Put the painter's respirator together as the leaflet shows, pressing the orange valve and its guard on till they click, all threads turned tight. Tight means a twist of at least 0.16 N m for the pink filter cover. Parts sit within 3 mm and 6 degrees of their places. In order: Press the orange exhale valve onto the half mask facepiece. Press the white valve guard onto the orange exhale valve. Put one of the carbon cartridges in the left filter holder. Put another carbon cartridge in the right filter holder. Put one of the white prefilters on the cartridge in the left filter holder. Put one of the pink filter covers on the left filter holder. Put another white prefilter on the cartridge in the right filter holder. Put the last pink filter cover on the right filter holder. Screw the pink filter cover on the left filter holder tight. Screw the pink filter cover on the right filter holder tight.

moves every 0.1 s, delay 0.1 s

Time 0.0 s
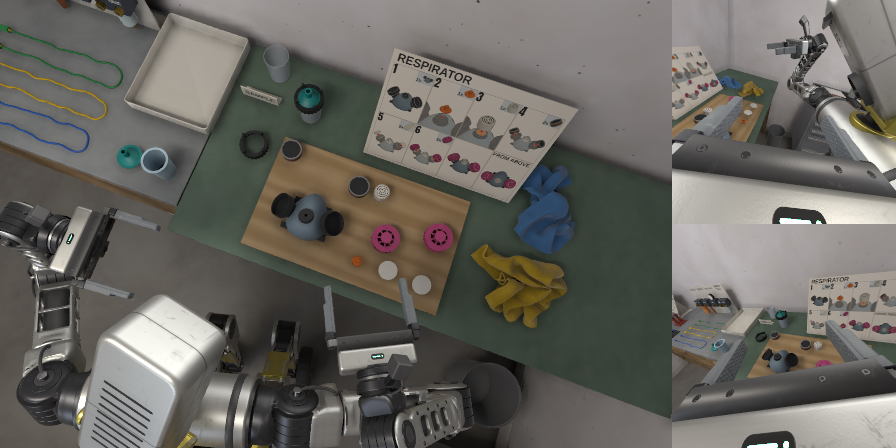C578 R511664260489529595599502511110e554709203 L417673269596508472472498404110e340735269

hold
B500500496
B500500486
B500500472
R501500499 B500500458
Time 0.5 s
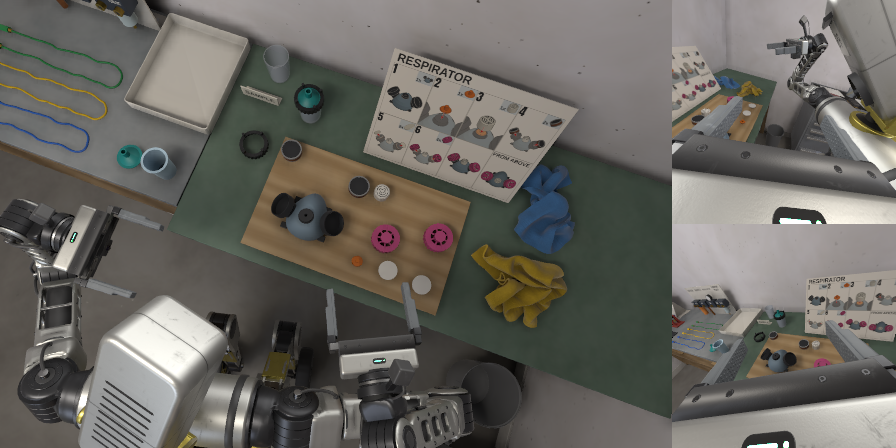C578 R512664257492529595600502508110e554709201 L419673270595508469469498405110e341735271

L501500500 B500500446
B500500437
B500500431
B500500428
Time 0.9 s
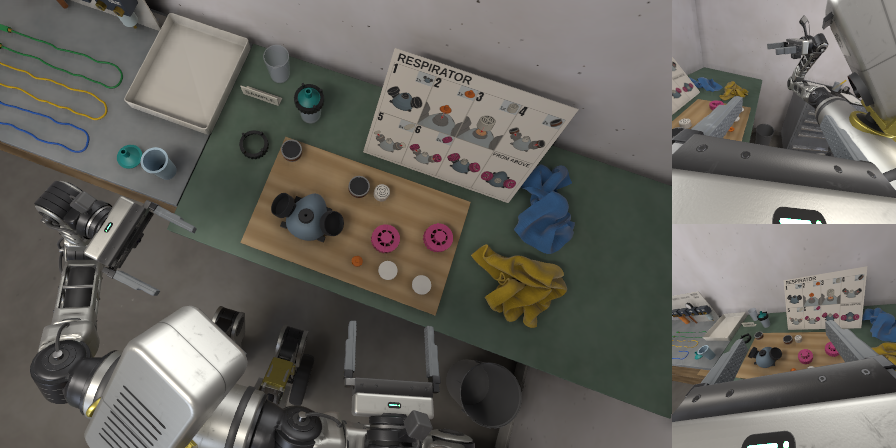C578 R522664241508529595600502491110e554709181 L432673269588508453453498412110e354735283

R500500499 B500500428
B500500430
R500500500 B500500435
B500500443
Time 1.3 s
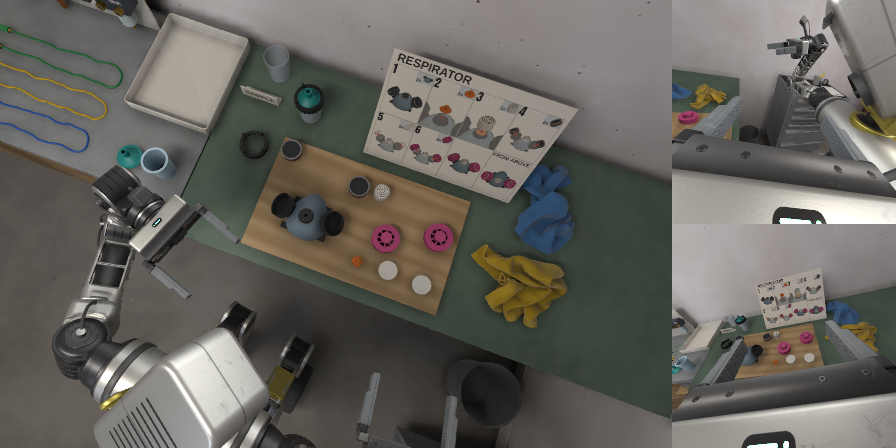C578 R530664218529529591595502469110e548710153 L449673266576508435435498424110e375735296

B500500454
R500500501 B500500466
B500500480
R500500501
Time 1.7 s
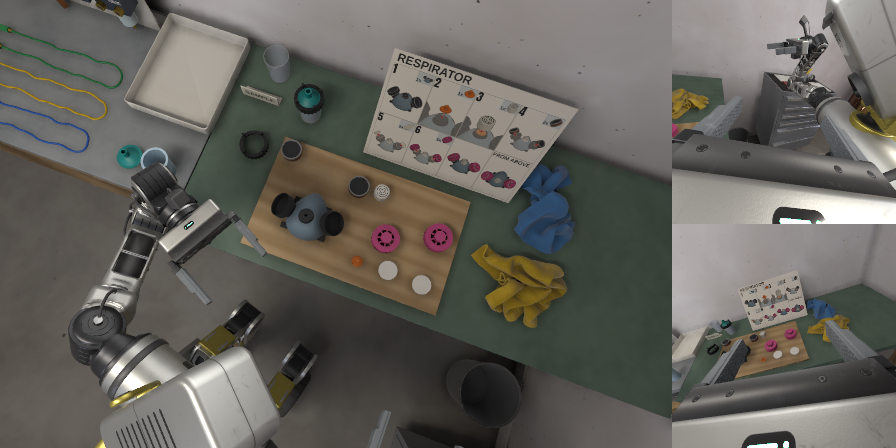C578 R532664205540529587590502457110e541710135 L458673262567508426426498433110e391734302

hold
R500500501 L499500500
hold
L500500500
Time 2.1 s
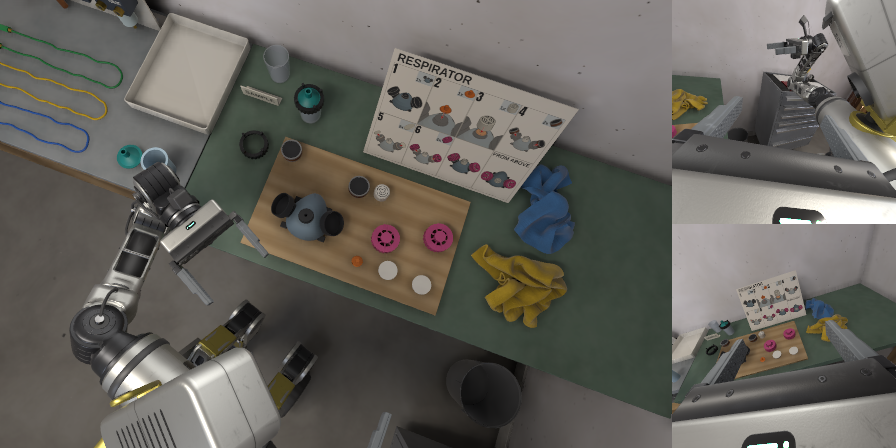C578 R532664205541529587590502457110e540709134 L458673262567508426426498433110e392735303

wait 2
L506508502500498501500
L513517504501496503500
L520526506502492505500
L526531508503488508494
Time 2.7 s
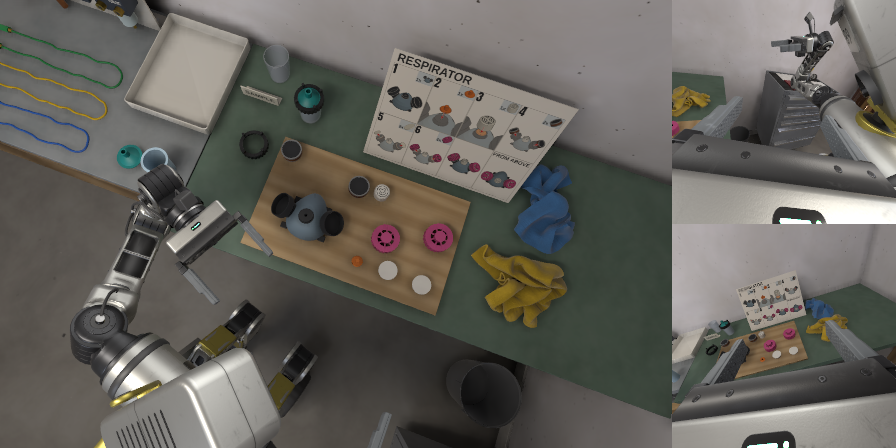C578 R532664205541529587590502457110e540709134 L460676263568509428428496431110e391736302

L529534509503486509500
L530535509503485510483
L530535509504484510500
L530534509504484510480
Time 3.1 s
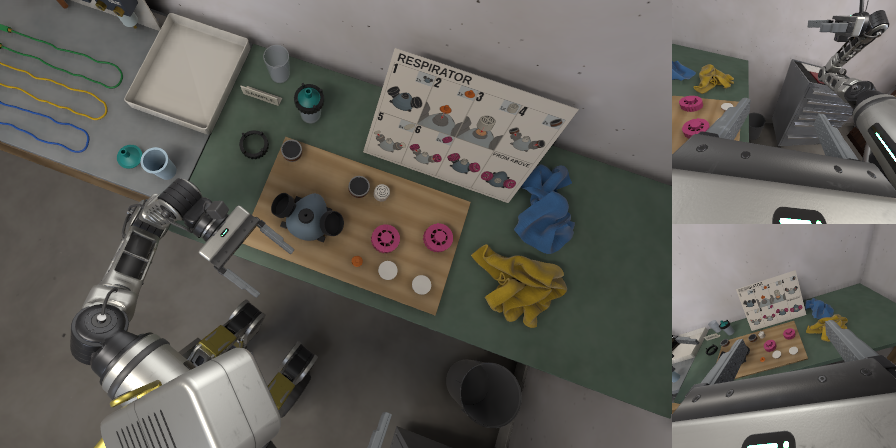C578 R532664205541529587590502457110e540709134 L473691266579522443444491418088e387737301

L530534510503485510500e508501499
L531534510503485509481e513502498
L531534510504485510500e516502499
L530534510504484510486
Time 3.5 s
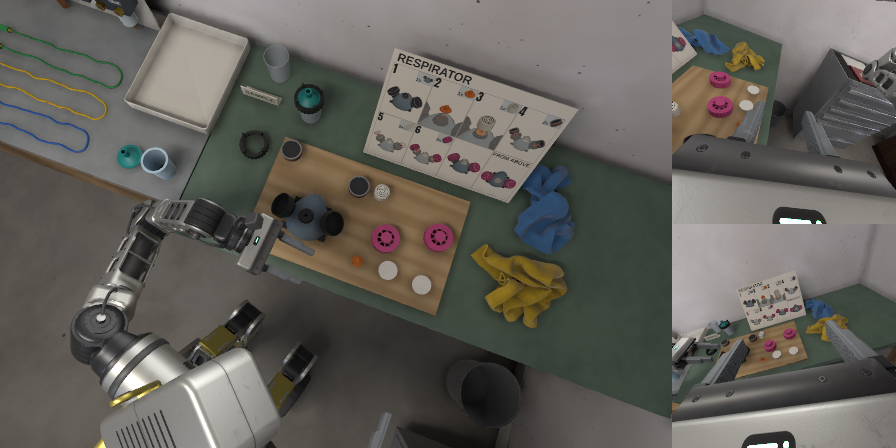C578 R532664205541529587590502457110e540709134 L484704270585535461463489408053e390738301

L530534510503484510500
L530535510503485510497
L529536509504485509500
L528537509504484509500
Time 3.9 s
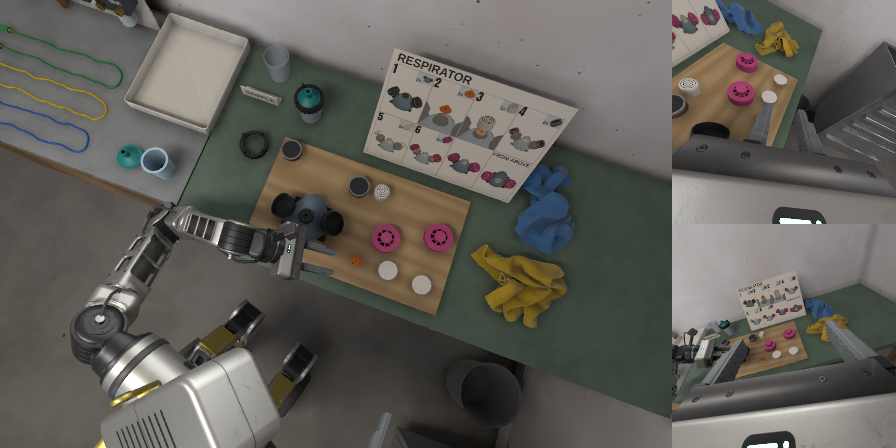C578 R532664205541529587590502457110e540709134 L500721275585551486489490401032e399738299

L526538509504484510500
L523538508503485510500
L518536506503487508500
L513533505503489507500
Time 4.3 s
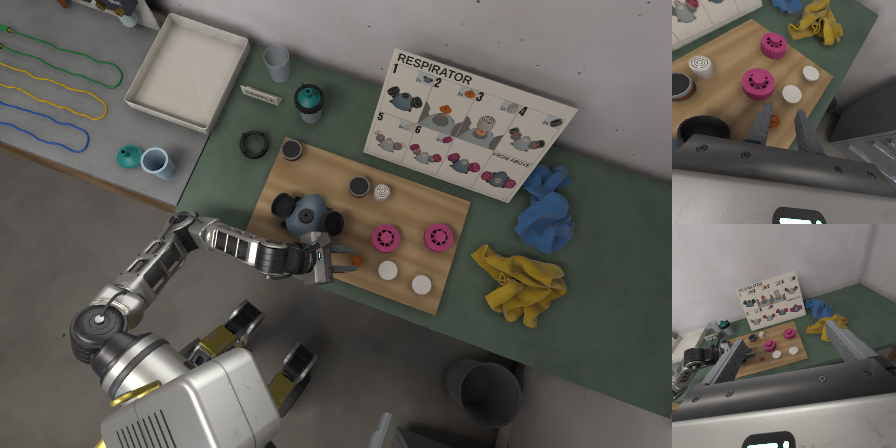C578 R532664205541529586590502457110e540709134 L511738278577563508514496401032e410741294

L508525503502493505500
L503518501
L500511500500499500500
L500504500
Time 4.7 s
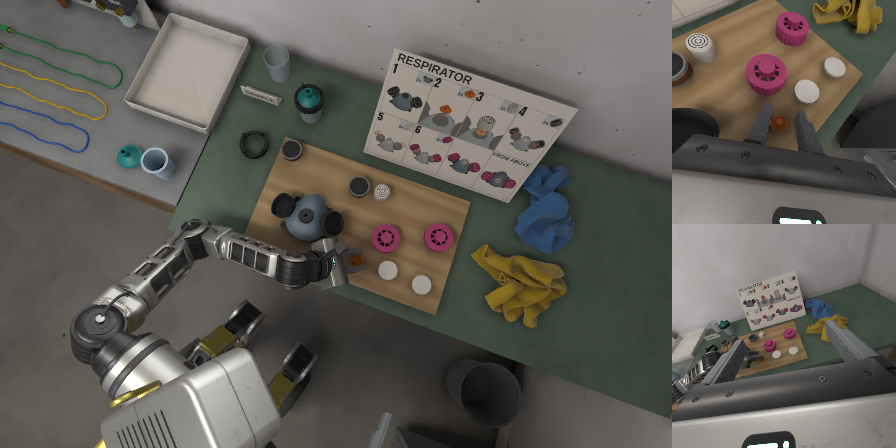C578 R532664205541529587590502457110e540709134 L515749280571568518524500403032e414743291

hold
L500500500
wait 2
R500507509499498500500 L500506500
R500515519498495500500 L500513501
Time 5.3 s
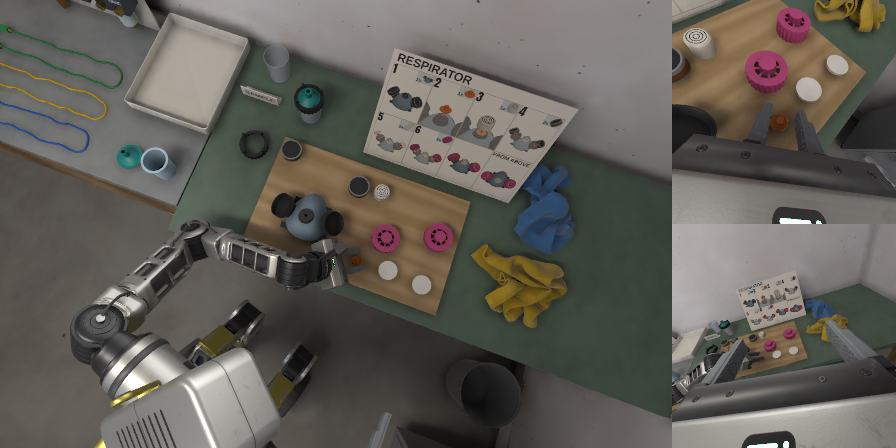C578 R532664205541529587590502457110e540709134 L515751280571568518525500403032e414744290

R502524530496490500500 L500514501500500501500
R503532537495485500500 L500510500
R504537539494483500500 L500506500
R504538539494484499495 L500503500500500500468
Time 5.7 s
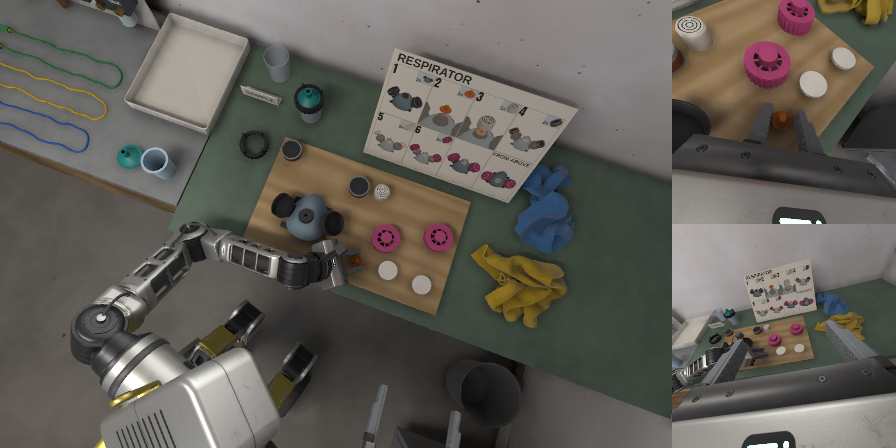C578 R533674217528534590595500470110e540717137 L515756280571568518525500403032e413745290

R504538540494485499500
R505538540495485500492
R506537540495486500500
R505537541495487500491
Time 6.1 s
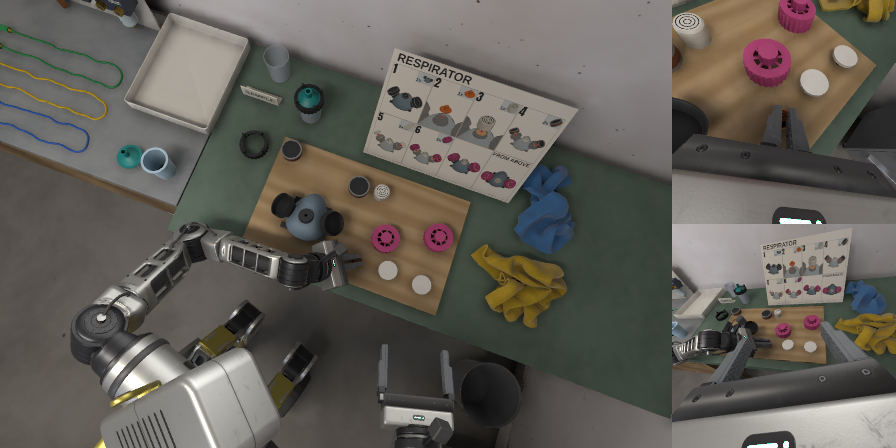C578 R535691234507542591600498494097e539723139 L515756280571568518525500403008e412746289

R504535541496488499500e509494516
R505534542496489499491e510507530
R505533543496490500500
R503531545497490500492 L500498501
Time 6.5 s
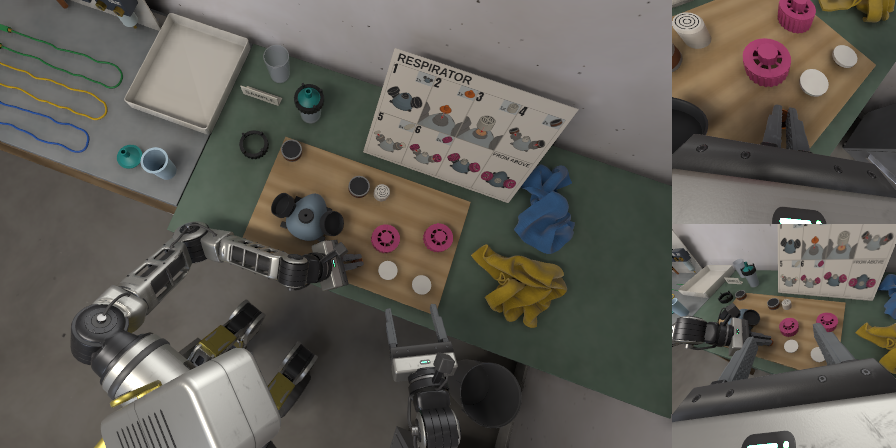C578 R537707252490548587599497513079e542723146 L515756280571568518525500403008e412746289

R502529546497491500500 L499491501
R501528547497492499494 L497481503
R499526548497492499500 L488471510500499500500
R498524549497493500497 L478466518500498500500
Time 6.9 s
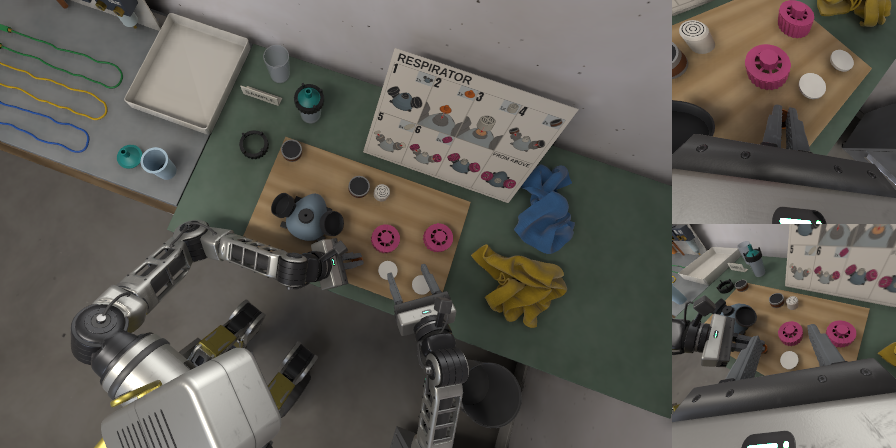C578 R537720272478552582596498527065e543730167 L515752280571568518525500403008e413744291

R497522550497494500500 L470467525500497500500
R496520551498495500500 L465472529500497500500
R495518551499496499500 L461477532500497500500
R494517552499497499500 L460483534500497500500
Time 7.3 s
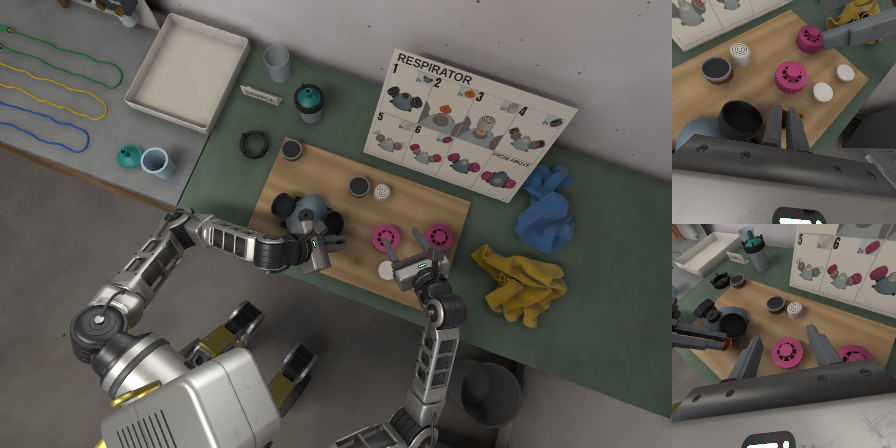C578 R536730294469556577593500537062e540732188 L502738291570568521529500404008e405739298

R493518552499498500500 L463492532500497500500
R492519550499499500500 L467501528
R492521543500499500500 L477507519500498501500
R492523534 L488511510
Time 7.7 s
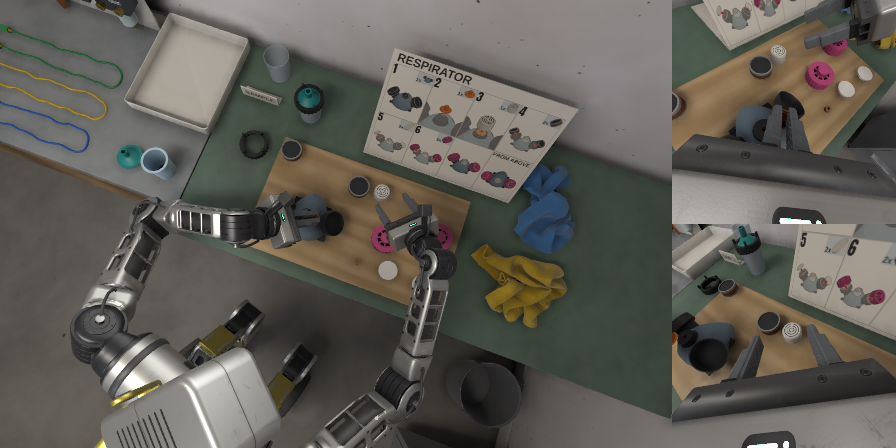C578 R532739316466557575591500541062e532728209 L486734304569568524532500405008e388736302

R496522521 L496509504
R499518510 L499505502
R500510503
R501505500
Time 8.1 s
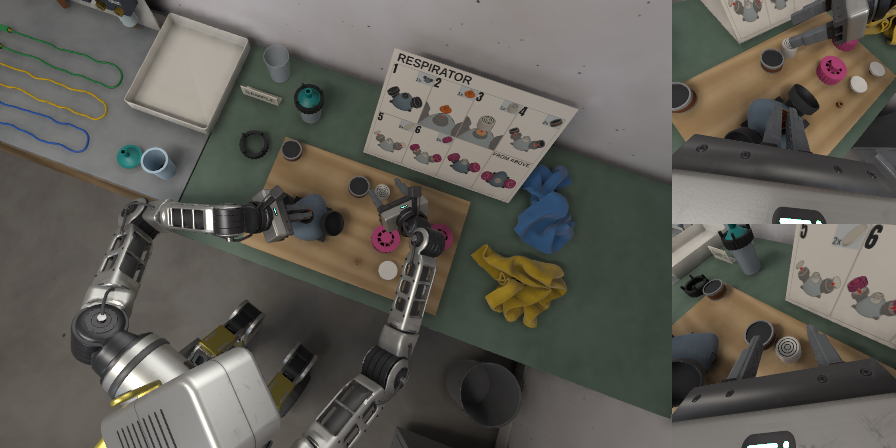C578 R530748327466557575591500542062e526727218 L483737307569568525533500406008e384737301

hold
hold
hold
L499504500
L499509500
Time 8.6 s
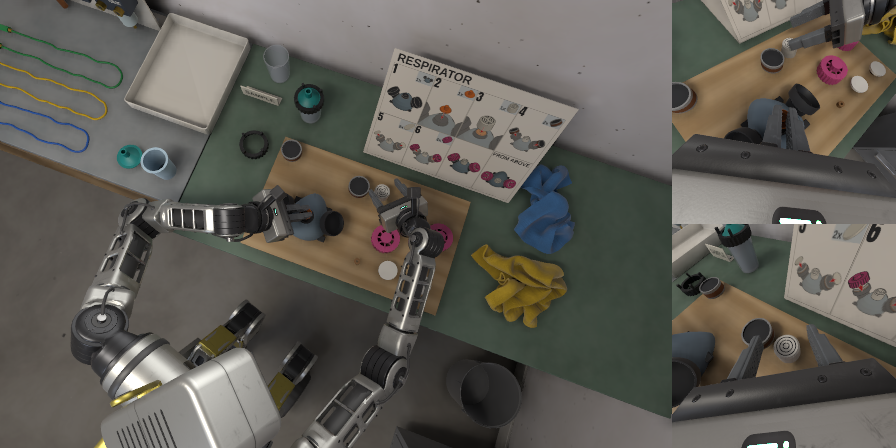C578 R530749327466557575591500541062e526728218 L483738307569568525534501406008e384737301

L500511500499500500500
L500510500
L499513500499500502500
R500501501 L500517500499500503500
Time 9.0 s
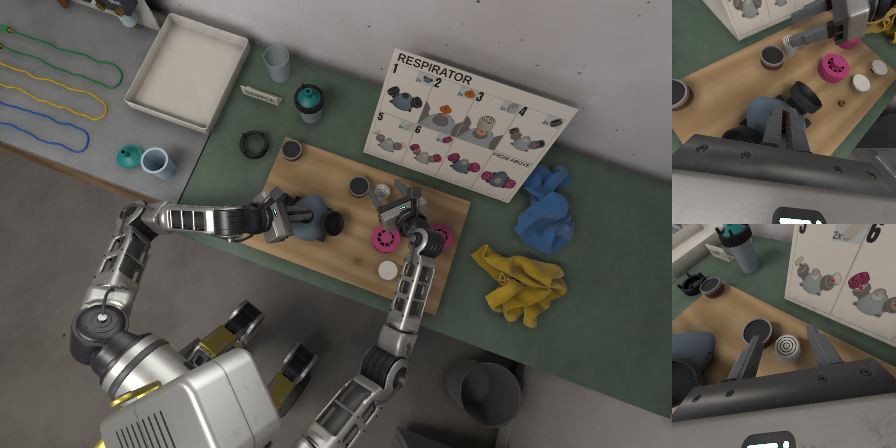C578 R530749326466557575591500541062e526727218 L483740307569568525534500406008e382738300

R500501501499500500500 L500520500498500504500
L500522500497500505500
L499519500
L500518500
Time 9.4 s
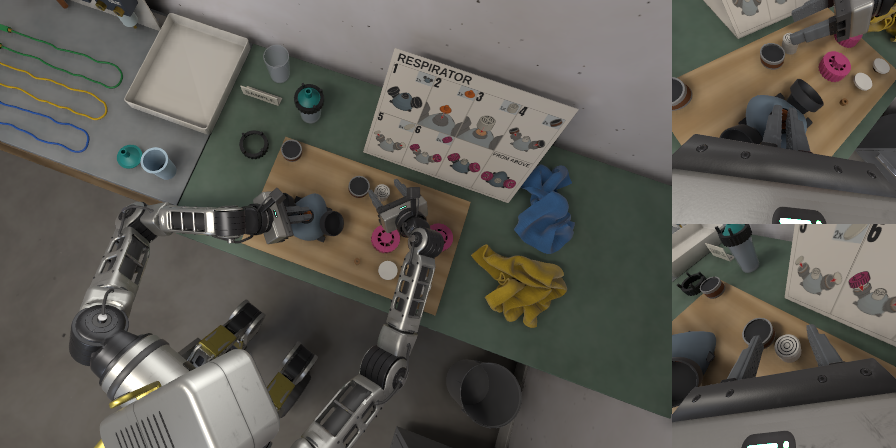C578 R530749326466557575591500541062e526727218 L482742307569568525533500406008e381739300

L500512500498500504500
L500505500499500502500
L500499500
L500494500500500501500
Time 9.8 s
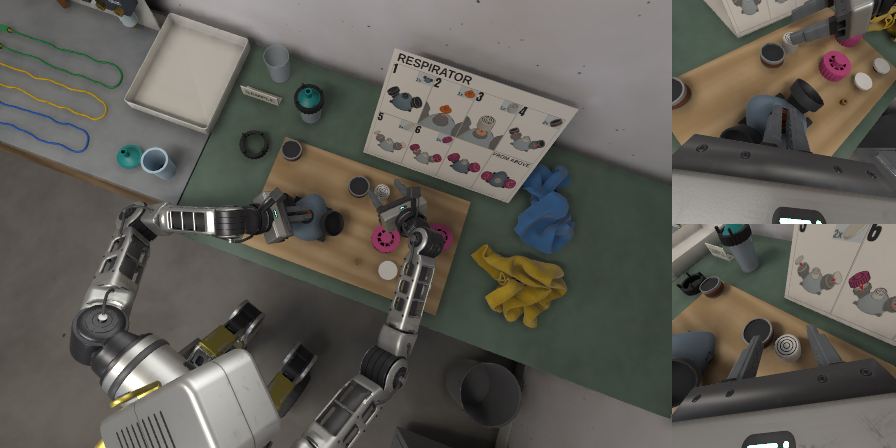C578 R530749326466557575591500541062e526727218 L482742307569568524534500406008e381739300

L500493500
hold
hold
hold
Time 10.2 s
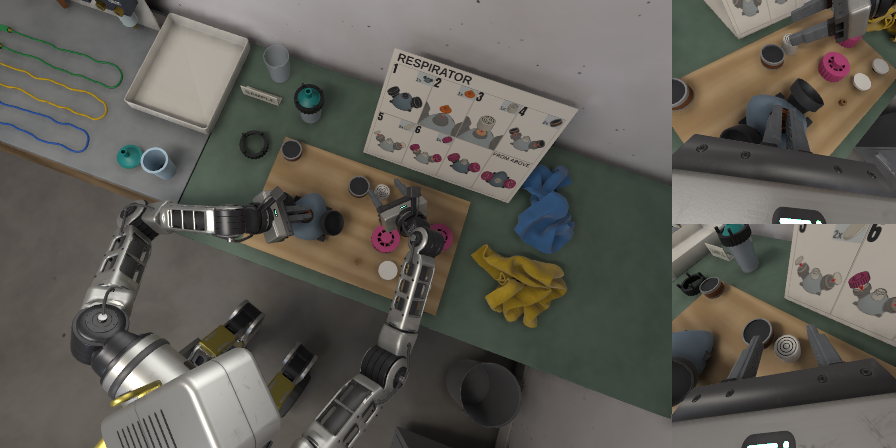C578 R530749327466557574591500541062e526727218 L482740307568569524534500406008e382738301

L500502500
L500505500
L500505500
L500502500500500500514
hold
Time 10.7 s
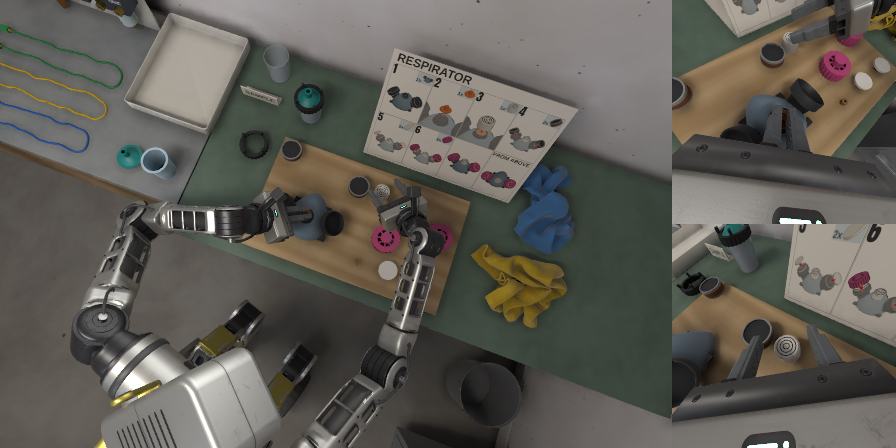C578 R530749327466557574591500541062e526727218 L483741307569569524533500406008e382739300

L500500500
hold
R500502500
R500509500
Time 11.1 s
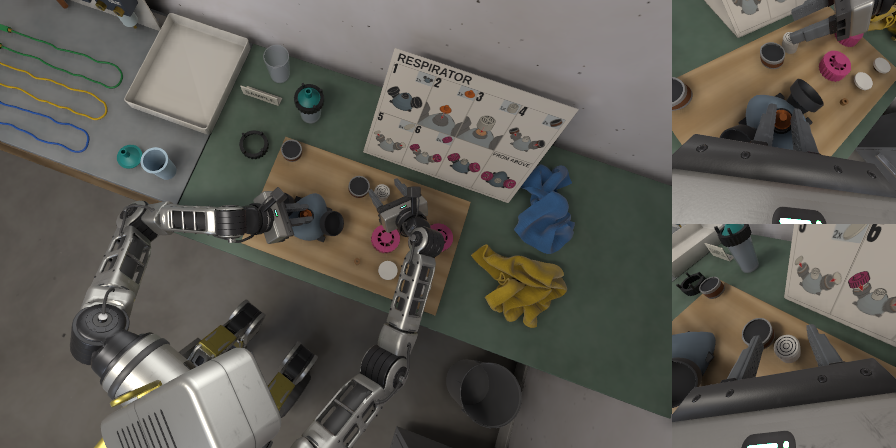C578 R530749327466557574591500541062e526727218 L483741307569568524533500406022e382739300

R499516500
R499518500
R500515500
R500509500
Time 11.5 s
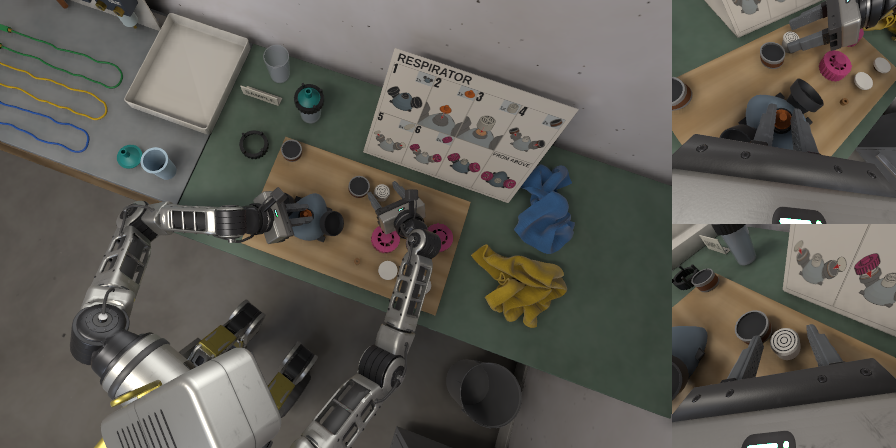C578 R530755327466558574591500541062e525729218 L483741307569569524533500406022e382739300

R500504499500500500460 L500499500
R500501499500500500460 L500492501
R501500500500500500460 L499484502500499500500
R500500500500500500490 L498484509500496500500
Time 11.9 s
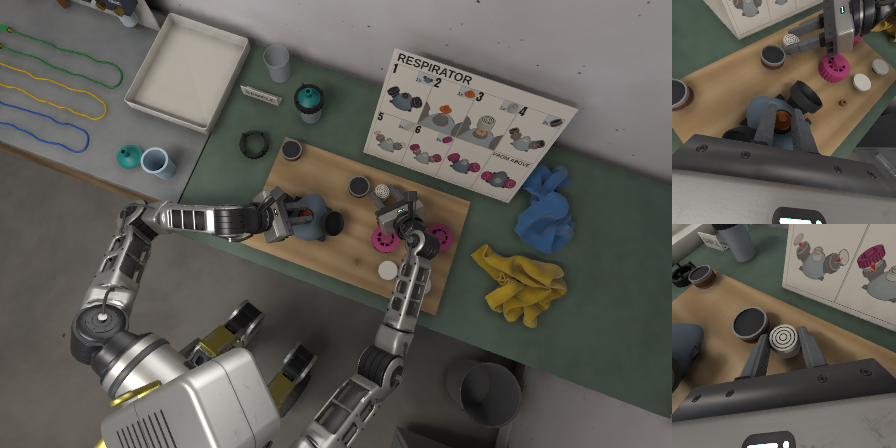C578 R530757326466557575591500541040e524730218 L482739307569569525534500406022e382738301

R500500500500500500490 L497488516499492500503
R500501500500500499490 L495493522499487500500
L493497526499483501508
L493500527499482501500
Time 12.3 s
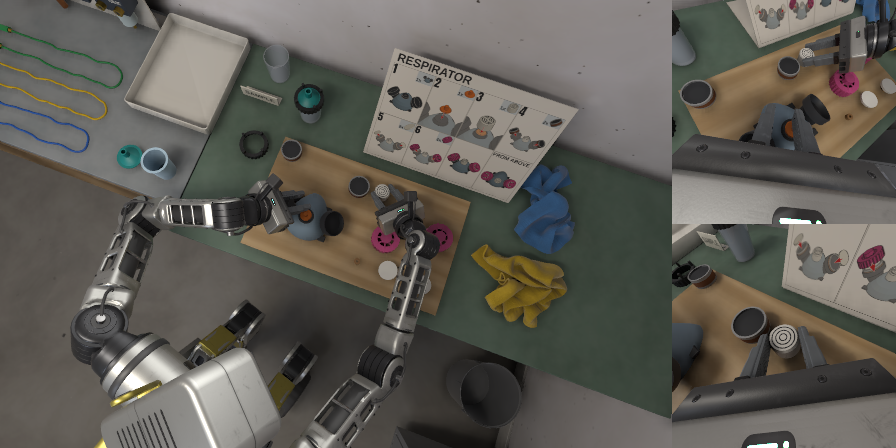C578 R530757326466557575591499541040e524730218 L481735315564569534547499412033e384735302

R500499500 L494502527499483501513
R499490499 L493504527499483501500
R495479498 L493505527499482501514
R484469494500499500500e505500494 L493505527499482501500
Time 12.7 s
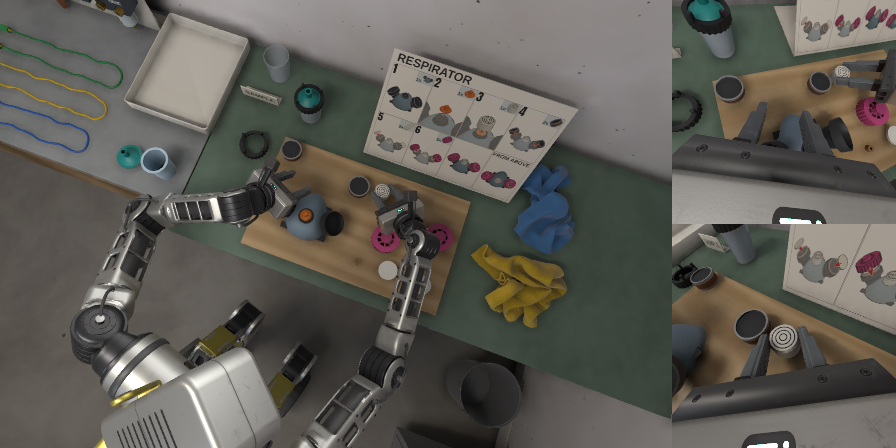C578 R530755326466557575591500541040e525730217 L478736326554571546566498425046e387734303

R472465490500498501500 L493506526498482501512
R463468486500497501500 L493507526499482501500e507491505
R457473484500497500500 L493508525499483501504e505487507
R454477483500497500500 L492508526499483501500e505485507
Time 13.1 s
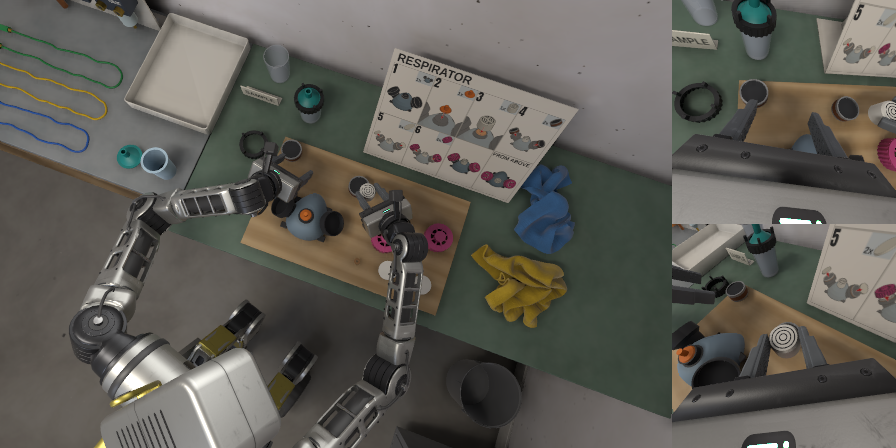C578 R519741322465557574590500543040e527731213 L475738337538573557584498446072e391733304

R452480482500497500500 L493509525499482501500e507486506
R451484482500497500500 L493510525499482501500e509488505
R451488482500497501500 L494511523499483501500e510489504
R454494483 L494512520499485501500e509489503
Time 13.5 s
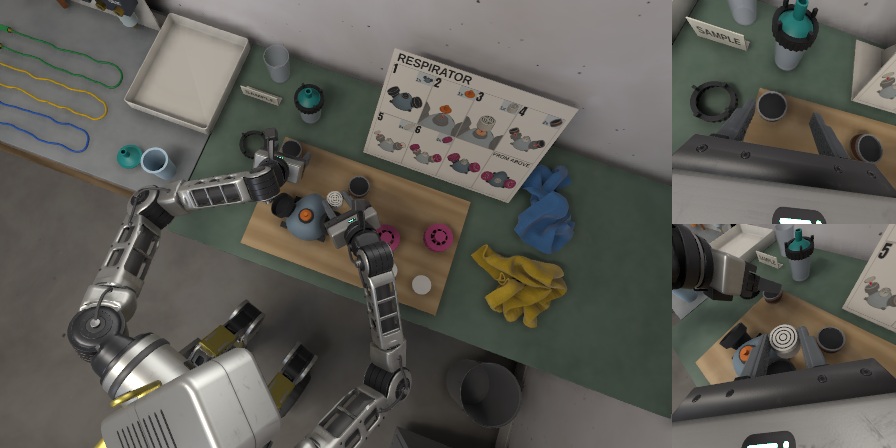C578 R495732313462557572588499547040e528733211 L472743350518574564597499474076e393727306

R461500486499498500500 L495513517499488501500e508489503
R474506491 L497513512499492501500e504495501
R486510495500499500500 L498512507e501498501
R494508497 L500508503500499500500e498497501
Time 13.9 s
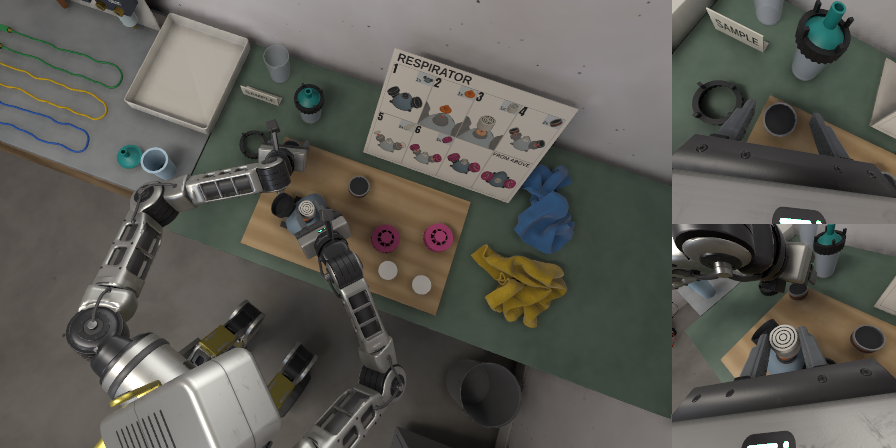C578 R481733308460558571587500549040e526736211 L470749356507576565599500490076e397723307

R498504499 L500503501e498497501
R500502500 Le498497501
hold
hold
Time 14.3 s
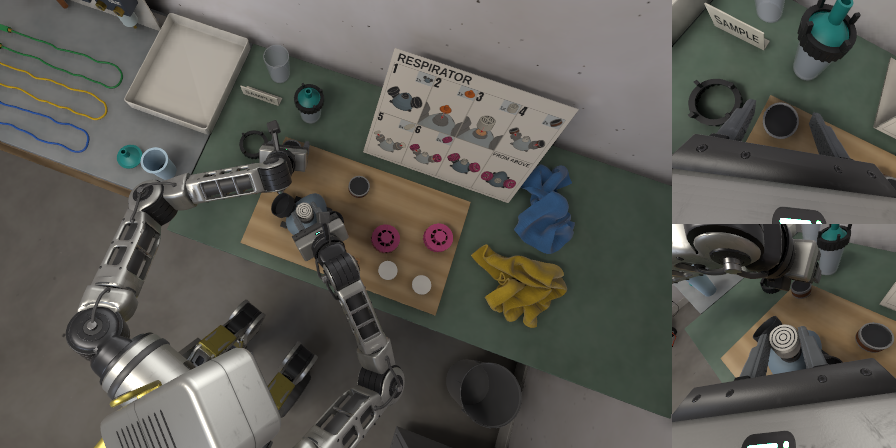C578 R480734308460558571587500549040e525738210 L470750357506575565600500490076e396722308

hold
R500507500
R501514500
R501514500
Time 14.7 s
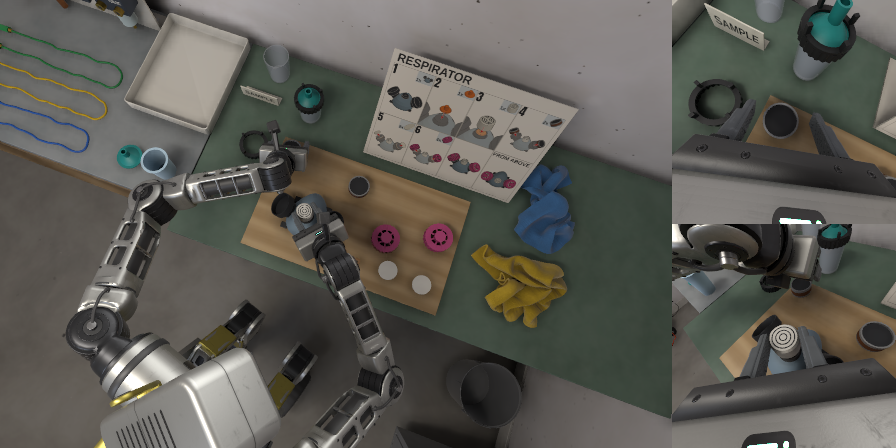C578 R480737308460558571587500549040e525739209 L470750357506575565600500490076e396721308

R500512500
R500511500
R500511500499500500500
R500511500498500500500
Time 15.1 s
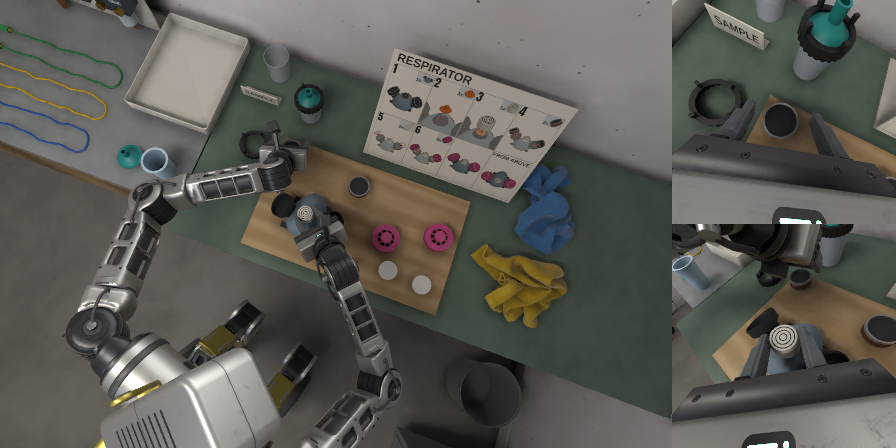C578 R480741308460557571587500549040e524741207 L470750357506575565600500490076e396721308

R500515499496500499500
R500520499
R500524499494500498500
R500524499
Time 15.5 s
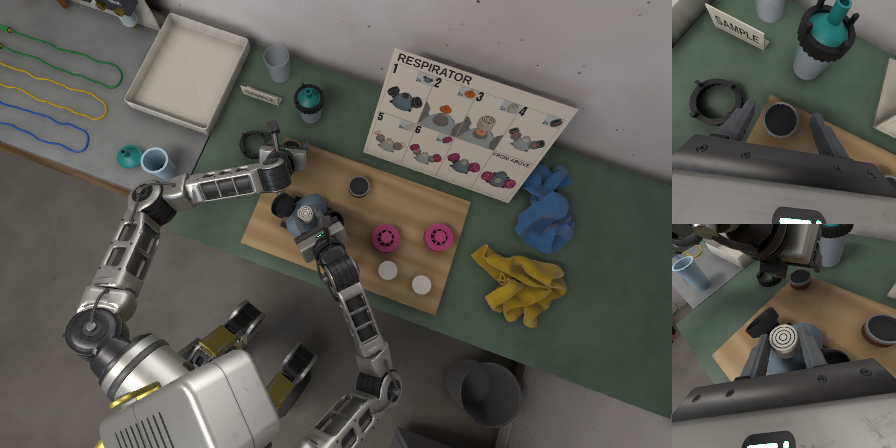C578 R480742308460557572587500549040e524741207 L470750356506575565600500490076e396721308

R500522499
R500515500495499499500
R500507500497499500500
R500499500498500500500
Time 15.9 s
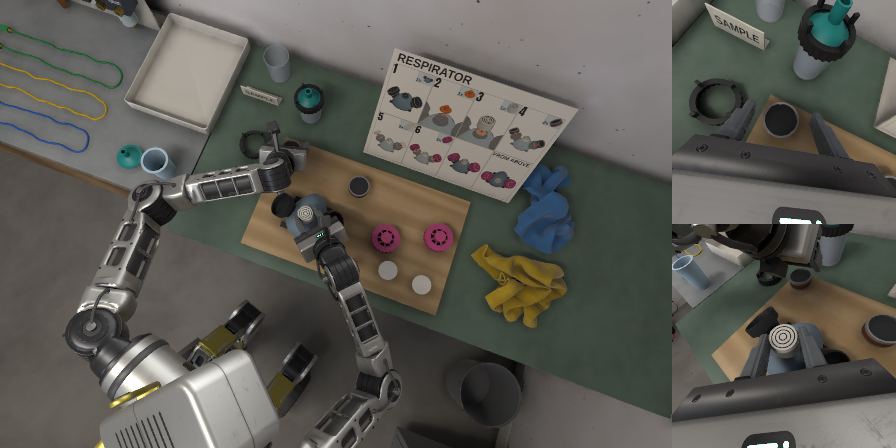C578 R480742308459557571587500550040e524741207 L470750356506575565600500490076e396722308

R500493500499500500500
R500492500
hold
hold
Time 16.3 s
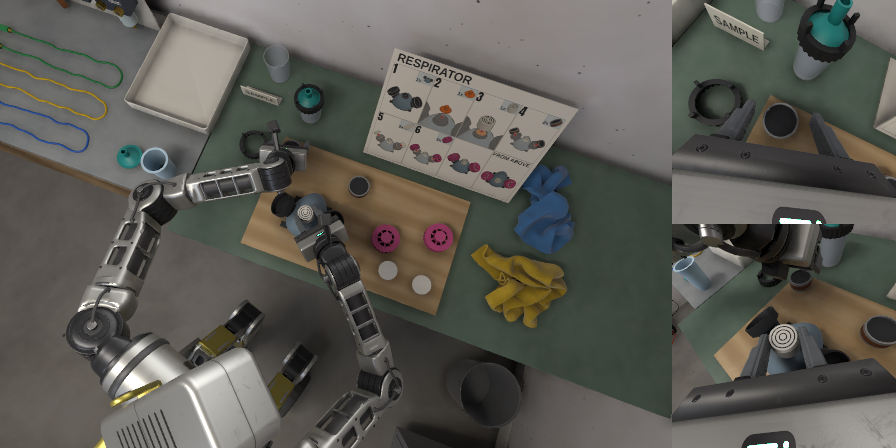C578 R480740308459558571587500550040e525740208 L470750357506575565600500490076e396721308

hold
R500502500
R500505500
R500505500
R500503500501500500513
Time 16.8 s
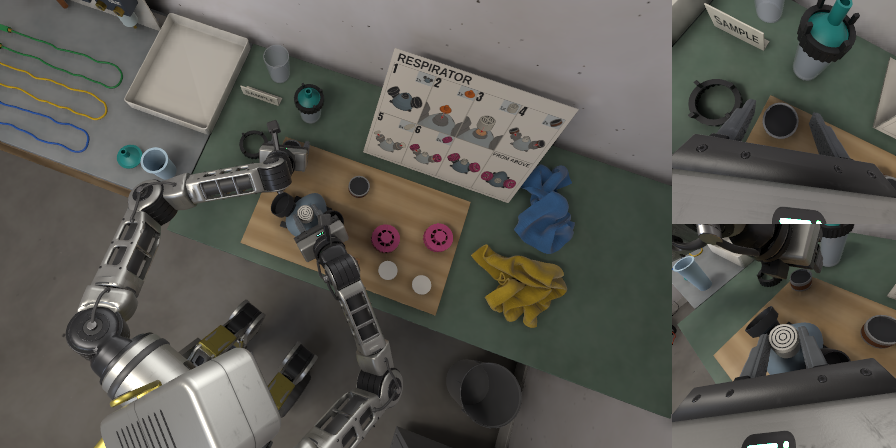C578 R480741308459558571587500550040e525741207 L470750357506575565600500490076e396721308

hold
hold
hold
R500499500
R500491500
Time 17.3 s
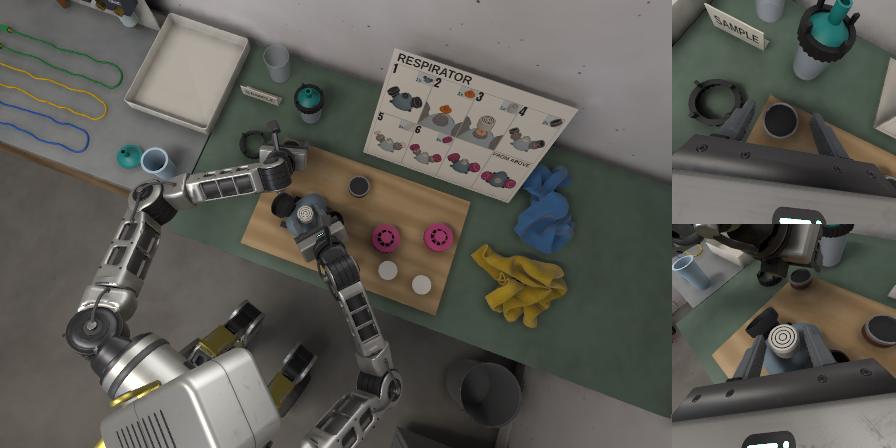C578 R480742308459557571587500550053e524741207 L470750357506575565600500490076e396721308

R501483500
R506480504499501500500
R514482510499501500506
R526489518499502499500
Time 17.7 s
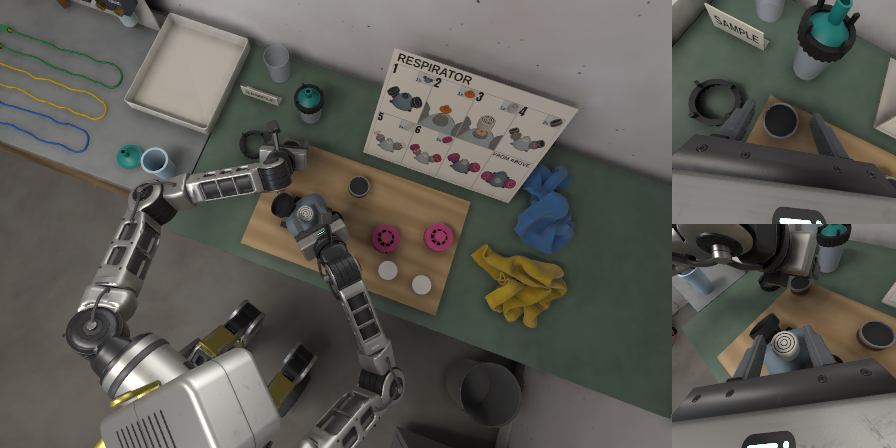C578 R481737308459557571587500550053e525738209 L470750357506575565600500490076e396721308

R536497524498503499516
R540505527497503499500
R540512527497503498505
R539518525498503498500
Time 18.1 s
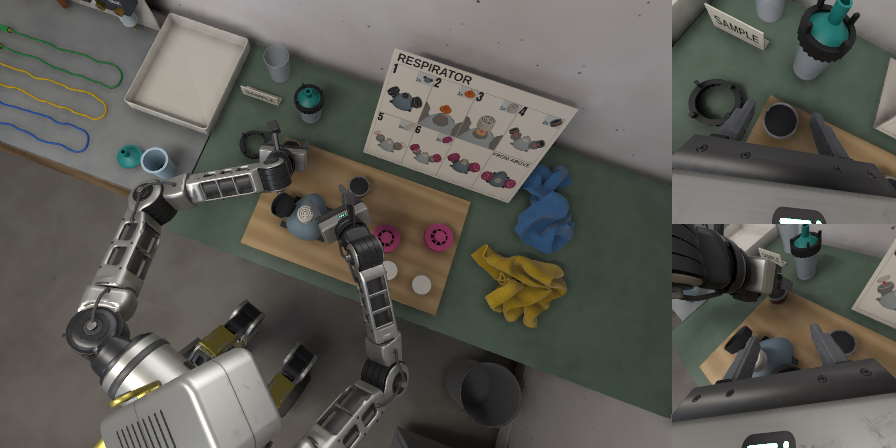C578 R495734318463560571589501546071e526731214 L470750357506575565600500490076e396721308

R536522524498503498500
R530524520498503499500
R521524514499502499500
R513520508499502499500
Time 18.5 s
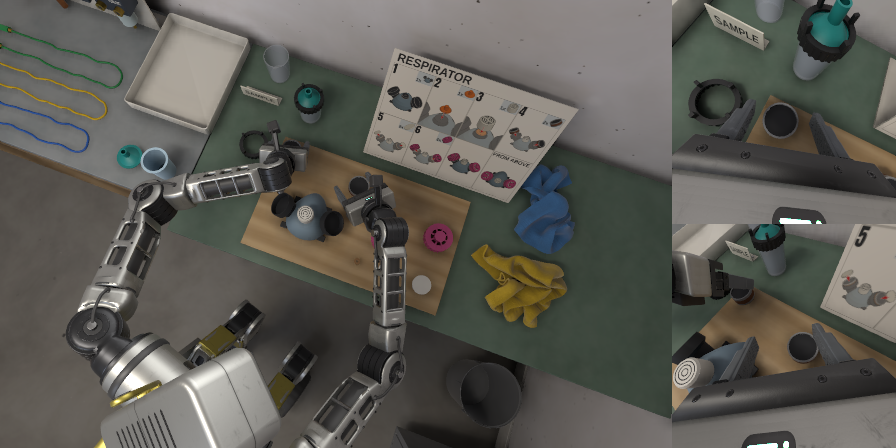C578 R511743328467564570590501543076e524727220 L470750357506575565600500490076e396721308

R507514504
R503508502
R501504501
hold
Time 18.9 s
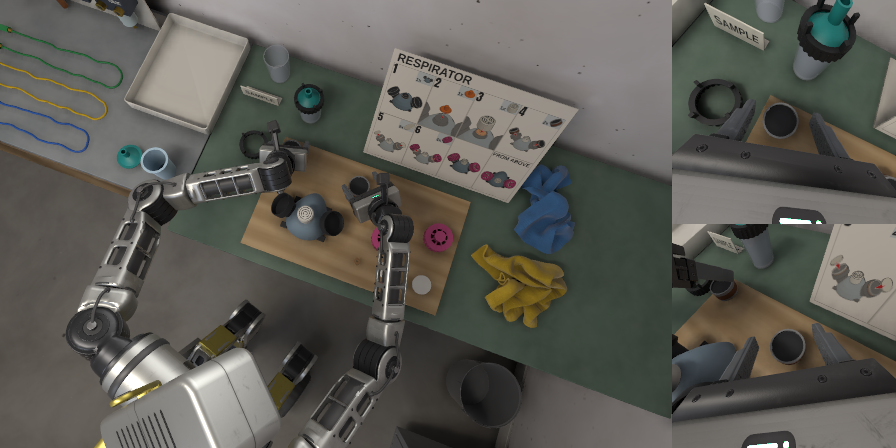C578 R515749331468565570591500541076e522727222 L470750357506575565600500490076e396721308

hold
R499507500 L500507500e498498501
R499514500 L500514500e496498501
R500515500 L499514500e497499501
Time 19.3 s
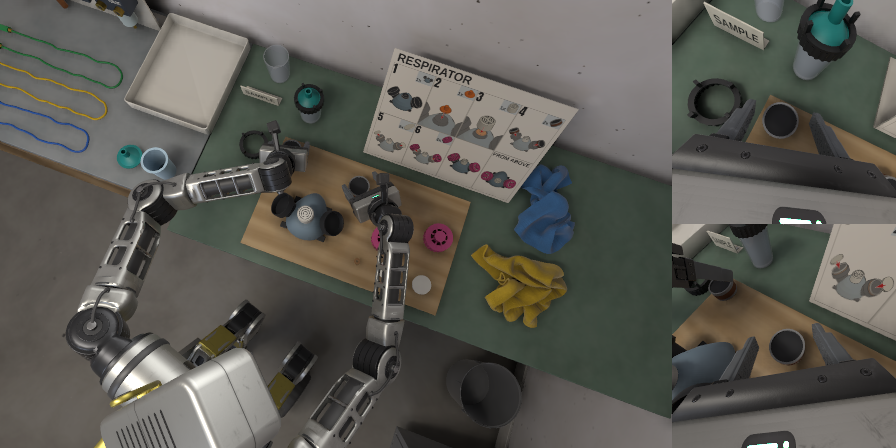C578 R514751331468564570591500541076e522727222 L470751357506575565600500490076e396721308

R500511500 L500510500
R500506500 L500506500
R500503500
hold
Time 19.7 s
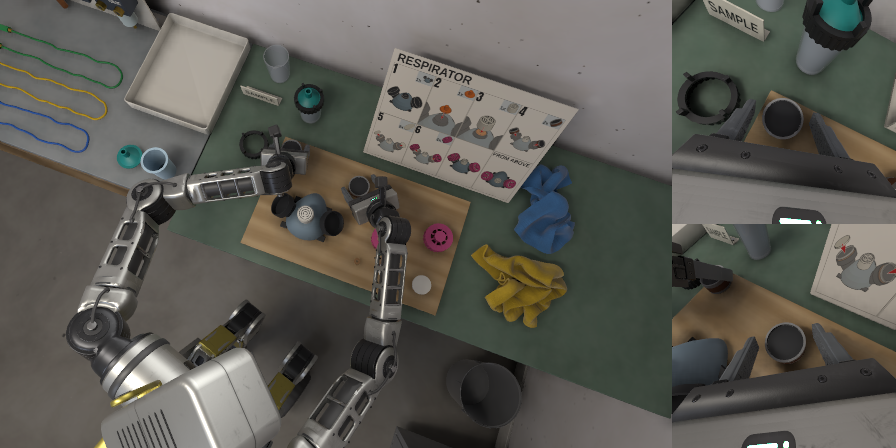C578 R514756331468564570591500541076e521729222 L470756357506575565600500490076e395721308

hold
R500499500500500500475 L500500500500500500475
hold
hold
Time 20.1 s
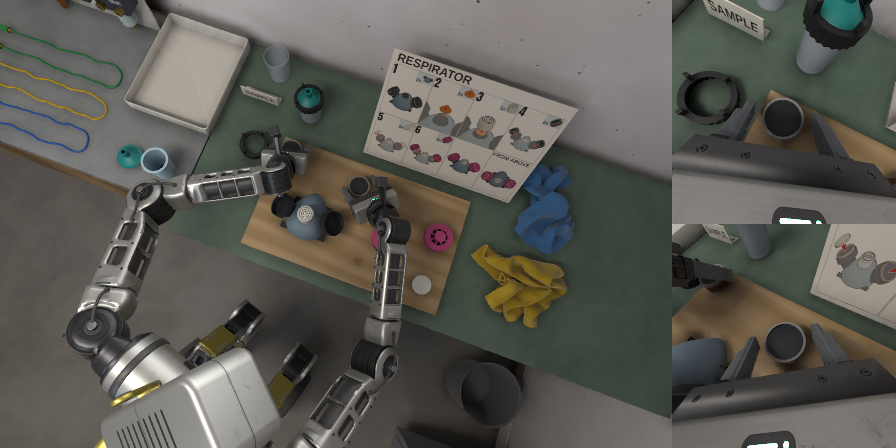C578 R514756331468564570591500541058e521729222 L470756357506575565600500490067e395721308

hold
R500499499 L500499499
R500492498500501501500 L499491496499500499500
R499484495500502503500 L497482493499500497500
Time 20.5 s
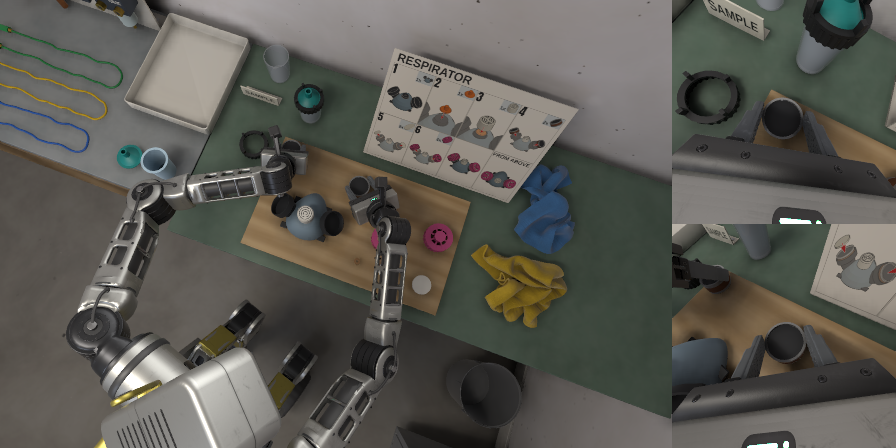C578 R514755330468564570591500541055e521729221 L470756356506576565600500490055e395721308

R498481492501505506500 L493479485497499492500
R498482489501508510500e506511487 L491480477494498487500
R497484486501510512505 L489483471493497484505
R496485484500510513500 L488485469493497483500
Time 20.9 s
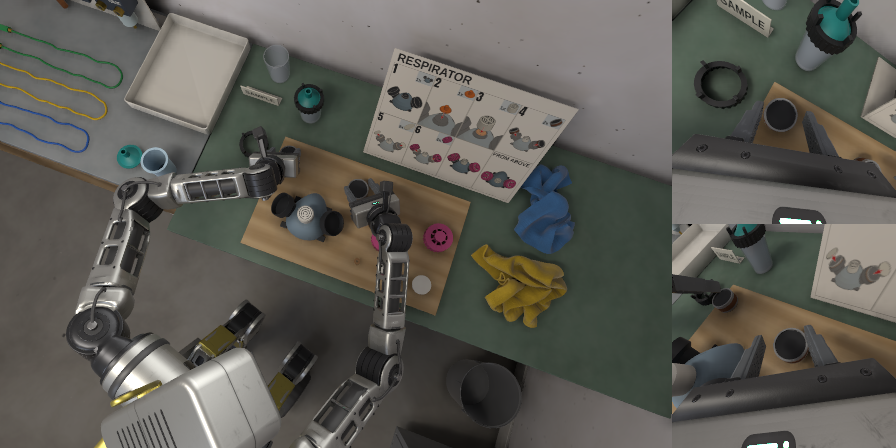C578 R514748327468561573594508534055e524731218 L467748350515577562599488492056e389720309

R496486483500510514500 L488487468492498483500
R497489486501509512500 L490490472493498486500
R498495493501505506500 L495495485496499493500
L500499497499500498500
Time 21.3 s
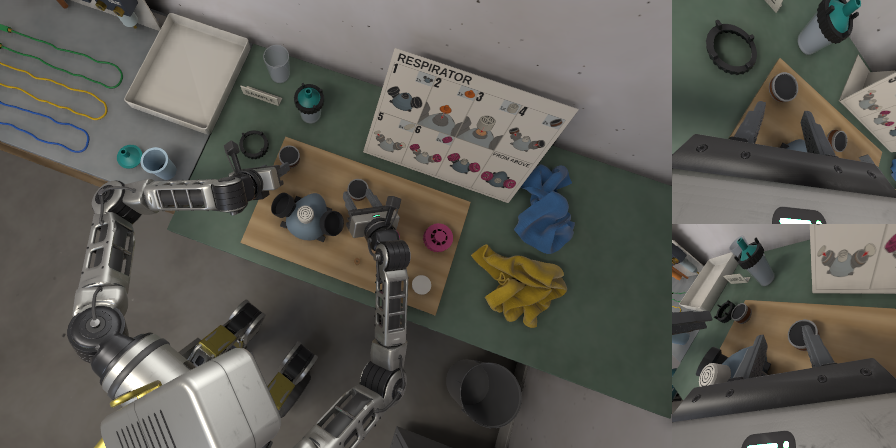C578 R512742320469554578594526520050e526737210 L462742337531578555593464498051e376722308

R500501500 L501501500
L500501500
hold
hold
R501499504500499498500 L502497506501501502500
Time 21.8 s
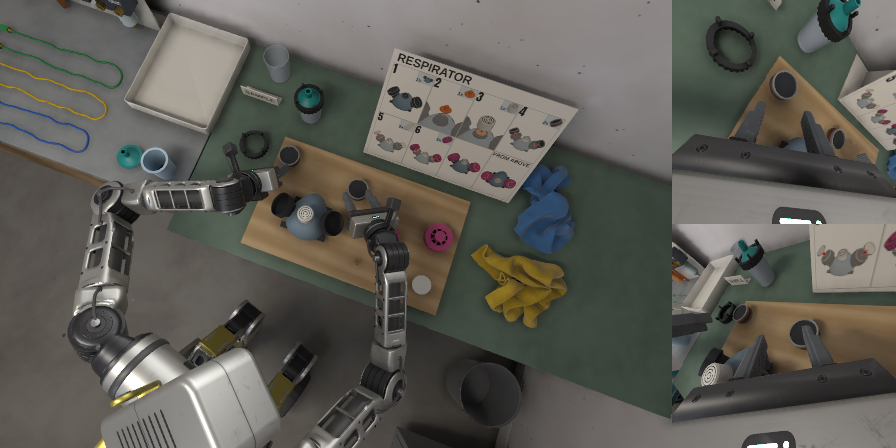C578 R512742320469554578594527519050e526737209 L462741336533578554592462498051e376722307

R502498508500497496511 L505495512502502504510
R501500510500494493500 L507498516504505508500
R501504510499491490519 L507503518506508512514
R501506510499490488500 L507505518507509514500
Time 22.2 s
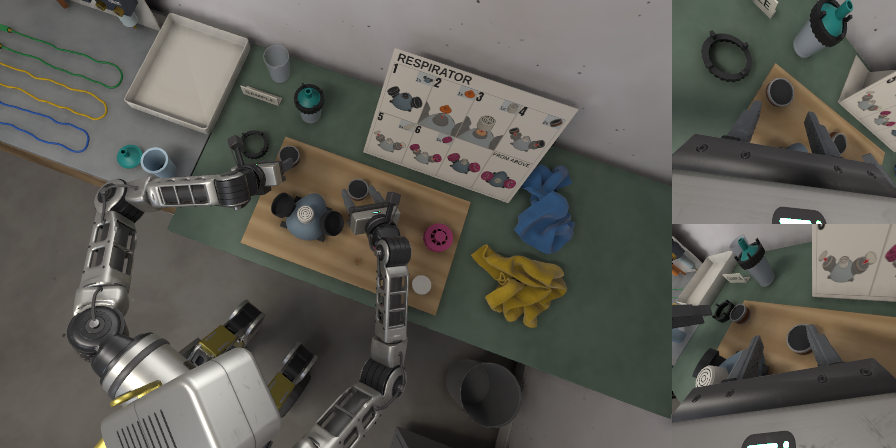C578 R513742322469555577595523522061e526735212 L463740339531578555594466495061e379721308

R502507510499490488500 L507507518507509514500
R501507508499492490500 L507509517506508514500
R501507506500493491500 L506509515506507512500
R501507505500495494500 L505510511504505508500
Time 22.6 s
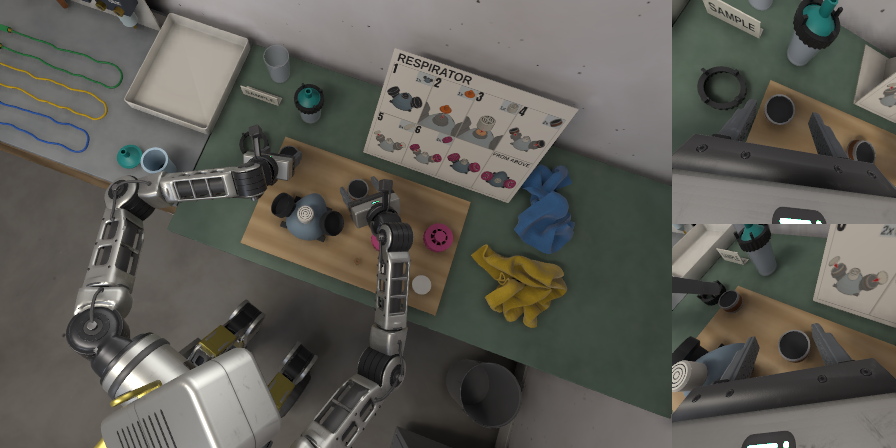C578 R513745327468562571593506537075e524729218 L467744348521578559597491479073e386719310

R501507504500498497500 L504511509502503504503
R500505502500499499500 L502508505
R500503501 L500504501
L500501500501500500500
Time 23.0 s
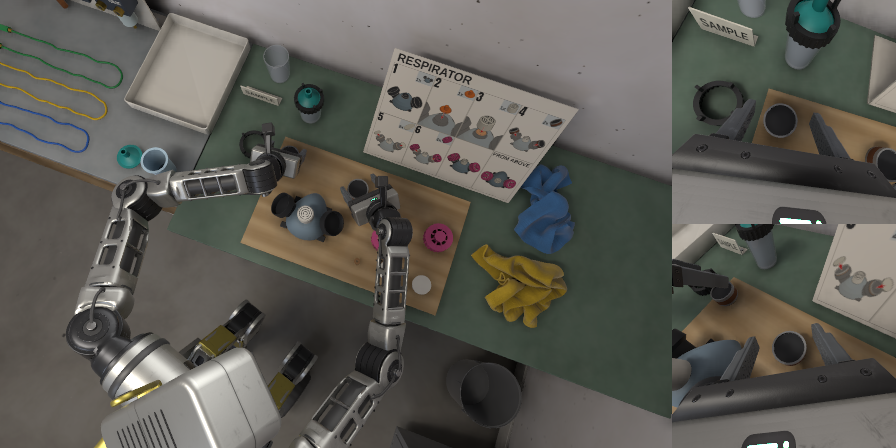C578 R513748329468564570591500542075e523728220 L469748352517577561596500473076e389719309

hold
hold
hold
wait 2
R501509500 L500509500
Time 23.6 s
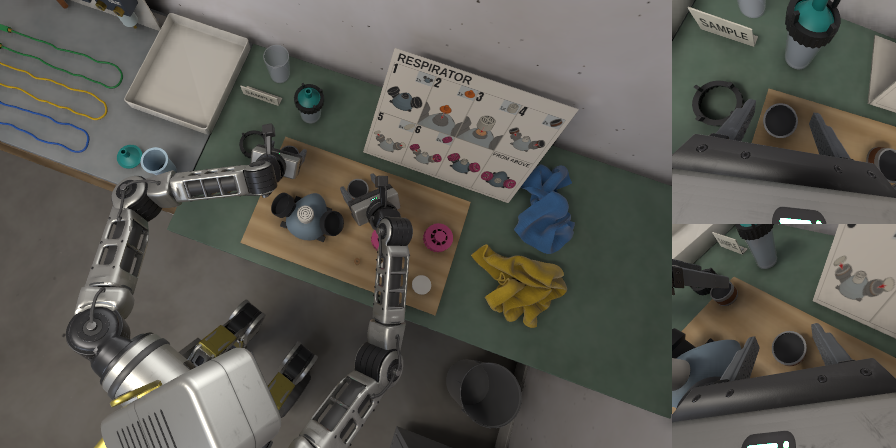C578 R513748329468564570591500542075e523728220 L469748352517576562596500473076e388719309

R501517500500501499500 L500517500
R500519500 L500519500
R500514500 L500515500
R500509500 L500508500
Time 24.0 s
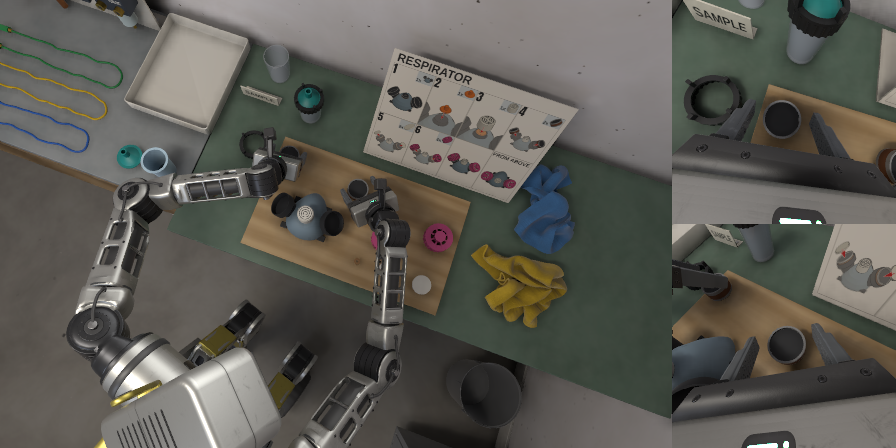C578 R514753329469564570591500541075e522730220 L469754352517576562596500473076e388721309

R500504500 L500504500
hold
hold
R501500500500500500476 L500500500499500500474
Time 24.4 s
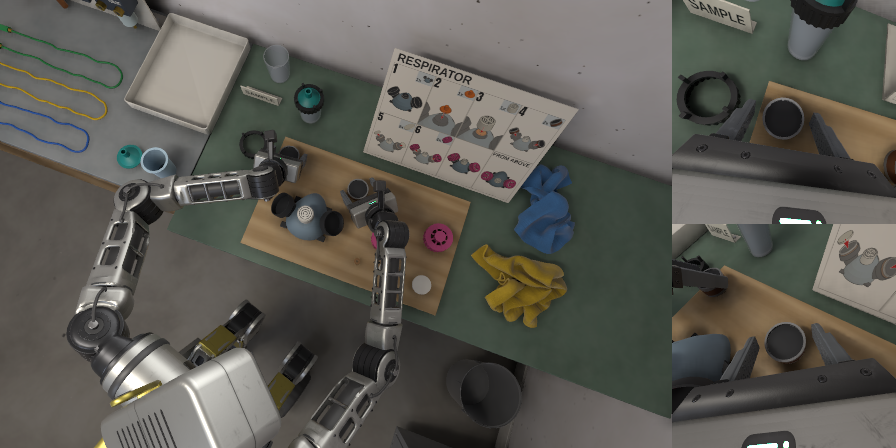C578 R514756329469564570591500541075e522731219 L468756352517576562596500473076e388722308

hold
R500500500 L500499500500500500500
hold
R500499500 L500498499
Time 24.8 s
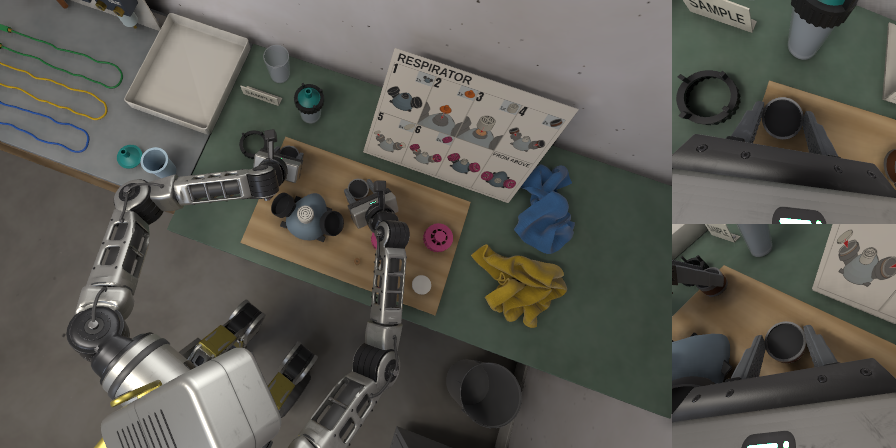C578 R514756329469564570591500541055e522731219 L468756352517577562596500473055e388722308

R500492498500500501500 L499491497500500499500
R499484495500502503500 L497483493498499496500
R498481492500505506500 L494480486496496492500
R497483490501508510500 L492481480494494488500
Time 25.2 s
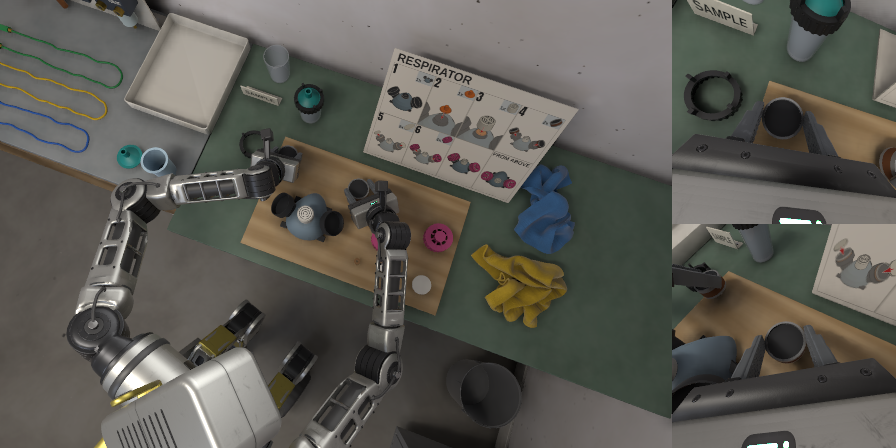C578 R513751327469563571592503539055e523731218 L468751350520577560597495475055e387721309

R497484487501510513500 L491484476492494486500
R497484486501511513500 L490485474491494484500
R496486485501511513500 L489487472491493484500
R496487484500510514500 L490488472492493484500
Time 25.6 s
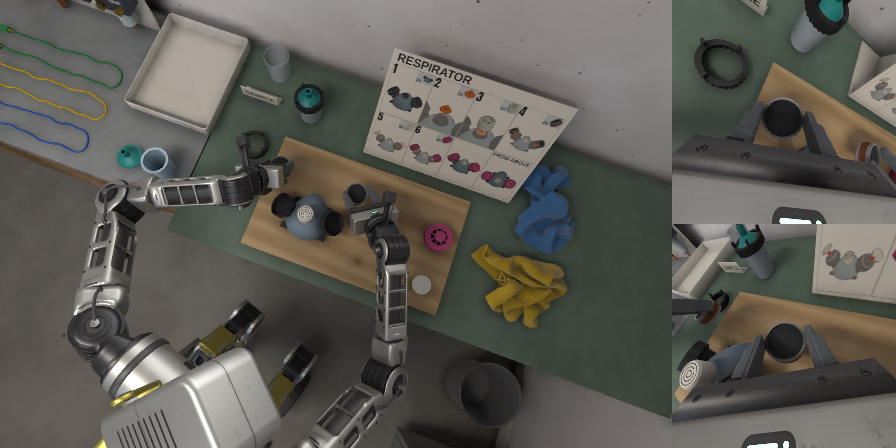C578 R512744321469557576595519524055e526735212 L463744339532578554595471486055e378722308

R496488483500510514500e501515483 L491490471492494484500
R496489482501511514500 L492492471491494485500e477500494
R495492481501511514500 L493494472492494486500
R494493481501511514500 L495496474493495488500
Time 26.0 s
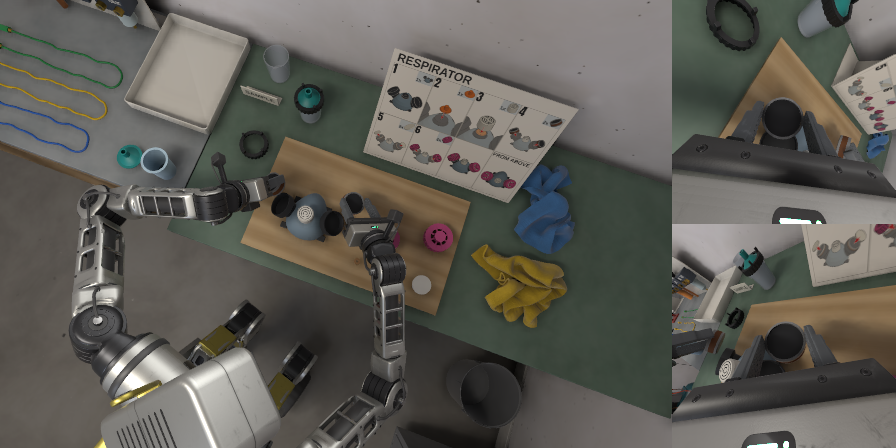C578 R510739314471549582592539509055e527741204 L459740326545575548586449500055e368723305

R493495482501511513500 L499501479495496492500
R493496482500511513500 L503504485497498495500
R493500483500509512500 L503504492
R492502485501507510500 L502503497
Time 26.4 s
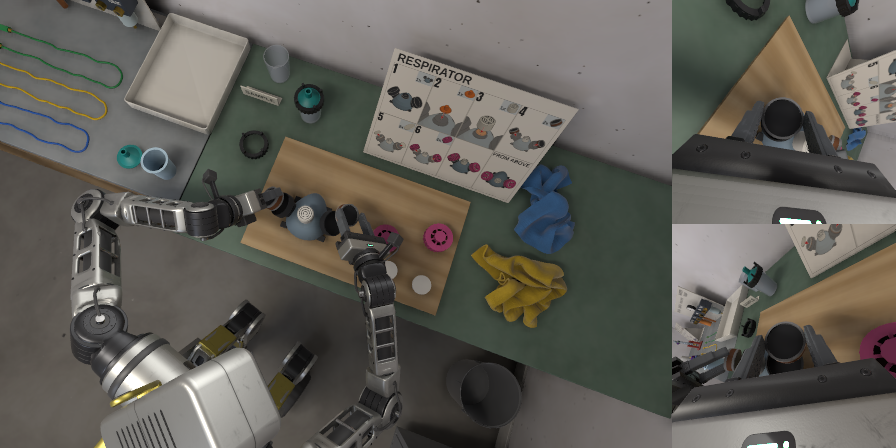C578 R508737305476543587582557495055e526748195 L459740318551573545579440508055e364725303

R491505490500505506500
R492506494500503503500
R494505497 L500500500
R497503499
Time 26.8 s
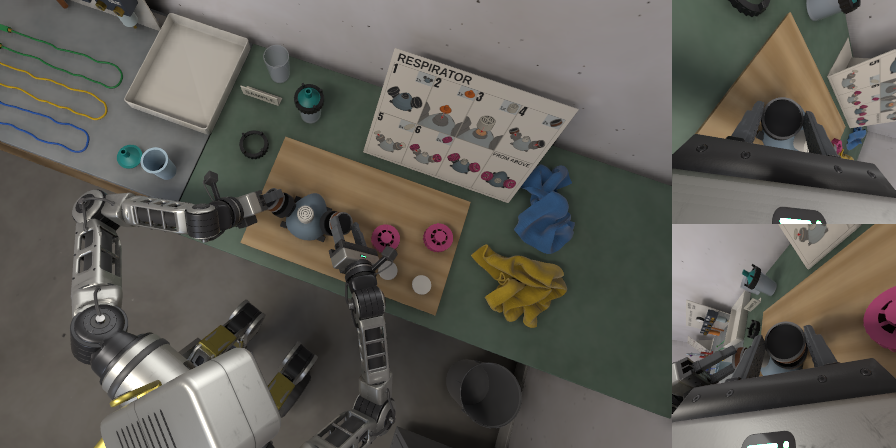C578 R504740301478541589577563490055e522753191 L460741318551573545579440508055e364725303

hold
hold
hold
R496504502 L504504499
R492509503 L508508498
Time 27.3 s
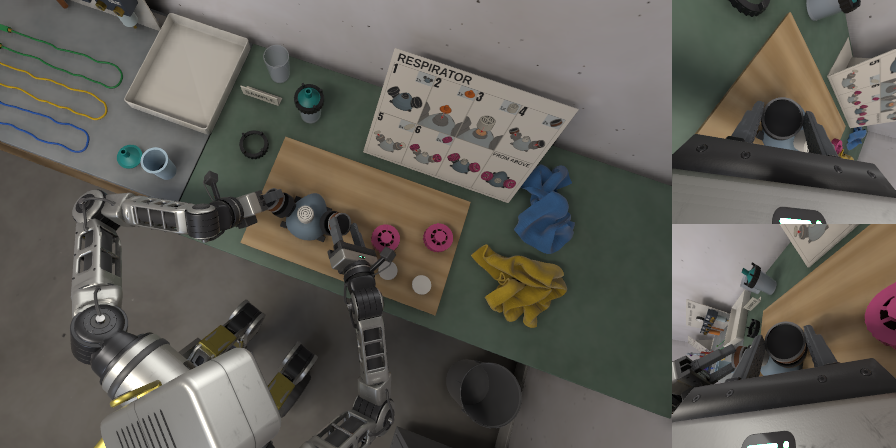C578 R504740301478541589577563490055e522753190 L460741318551573545579440507055e364725303

R492510503 L508510497
R493508502 L507508497
R495505501 L504506498
R498503501 L502503499
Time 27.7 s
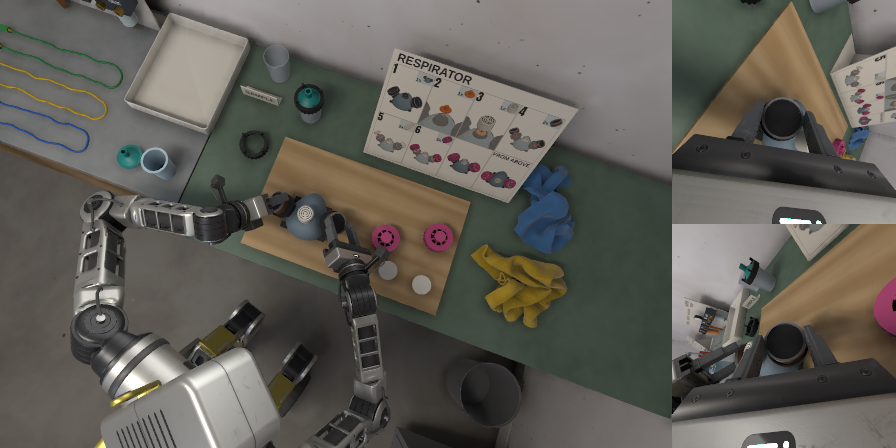C578 R500744303478541589577563490055e520755190 L463745317551573545579440507055e367728303

L501501500
hold
hold
R499501500500500500511 L500500500500500500511
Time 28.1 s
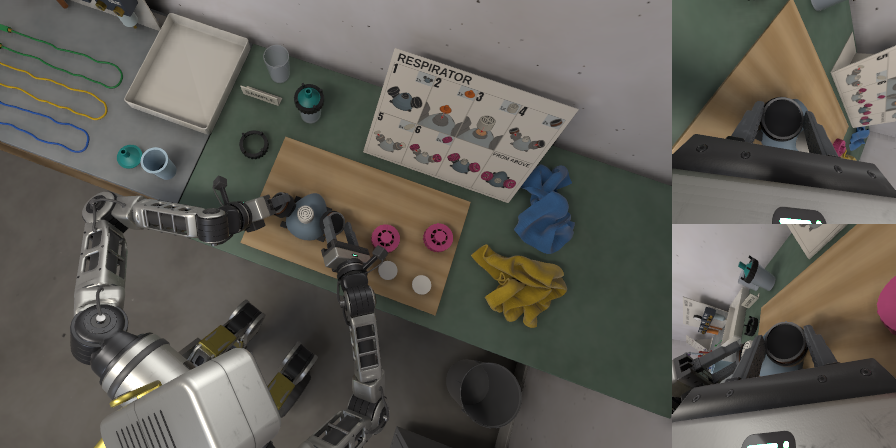C578 R500745303478541589577563490055e519755190 L463745317551573545579440507055e368728303

hold
hold
hold
hold
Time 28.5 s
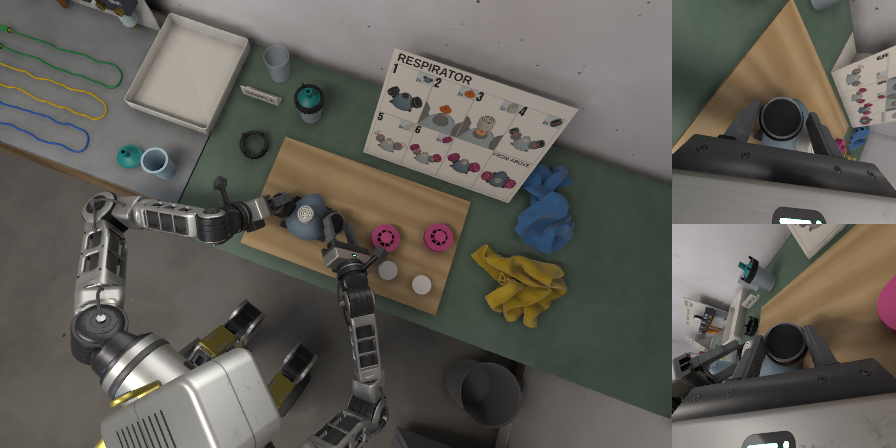C578 R500745303478541589577563490055e519755190 L464745317551573545579440507066e368728303

hold
R504495499 L497496501
R510489496 L492488503501501500500
R520484490498501497500 L492481502502504500500
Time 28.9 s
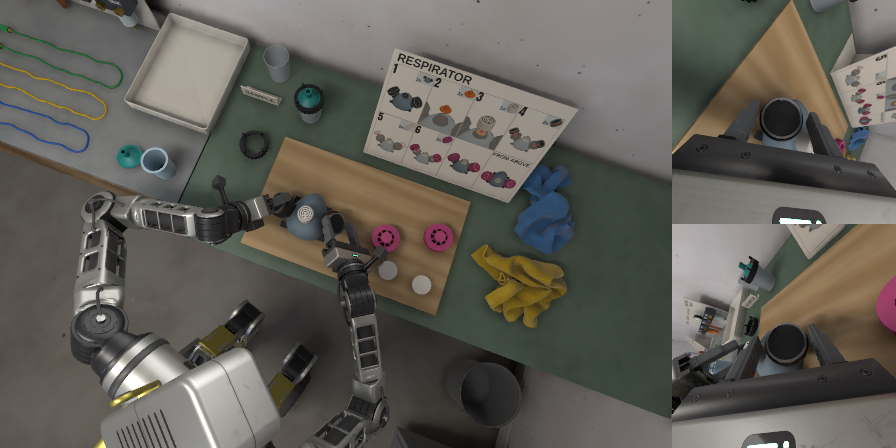C578 R501743302478541589577563490066e519755190 L463744317551573545579440507066e367728303

R531483483495503492500 L498478499504508501500
R539485477494504488500 L507478494506513501500
R542490472493504486500 L515481490507516501500
R544495469493505486500 L521484488507516501500
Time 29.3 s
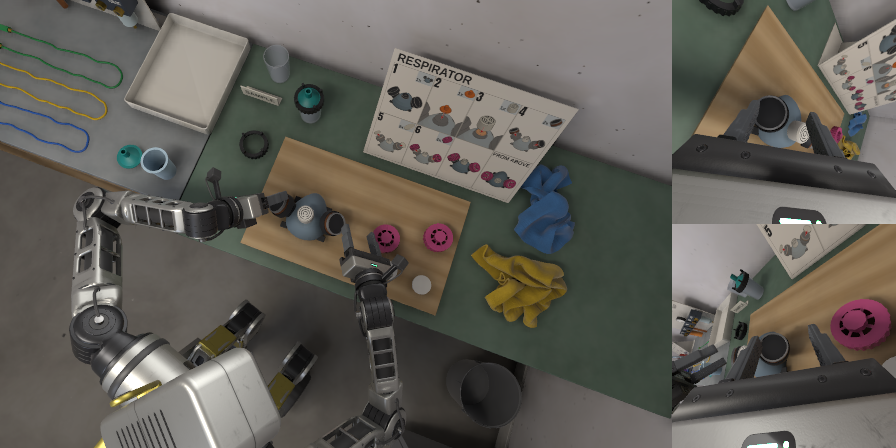C578 R515737294488549586584551483066e527749187 L463735316557570542580440491066e365724304

R544498469493505486500 L524488486507517501500
R544501469493505485500 L525492485507517501500
R544501468492506485500 L525494486507517501500
R544502468492506486500 L526495486507517501500
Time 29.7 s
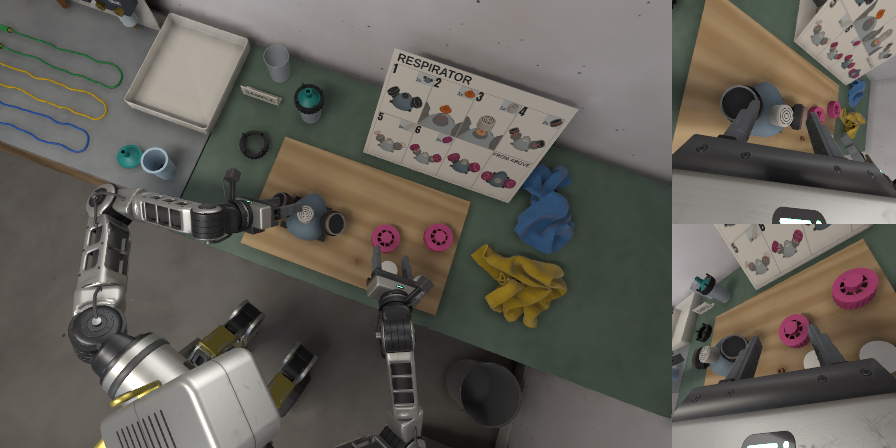C578 R534736280506559581591529471066e536742176 L474730309566567534575444465066e373723306

R544501468493505486500 L526497485507517501500e519497504
R541501470493505486500 L526498485508517501500
R537499474494504488500 L526499485508516501500
R528499481496503492500 L526500485507516501500
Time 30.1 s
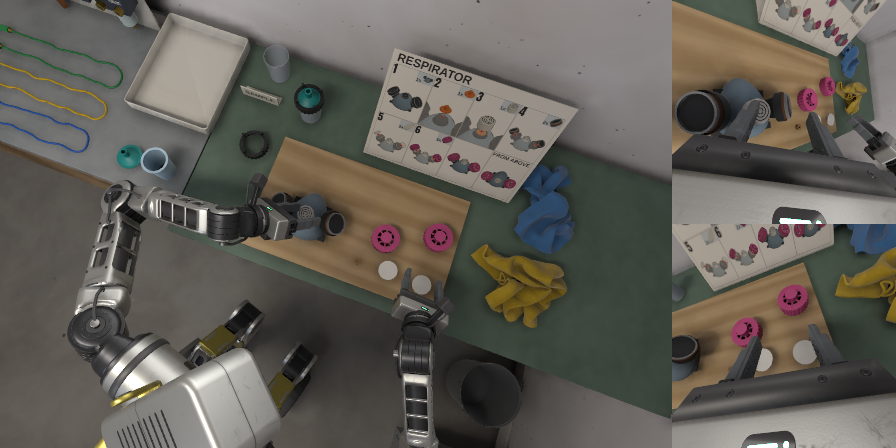C578 R551737268524564574592509463066e541735163 L484729304571565525565450443066e381722308

R519499487498502496500 L526501485507517501500
R511499492 L526502485507517501500
R506500497 L525503485507517501500
R502500499 L525503485507517501503
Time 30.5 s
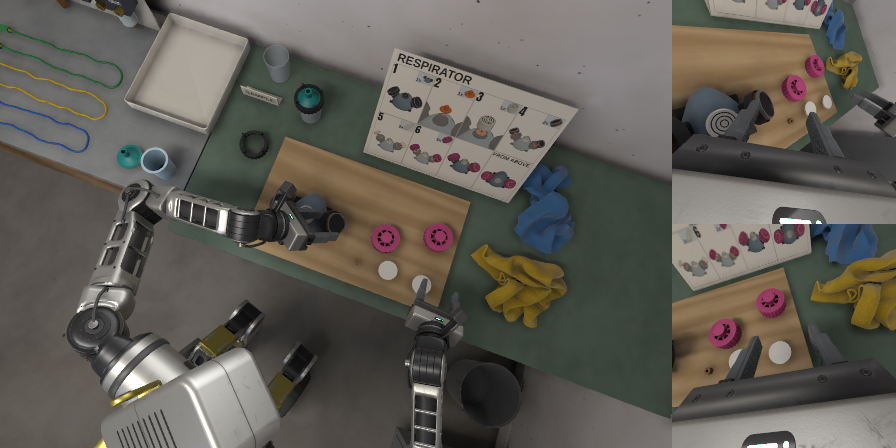C578 R560736261531564570592500460066e542731157 L497729296575565512547460421066e390722308

R500500500 L525505485507517501500
L525505485508517501500
L525506485508517501500
L525507485507516501500
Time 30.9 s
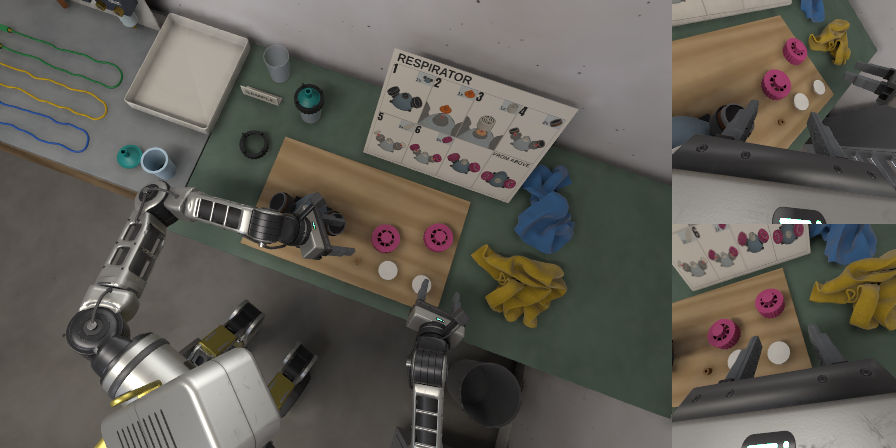C578 R561736261531564570592500460066e542731157 L508731290575566499525471408069e400722307

L524508485507516501500
L523509486507517501500
L523511486507517501500
L523512486508517501500
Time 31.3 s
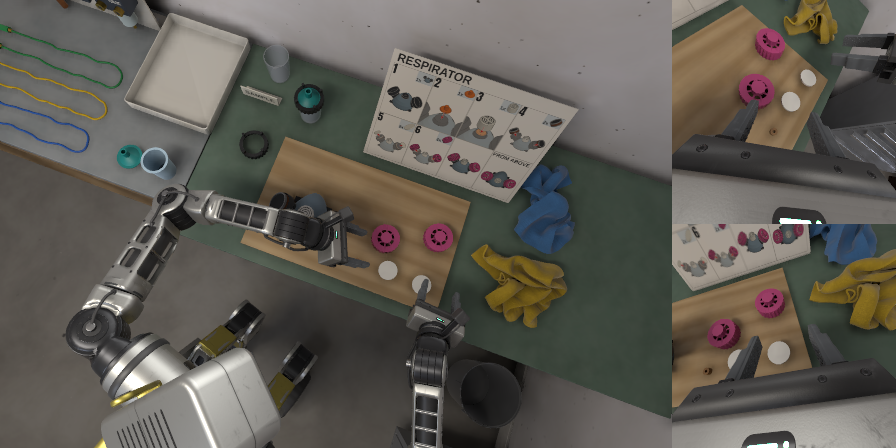C578 R561736261531564570592500460066e542731157 L518735283573568487501481402069e410721305

L523513486508517501500
L522514486507517501500
L520515487507517501500
L518516489507516501500
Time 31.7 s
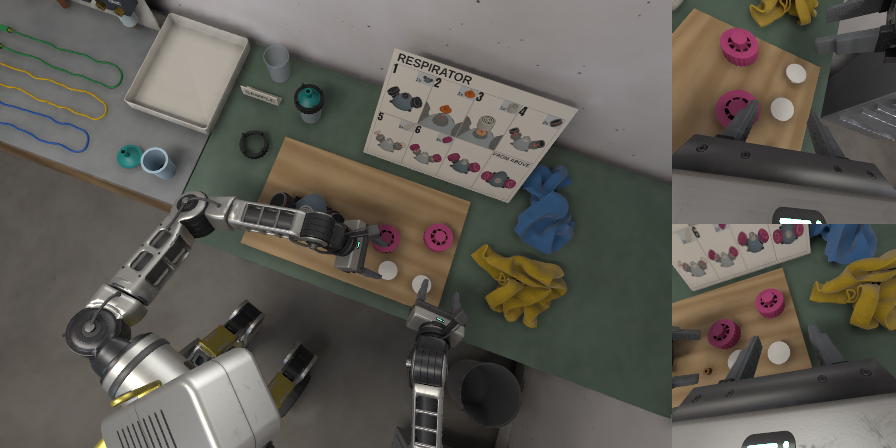C578 R561736261531564570592500460066e542731157 L527741278567571478479490403069e421720301

L515517490507514501500
L511517492505510501500
L507516495503506500500
L504512498
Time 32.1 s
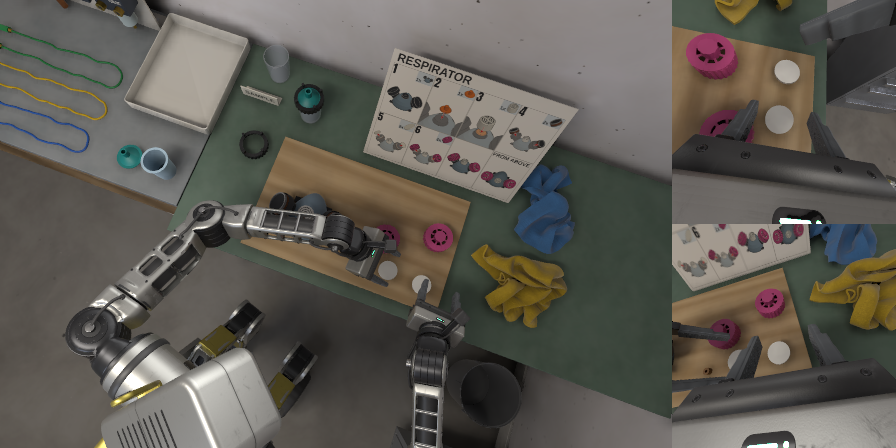C578 R561736261531564570592500460066e542731157 L534749273561574471458499409069e430719296

L502507500
L500503500500500500500
L500501500
hold
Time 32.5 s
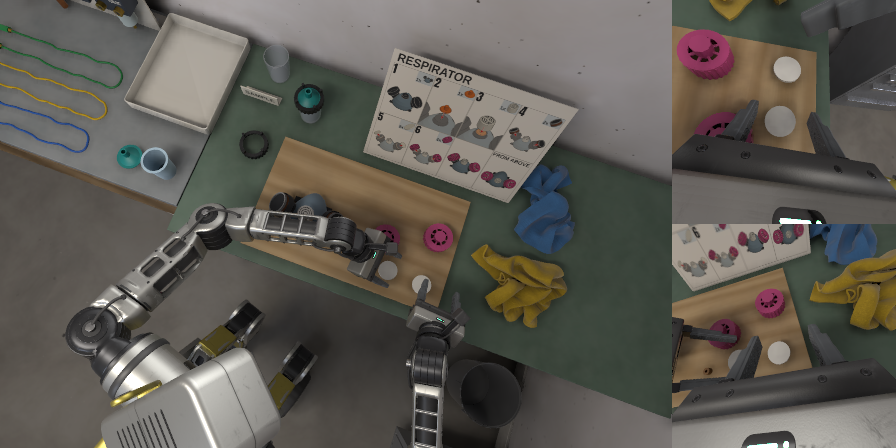C578 R561736261531564570592500460066e542731157 L535751273561574471457500410069e431721294

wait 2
L500506500
L499512500
L499513500
L500509500
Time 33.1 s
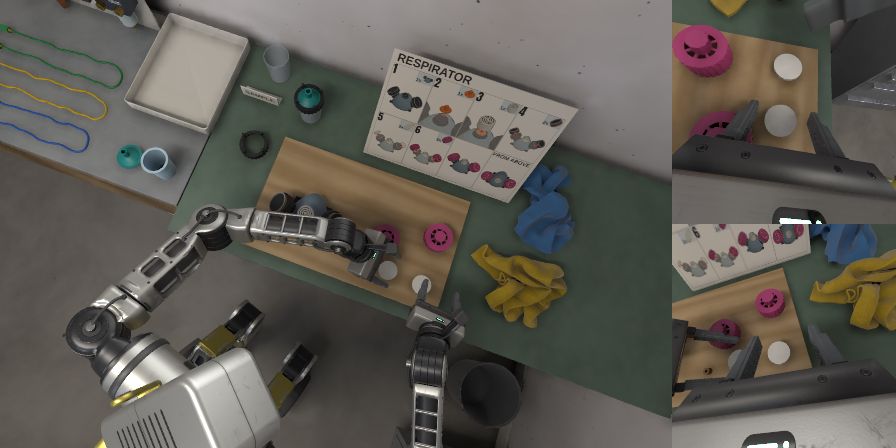C578 R561736261531564570592500460066e542731157 L535753272560574471457500410069e430722294

L501505500
L500503500
hold
hold
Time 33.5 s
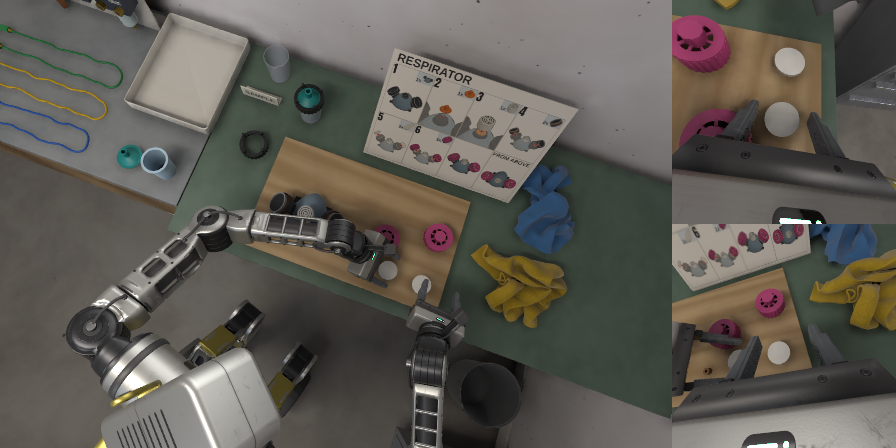C578 R561736261531564570592500460066e542731157 L535757273561574471457500410069e430723294

L500500500500500500477
hold
hold
hold
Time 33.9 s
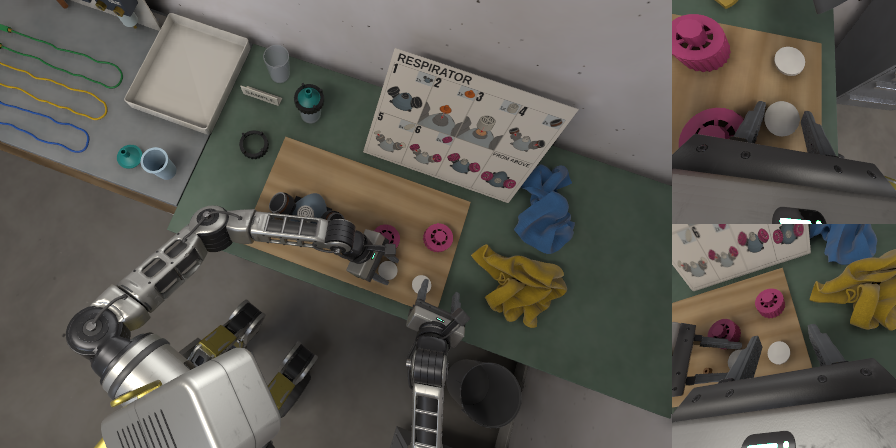C578 R561736261531564570592500460066e542731157 L535757273561574471457500410047e430724294

L500498500
L498489501500499500500
L494479504499497499500
L485473510496492497500
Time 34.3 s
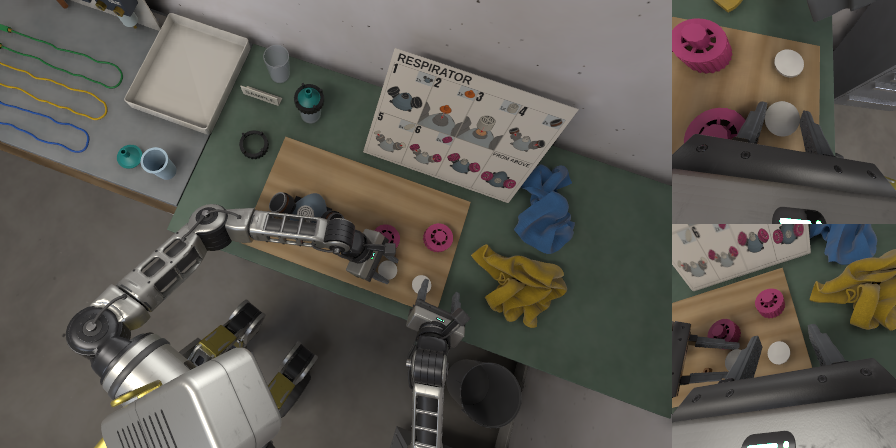C578 R561736261531564570592500460066e542731157 L534754273561574472458500409047e430723294

L475470515493487495500
L469472518491485494500
L466475520491484493500
L464479522491484493500
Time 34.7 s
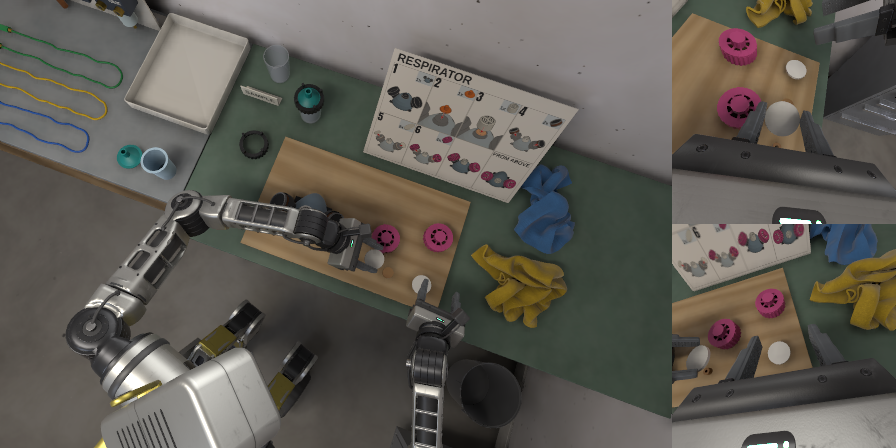C578 R561736261531564570592500460066e542731157 L523741280572566477476493403047e417722302

L462482522491485494500
L461485523491485494500
L461487523492484493500
L460489523492484494500
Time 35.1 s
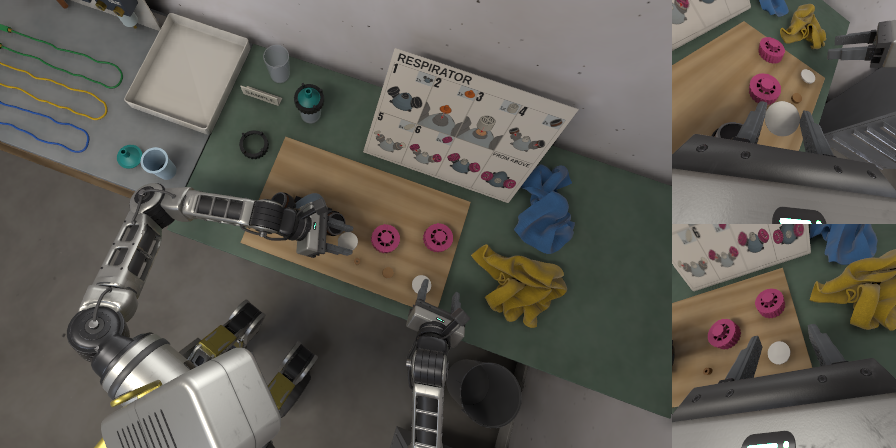C578 R561736261531564570592500460066e542731157 L506734290582556488499481402047e396725307

L460491523491485494500
L460494524491485494500
L460496524491484494500
L459498524492484493500
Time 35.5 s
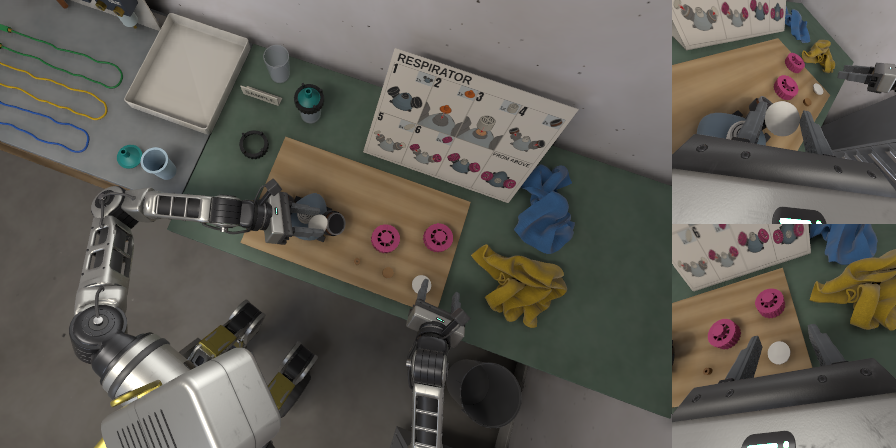C578 R561736261531564570592500460066e542731157 L488730300588547502519467407047e374726305

L459501524492484493500e449489484
L459504524491484494500
L461508524491485494500
L466513522493486494500
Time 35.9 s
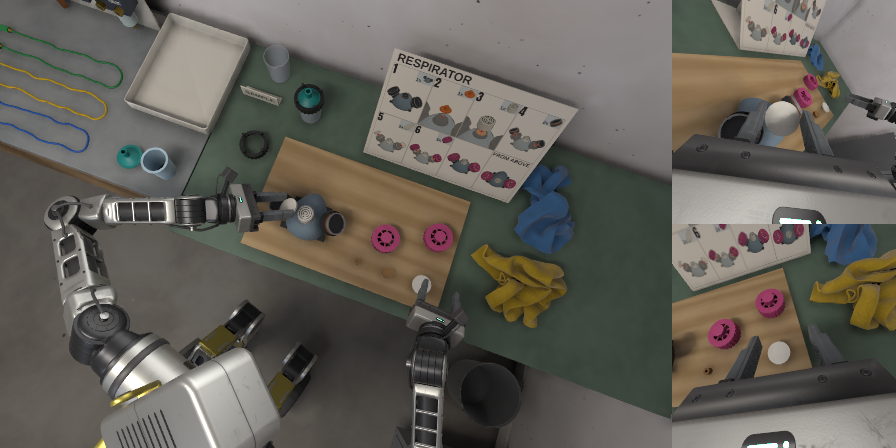C578 R561736261531564570592500460066e542731157 L470731311590539518537453420047e352722299

L473517518494488495500
L486518510496492497500
L497516504498496499500
L501510501
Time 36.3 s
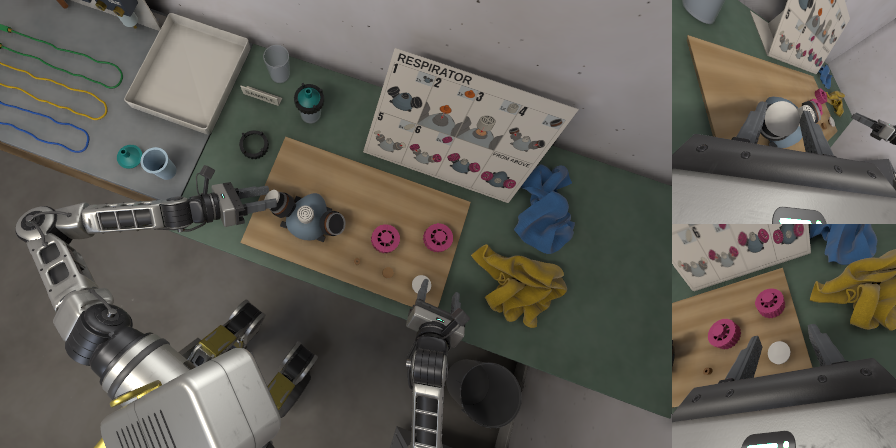C578 R561736261531564570592500460066e542731157 L461738317589535529545445430047e340719291

L501505500
L501501500
hold
hold
hold
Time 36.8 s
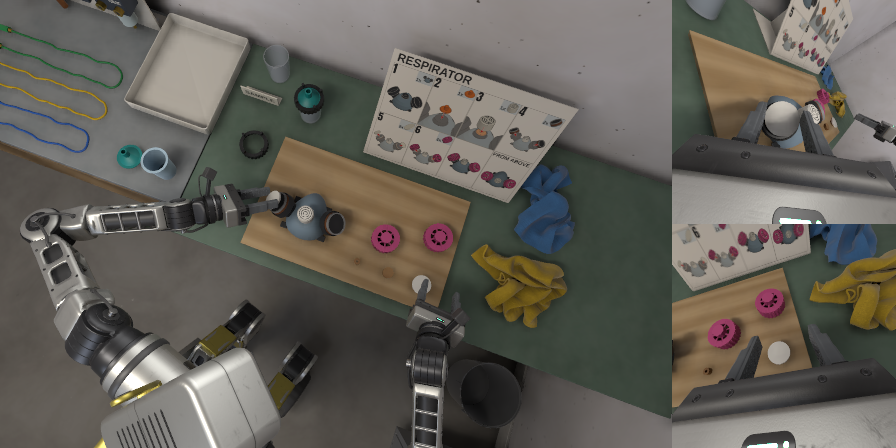C578 R561736261531564570592500460066e542731157 L461740317589536529545444430047e341721291

L503504499
L506508498
L506507498
L503504499
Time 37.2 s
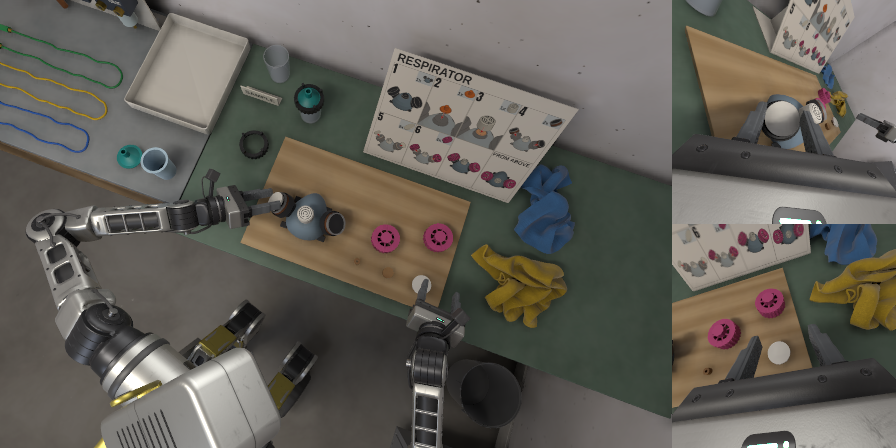C578 R561736261531564570592500460066e542731157 L462742317589536529545445430047e342723291

hold
hold
R497509503499498500500 L500501500500500500511
R493518506499496500503
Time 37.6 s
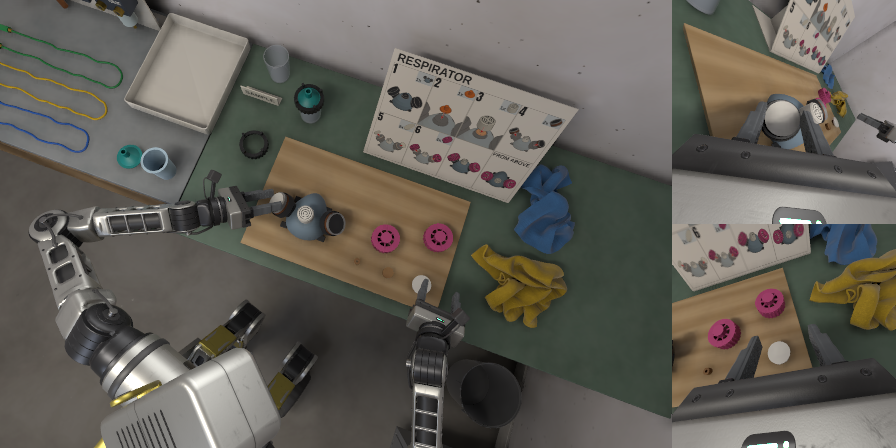C578 R560736261530564570592500460066e542731157 L463742317589535529545444430050e343725291

R490526509500493500500
R488529510501490500500
R491525507500492500500
R495517504500496500500
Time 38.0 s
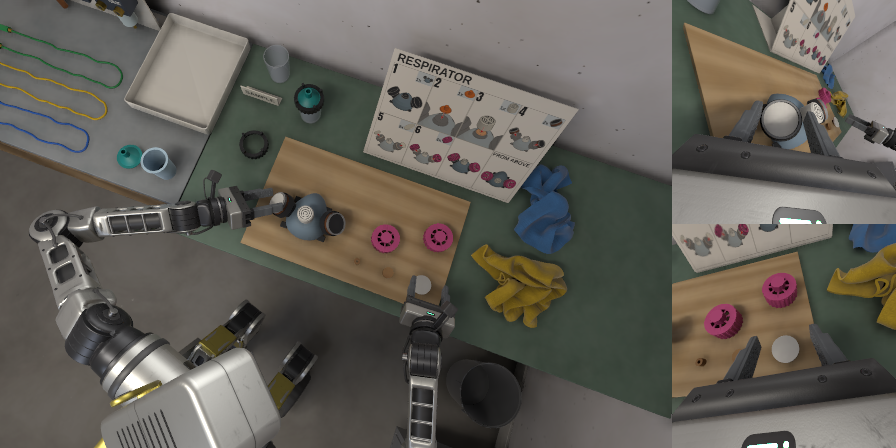C578 R556748265522564573596500471069e540734157 L463743317589535529545445430058e343725291

R498509502
R500504500 L500498500
R500501500 L497493501
L496486502500500501500
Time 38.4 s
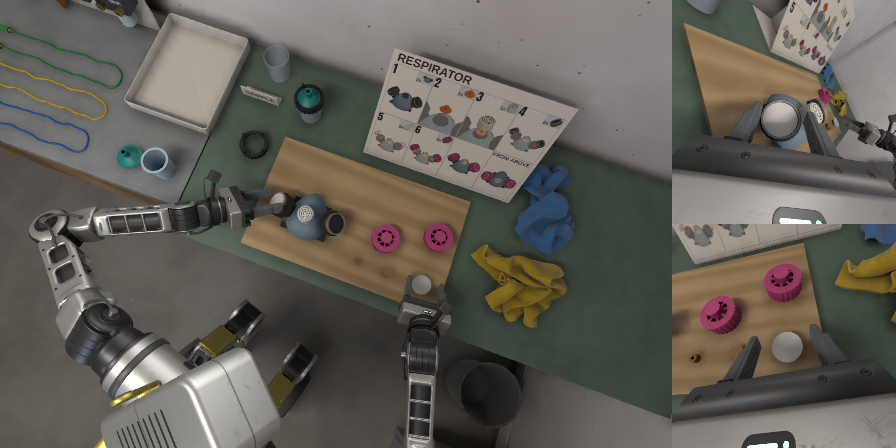C578 R555751266521564574596500473069e538736156 L463742317589535529545444430058e343725291

L506480500501500503500e508493510
L519478496502499506503
L532480491503499509500
L541484487503499511507
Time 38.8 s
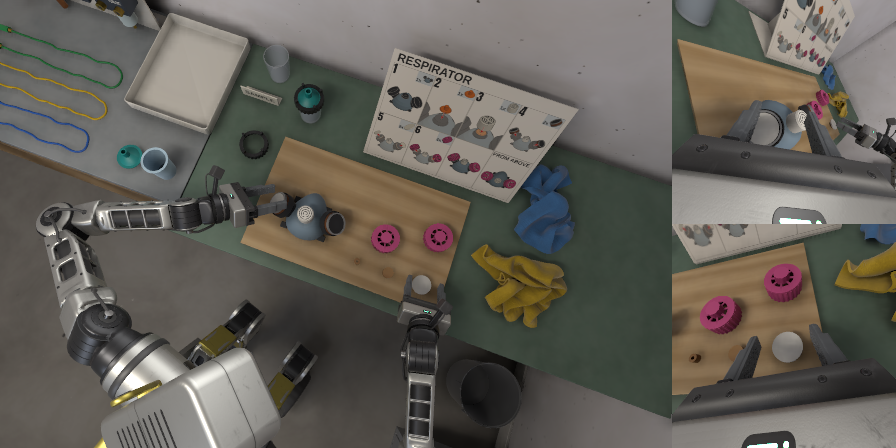C578 R555751266521564574596500473069e538736156 L468733316586541531549449429061e347723295

L546489486504499512500
L547493486504498512510e575505518
L546497485504498512500
L546500485504498512509
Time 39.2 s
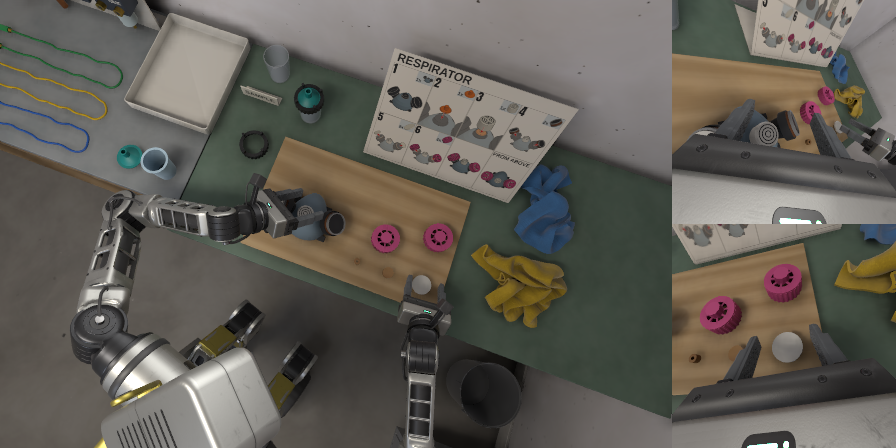C578 R555751266521564574596500473069e539736156 L488729310577553535558463428079e377730304

L547504485504499512500
L547507485504499511504
L546510486504498511500
L545513486503498511500
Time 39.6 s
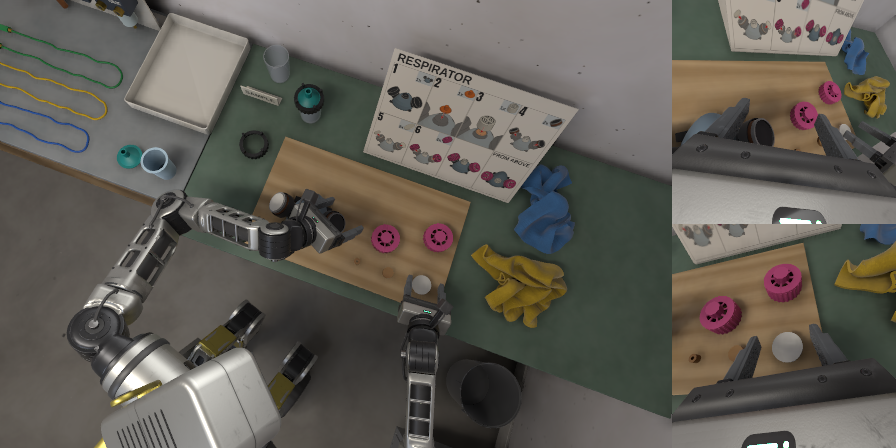C578 R555751266521565574596500473069e538736156 L508731303566564540565478427092e407727304

L544517486503499511500
L541522486503499511500e544483479
L535524489503499510500e536480481
L527524492503499508500e527483483
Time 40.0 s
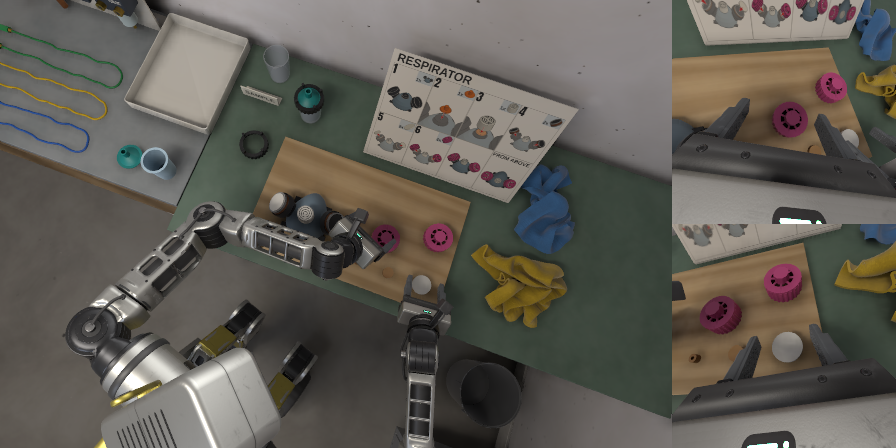C578 R555751266521565574596500473069e538736156 L527739297553572545569494428092e430720295

R500500500 L516521496e515490490
L508516498500500501500
L503509500
L501505499
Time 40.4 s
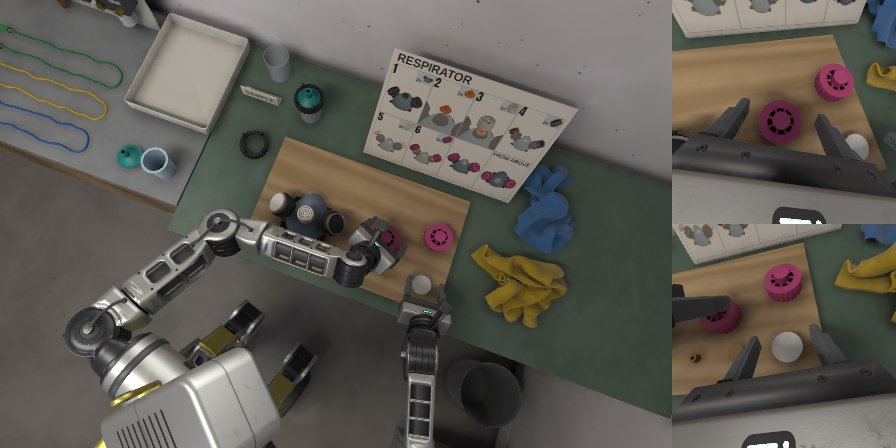C578 R555751266521564574596500473069e538736156 L533747295548574547570500429092e438715290

hold
hold
hold
L500510500
R500501500 L500520500
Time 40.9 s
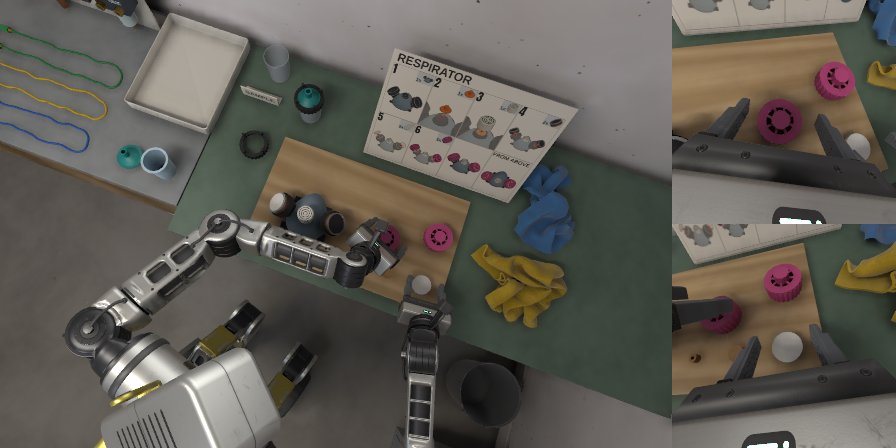C578 R555751266521564574596500473069e538736156 L533748295548574547570500429092e438716289

R500506500 L499523501e498506500
R500512500 L500519500e500499501
R500513500 L500512500e500498501
R500510500 L500506500500500501474
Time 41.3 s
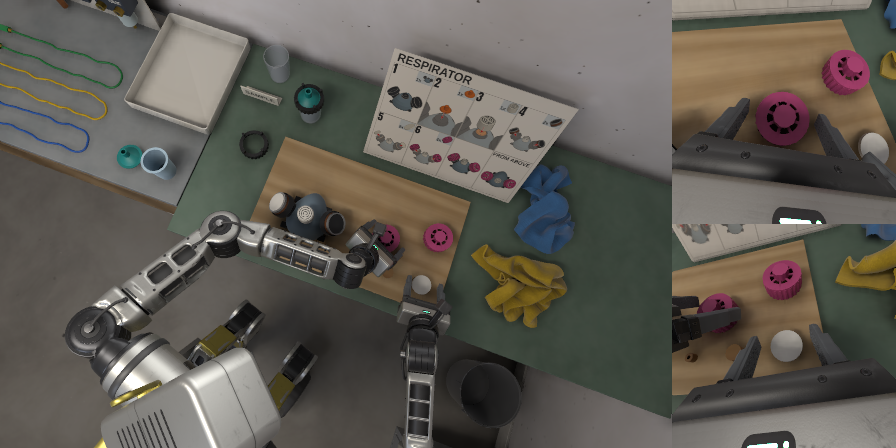C578 R555754266521564574596500473069e538737156 L533756295548574547570500429092e438718289

R499506500
L500500500
hold
R500500500500500500477
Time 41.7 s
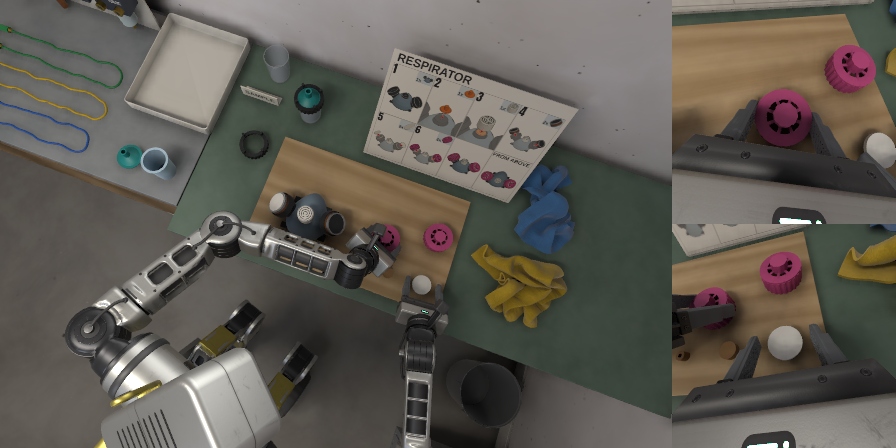C578 R555757266521564574596500473069e537738155 L533758295547574547570500429070e438718289

hold
hold
hold
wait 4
L500498500
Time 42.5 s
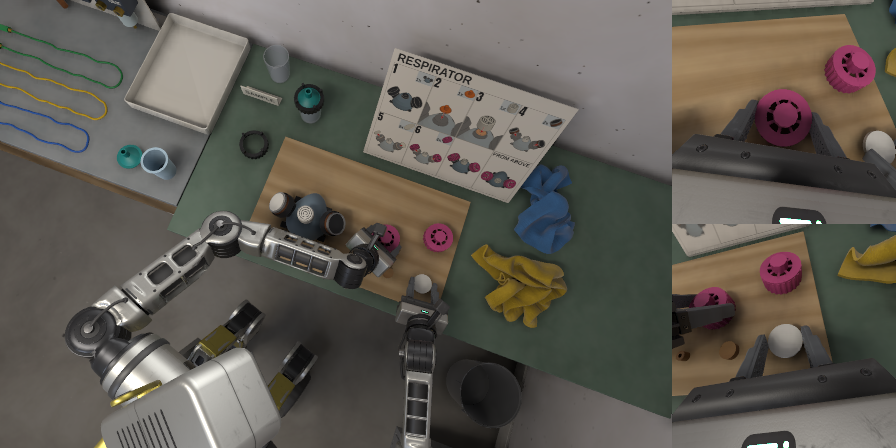C578 R555757266521564574596500473047e537738155 L533758295547574547570500429070e438718289

L498490501499499499500
R500498500 L494481502498498498500
R498490502 L484472505496494496500
R494481505500501502500 L474465508494490493500
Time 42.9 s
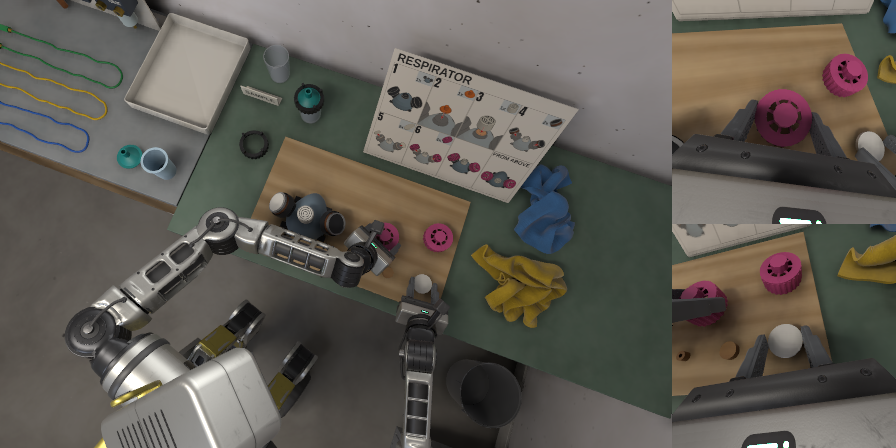C578 R555756266521565574596500473047e537738155 L531752296548574547572497430070e437716291

R484476512501504507500 L466465512492488492500
R474475519502507512500 L461469513492487492500
R467477524502509515500 L458473514492487492500
R465481527502510516500 L456476514492487491500
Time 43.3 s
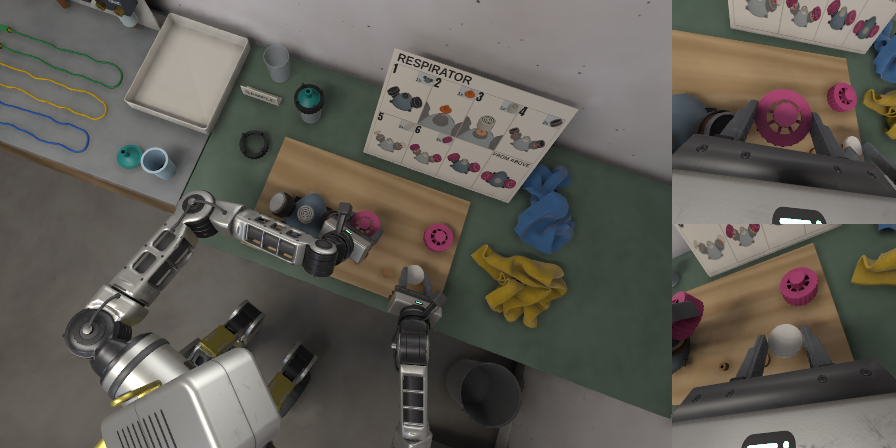C578 R547746272518566573593513466047e538739164 L516737301549574547582481445070e426714300

R463485528502509516500 L454481515491487491500
R462487528502509515500 L452485515491487492500
R462489527502509515500 L451488515492487492500
R461492527502509516500 L451492515492487492500
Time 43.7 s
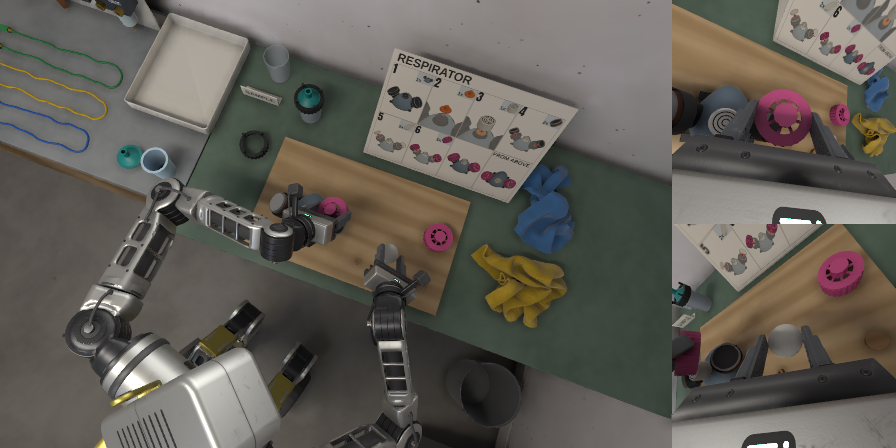C578 R530739284512567573582535454047e535743183 L496729307550573547586463465070e409715307

R460495528503509516500 L450497516491487491500
R460497527503509515500 L450502516491487491500
R464501523502508513500 L451508515492487492500
R469505519501507511500 L454513513492487492500
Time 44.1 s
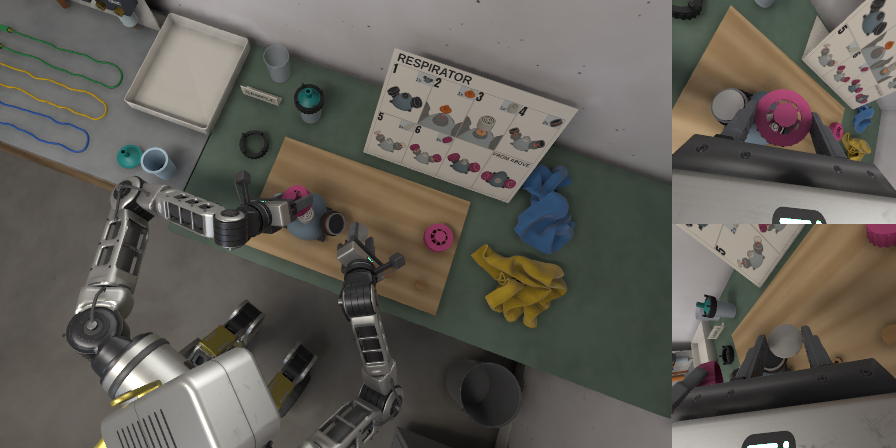C578 R515737295507567574566552447047e526746199 L477728313551572547585450485070e388719309

R478509513501504507500 L461519511493489493500e448503490
R486508508501501503500 L471523508494491494500e458504488
R494506503 L486521503496494497500e477504492
R497503501 L497516501e492505496
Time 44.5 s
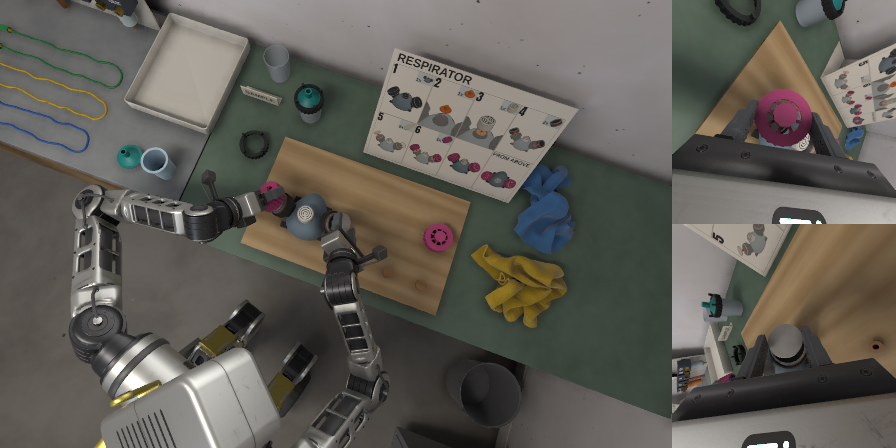C578 R504740301505566575556560443047e519748205 L459737318550572548580440506070e366722305

L501510500500499500500
L501505499
L501501499
hold
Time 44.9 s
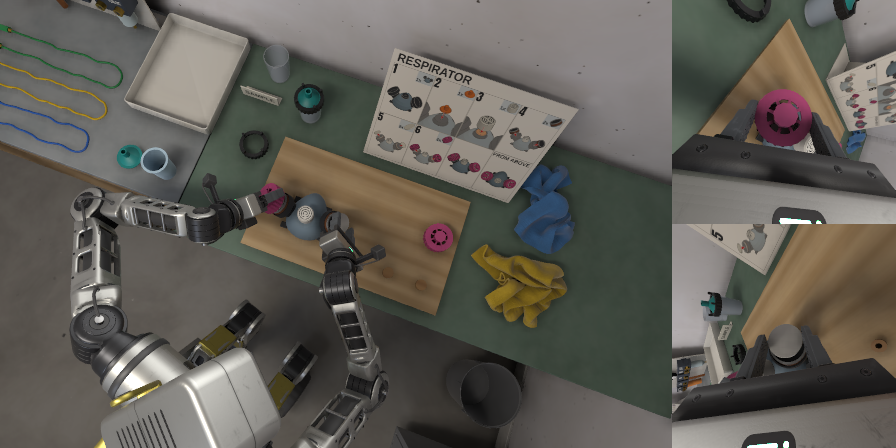C578 R504741301505566575556560444047e518749205 L459741318550572549579440507070e364724304

hold
hold
R496504500500501500500
R492507500
R492506500
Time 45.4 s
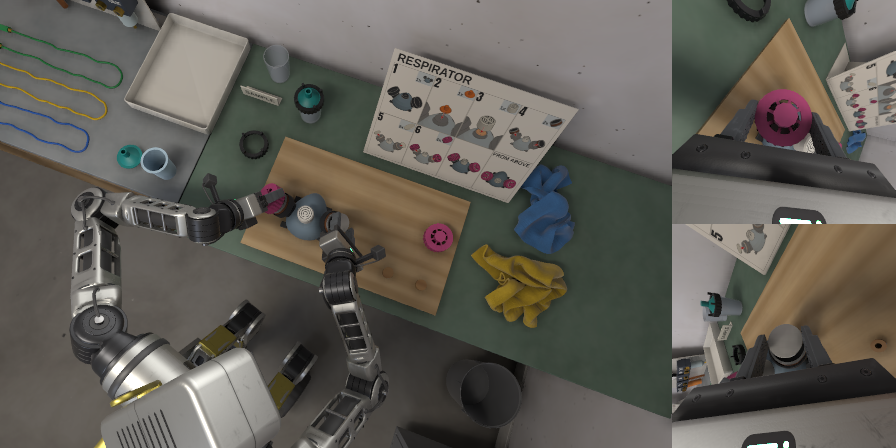C578 R503742301505566575556560443047e518749205 L459740318550572549579440507070e364724304

R497503500
R499502500
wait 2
R499502500499500500512
hold
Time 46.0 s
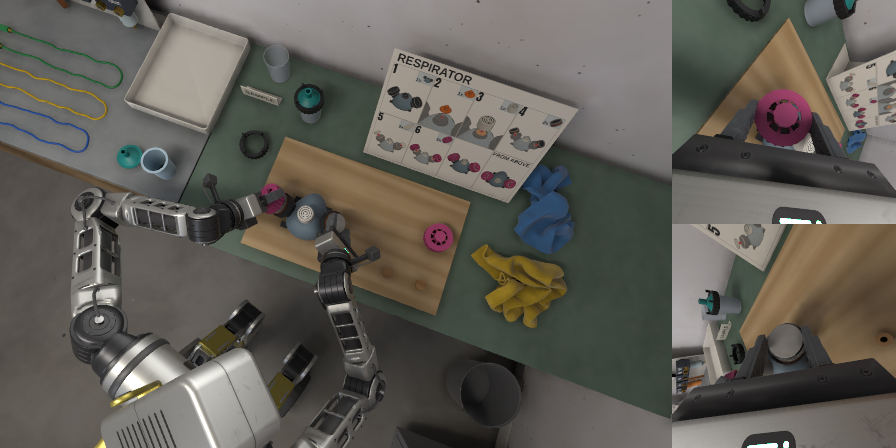C578 R502743301506566575556561443047e517750205 L459740318550572549579440507070e364724304

hold
hold
hold
hold
hold
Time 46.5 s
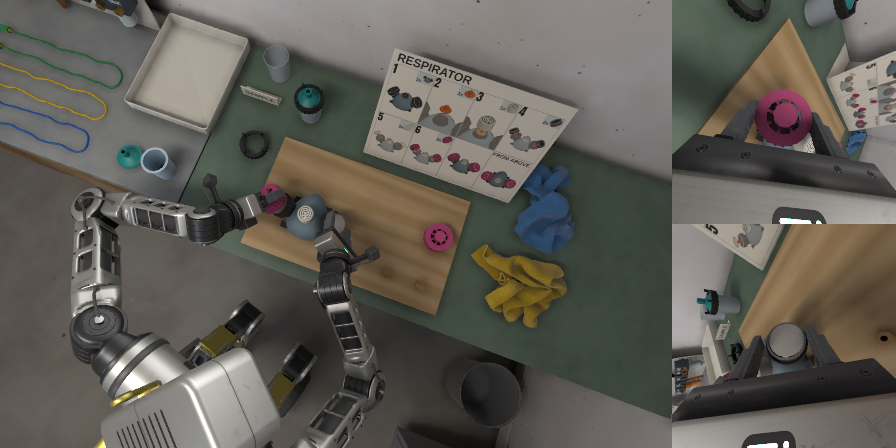C578 R501744301505566575556560443059e517750205 L459740318550572549579440507070e364724304

R500499500
R504496499
R511490497500499500500
R523486496500497496500
R536485495499494490500
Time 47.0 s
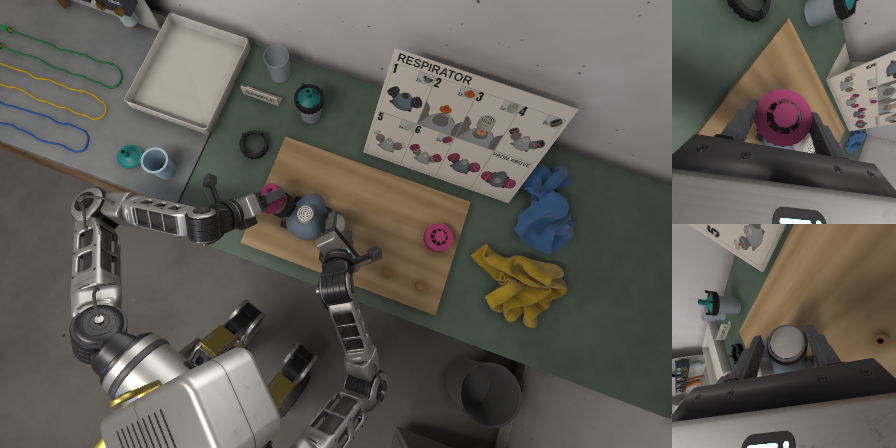C578 R503742301505566575556560443059e518749205 L459740318550572549579440507070e364724304

R544488495498492486509
R549492496497491485500
R550496496497491485512
R550499497498490485500
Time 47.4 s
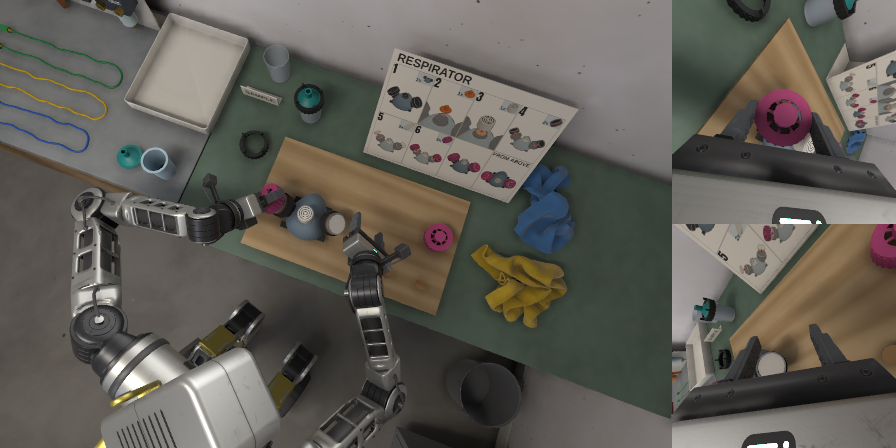C578 R522736299509567573572546448068e528742201 L459740318550572549579440507070e364724304

R550501497498490484510
R550503497498491484500
R549506497497491484500
R549510497497491484500
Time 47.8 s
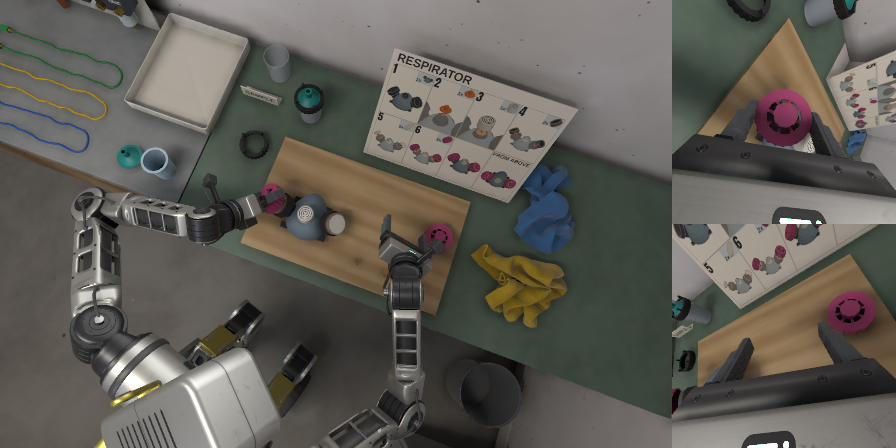C578 R544737297514567573587526459091e536735194 L459740318550572549579440507070e364724304

R544513498498491485500
R537516498498492487500
R527517499499495491500
R515516499499497495500
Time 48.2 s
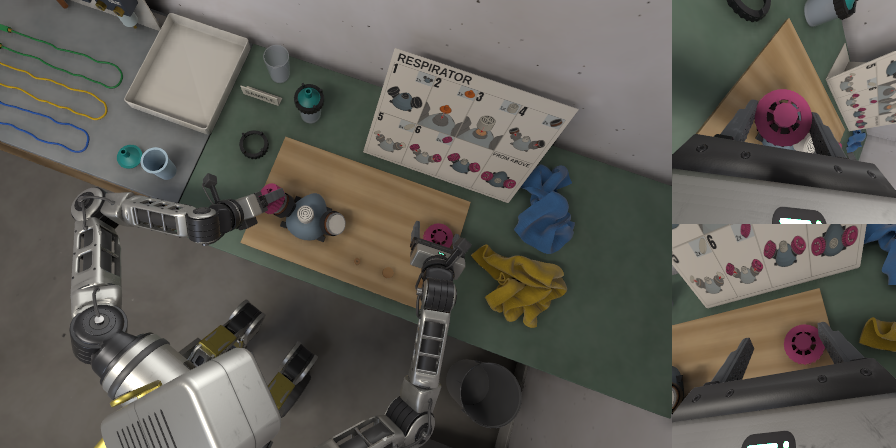C578 R563742296519566572596504471091e539732191 L459740318550572549579440507070e364724304

R506513499
R502507500
hold
hold
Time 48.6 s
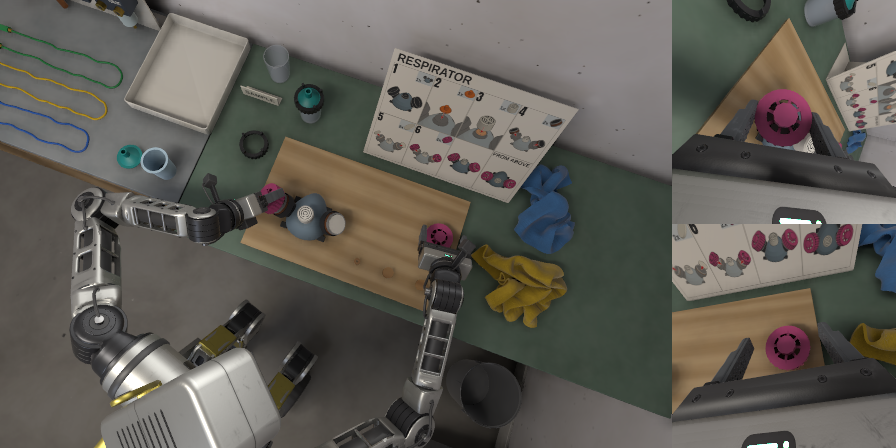C578 R567748296520566572596500473091e539733190 L459740318550572549579440507070e364724304

hold
R499510500
R500520500
R500523500
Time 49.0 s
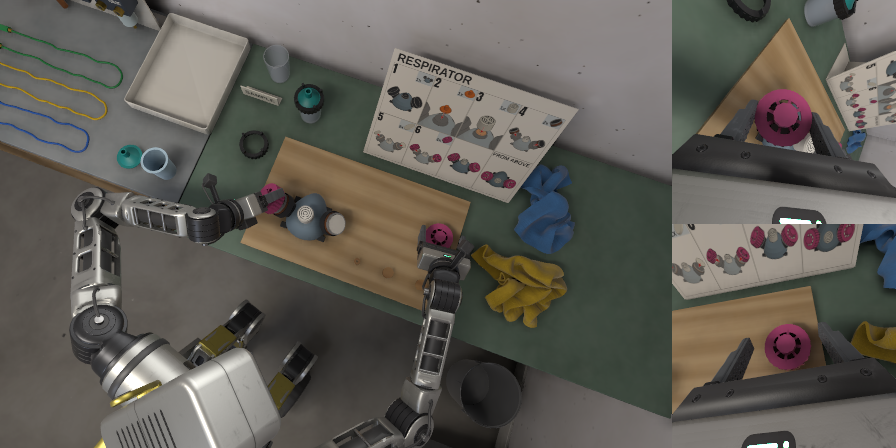C578 R567751296520566572596500473091e539733189 L459740318550572549579440507070e364724304

R500519500
R500512500
R500506500
hold
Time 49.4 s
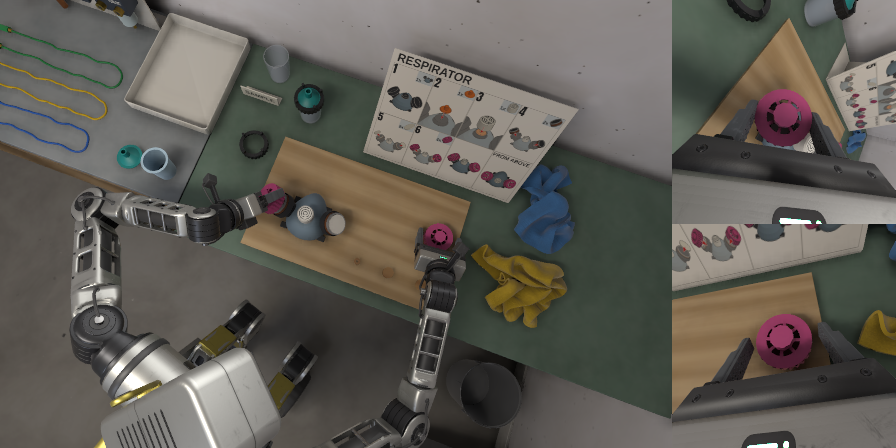C578 R567757296520566572596500473091e537736188 L459740318550572549579440507070e364724304

hold
R500500500500500500475
hold
hold
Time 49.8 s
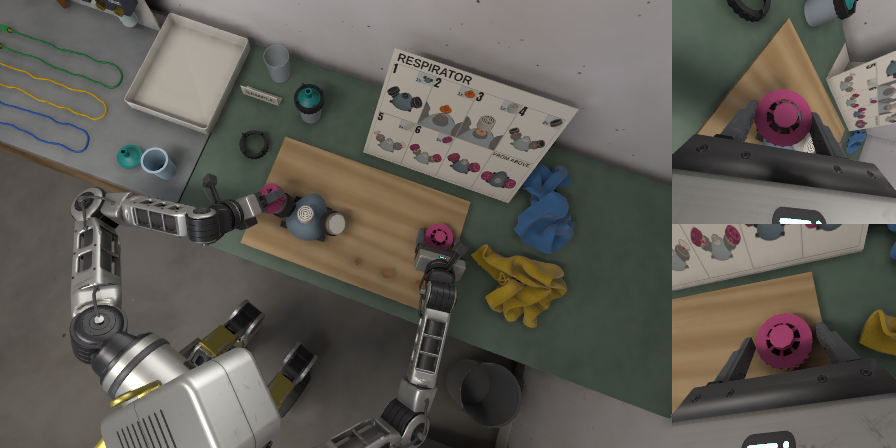C578 R567758296520566572596500473072e537736188 L459740318550572549579440507070e364724304

hold
R500498500
R498491500
R494482500501501502500e500499501
R482475501503501507500
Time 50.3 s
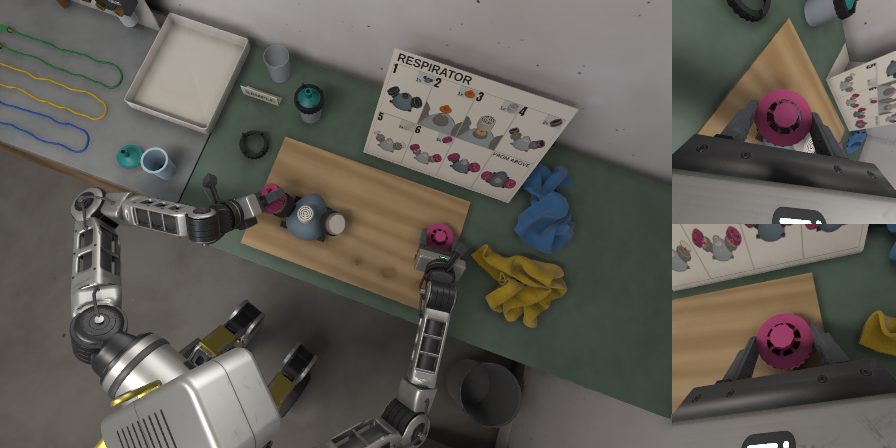C578 R567757296520566572596500473071e538736188 L459740318550572549579440507070e364724304

R468473501504501512500
R458475502505502514500
R453479503505502515500
R452482503505501516500
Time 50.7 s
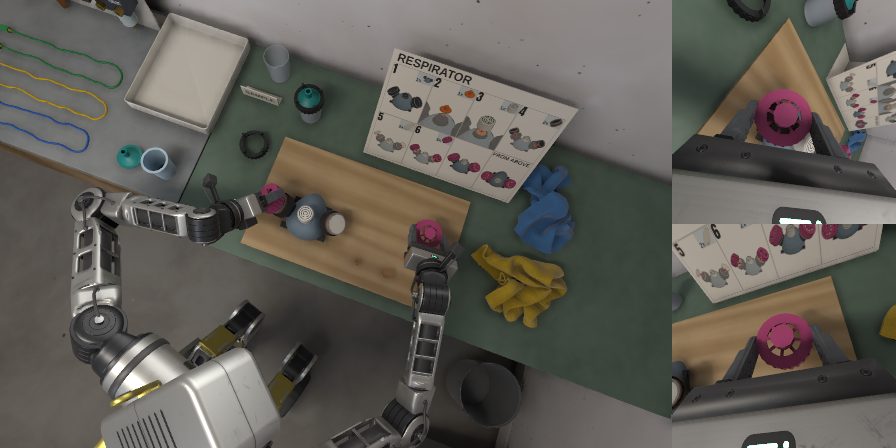C578 R554745297512564576594516471071e537737189 L459740318550572549579440507070e364724304

R451485503505501516500
R450488503505502515500
R449491503505502515500
R449494504505501516500
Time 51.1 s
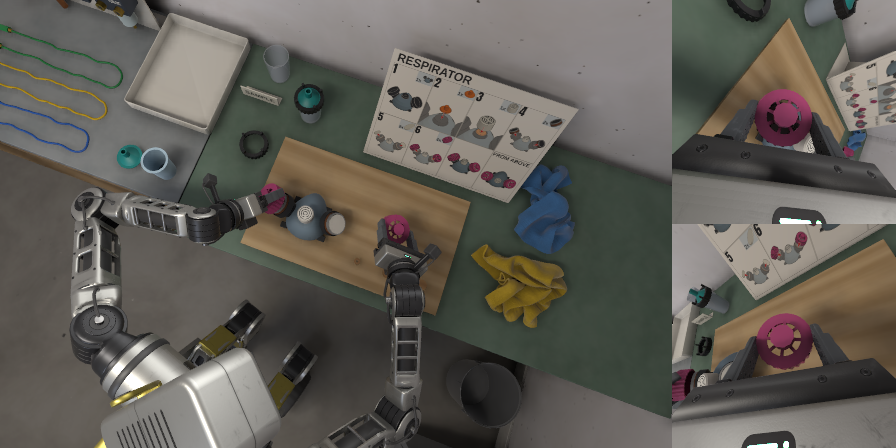C578 R533738298500559580587540471071e533741191 L459740318550572549579440507070e364724304

R451497505504501515500
R457501505504501513500
R465505504503501510500
R476507503502501506500
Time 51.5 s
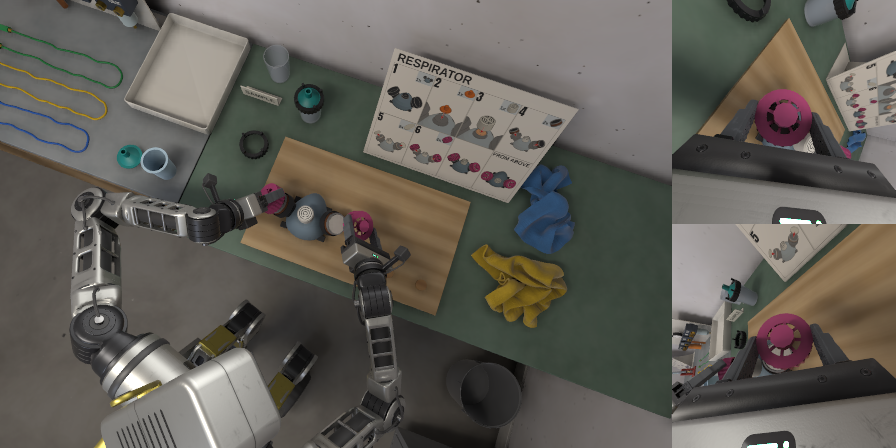C578 R512737300489553584575560473071e526748194 L459740318550572549579440507070e364724304

R486507503501500502500
R493505502
R498503501
hold
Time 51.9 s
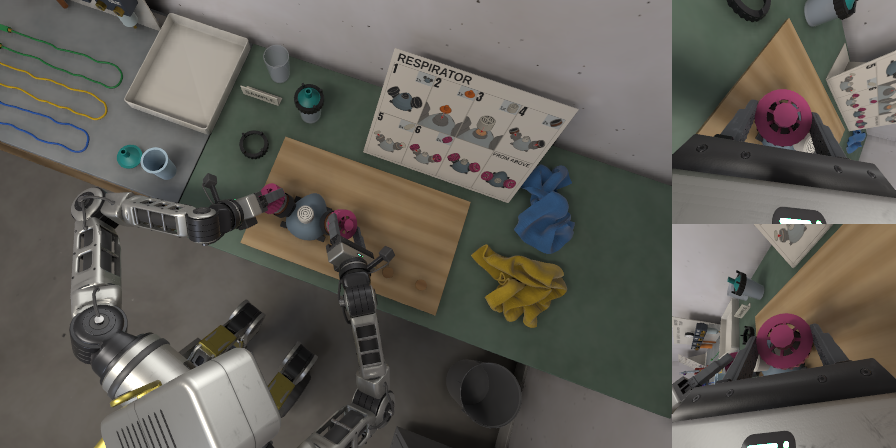C578 R504740301487550585572564473071e522752195 L459740318550572549579440507070e364724304

hold
R500500500
hold
R499501500 L501501500
R495506501 L505506499500501500500
R491510503 L509510497
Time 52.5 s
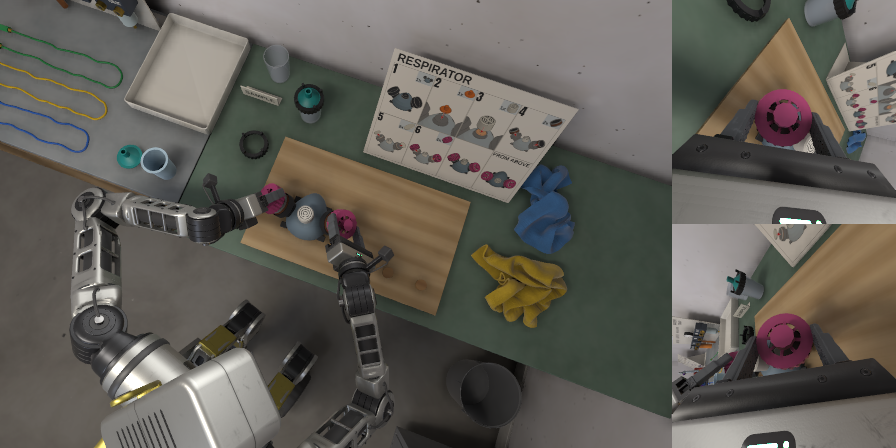C578 R504740301487550585572564473071e522752195 L460741318550572549579440507070e365724304

R492510503 L509510497
R494508502 L507508498
R495506502 L505506498
R497503501
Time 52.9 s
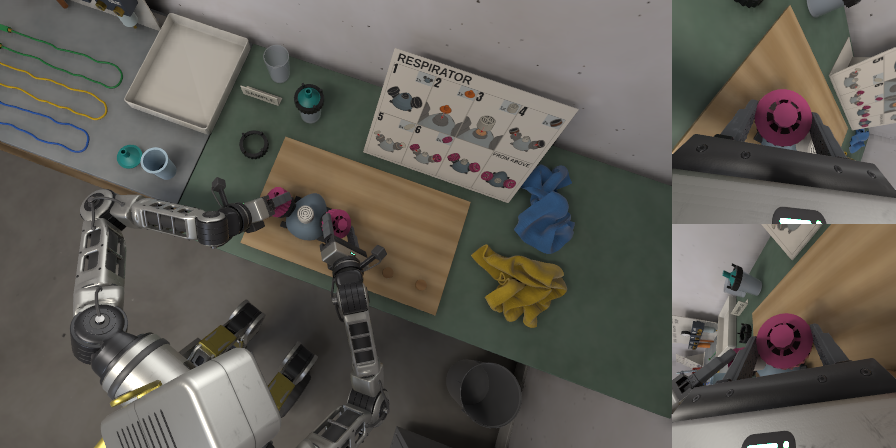C578 R500744302487550585572564473071e519754195 L463745317550572548580440507070e368727304

hold
hold
R500501500499500500515 L500501500499500500516
hold
R500501500500500500500
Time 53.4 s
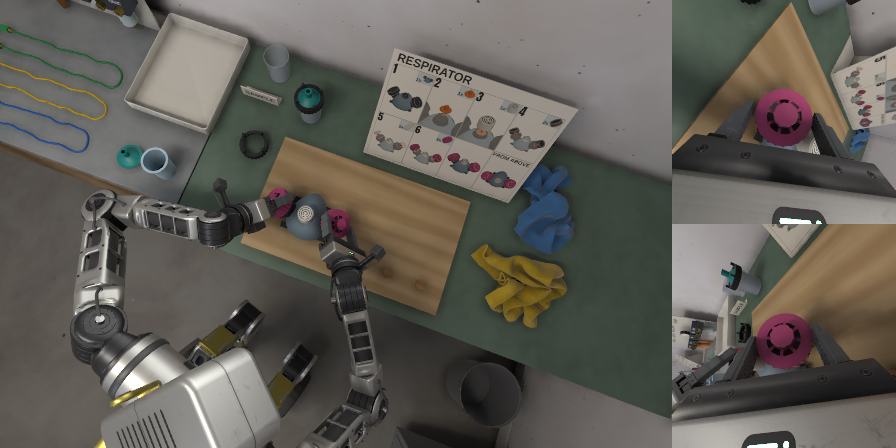C578 R500745303487551585572564473085e519754195 L463746317550572548580440507086e368727304

hold
R500500500499499500500 L500500500499501500500
R500500500497496501500 L500500500496502500500
R500500500495493502500 L500501500491504500500
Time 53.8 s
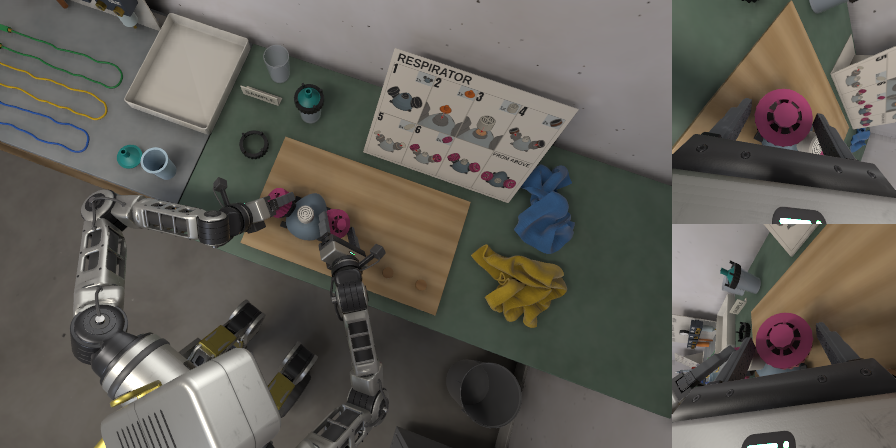C578 R500745303486551585572564473086e519754195 L463746316550572547580440507086e368727304

R500501500493490503500 L501501499487506499500
R499501501491488503500 L501501498485506499500
R498501501490487503500 L501502498484507499500
R498501500489486503500 L501501499483507498500
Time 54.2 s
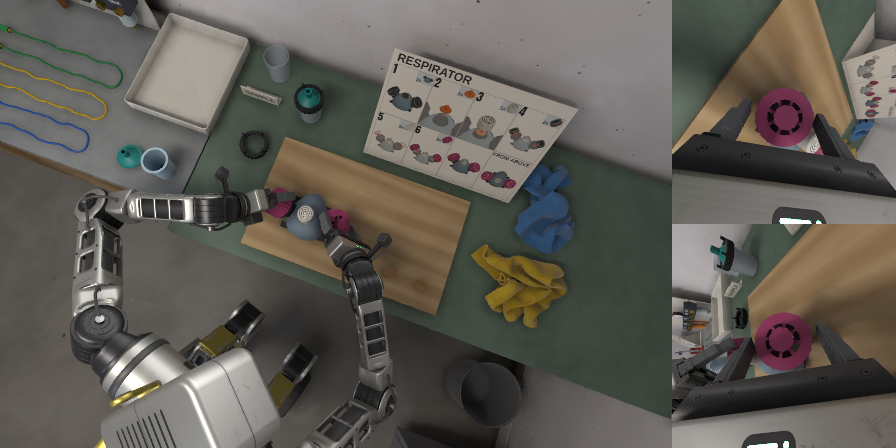C578 R500745303473559576573564477086e523749199 L464746316554579530580441512086e365725304

R498501499489486503500 L500501498483507498500
R499501499490487502500 L500501498484507498500
R499501499490487502500 L501500498484507498500
R499501499489487502500 L501500497484506498500
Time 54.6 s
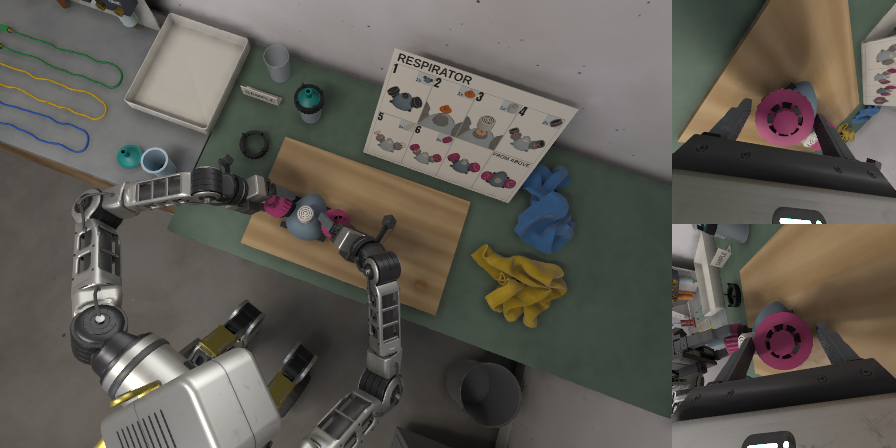C578 R499746302454569556575564482086e525741206 L464746315558581500580443518086e364725303

R499501499489487502500 L501500497486505497500
R499501499490487501500 L500500498490504498500
R499501499491488501500 L500500499493503499500
R499500499492490501500 L500500500496502499500
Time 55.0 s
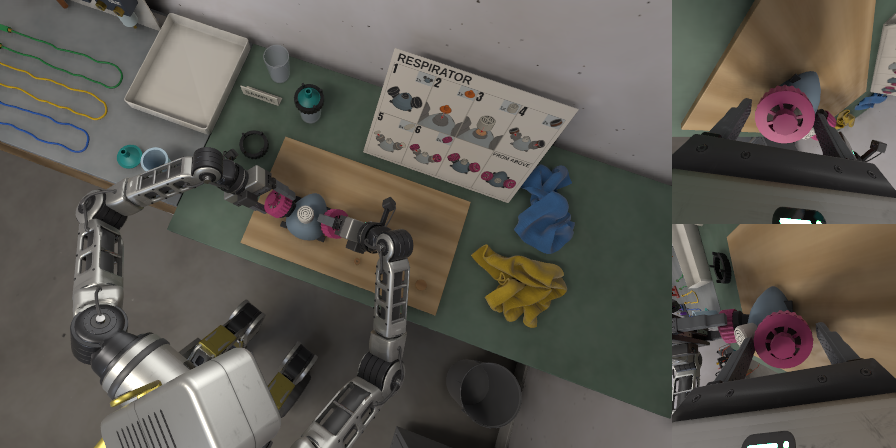C578 R499746302443575534576563488086e525733215 L464746314560578481580444523086e366726303

R499500499494492500500 L500500500498501499500
R500500499504486497500
R500501499519472492500
R500500500529462489500
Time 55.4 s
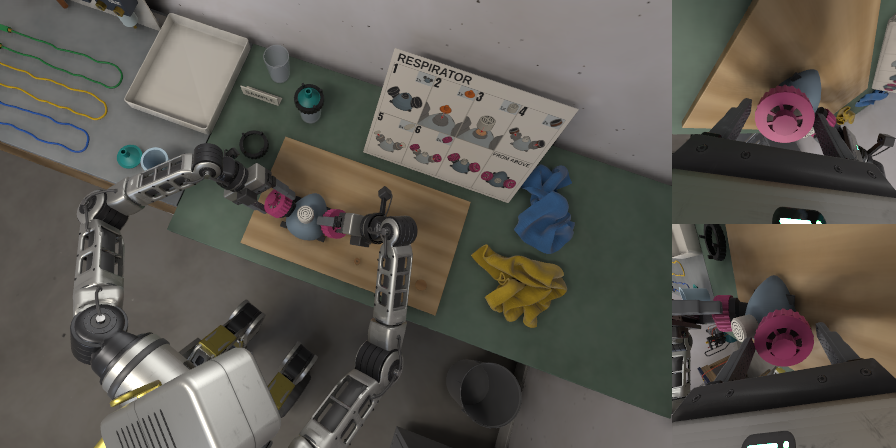C578 R498746302440577522579561505086e523727221 L464746314561576478579444524086e366726303

R500500500533459488500e500501500
R501500500534458488500
R500501500534458488500
R500500501533458487500
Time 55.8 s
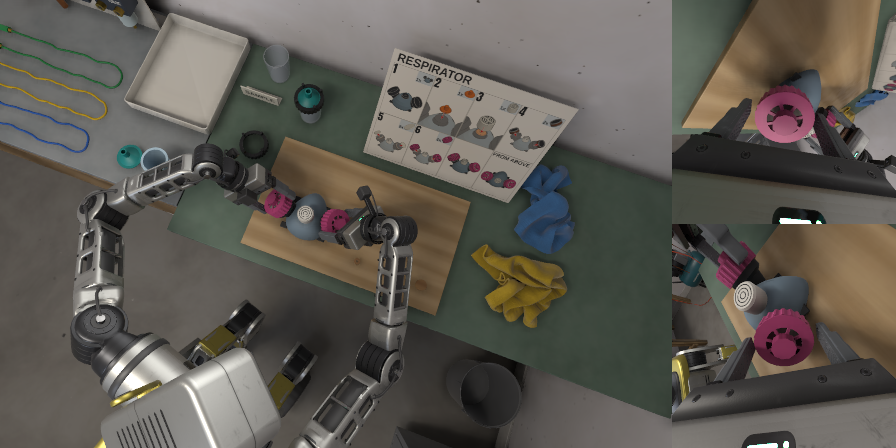C578 R498746302440576522562527574086e523726221 L464746314561576478579444524086e366726303

R500500500533458487500
R500500500526467491500
R500500500512484496500
R500500500503496499500
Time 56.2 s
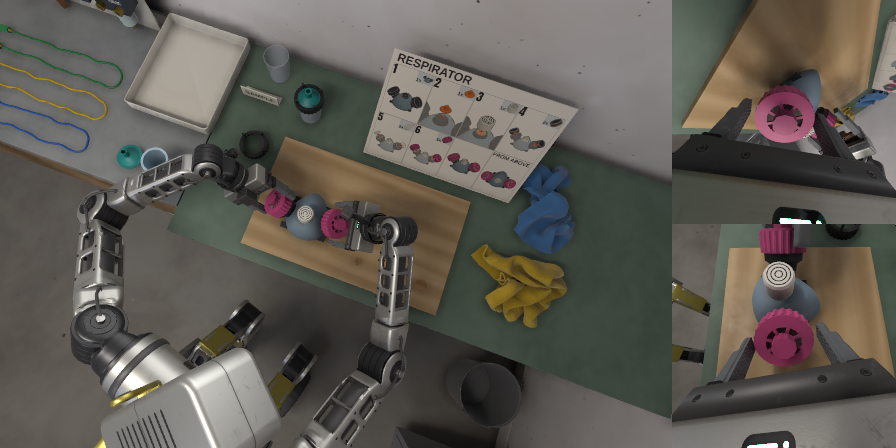C578 R498747302440576522515484597086e524725221 L464746314561576478579444524086e366726303

hold
R500500500
R500499500500501500480 L500500500500500500480
hold
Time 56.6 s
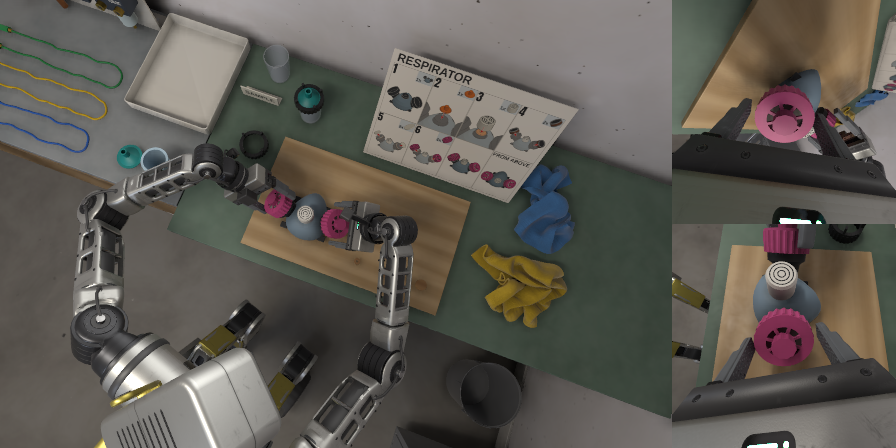C578 R498747302440577522514483597086e524725221 L464746314561576478579444524086e366726303

hold
hold
R500501500492509503500 L500501500507510498500
R500501500479526508500 L500501500520527493500
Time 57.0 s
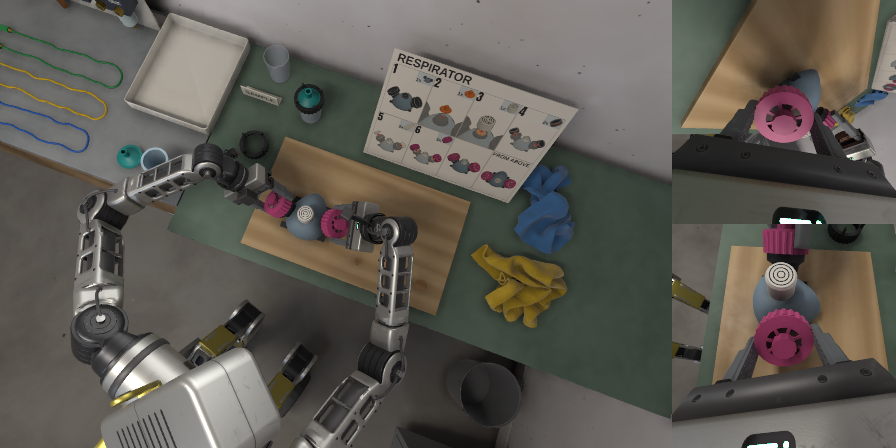C578 R498746302440576523517484597071e524725220 L464746314561576478579443522071e366726303

R500501500470538511500e497503501 L499501499530538489500
R500501500467542512500 L499501499533542488500
R500501500466542512500 L500501500533543488500
R500501500467542512500 L500501500533542489500
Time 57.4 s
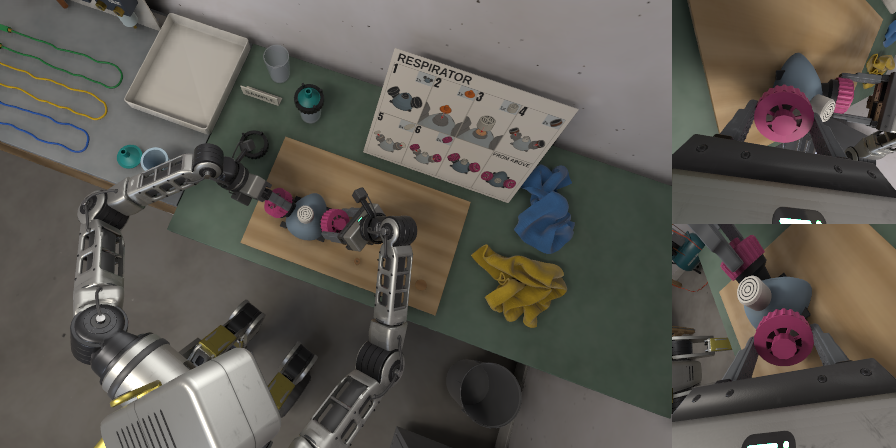C578 R498746302440577522564530570071e523726221 L464746314561576478561437452071e366726303

R500501500467542512500 L500501500533542488500
R500501500466543512500 L500501500533543488500
R500501500467543513500e498504501 L500501500533542488500
R500501500467542513500 L500501500533542488500
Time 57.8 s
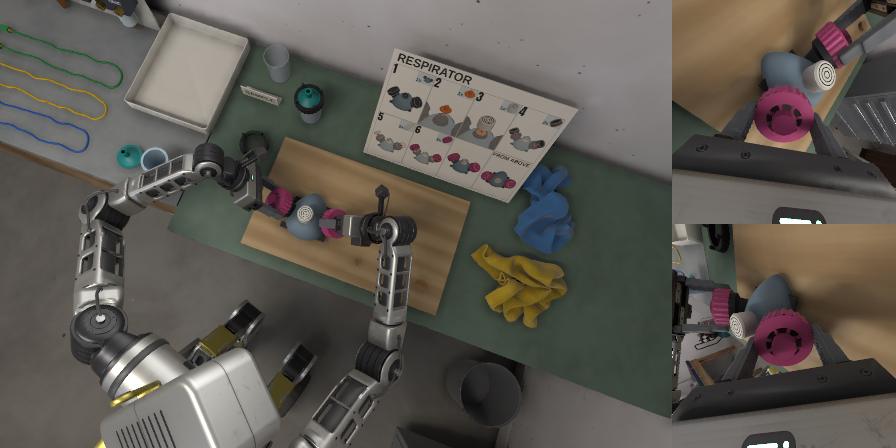C578 R498747302440577522578562497071e523726221 L464746314560576477504469405071e367727303

R500501500467542512500 L500501500534543488500
R500501500467542513500 L500501500534543488500
R500501500467543513500e496504502 L500501500533542488500
R500501500467543513500 L500501500533542488500
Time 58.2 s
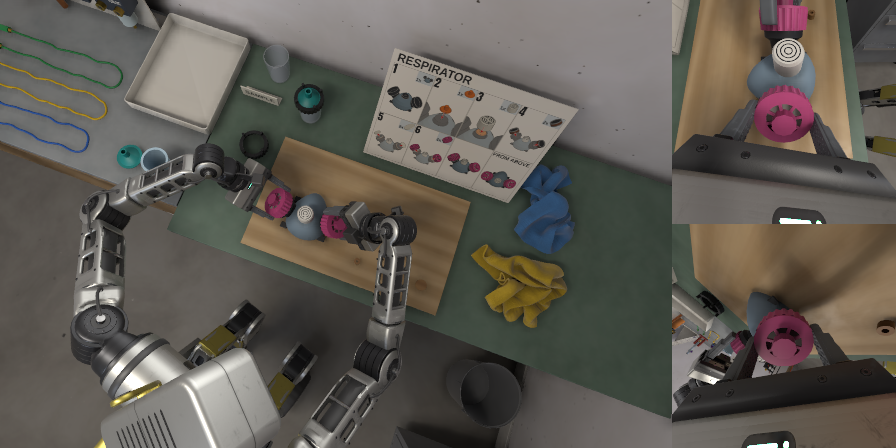C578 R498747302440577522541553426071e522727222 L464746314560577478444521420071e367727303

R500501500467542513500 L500501500533542488500
R500501500467542513500 L500501500533542488500
R500501500467543512500 L500501500533543488500
R500501500467543512500 L500501500534543488500
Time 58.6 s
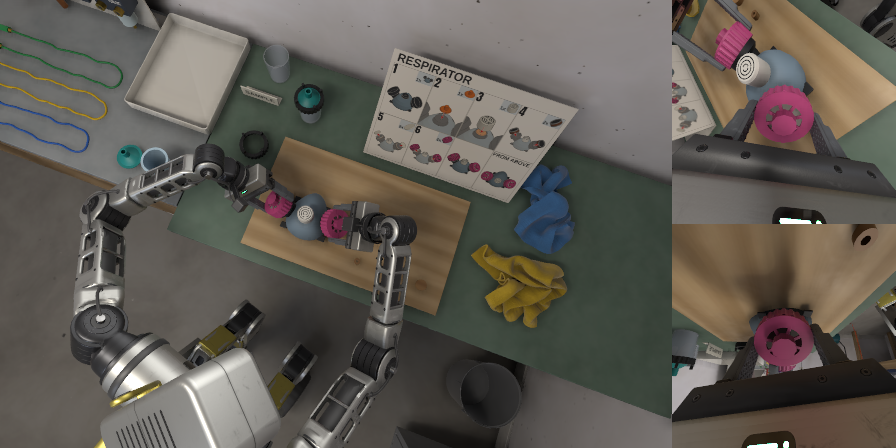C578 R498747302440577522485516402071e521728222 L464746314560577478420556477071e367727303

R500501500467543512500e495505503 L500501500533542488500
R500501500467542512500 L500501500533542488500
R500501501474533510500 L500501500526533491500
R500501500487516505500 L500501500513516495500
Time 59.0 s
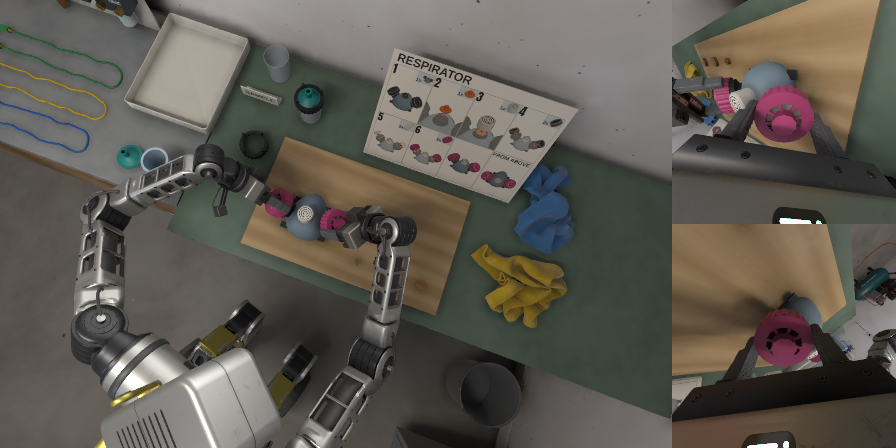C578 R498747302440576522429461442071e519729223 L465747314560577478447559561071e367728303

hold
hold
R500500500500500500515 L500501500500500500515
hold
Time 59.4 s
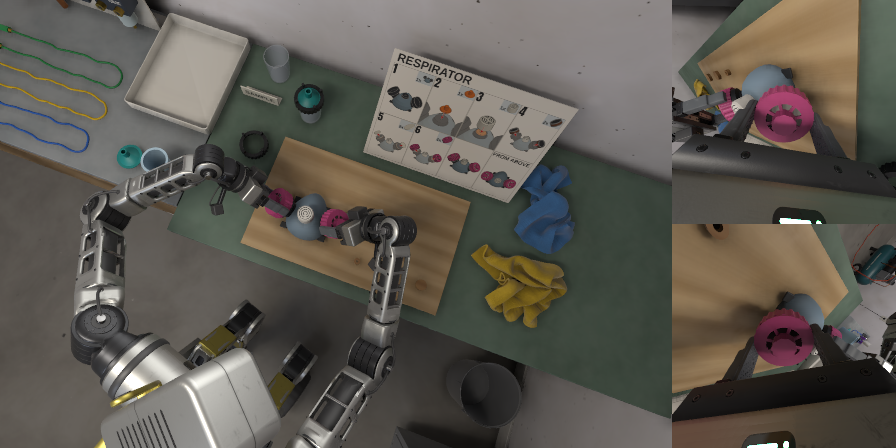C578 R498747302440576522425455451071e519730223 L465747314561576478454556569071e367728303

hold
hold
hold
hold
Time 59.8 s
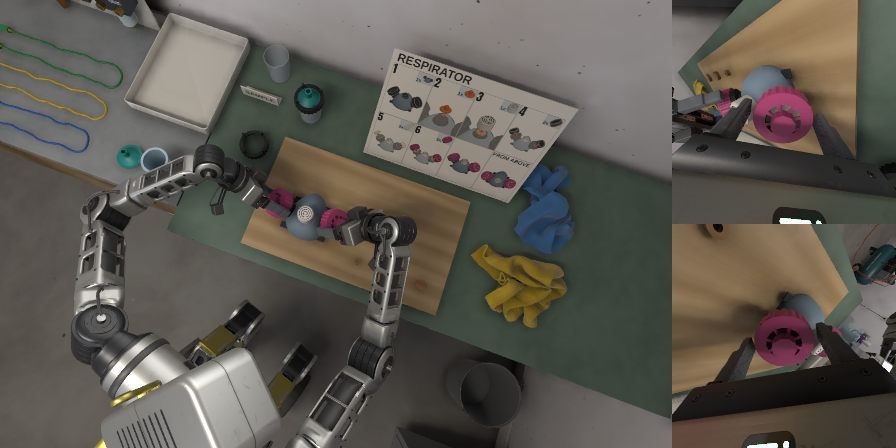C578 R498747302440576522425455451086e519730223 L464747314560577478454556569086e367728303

R500500500503497499500 L500499500497497501500
R500500500514482495500 L500500500486482505500
R500500500526466490500 L500500500474466510500
R501500501532459488500 L500500500468459512500
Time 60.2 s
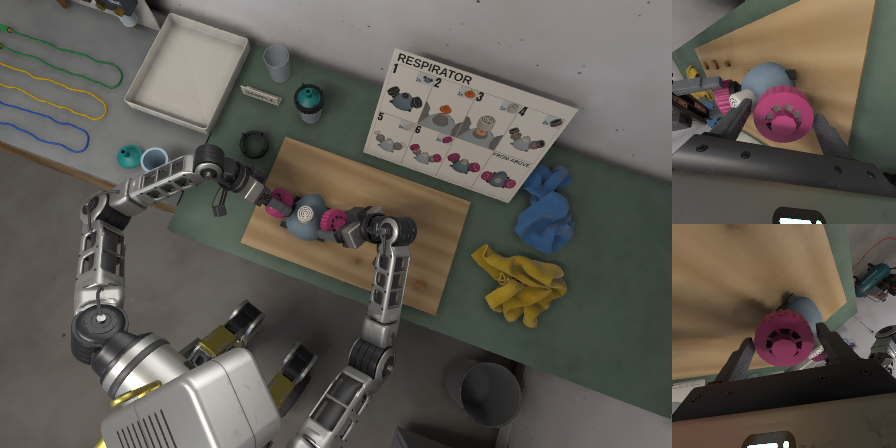C578 R498747302439576522430463439086e519729223 L465747314561576478445560558086e367728303

R501500501534458488500 L500500500467458512500
R500500500534458488500 L500500500466458512500
R499500499533458487500 L500500500466458512500
R500500500533458487500 L500500500467458512500
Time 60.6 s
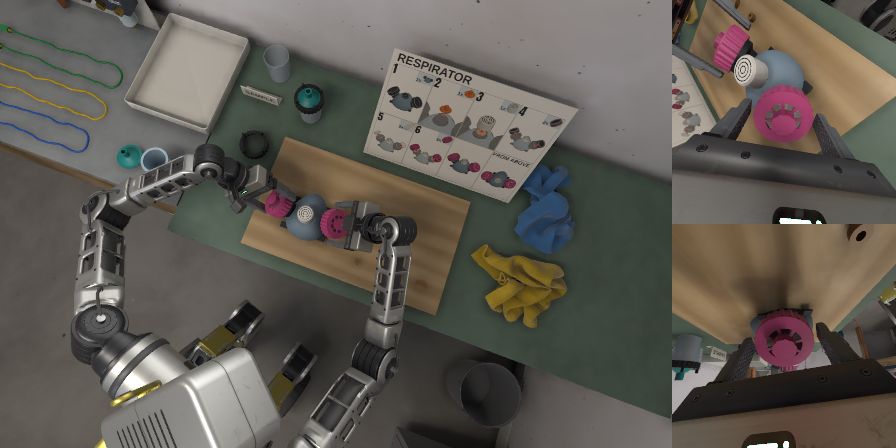C578 R498747302440577522489519403086e521728222 L464747314560577478421554472086e367727303

R500500500533458488500e500500500 L500500500467457513500
R500500500533458488500 L500500500467457513500
R500500500534458488500 L500500500467458512500
R501500500534457488500 L500500500467458512500
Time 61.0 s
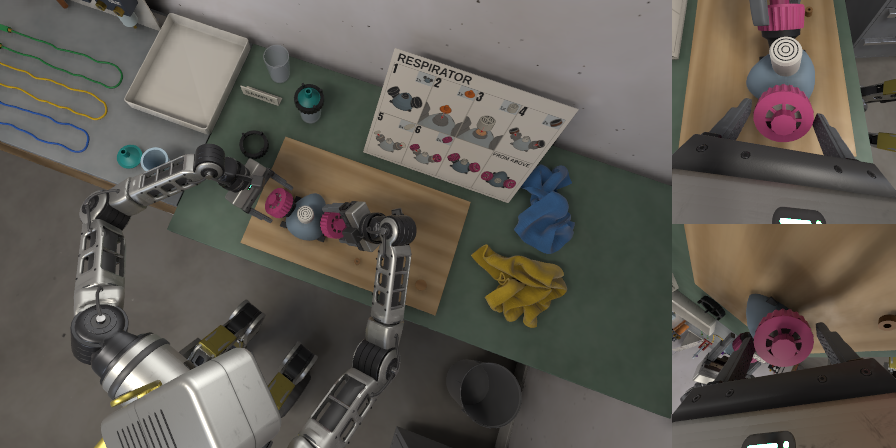C578 R498747302440577522551558437086e522728222 L464747314560577478453511412086e367727303

R500500500533457488500 L500500500467457512500
R500500501533458487500 L500500500467457512500
R500500500534458488500 L500500500467458512500
R500500500533458488500 L500500500467458512500
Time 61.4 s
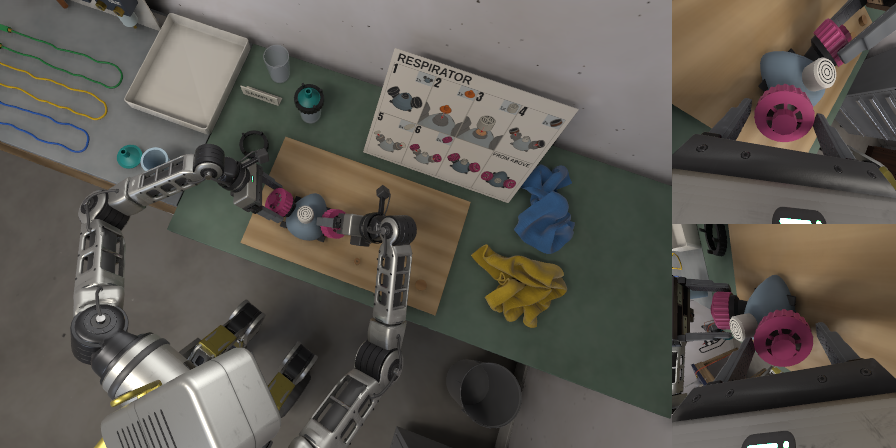C578 R498747302440577522580559513086e523726221 L464747314560577478517460410086e366727303

R500500500533458488500e499501500 L500500500467458512500
R500500500534458488500 L500500500467458512500
R500500500533458488500 L500500500467457512500
R500500500533458487500 L500500500466457513500
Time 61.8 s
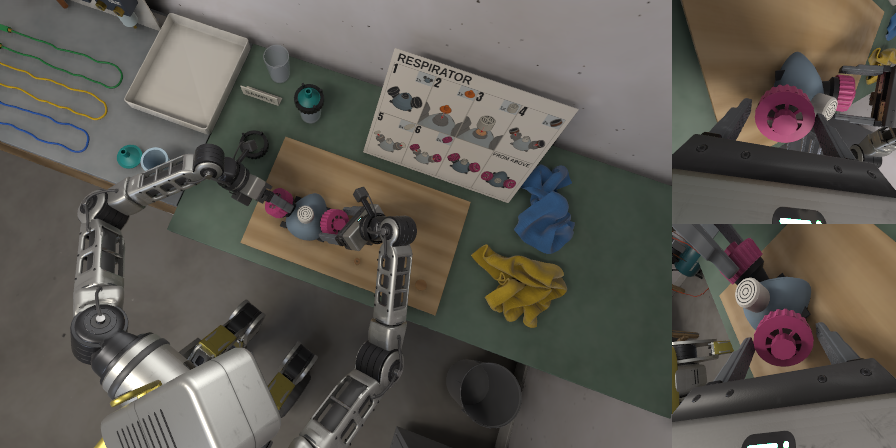C578 R498747302440576523556521580086e523726221 L464747314561576478569436466086e366726303

R500500500534458487500 L500500500466458512500
R500500500533458488500 L500500500467458512500
R500500500533457488500 L500500500467458513500
R499500500533457488500 L500500500467458512500
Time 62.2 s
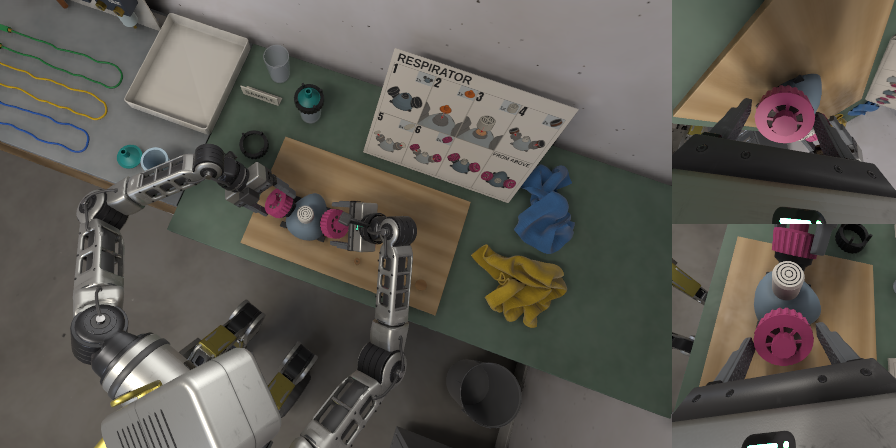C578 R498747302440577522496469595086e524726220 L464747314560576478576453545086e366726304

R500500500533458488500 L500500500467458512500
R500500500534458487500 L500500500467458512500
R501500500531461488500e499501500 L500500500469460512500
R500500500519475493500 L500500500480475507500
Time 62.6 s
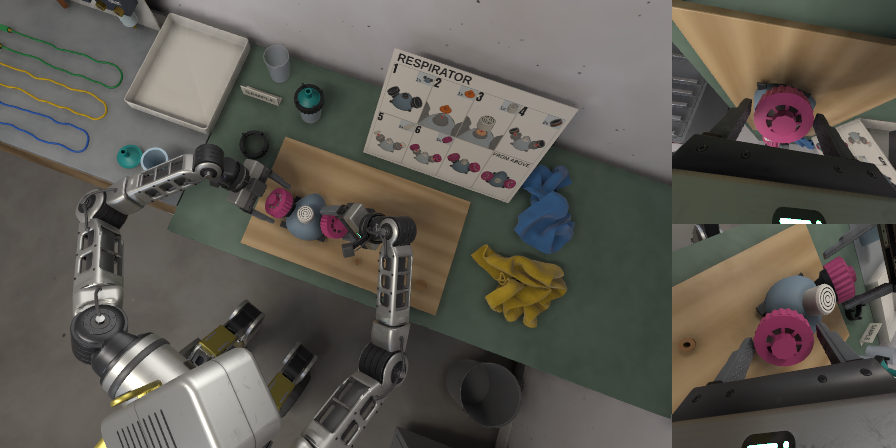C578 R498747302440577523444439556086e525725220 L464747314561576478541494591086e366725304

R500500500507491498500 L500500500
L500500500499499501500
R500500500500500500480 L500500500500500500480
hold
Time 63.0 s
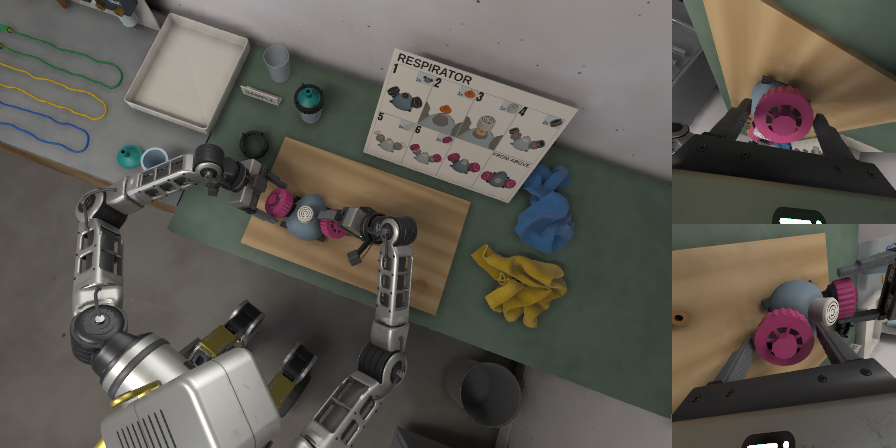C578 R498747302439576522430435531083e524725220 L465747314560577478519513597081e366725304

hold
hold
R500500500497503501500 L500501500503503500500
R500501500486518505500 L500501500514518495500
R500501500473534510500 L500501500526534490500
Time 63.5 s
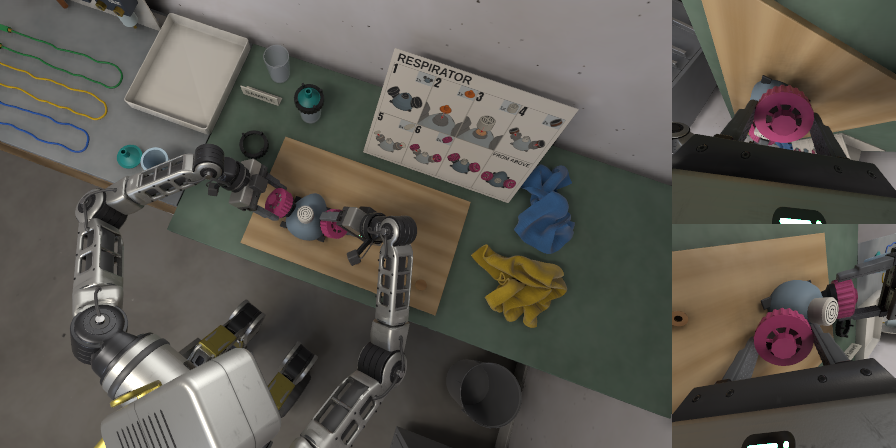C578 R498747302439576522431436533071e524725221 L465747314561576478521512597071e366725304

R500501500467541512500 L500501500532541488500
R500500500467542512500 L500501500533542488500
R500501500467542512500 L500501500533542488500
R500500500467542512500e497503502 L500501500533542488500
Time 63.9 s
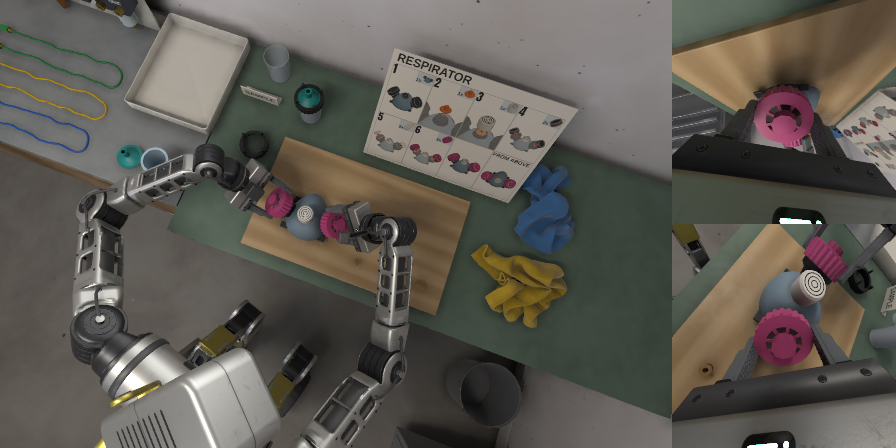C578 R498747302440576523468451581071e524725220 L465747314561576478562472573071e366726304

R500500500466542512500 L500501500533542488500
R500500500466542512500 L500501499533542488500
R500501500467542513500 L500501499534542488500
R500501500467542513500 L499501500534543488500
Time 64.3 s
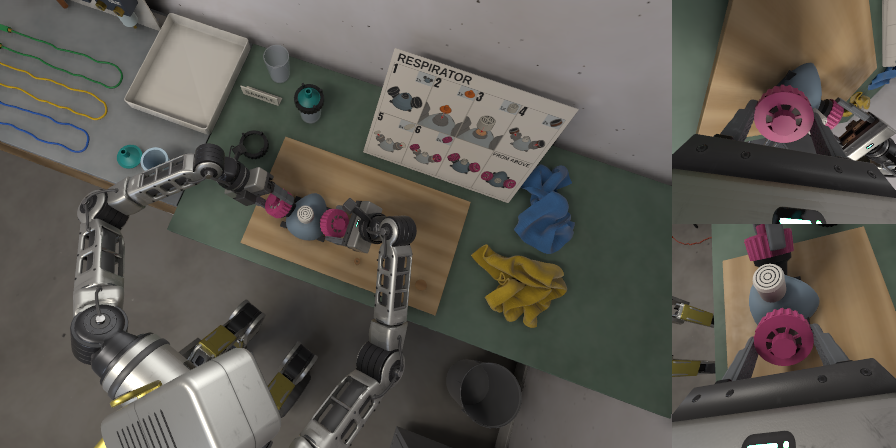C578 R498747302440577522532497595071e524726221 L465747314561576477578438502071e366726304

R500500500466542512500 L499501500533543488500
R500500500466542512500 L499501500533542488500
R500501500467542513500e497503502 L499501500533542488500
R500501500467542513500 L499501500533542489500
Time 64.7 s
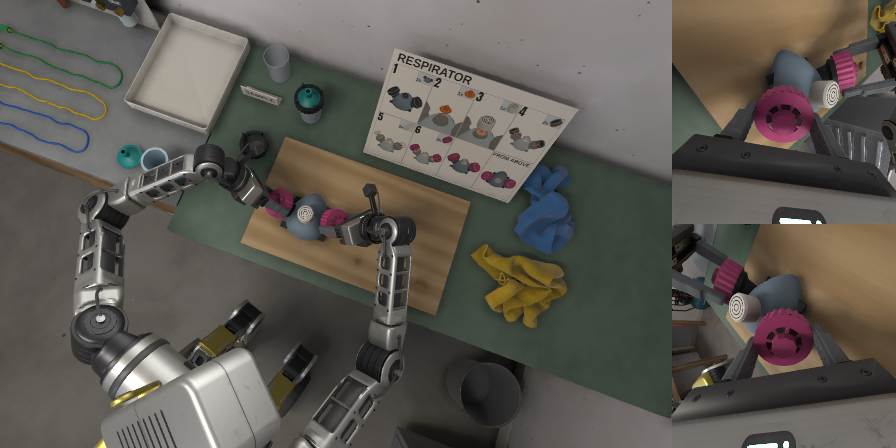C578 R498747302440577522578550538071e523726221 L465747314561576478536448423071e366726303

R500500500466543513500 L499501500533543488500
R500500500466543513500 L499501500533543488500
R500501500467542513500 L499501500533542488500
R500501500467542513500e496504501 L499501500533542488500
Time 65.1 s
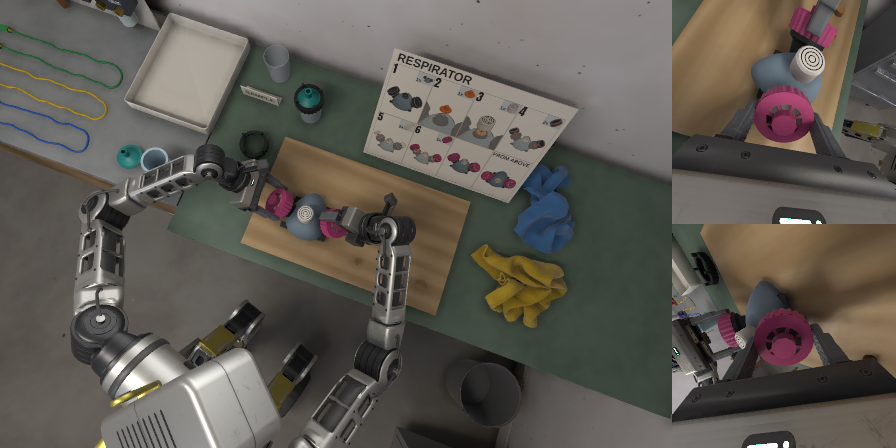C578 R498747302440577522566563458071e522727221 L465747314561576478472494404071e367727303

R500501500467542513500 L499501500533543488500
R500501500467542513500 L499501501533543488500
R500501500467543513500 L499501501533542488500
R500501500467543512500 L499501501533542488500
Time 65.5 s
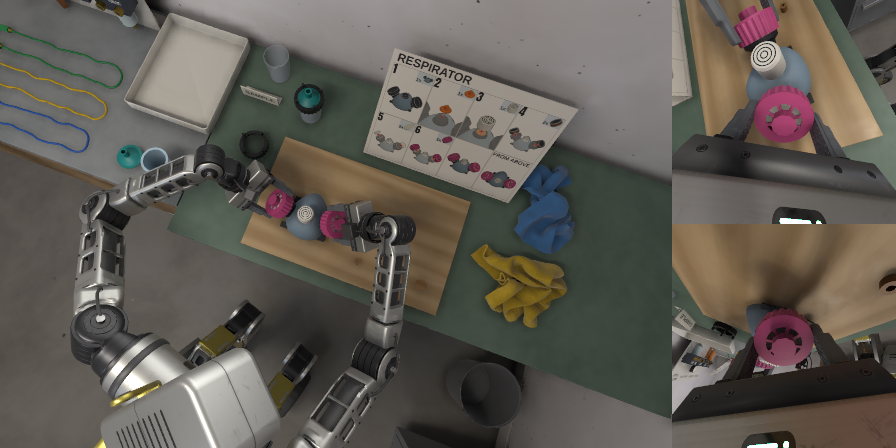C578 R498747302440577522511535407071e521728222 L465747314560576478426544449071e367727303

R500501500467542512500 L499501500533542488500
R500501500468541512500e495505501 L500501500533541488500
R500501500473535510500 L500501500528535490500
R500501500479527508500 L500501500521527492500
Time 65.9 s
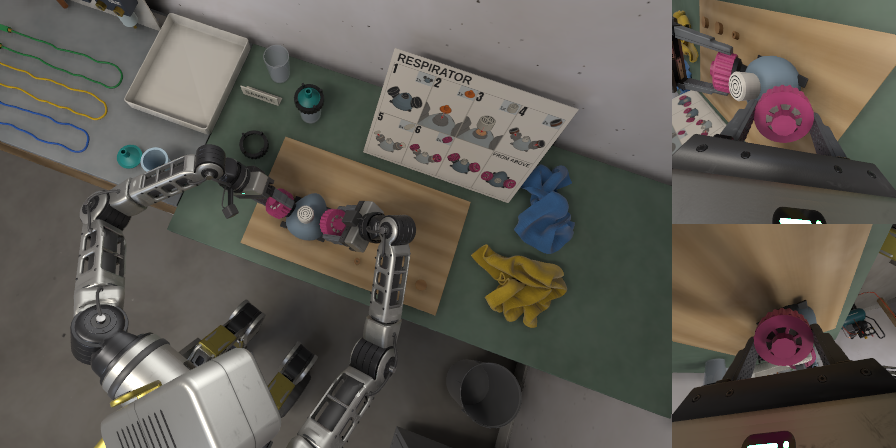C578 R498747302439577522449484415071e520729223 L465747314560577478428564526071e367727303

R500501500484520506500 L499501500516520494500
R500501500488515504500 L499501500511514496500
R501501501493509502500 L500501500506508498500
R501501501
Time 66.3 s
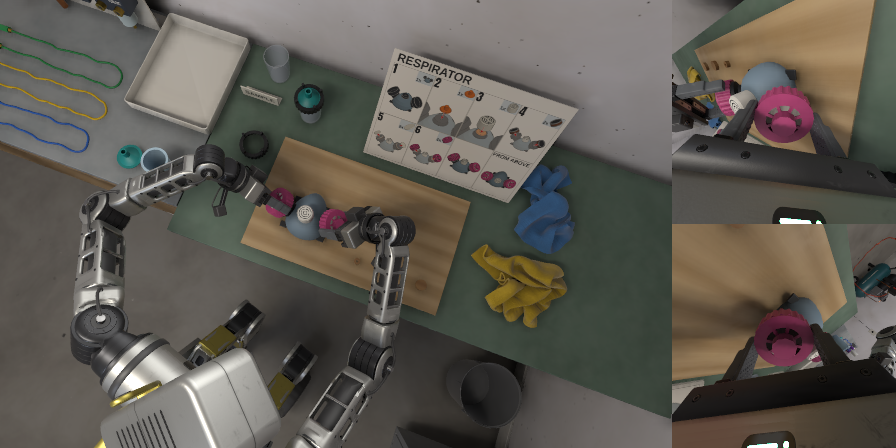C578 R497747302440577522429462441072e519730223 L465747314561576478448559561071e367727303

R501501502498503501500
hold
L501502498501502500500
L501502498503504499500
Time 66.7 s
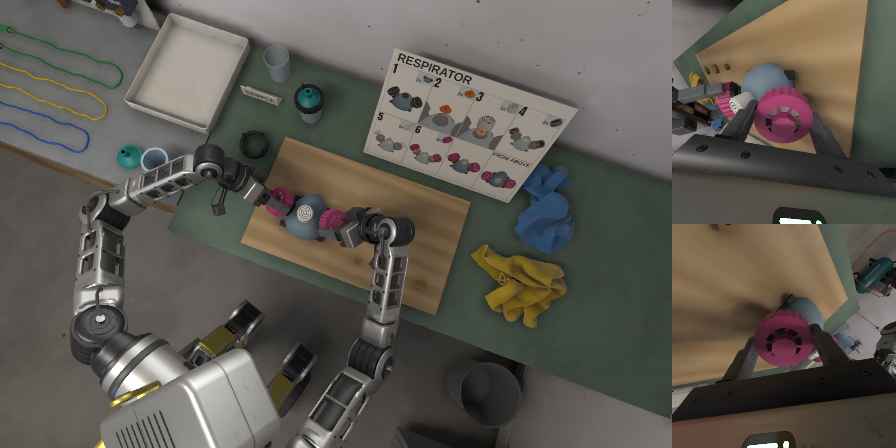C578 R497747301440577522428460443071e519730223 L465747315561576478449559563070e367727303

L501502498505507498500
R502500502 L501502499504506499500
hold
hold
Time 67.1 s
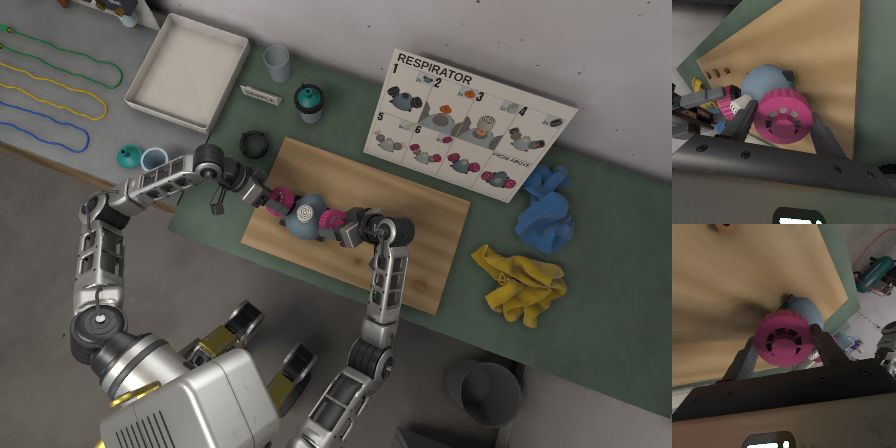C578 R497747301440577522428460444071e519730222 L464747315561577478452557567071e367727303

hold
R502500502499501501515 L501501498502502500516
hold
hold
L501500500500501499500
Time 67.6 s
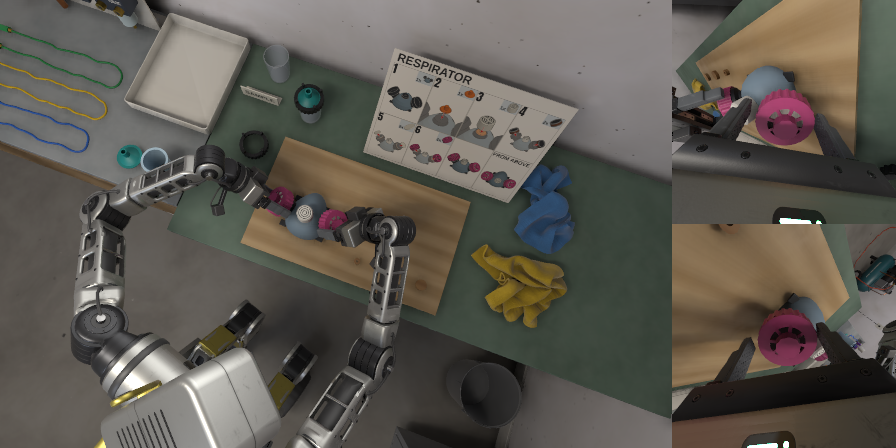C578 R498748302440577522428459445086e519730223 L465747314560577478453556568086e367727303

R502495499 L497495501
R508489496 L491488503
R516479491 L482478504
R521469486 L474469504
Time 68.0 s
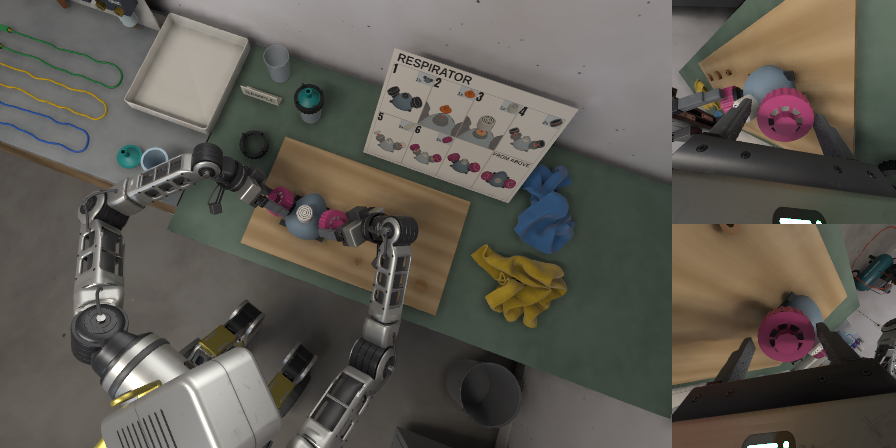C578 R499745301440577522428459445086e520728223 L463745315561576478454556569086e366726303

R519465481e519486489 L471466500
R513468477e522487485 L472469493
R508476478e521489483 L477476491
R505483484e517489485 L484483494
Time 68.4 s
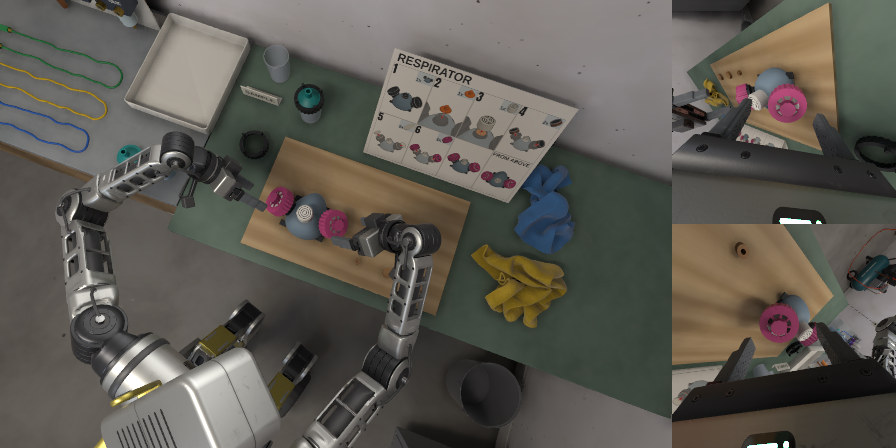C578 R507731293440577522427459445086e528723218 L451731314561576478454556569086e357719302

R503490492e512489490 L490490497
R502495497e506493495 L495495499
Re503496498
L500500500
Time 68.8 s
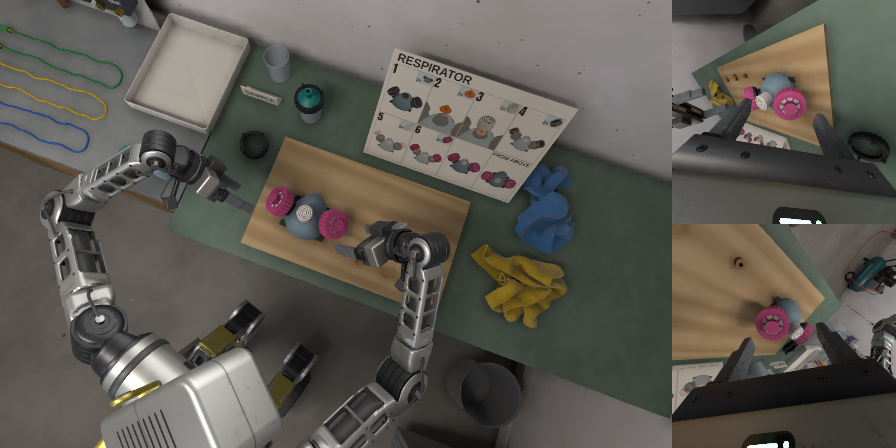C578 R509726289440577522427459445086e533718214 L446726312561576478454556569086e352716301

hold
hold
hold
hold
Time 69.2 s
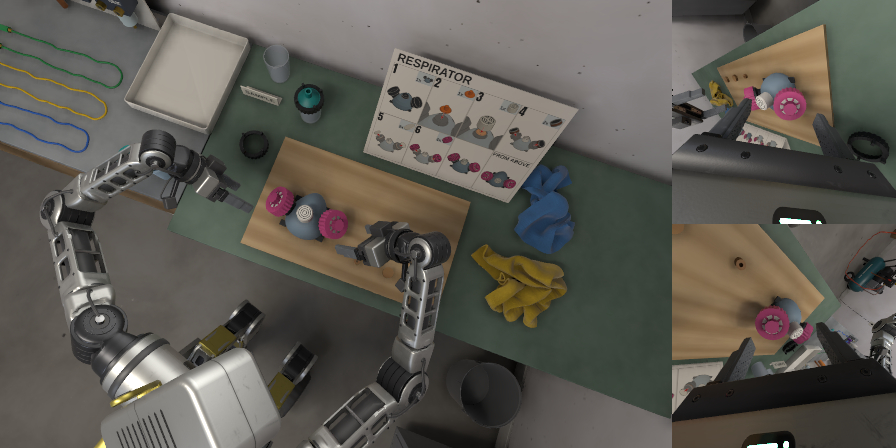C578 R509726289440577522428459445086e534718213 L446726312560576478454556569086e352716301

hold
hold
hold
hold
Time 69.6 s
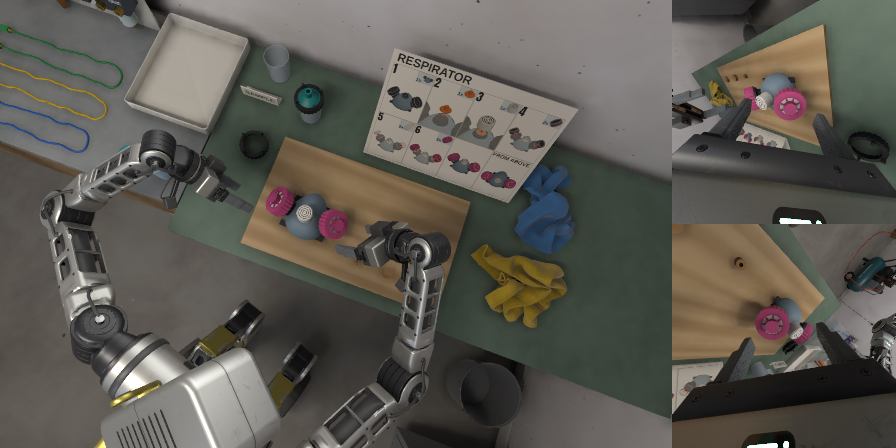C578 R509726289440577522428459445086e534718213 L446726312560576478454556569086e352716301

done
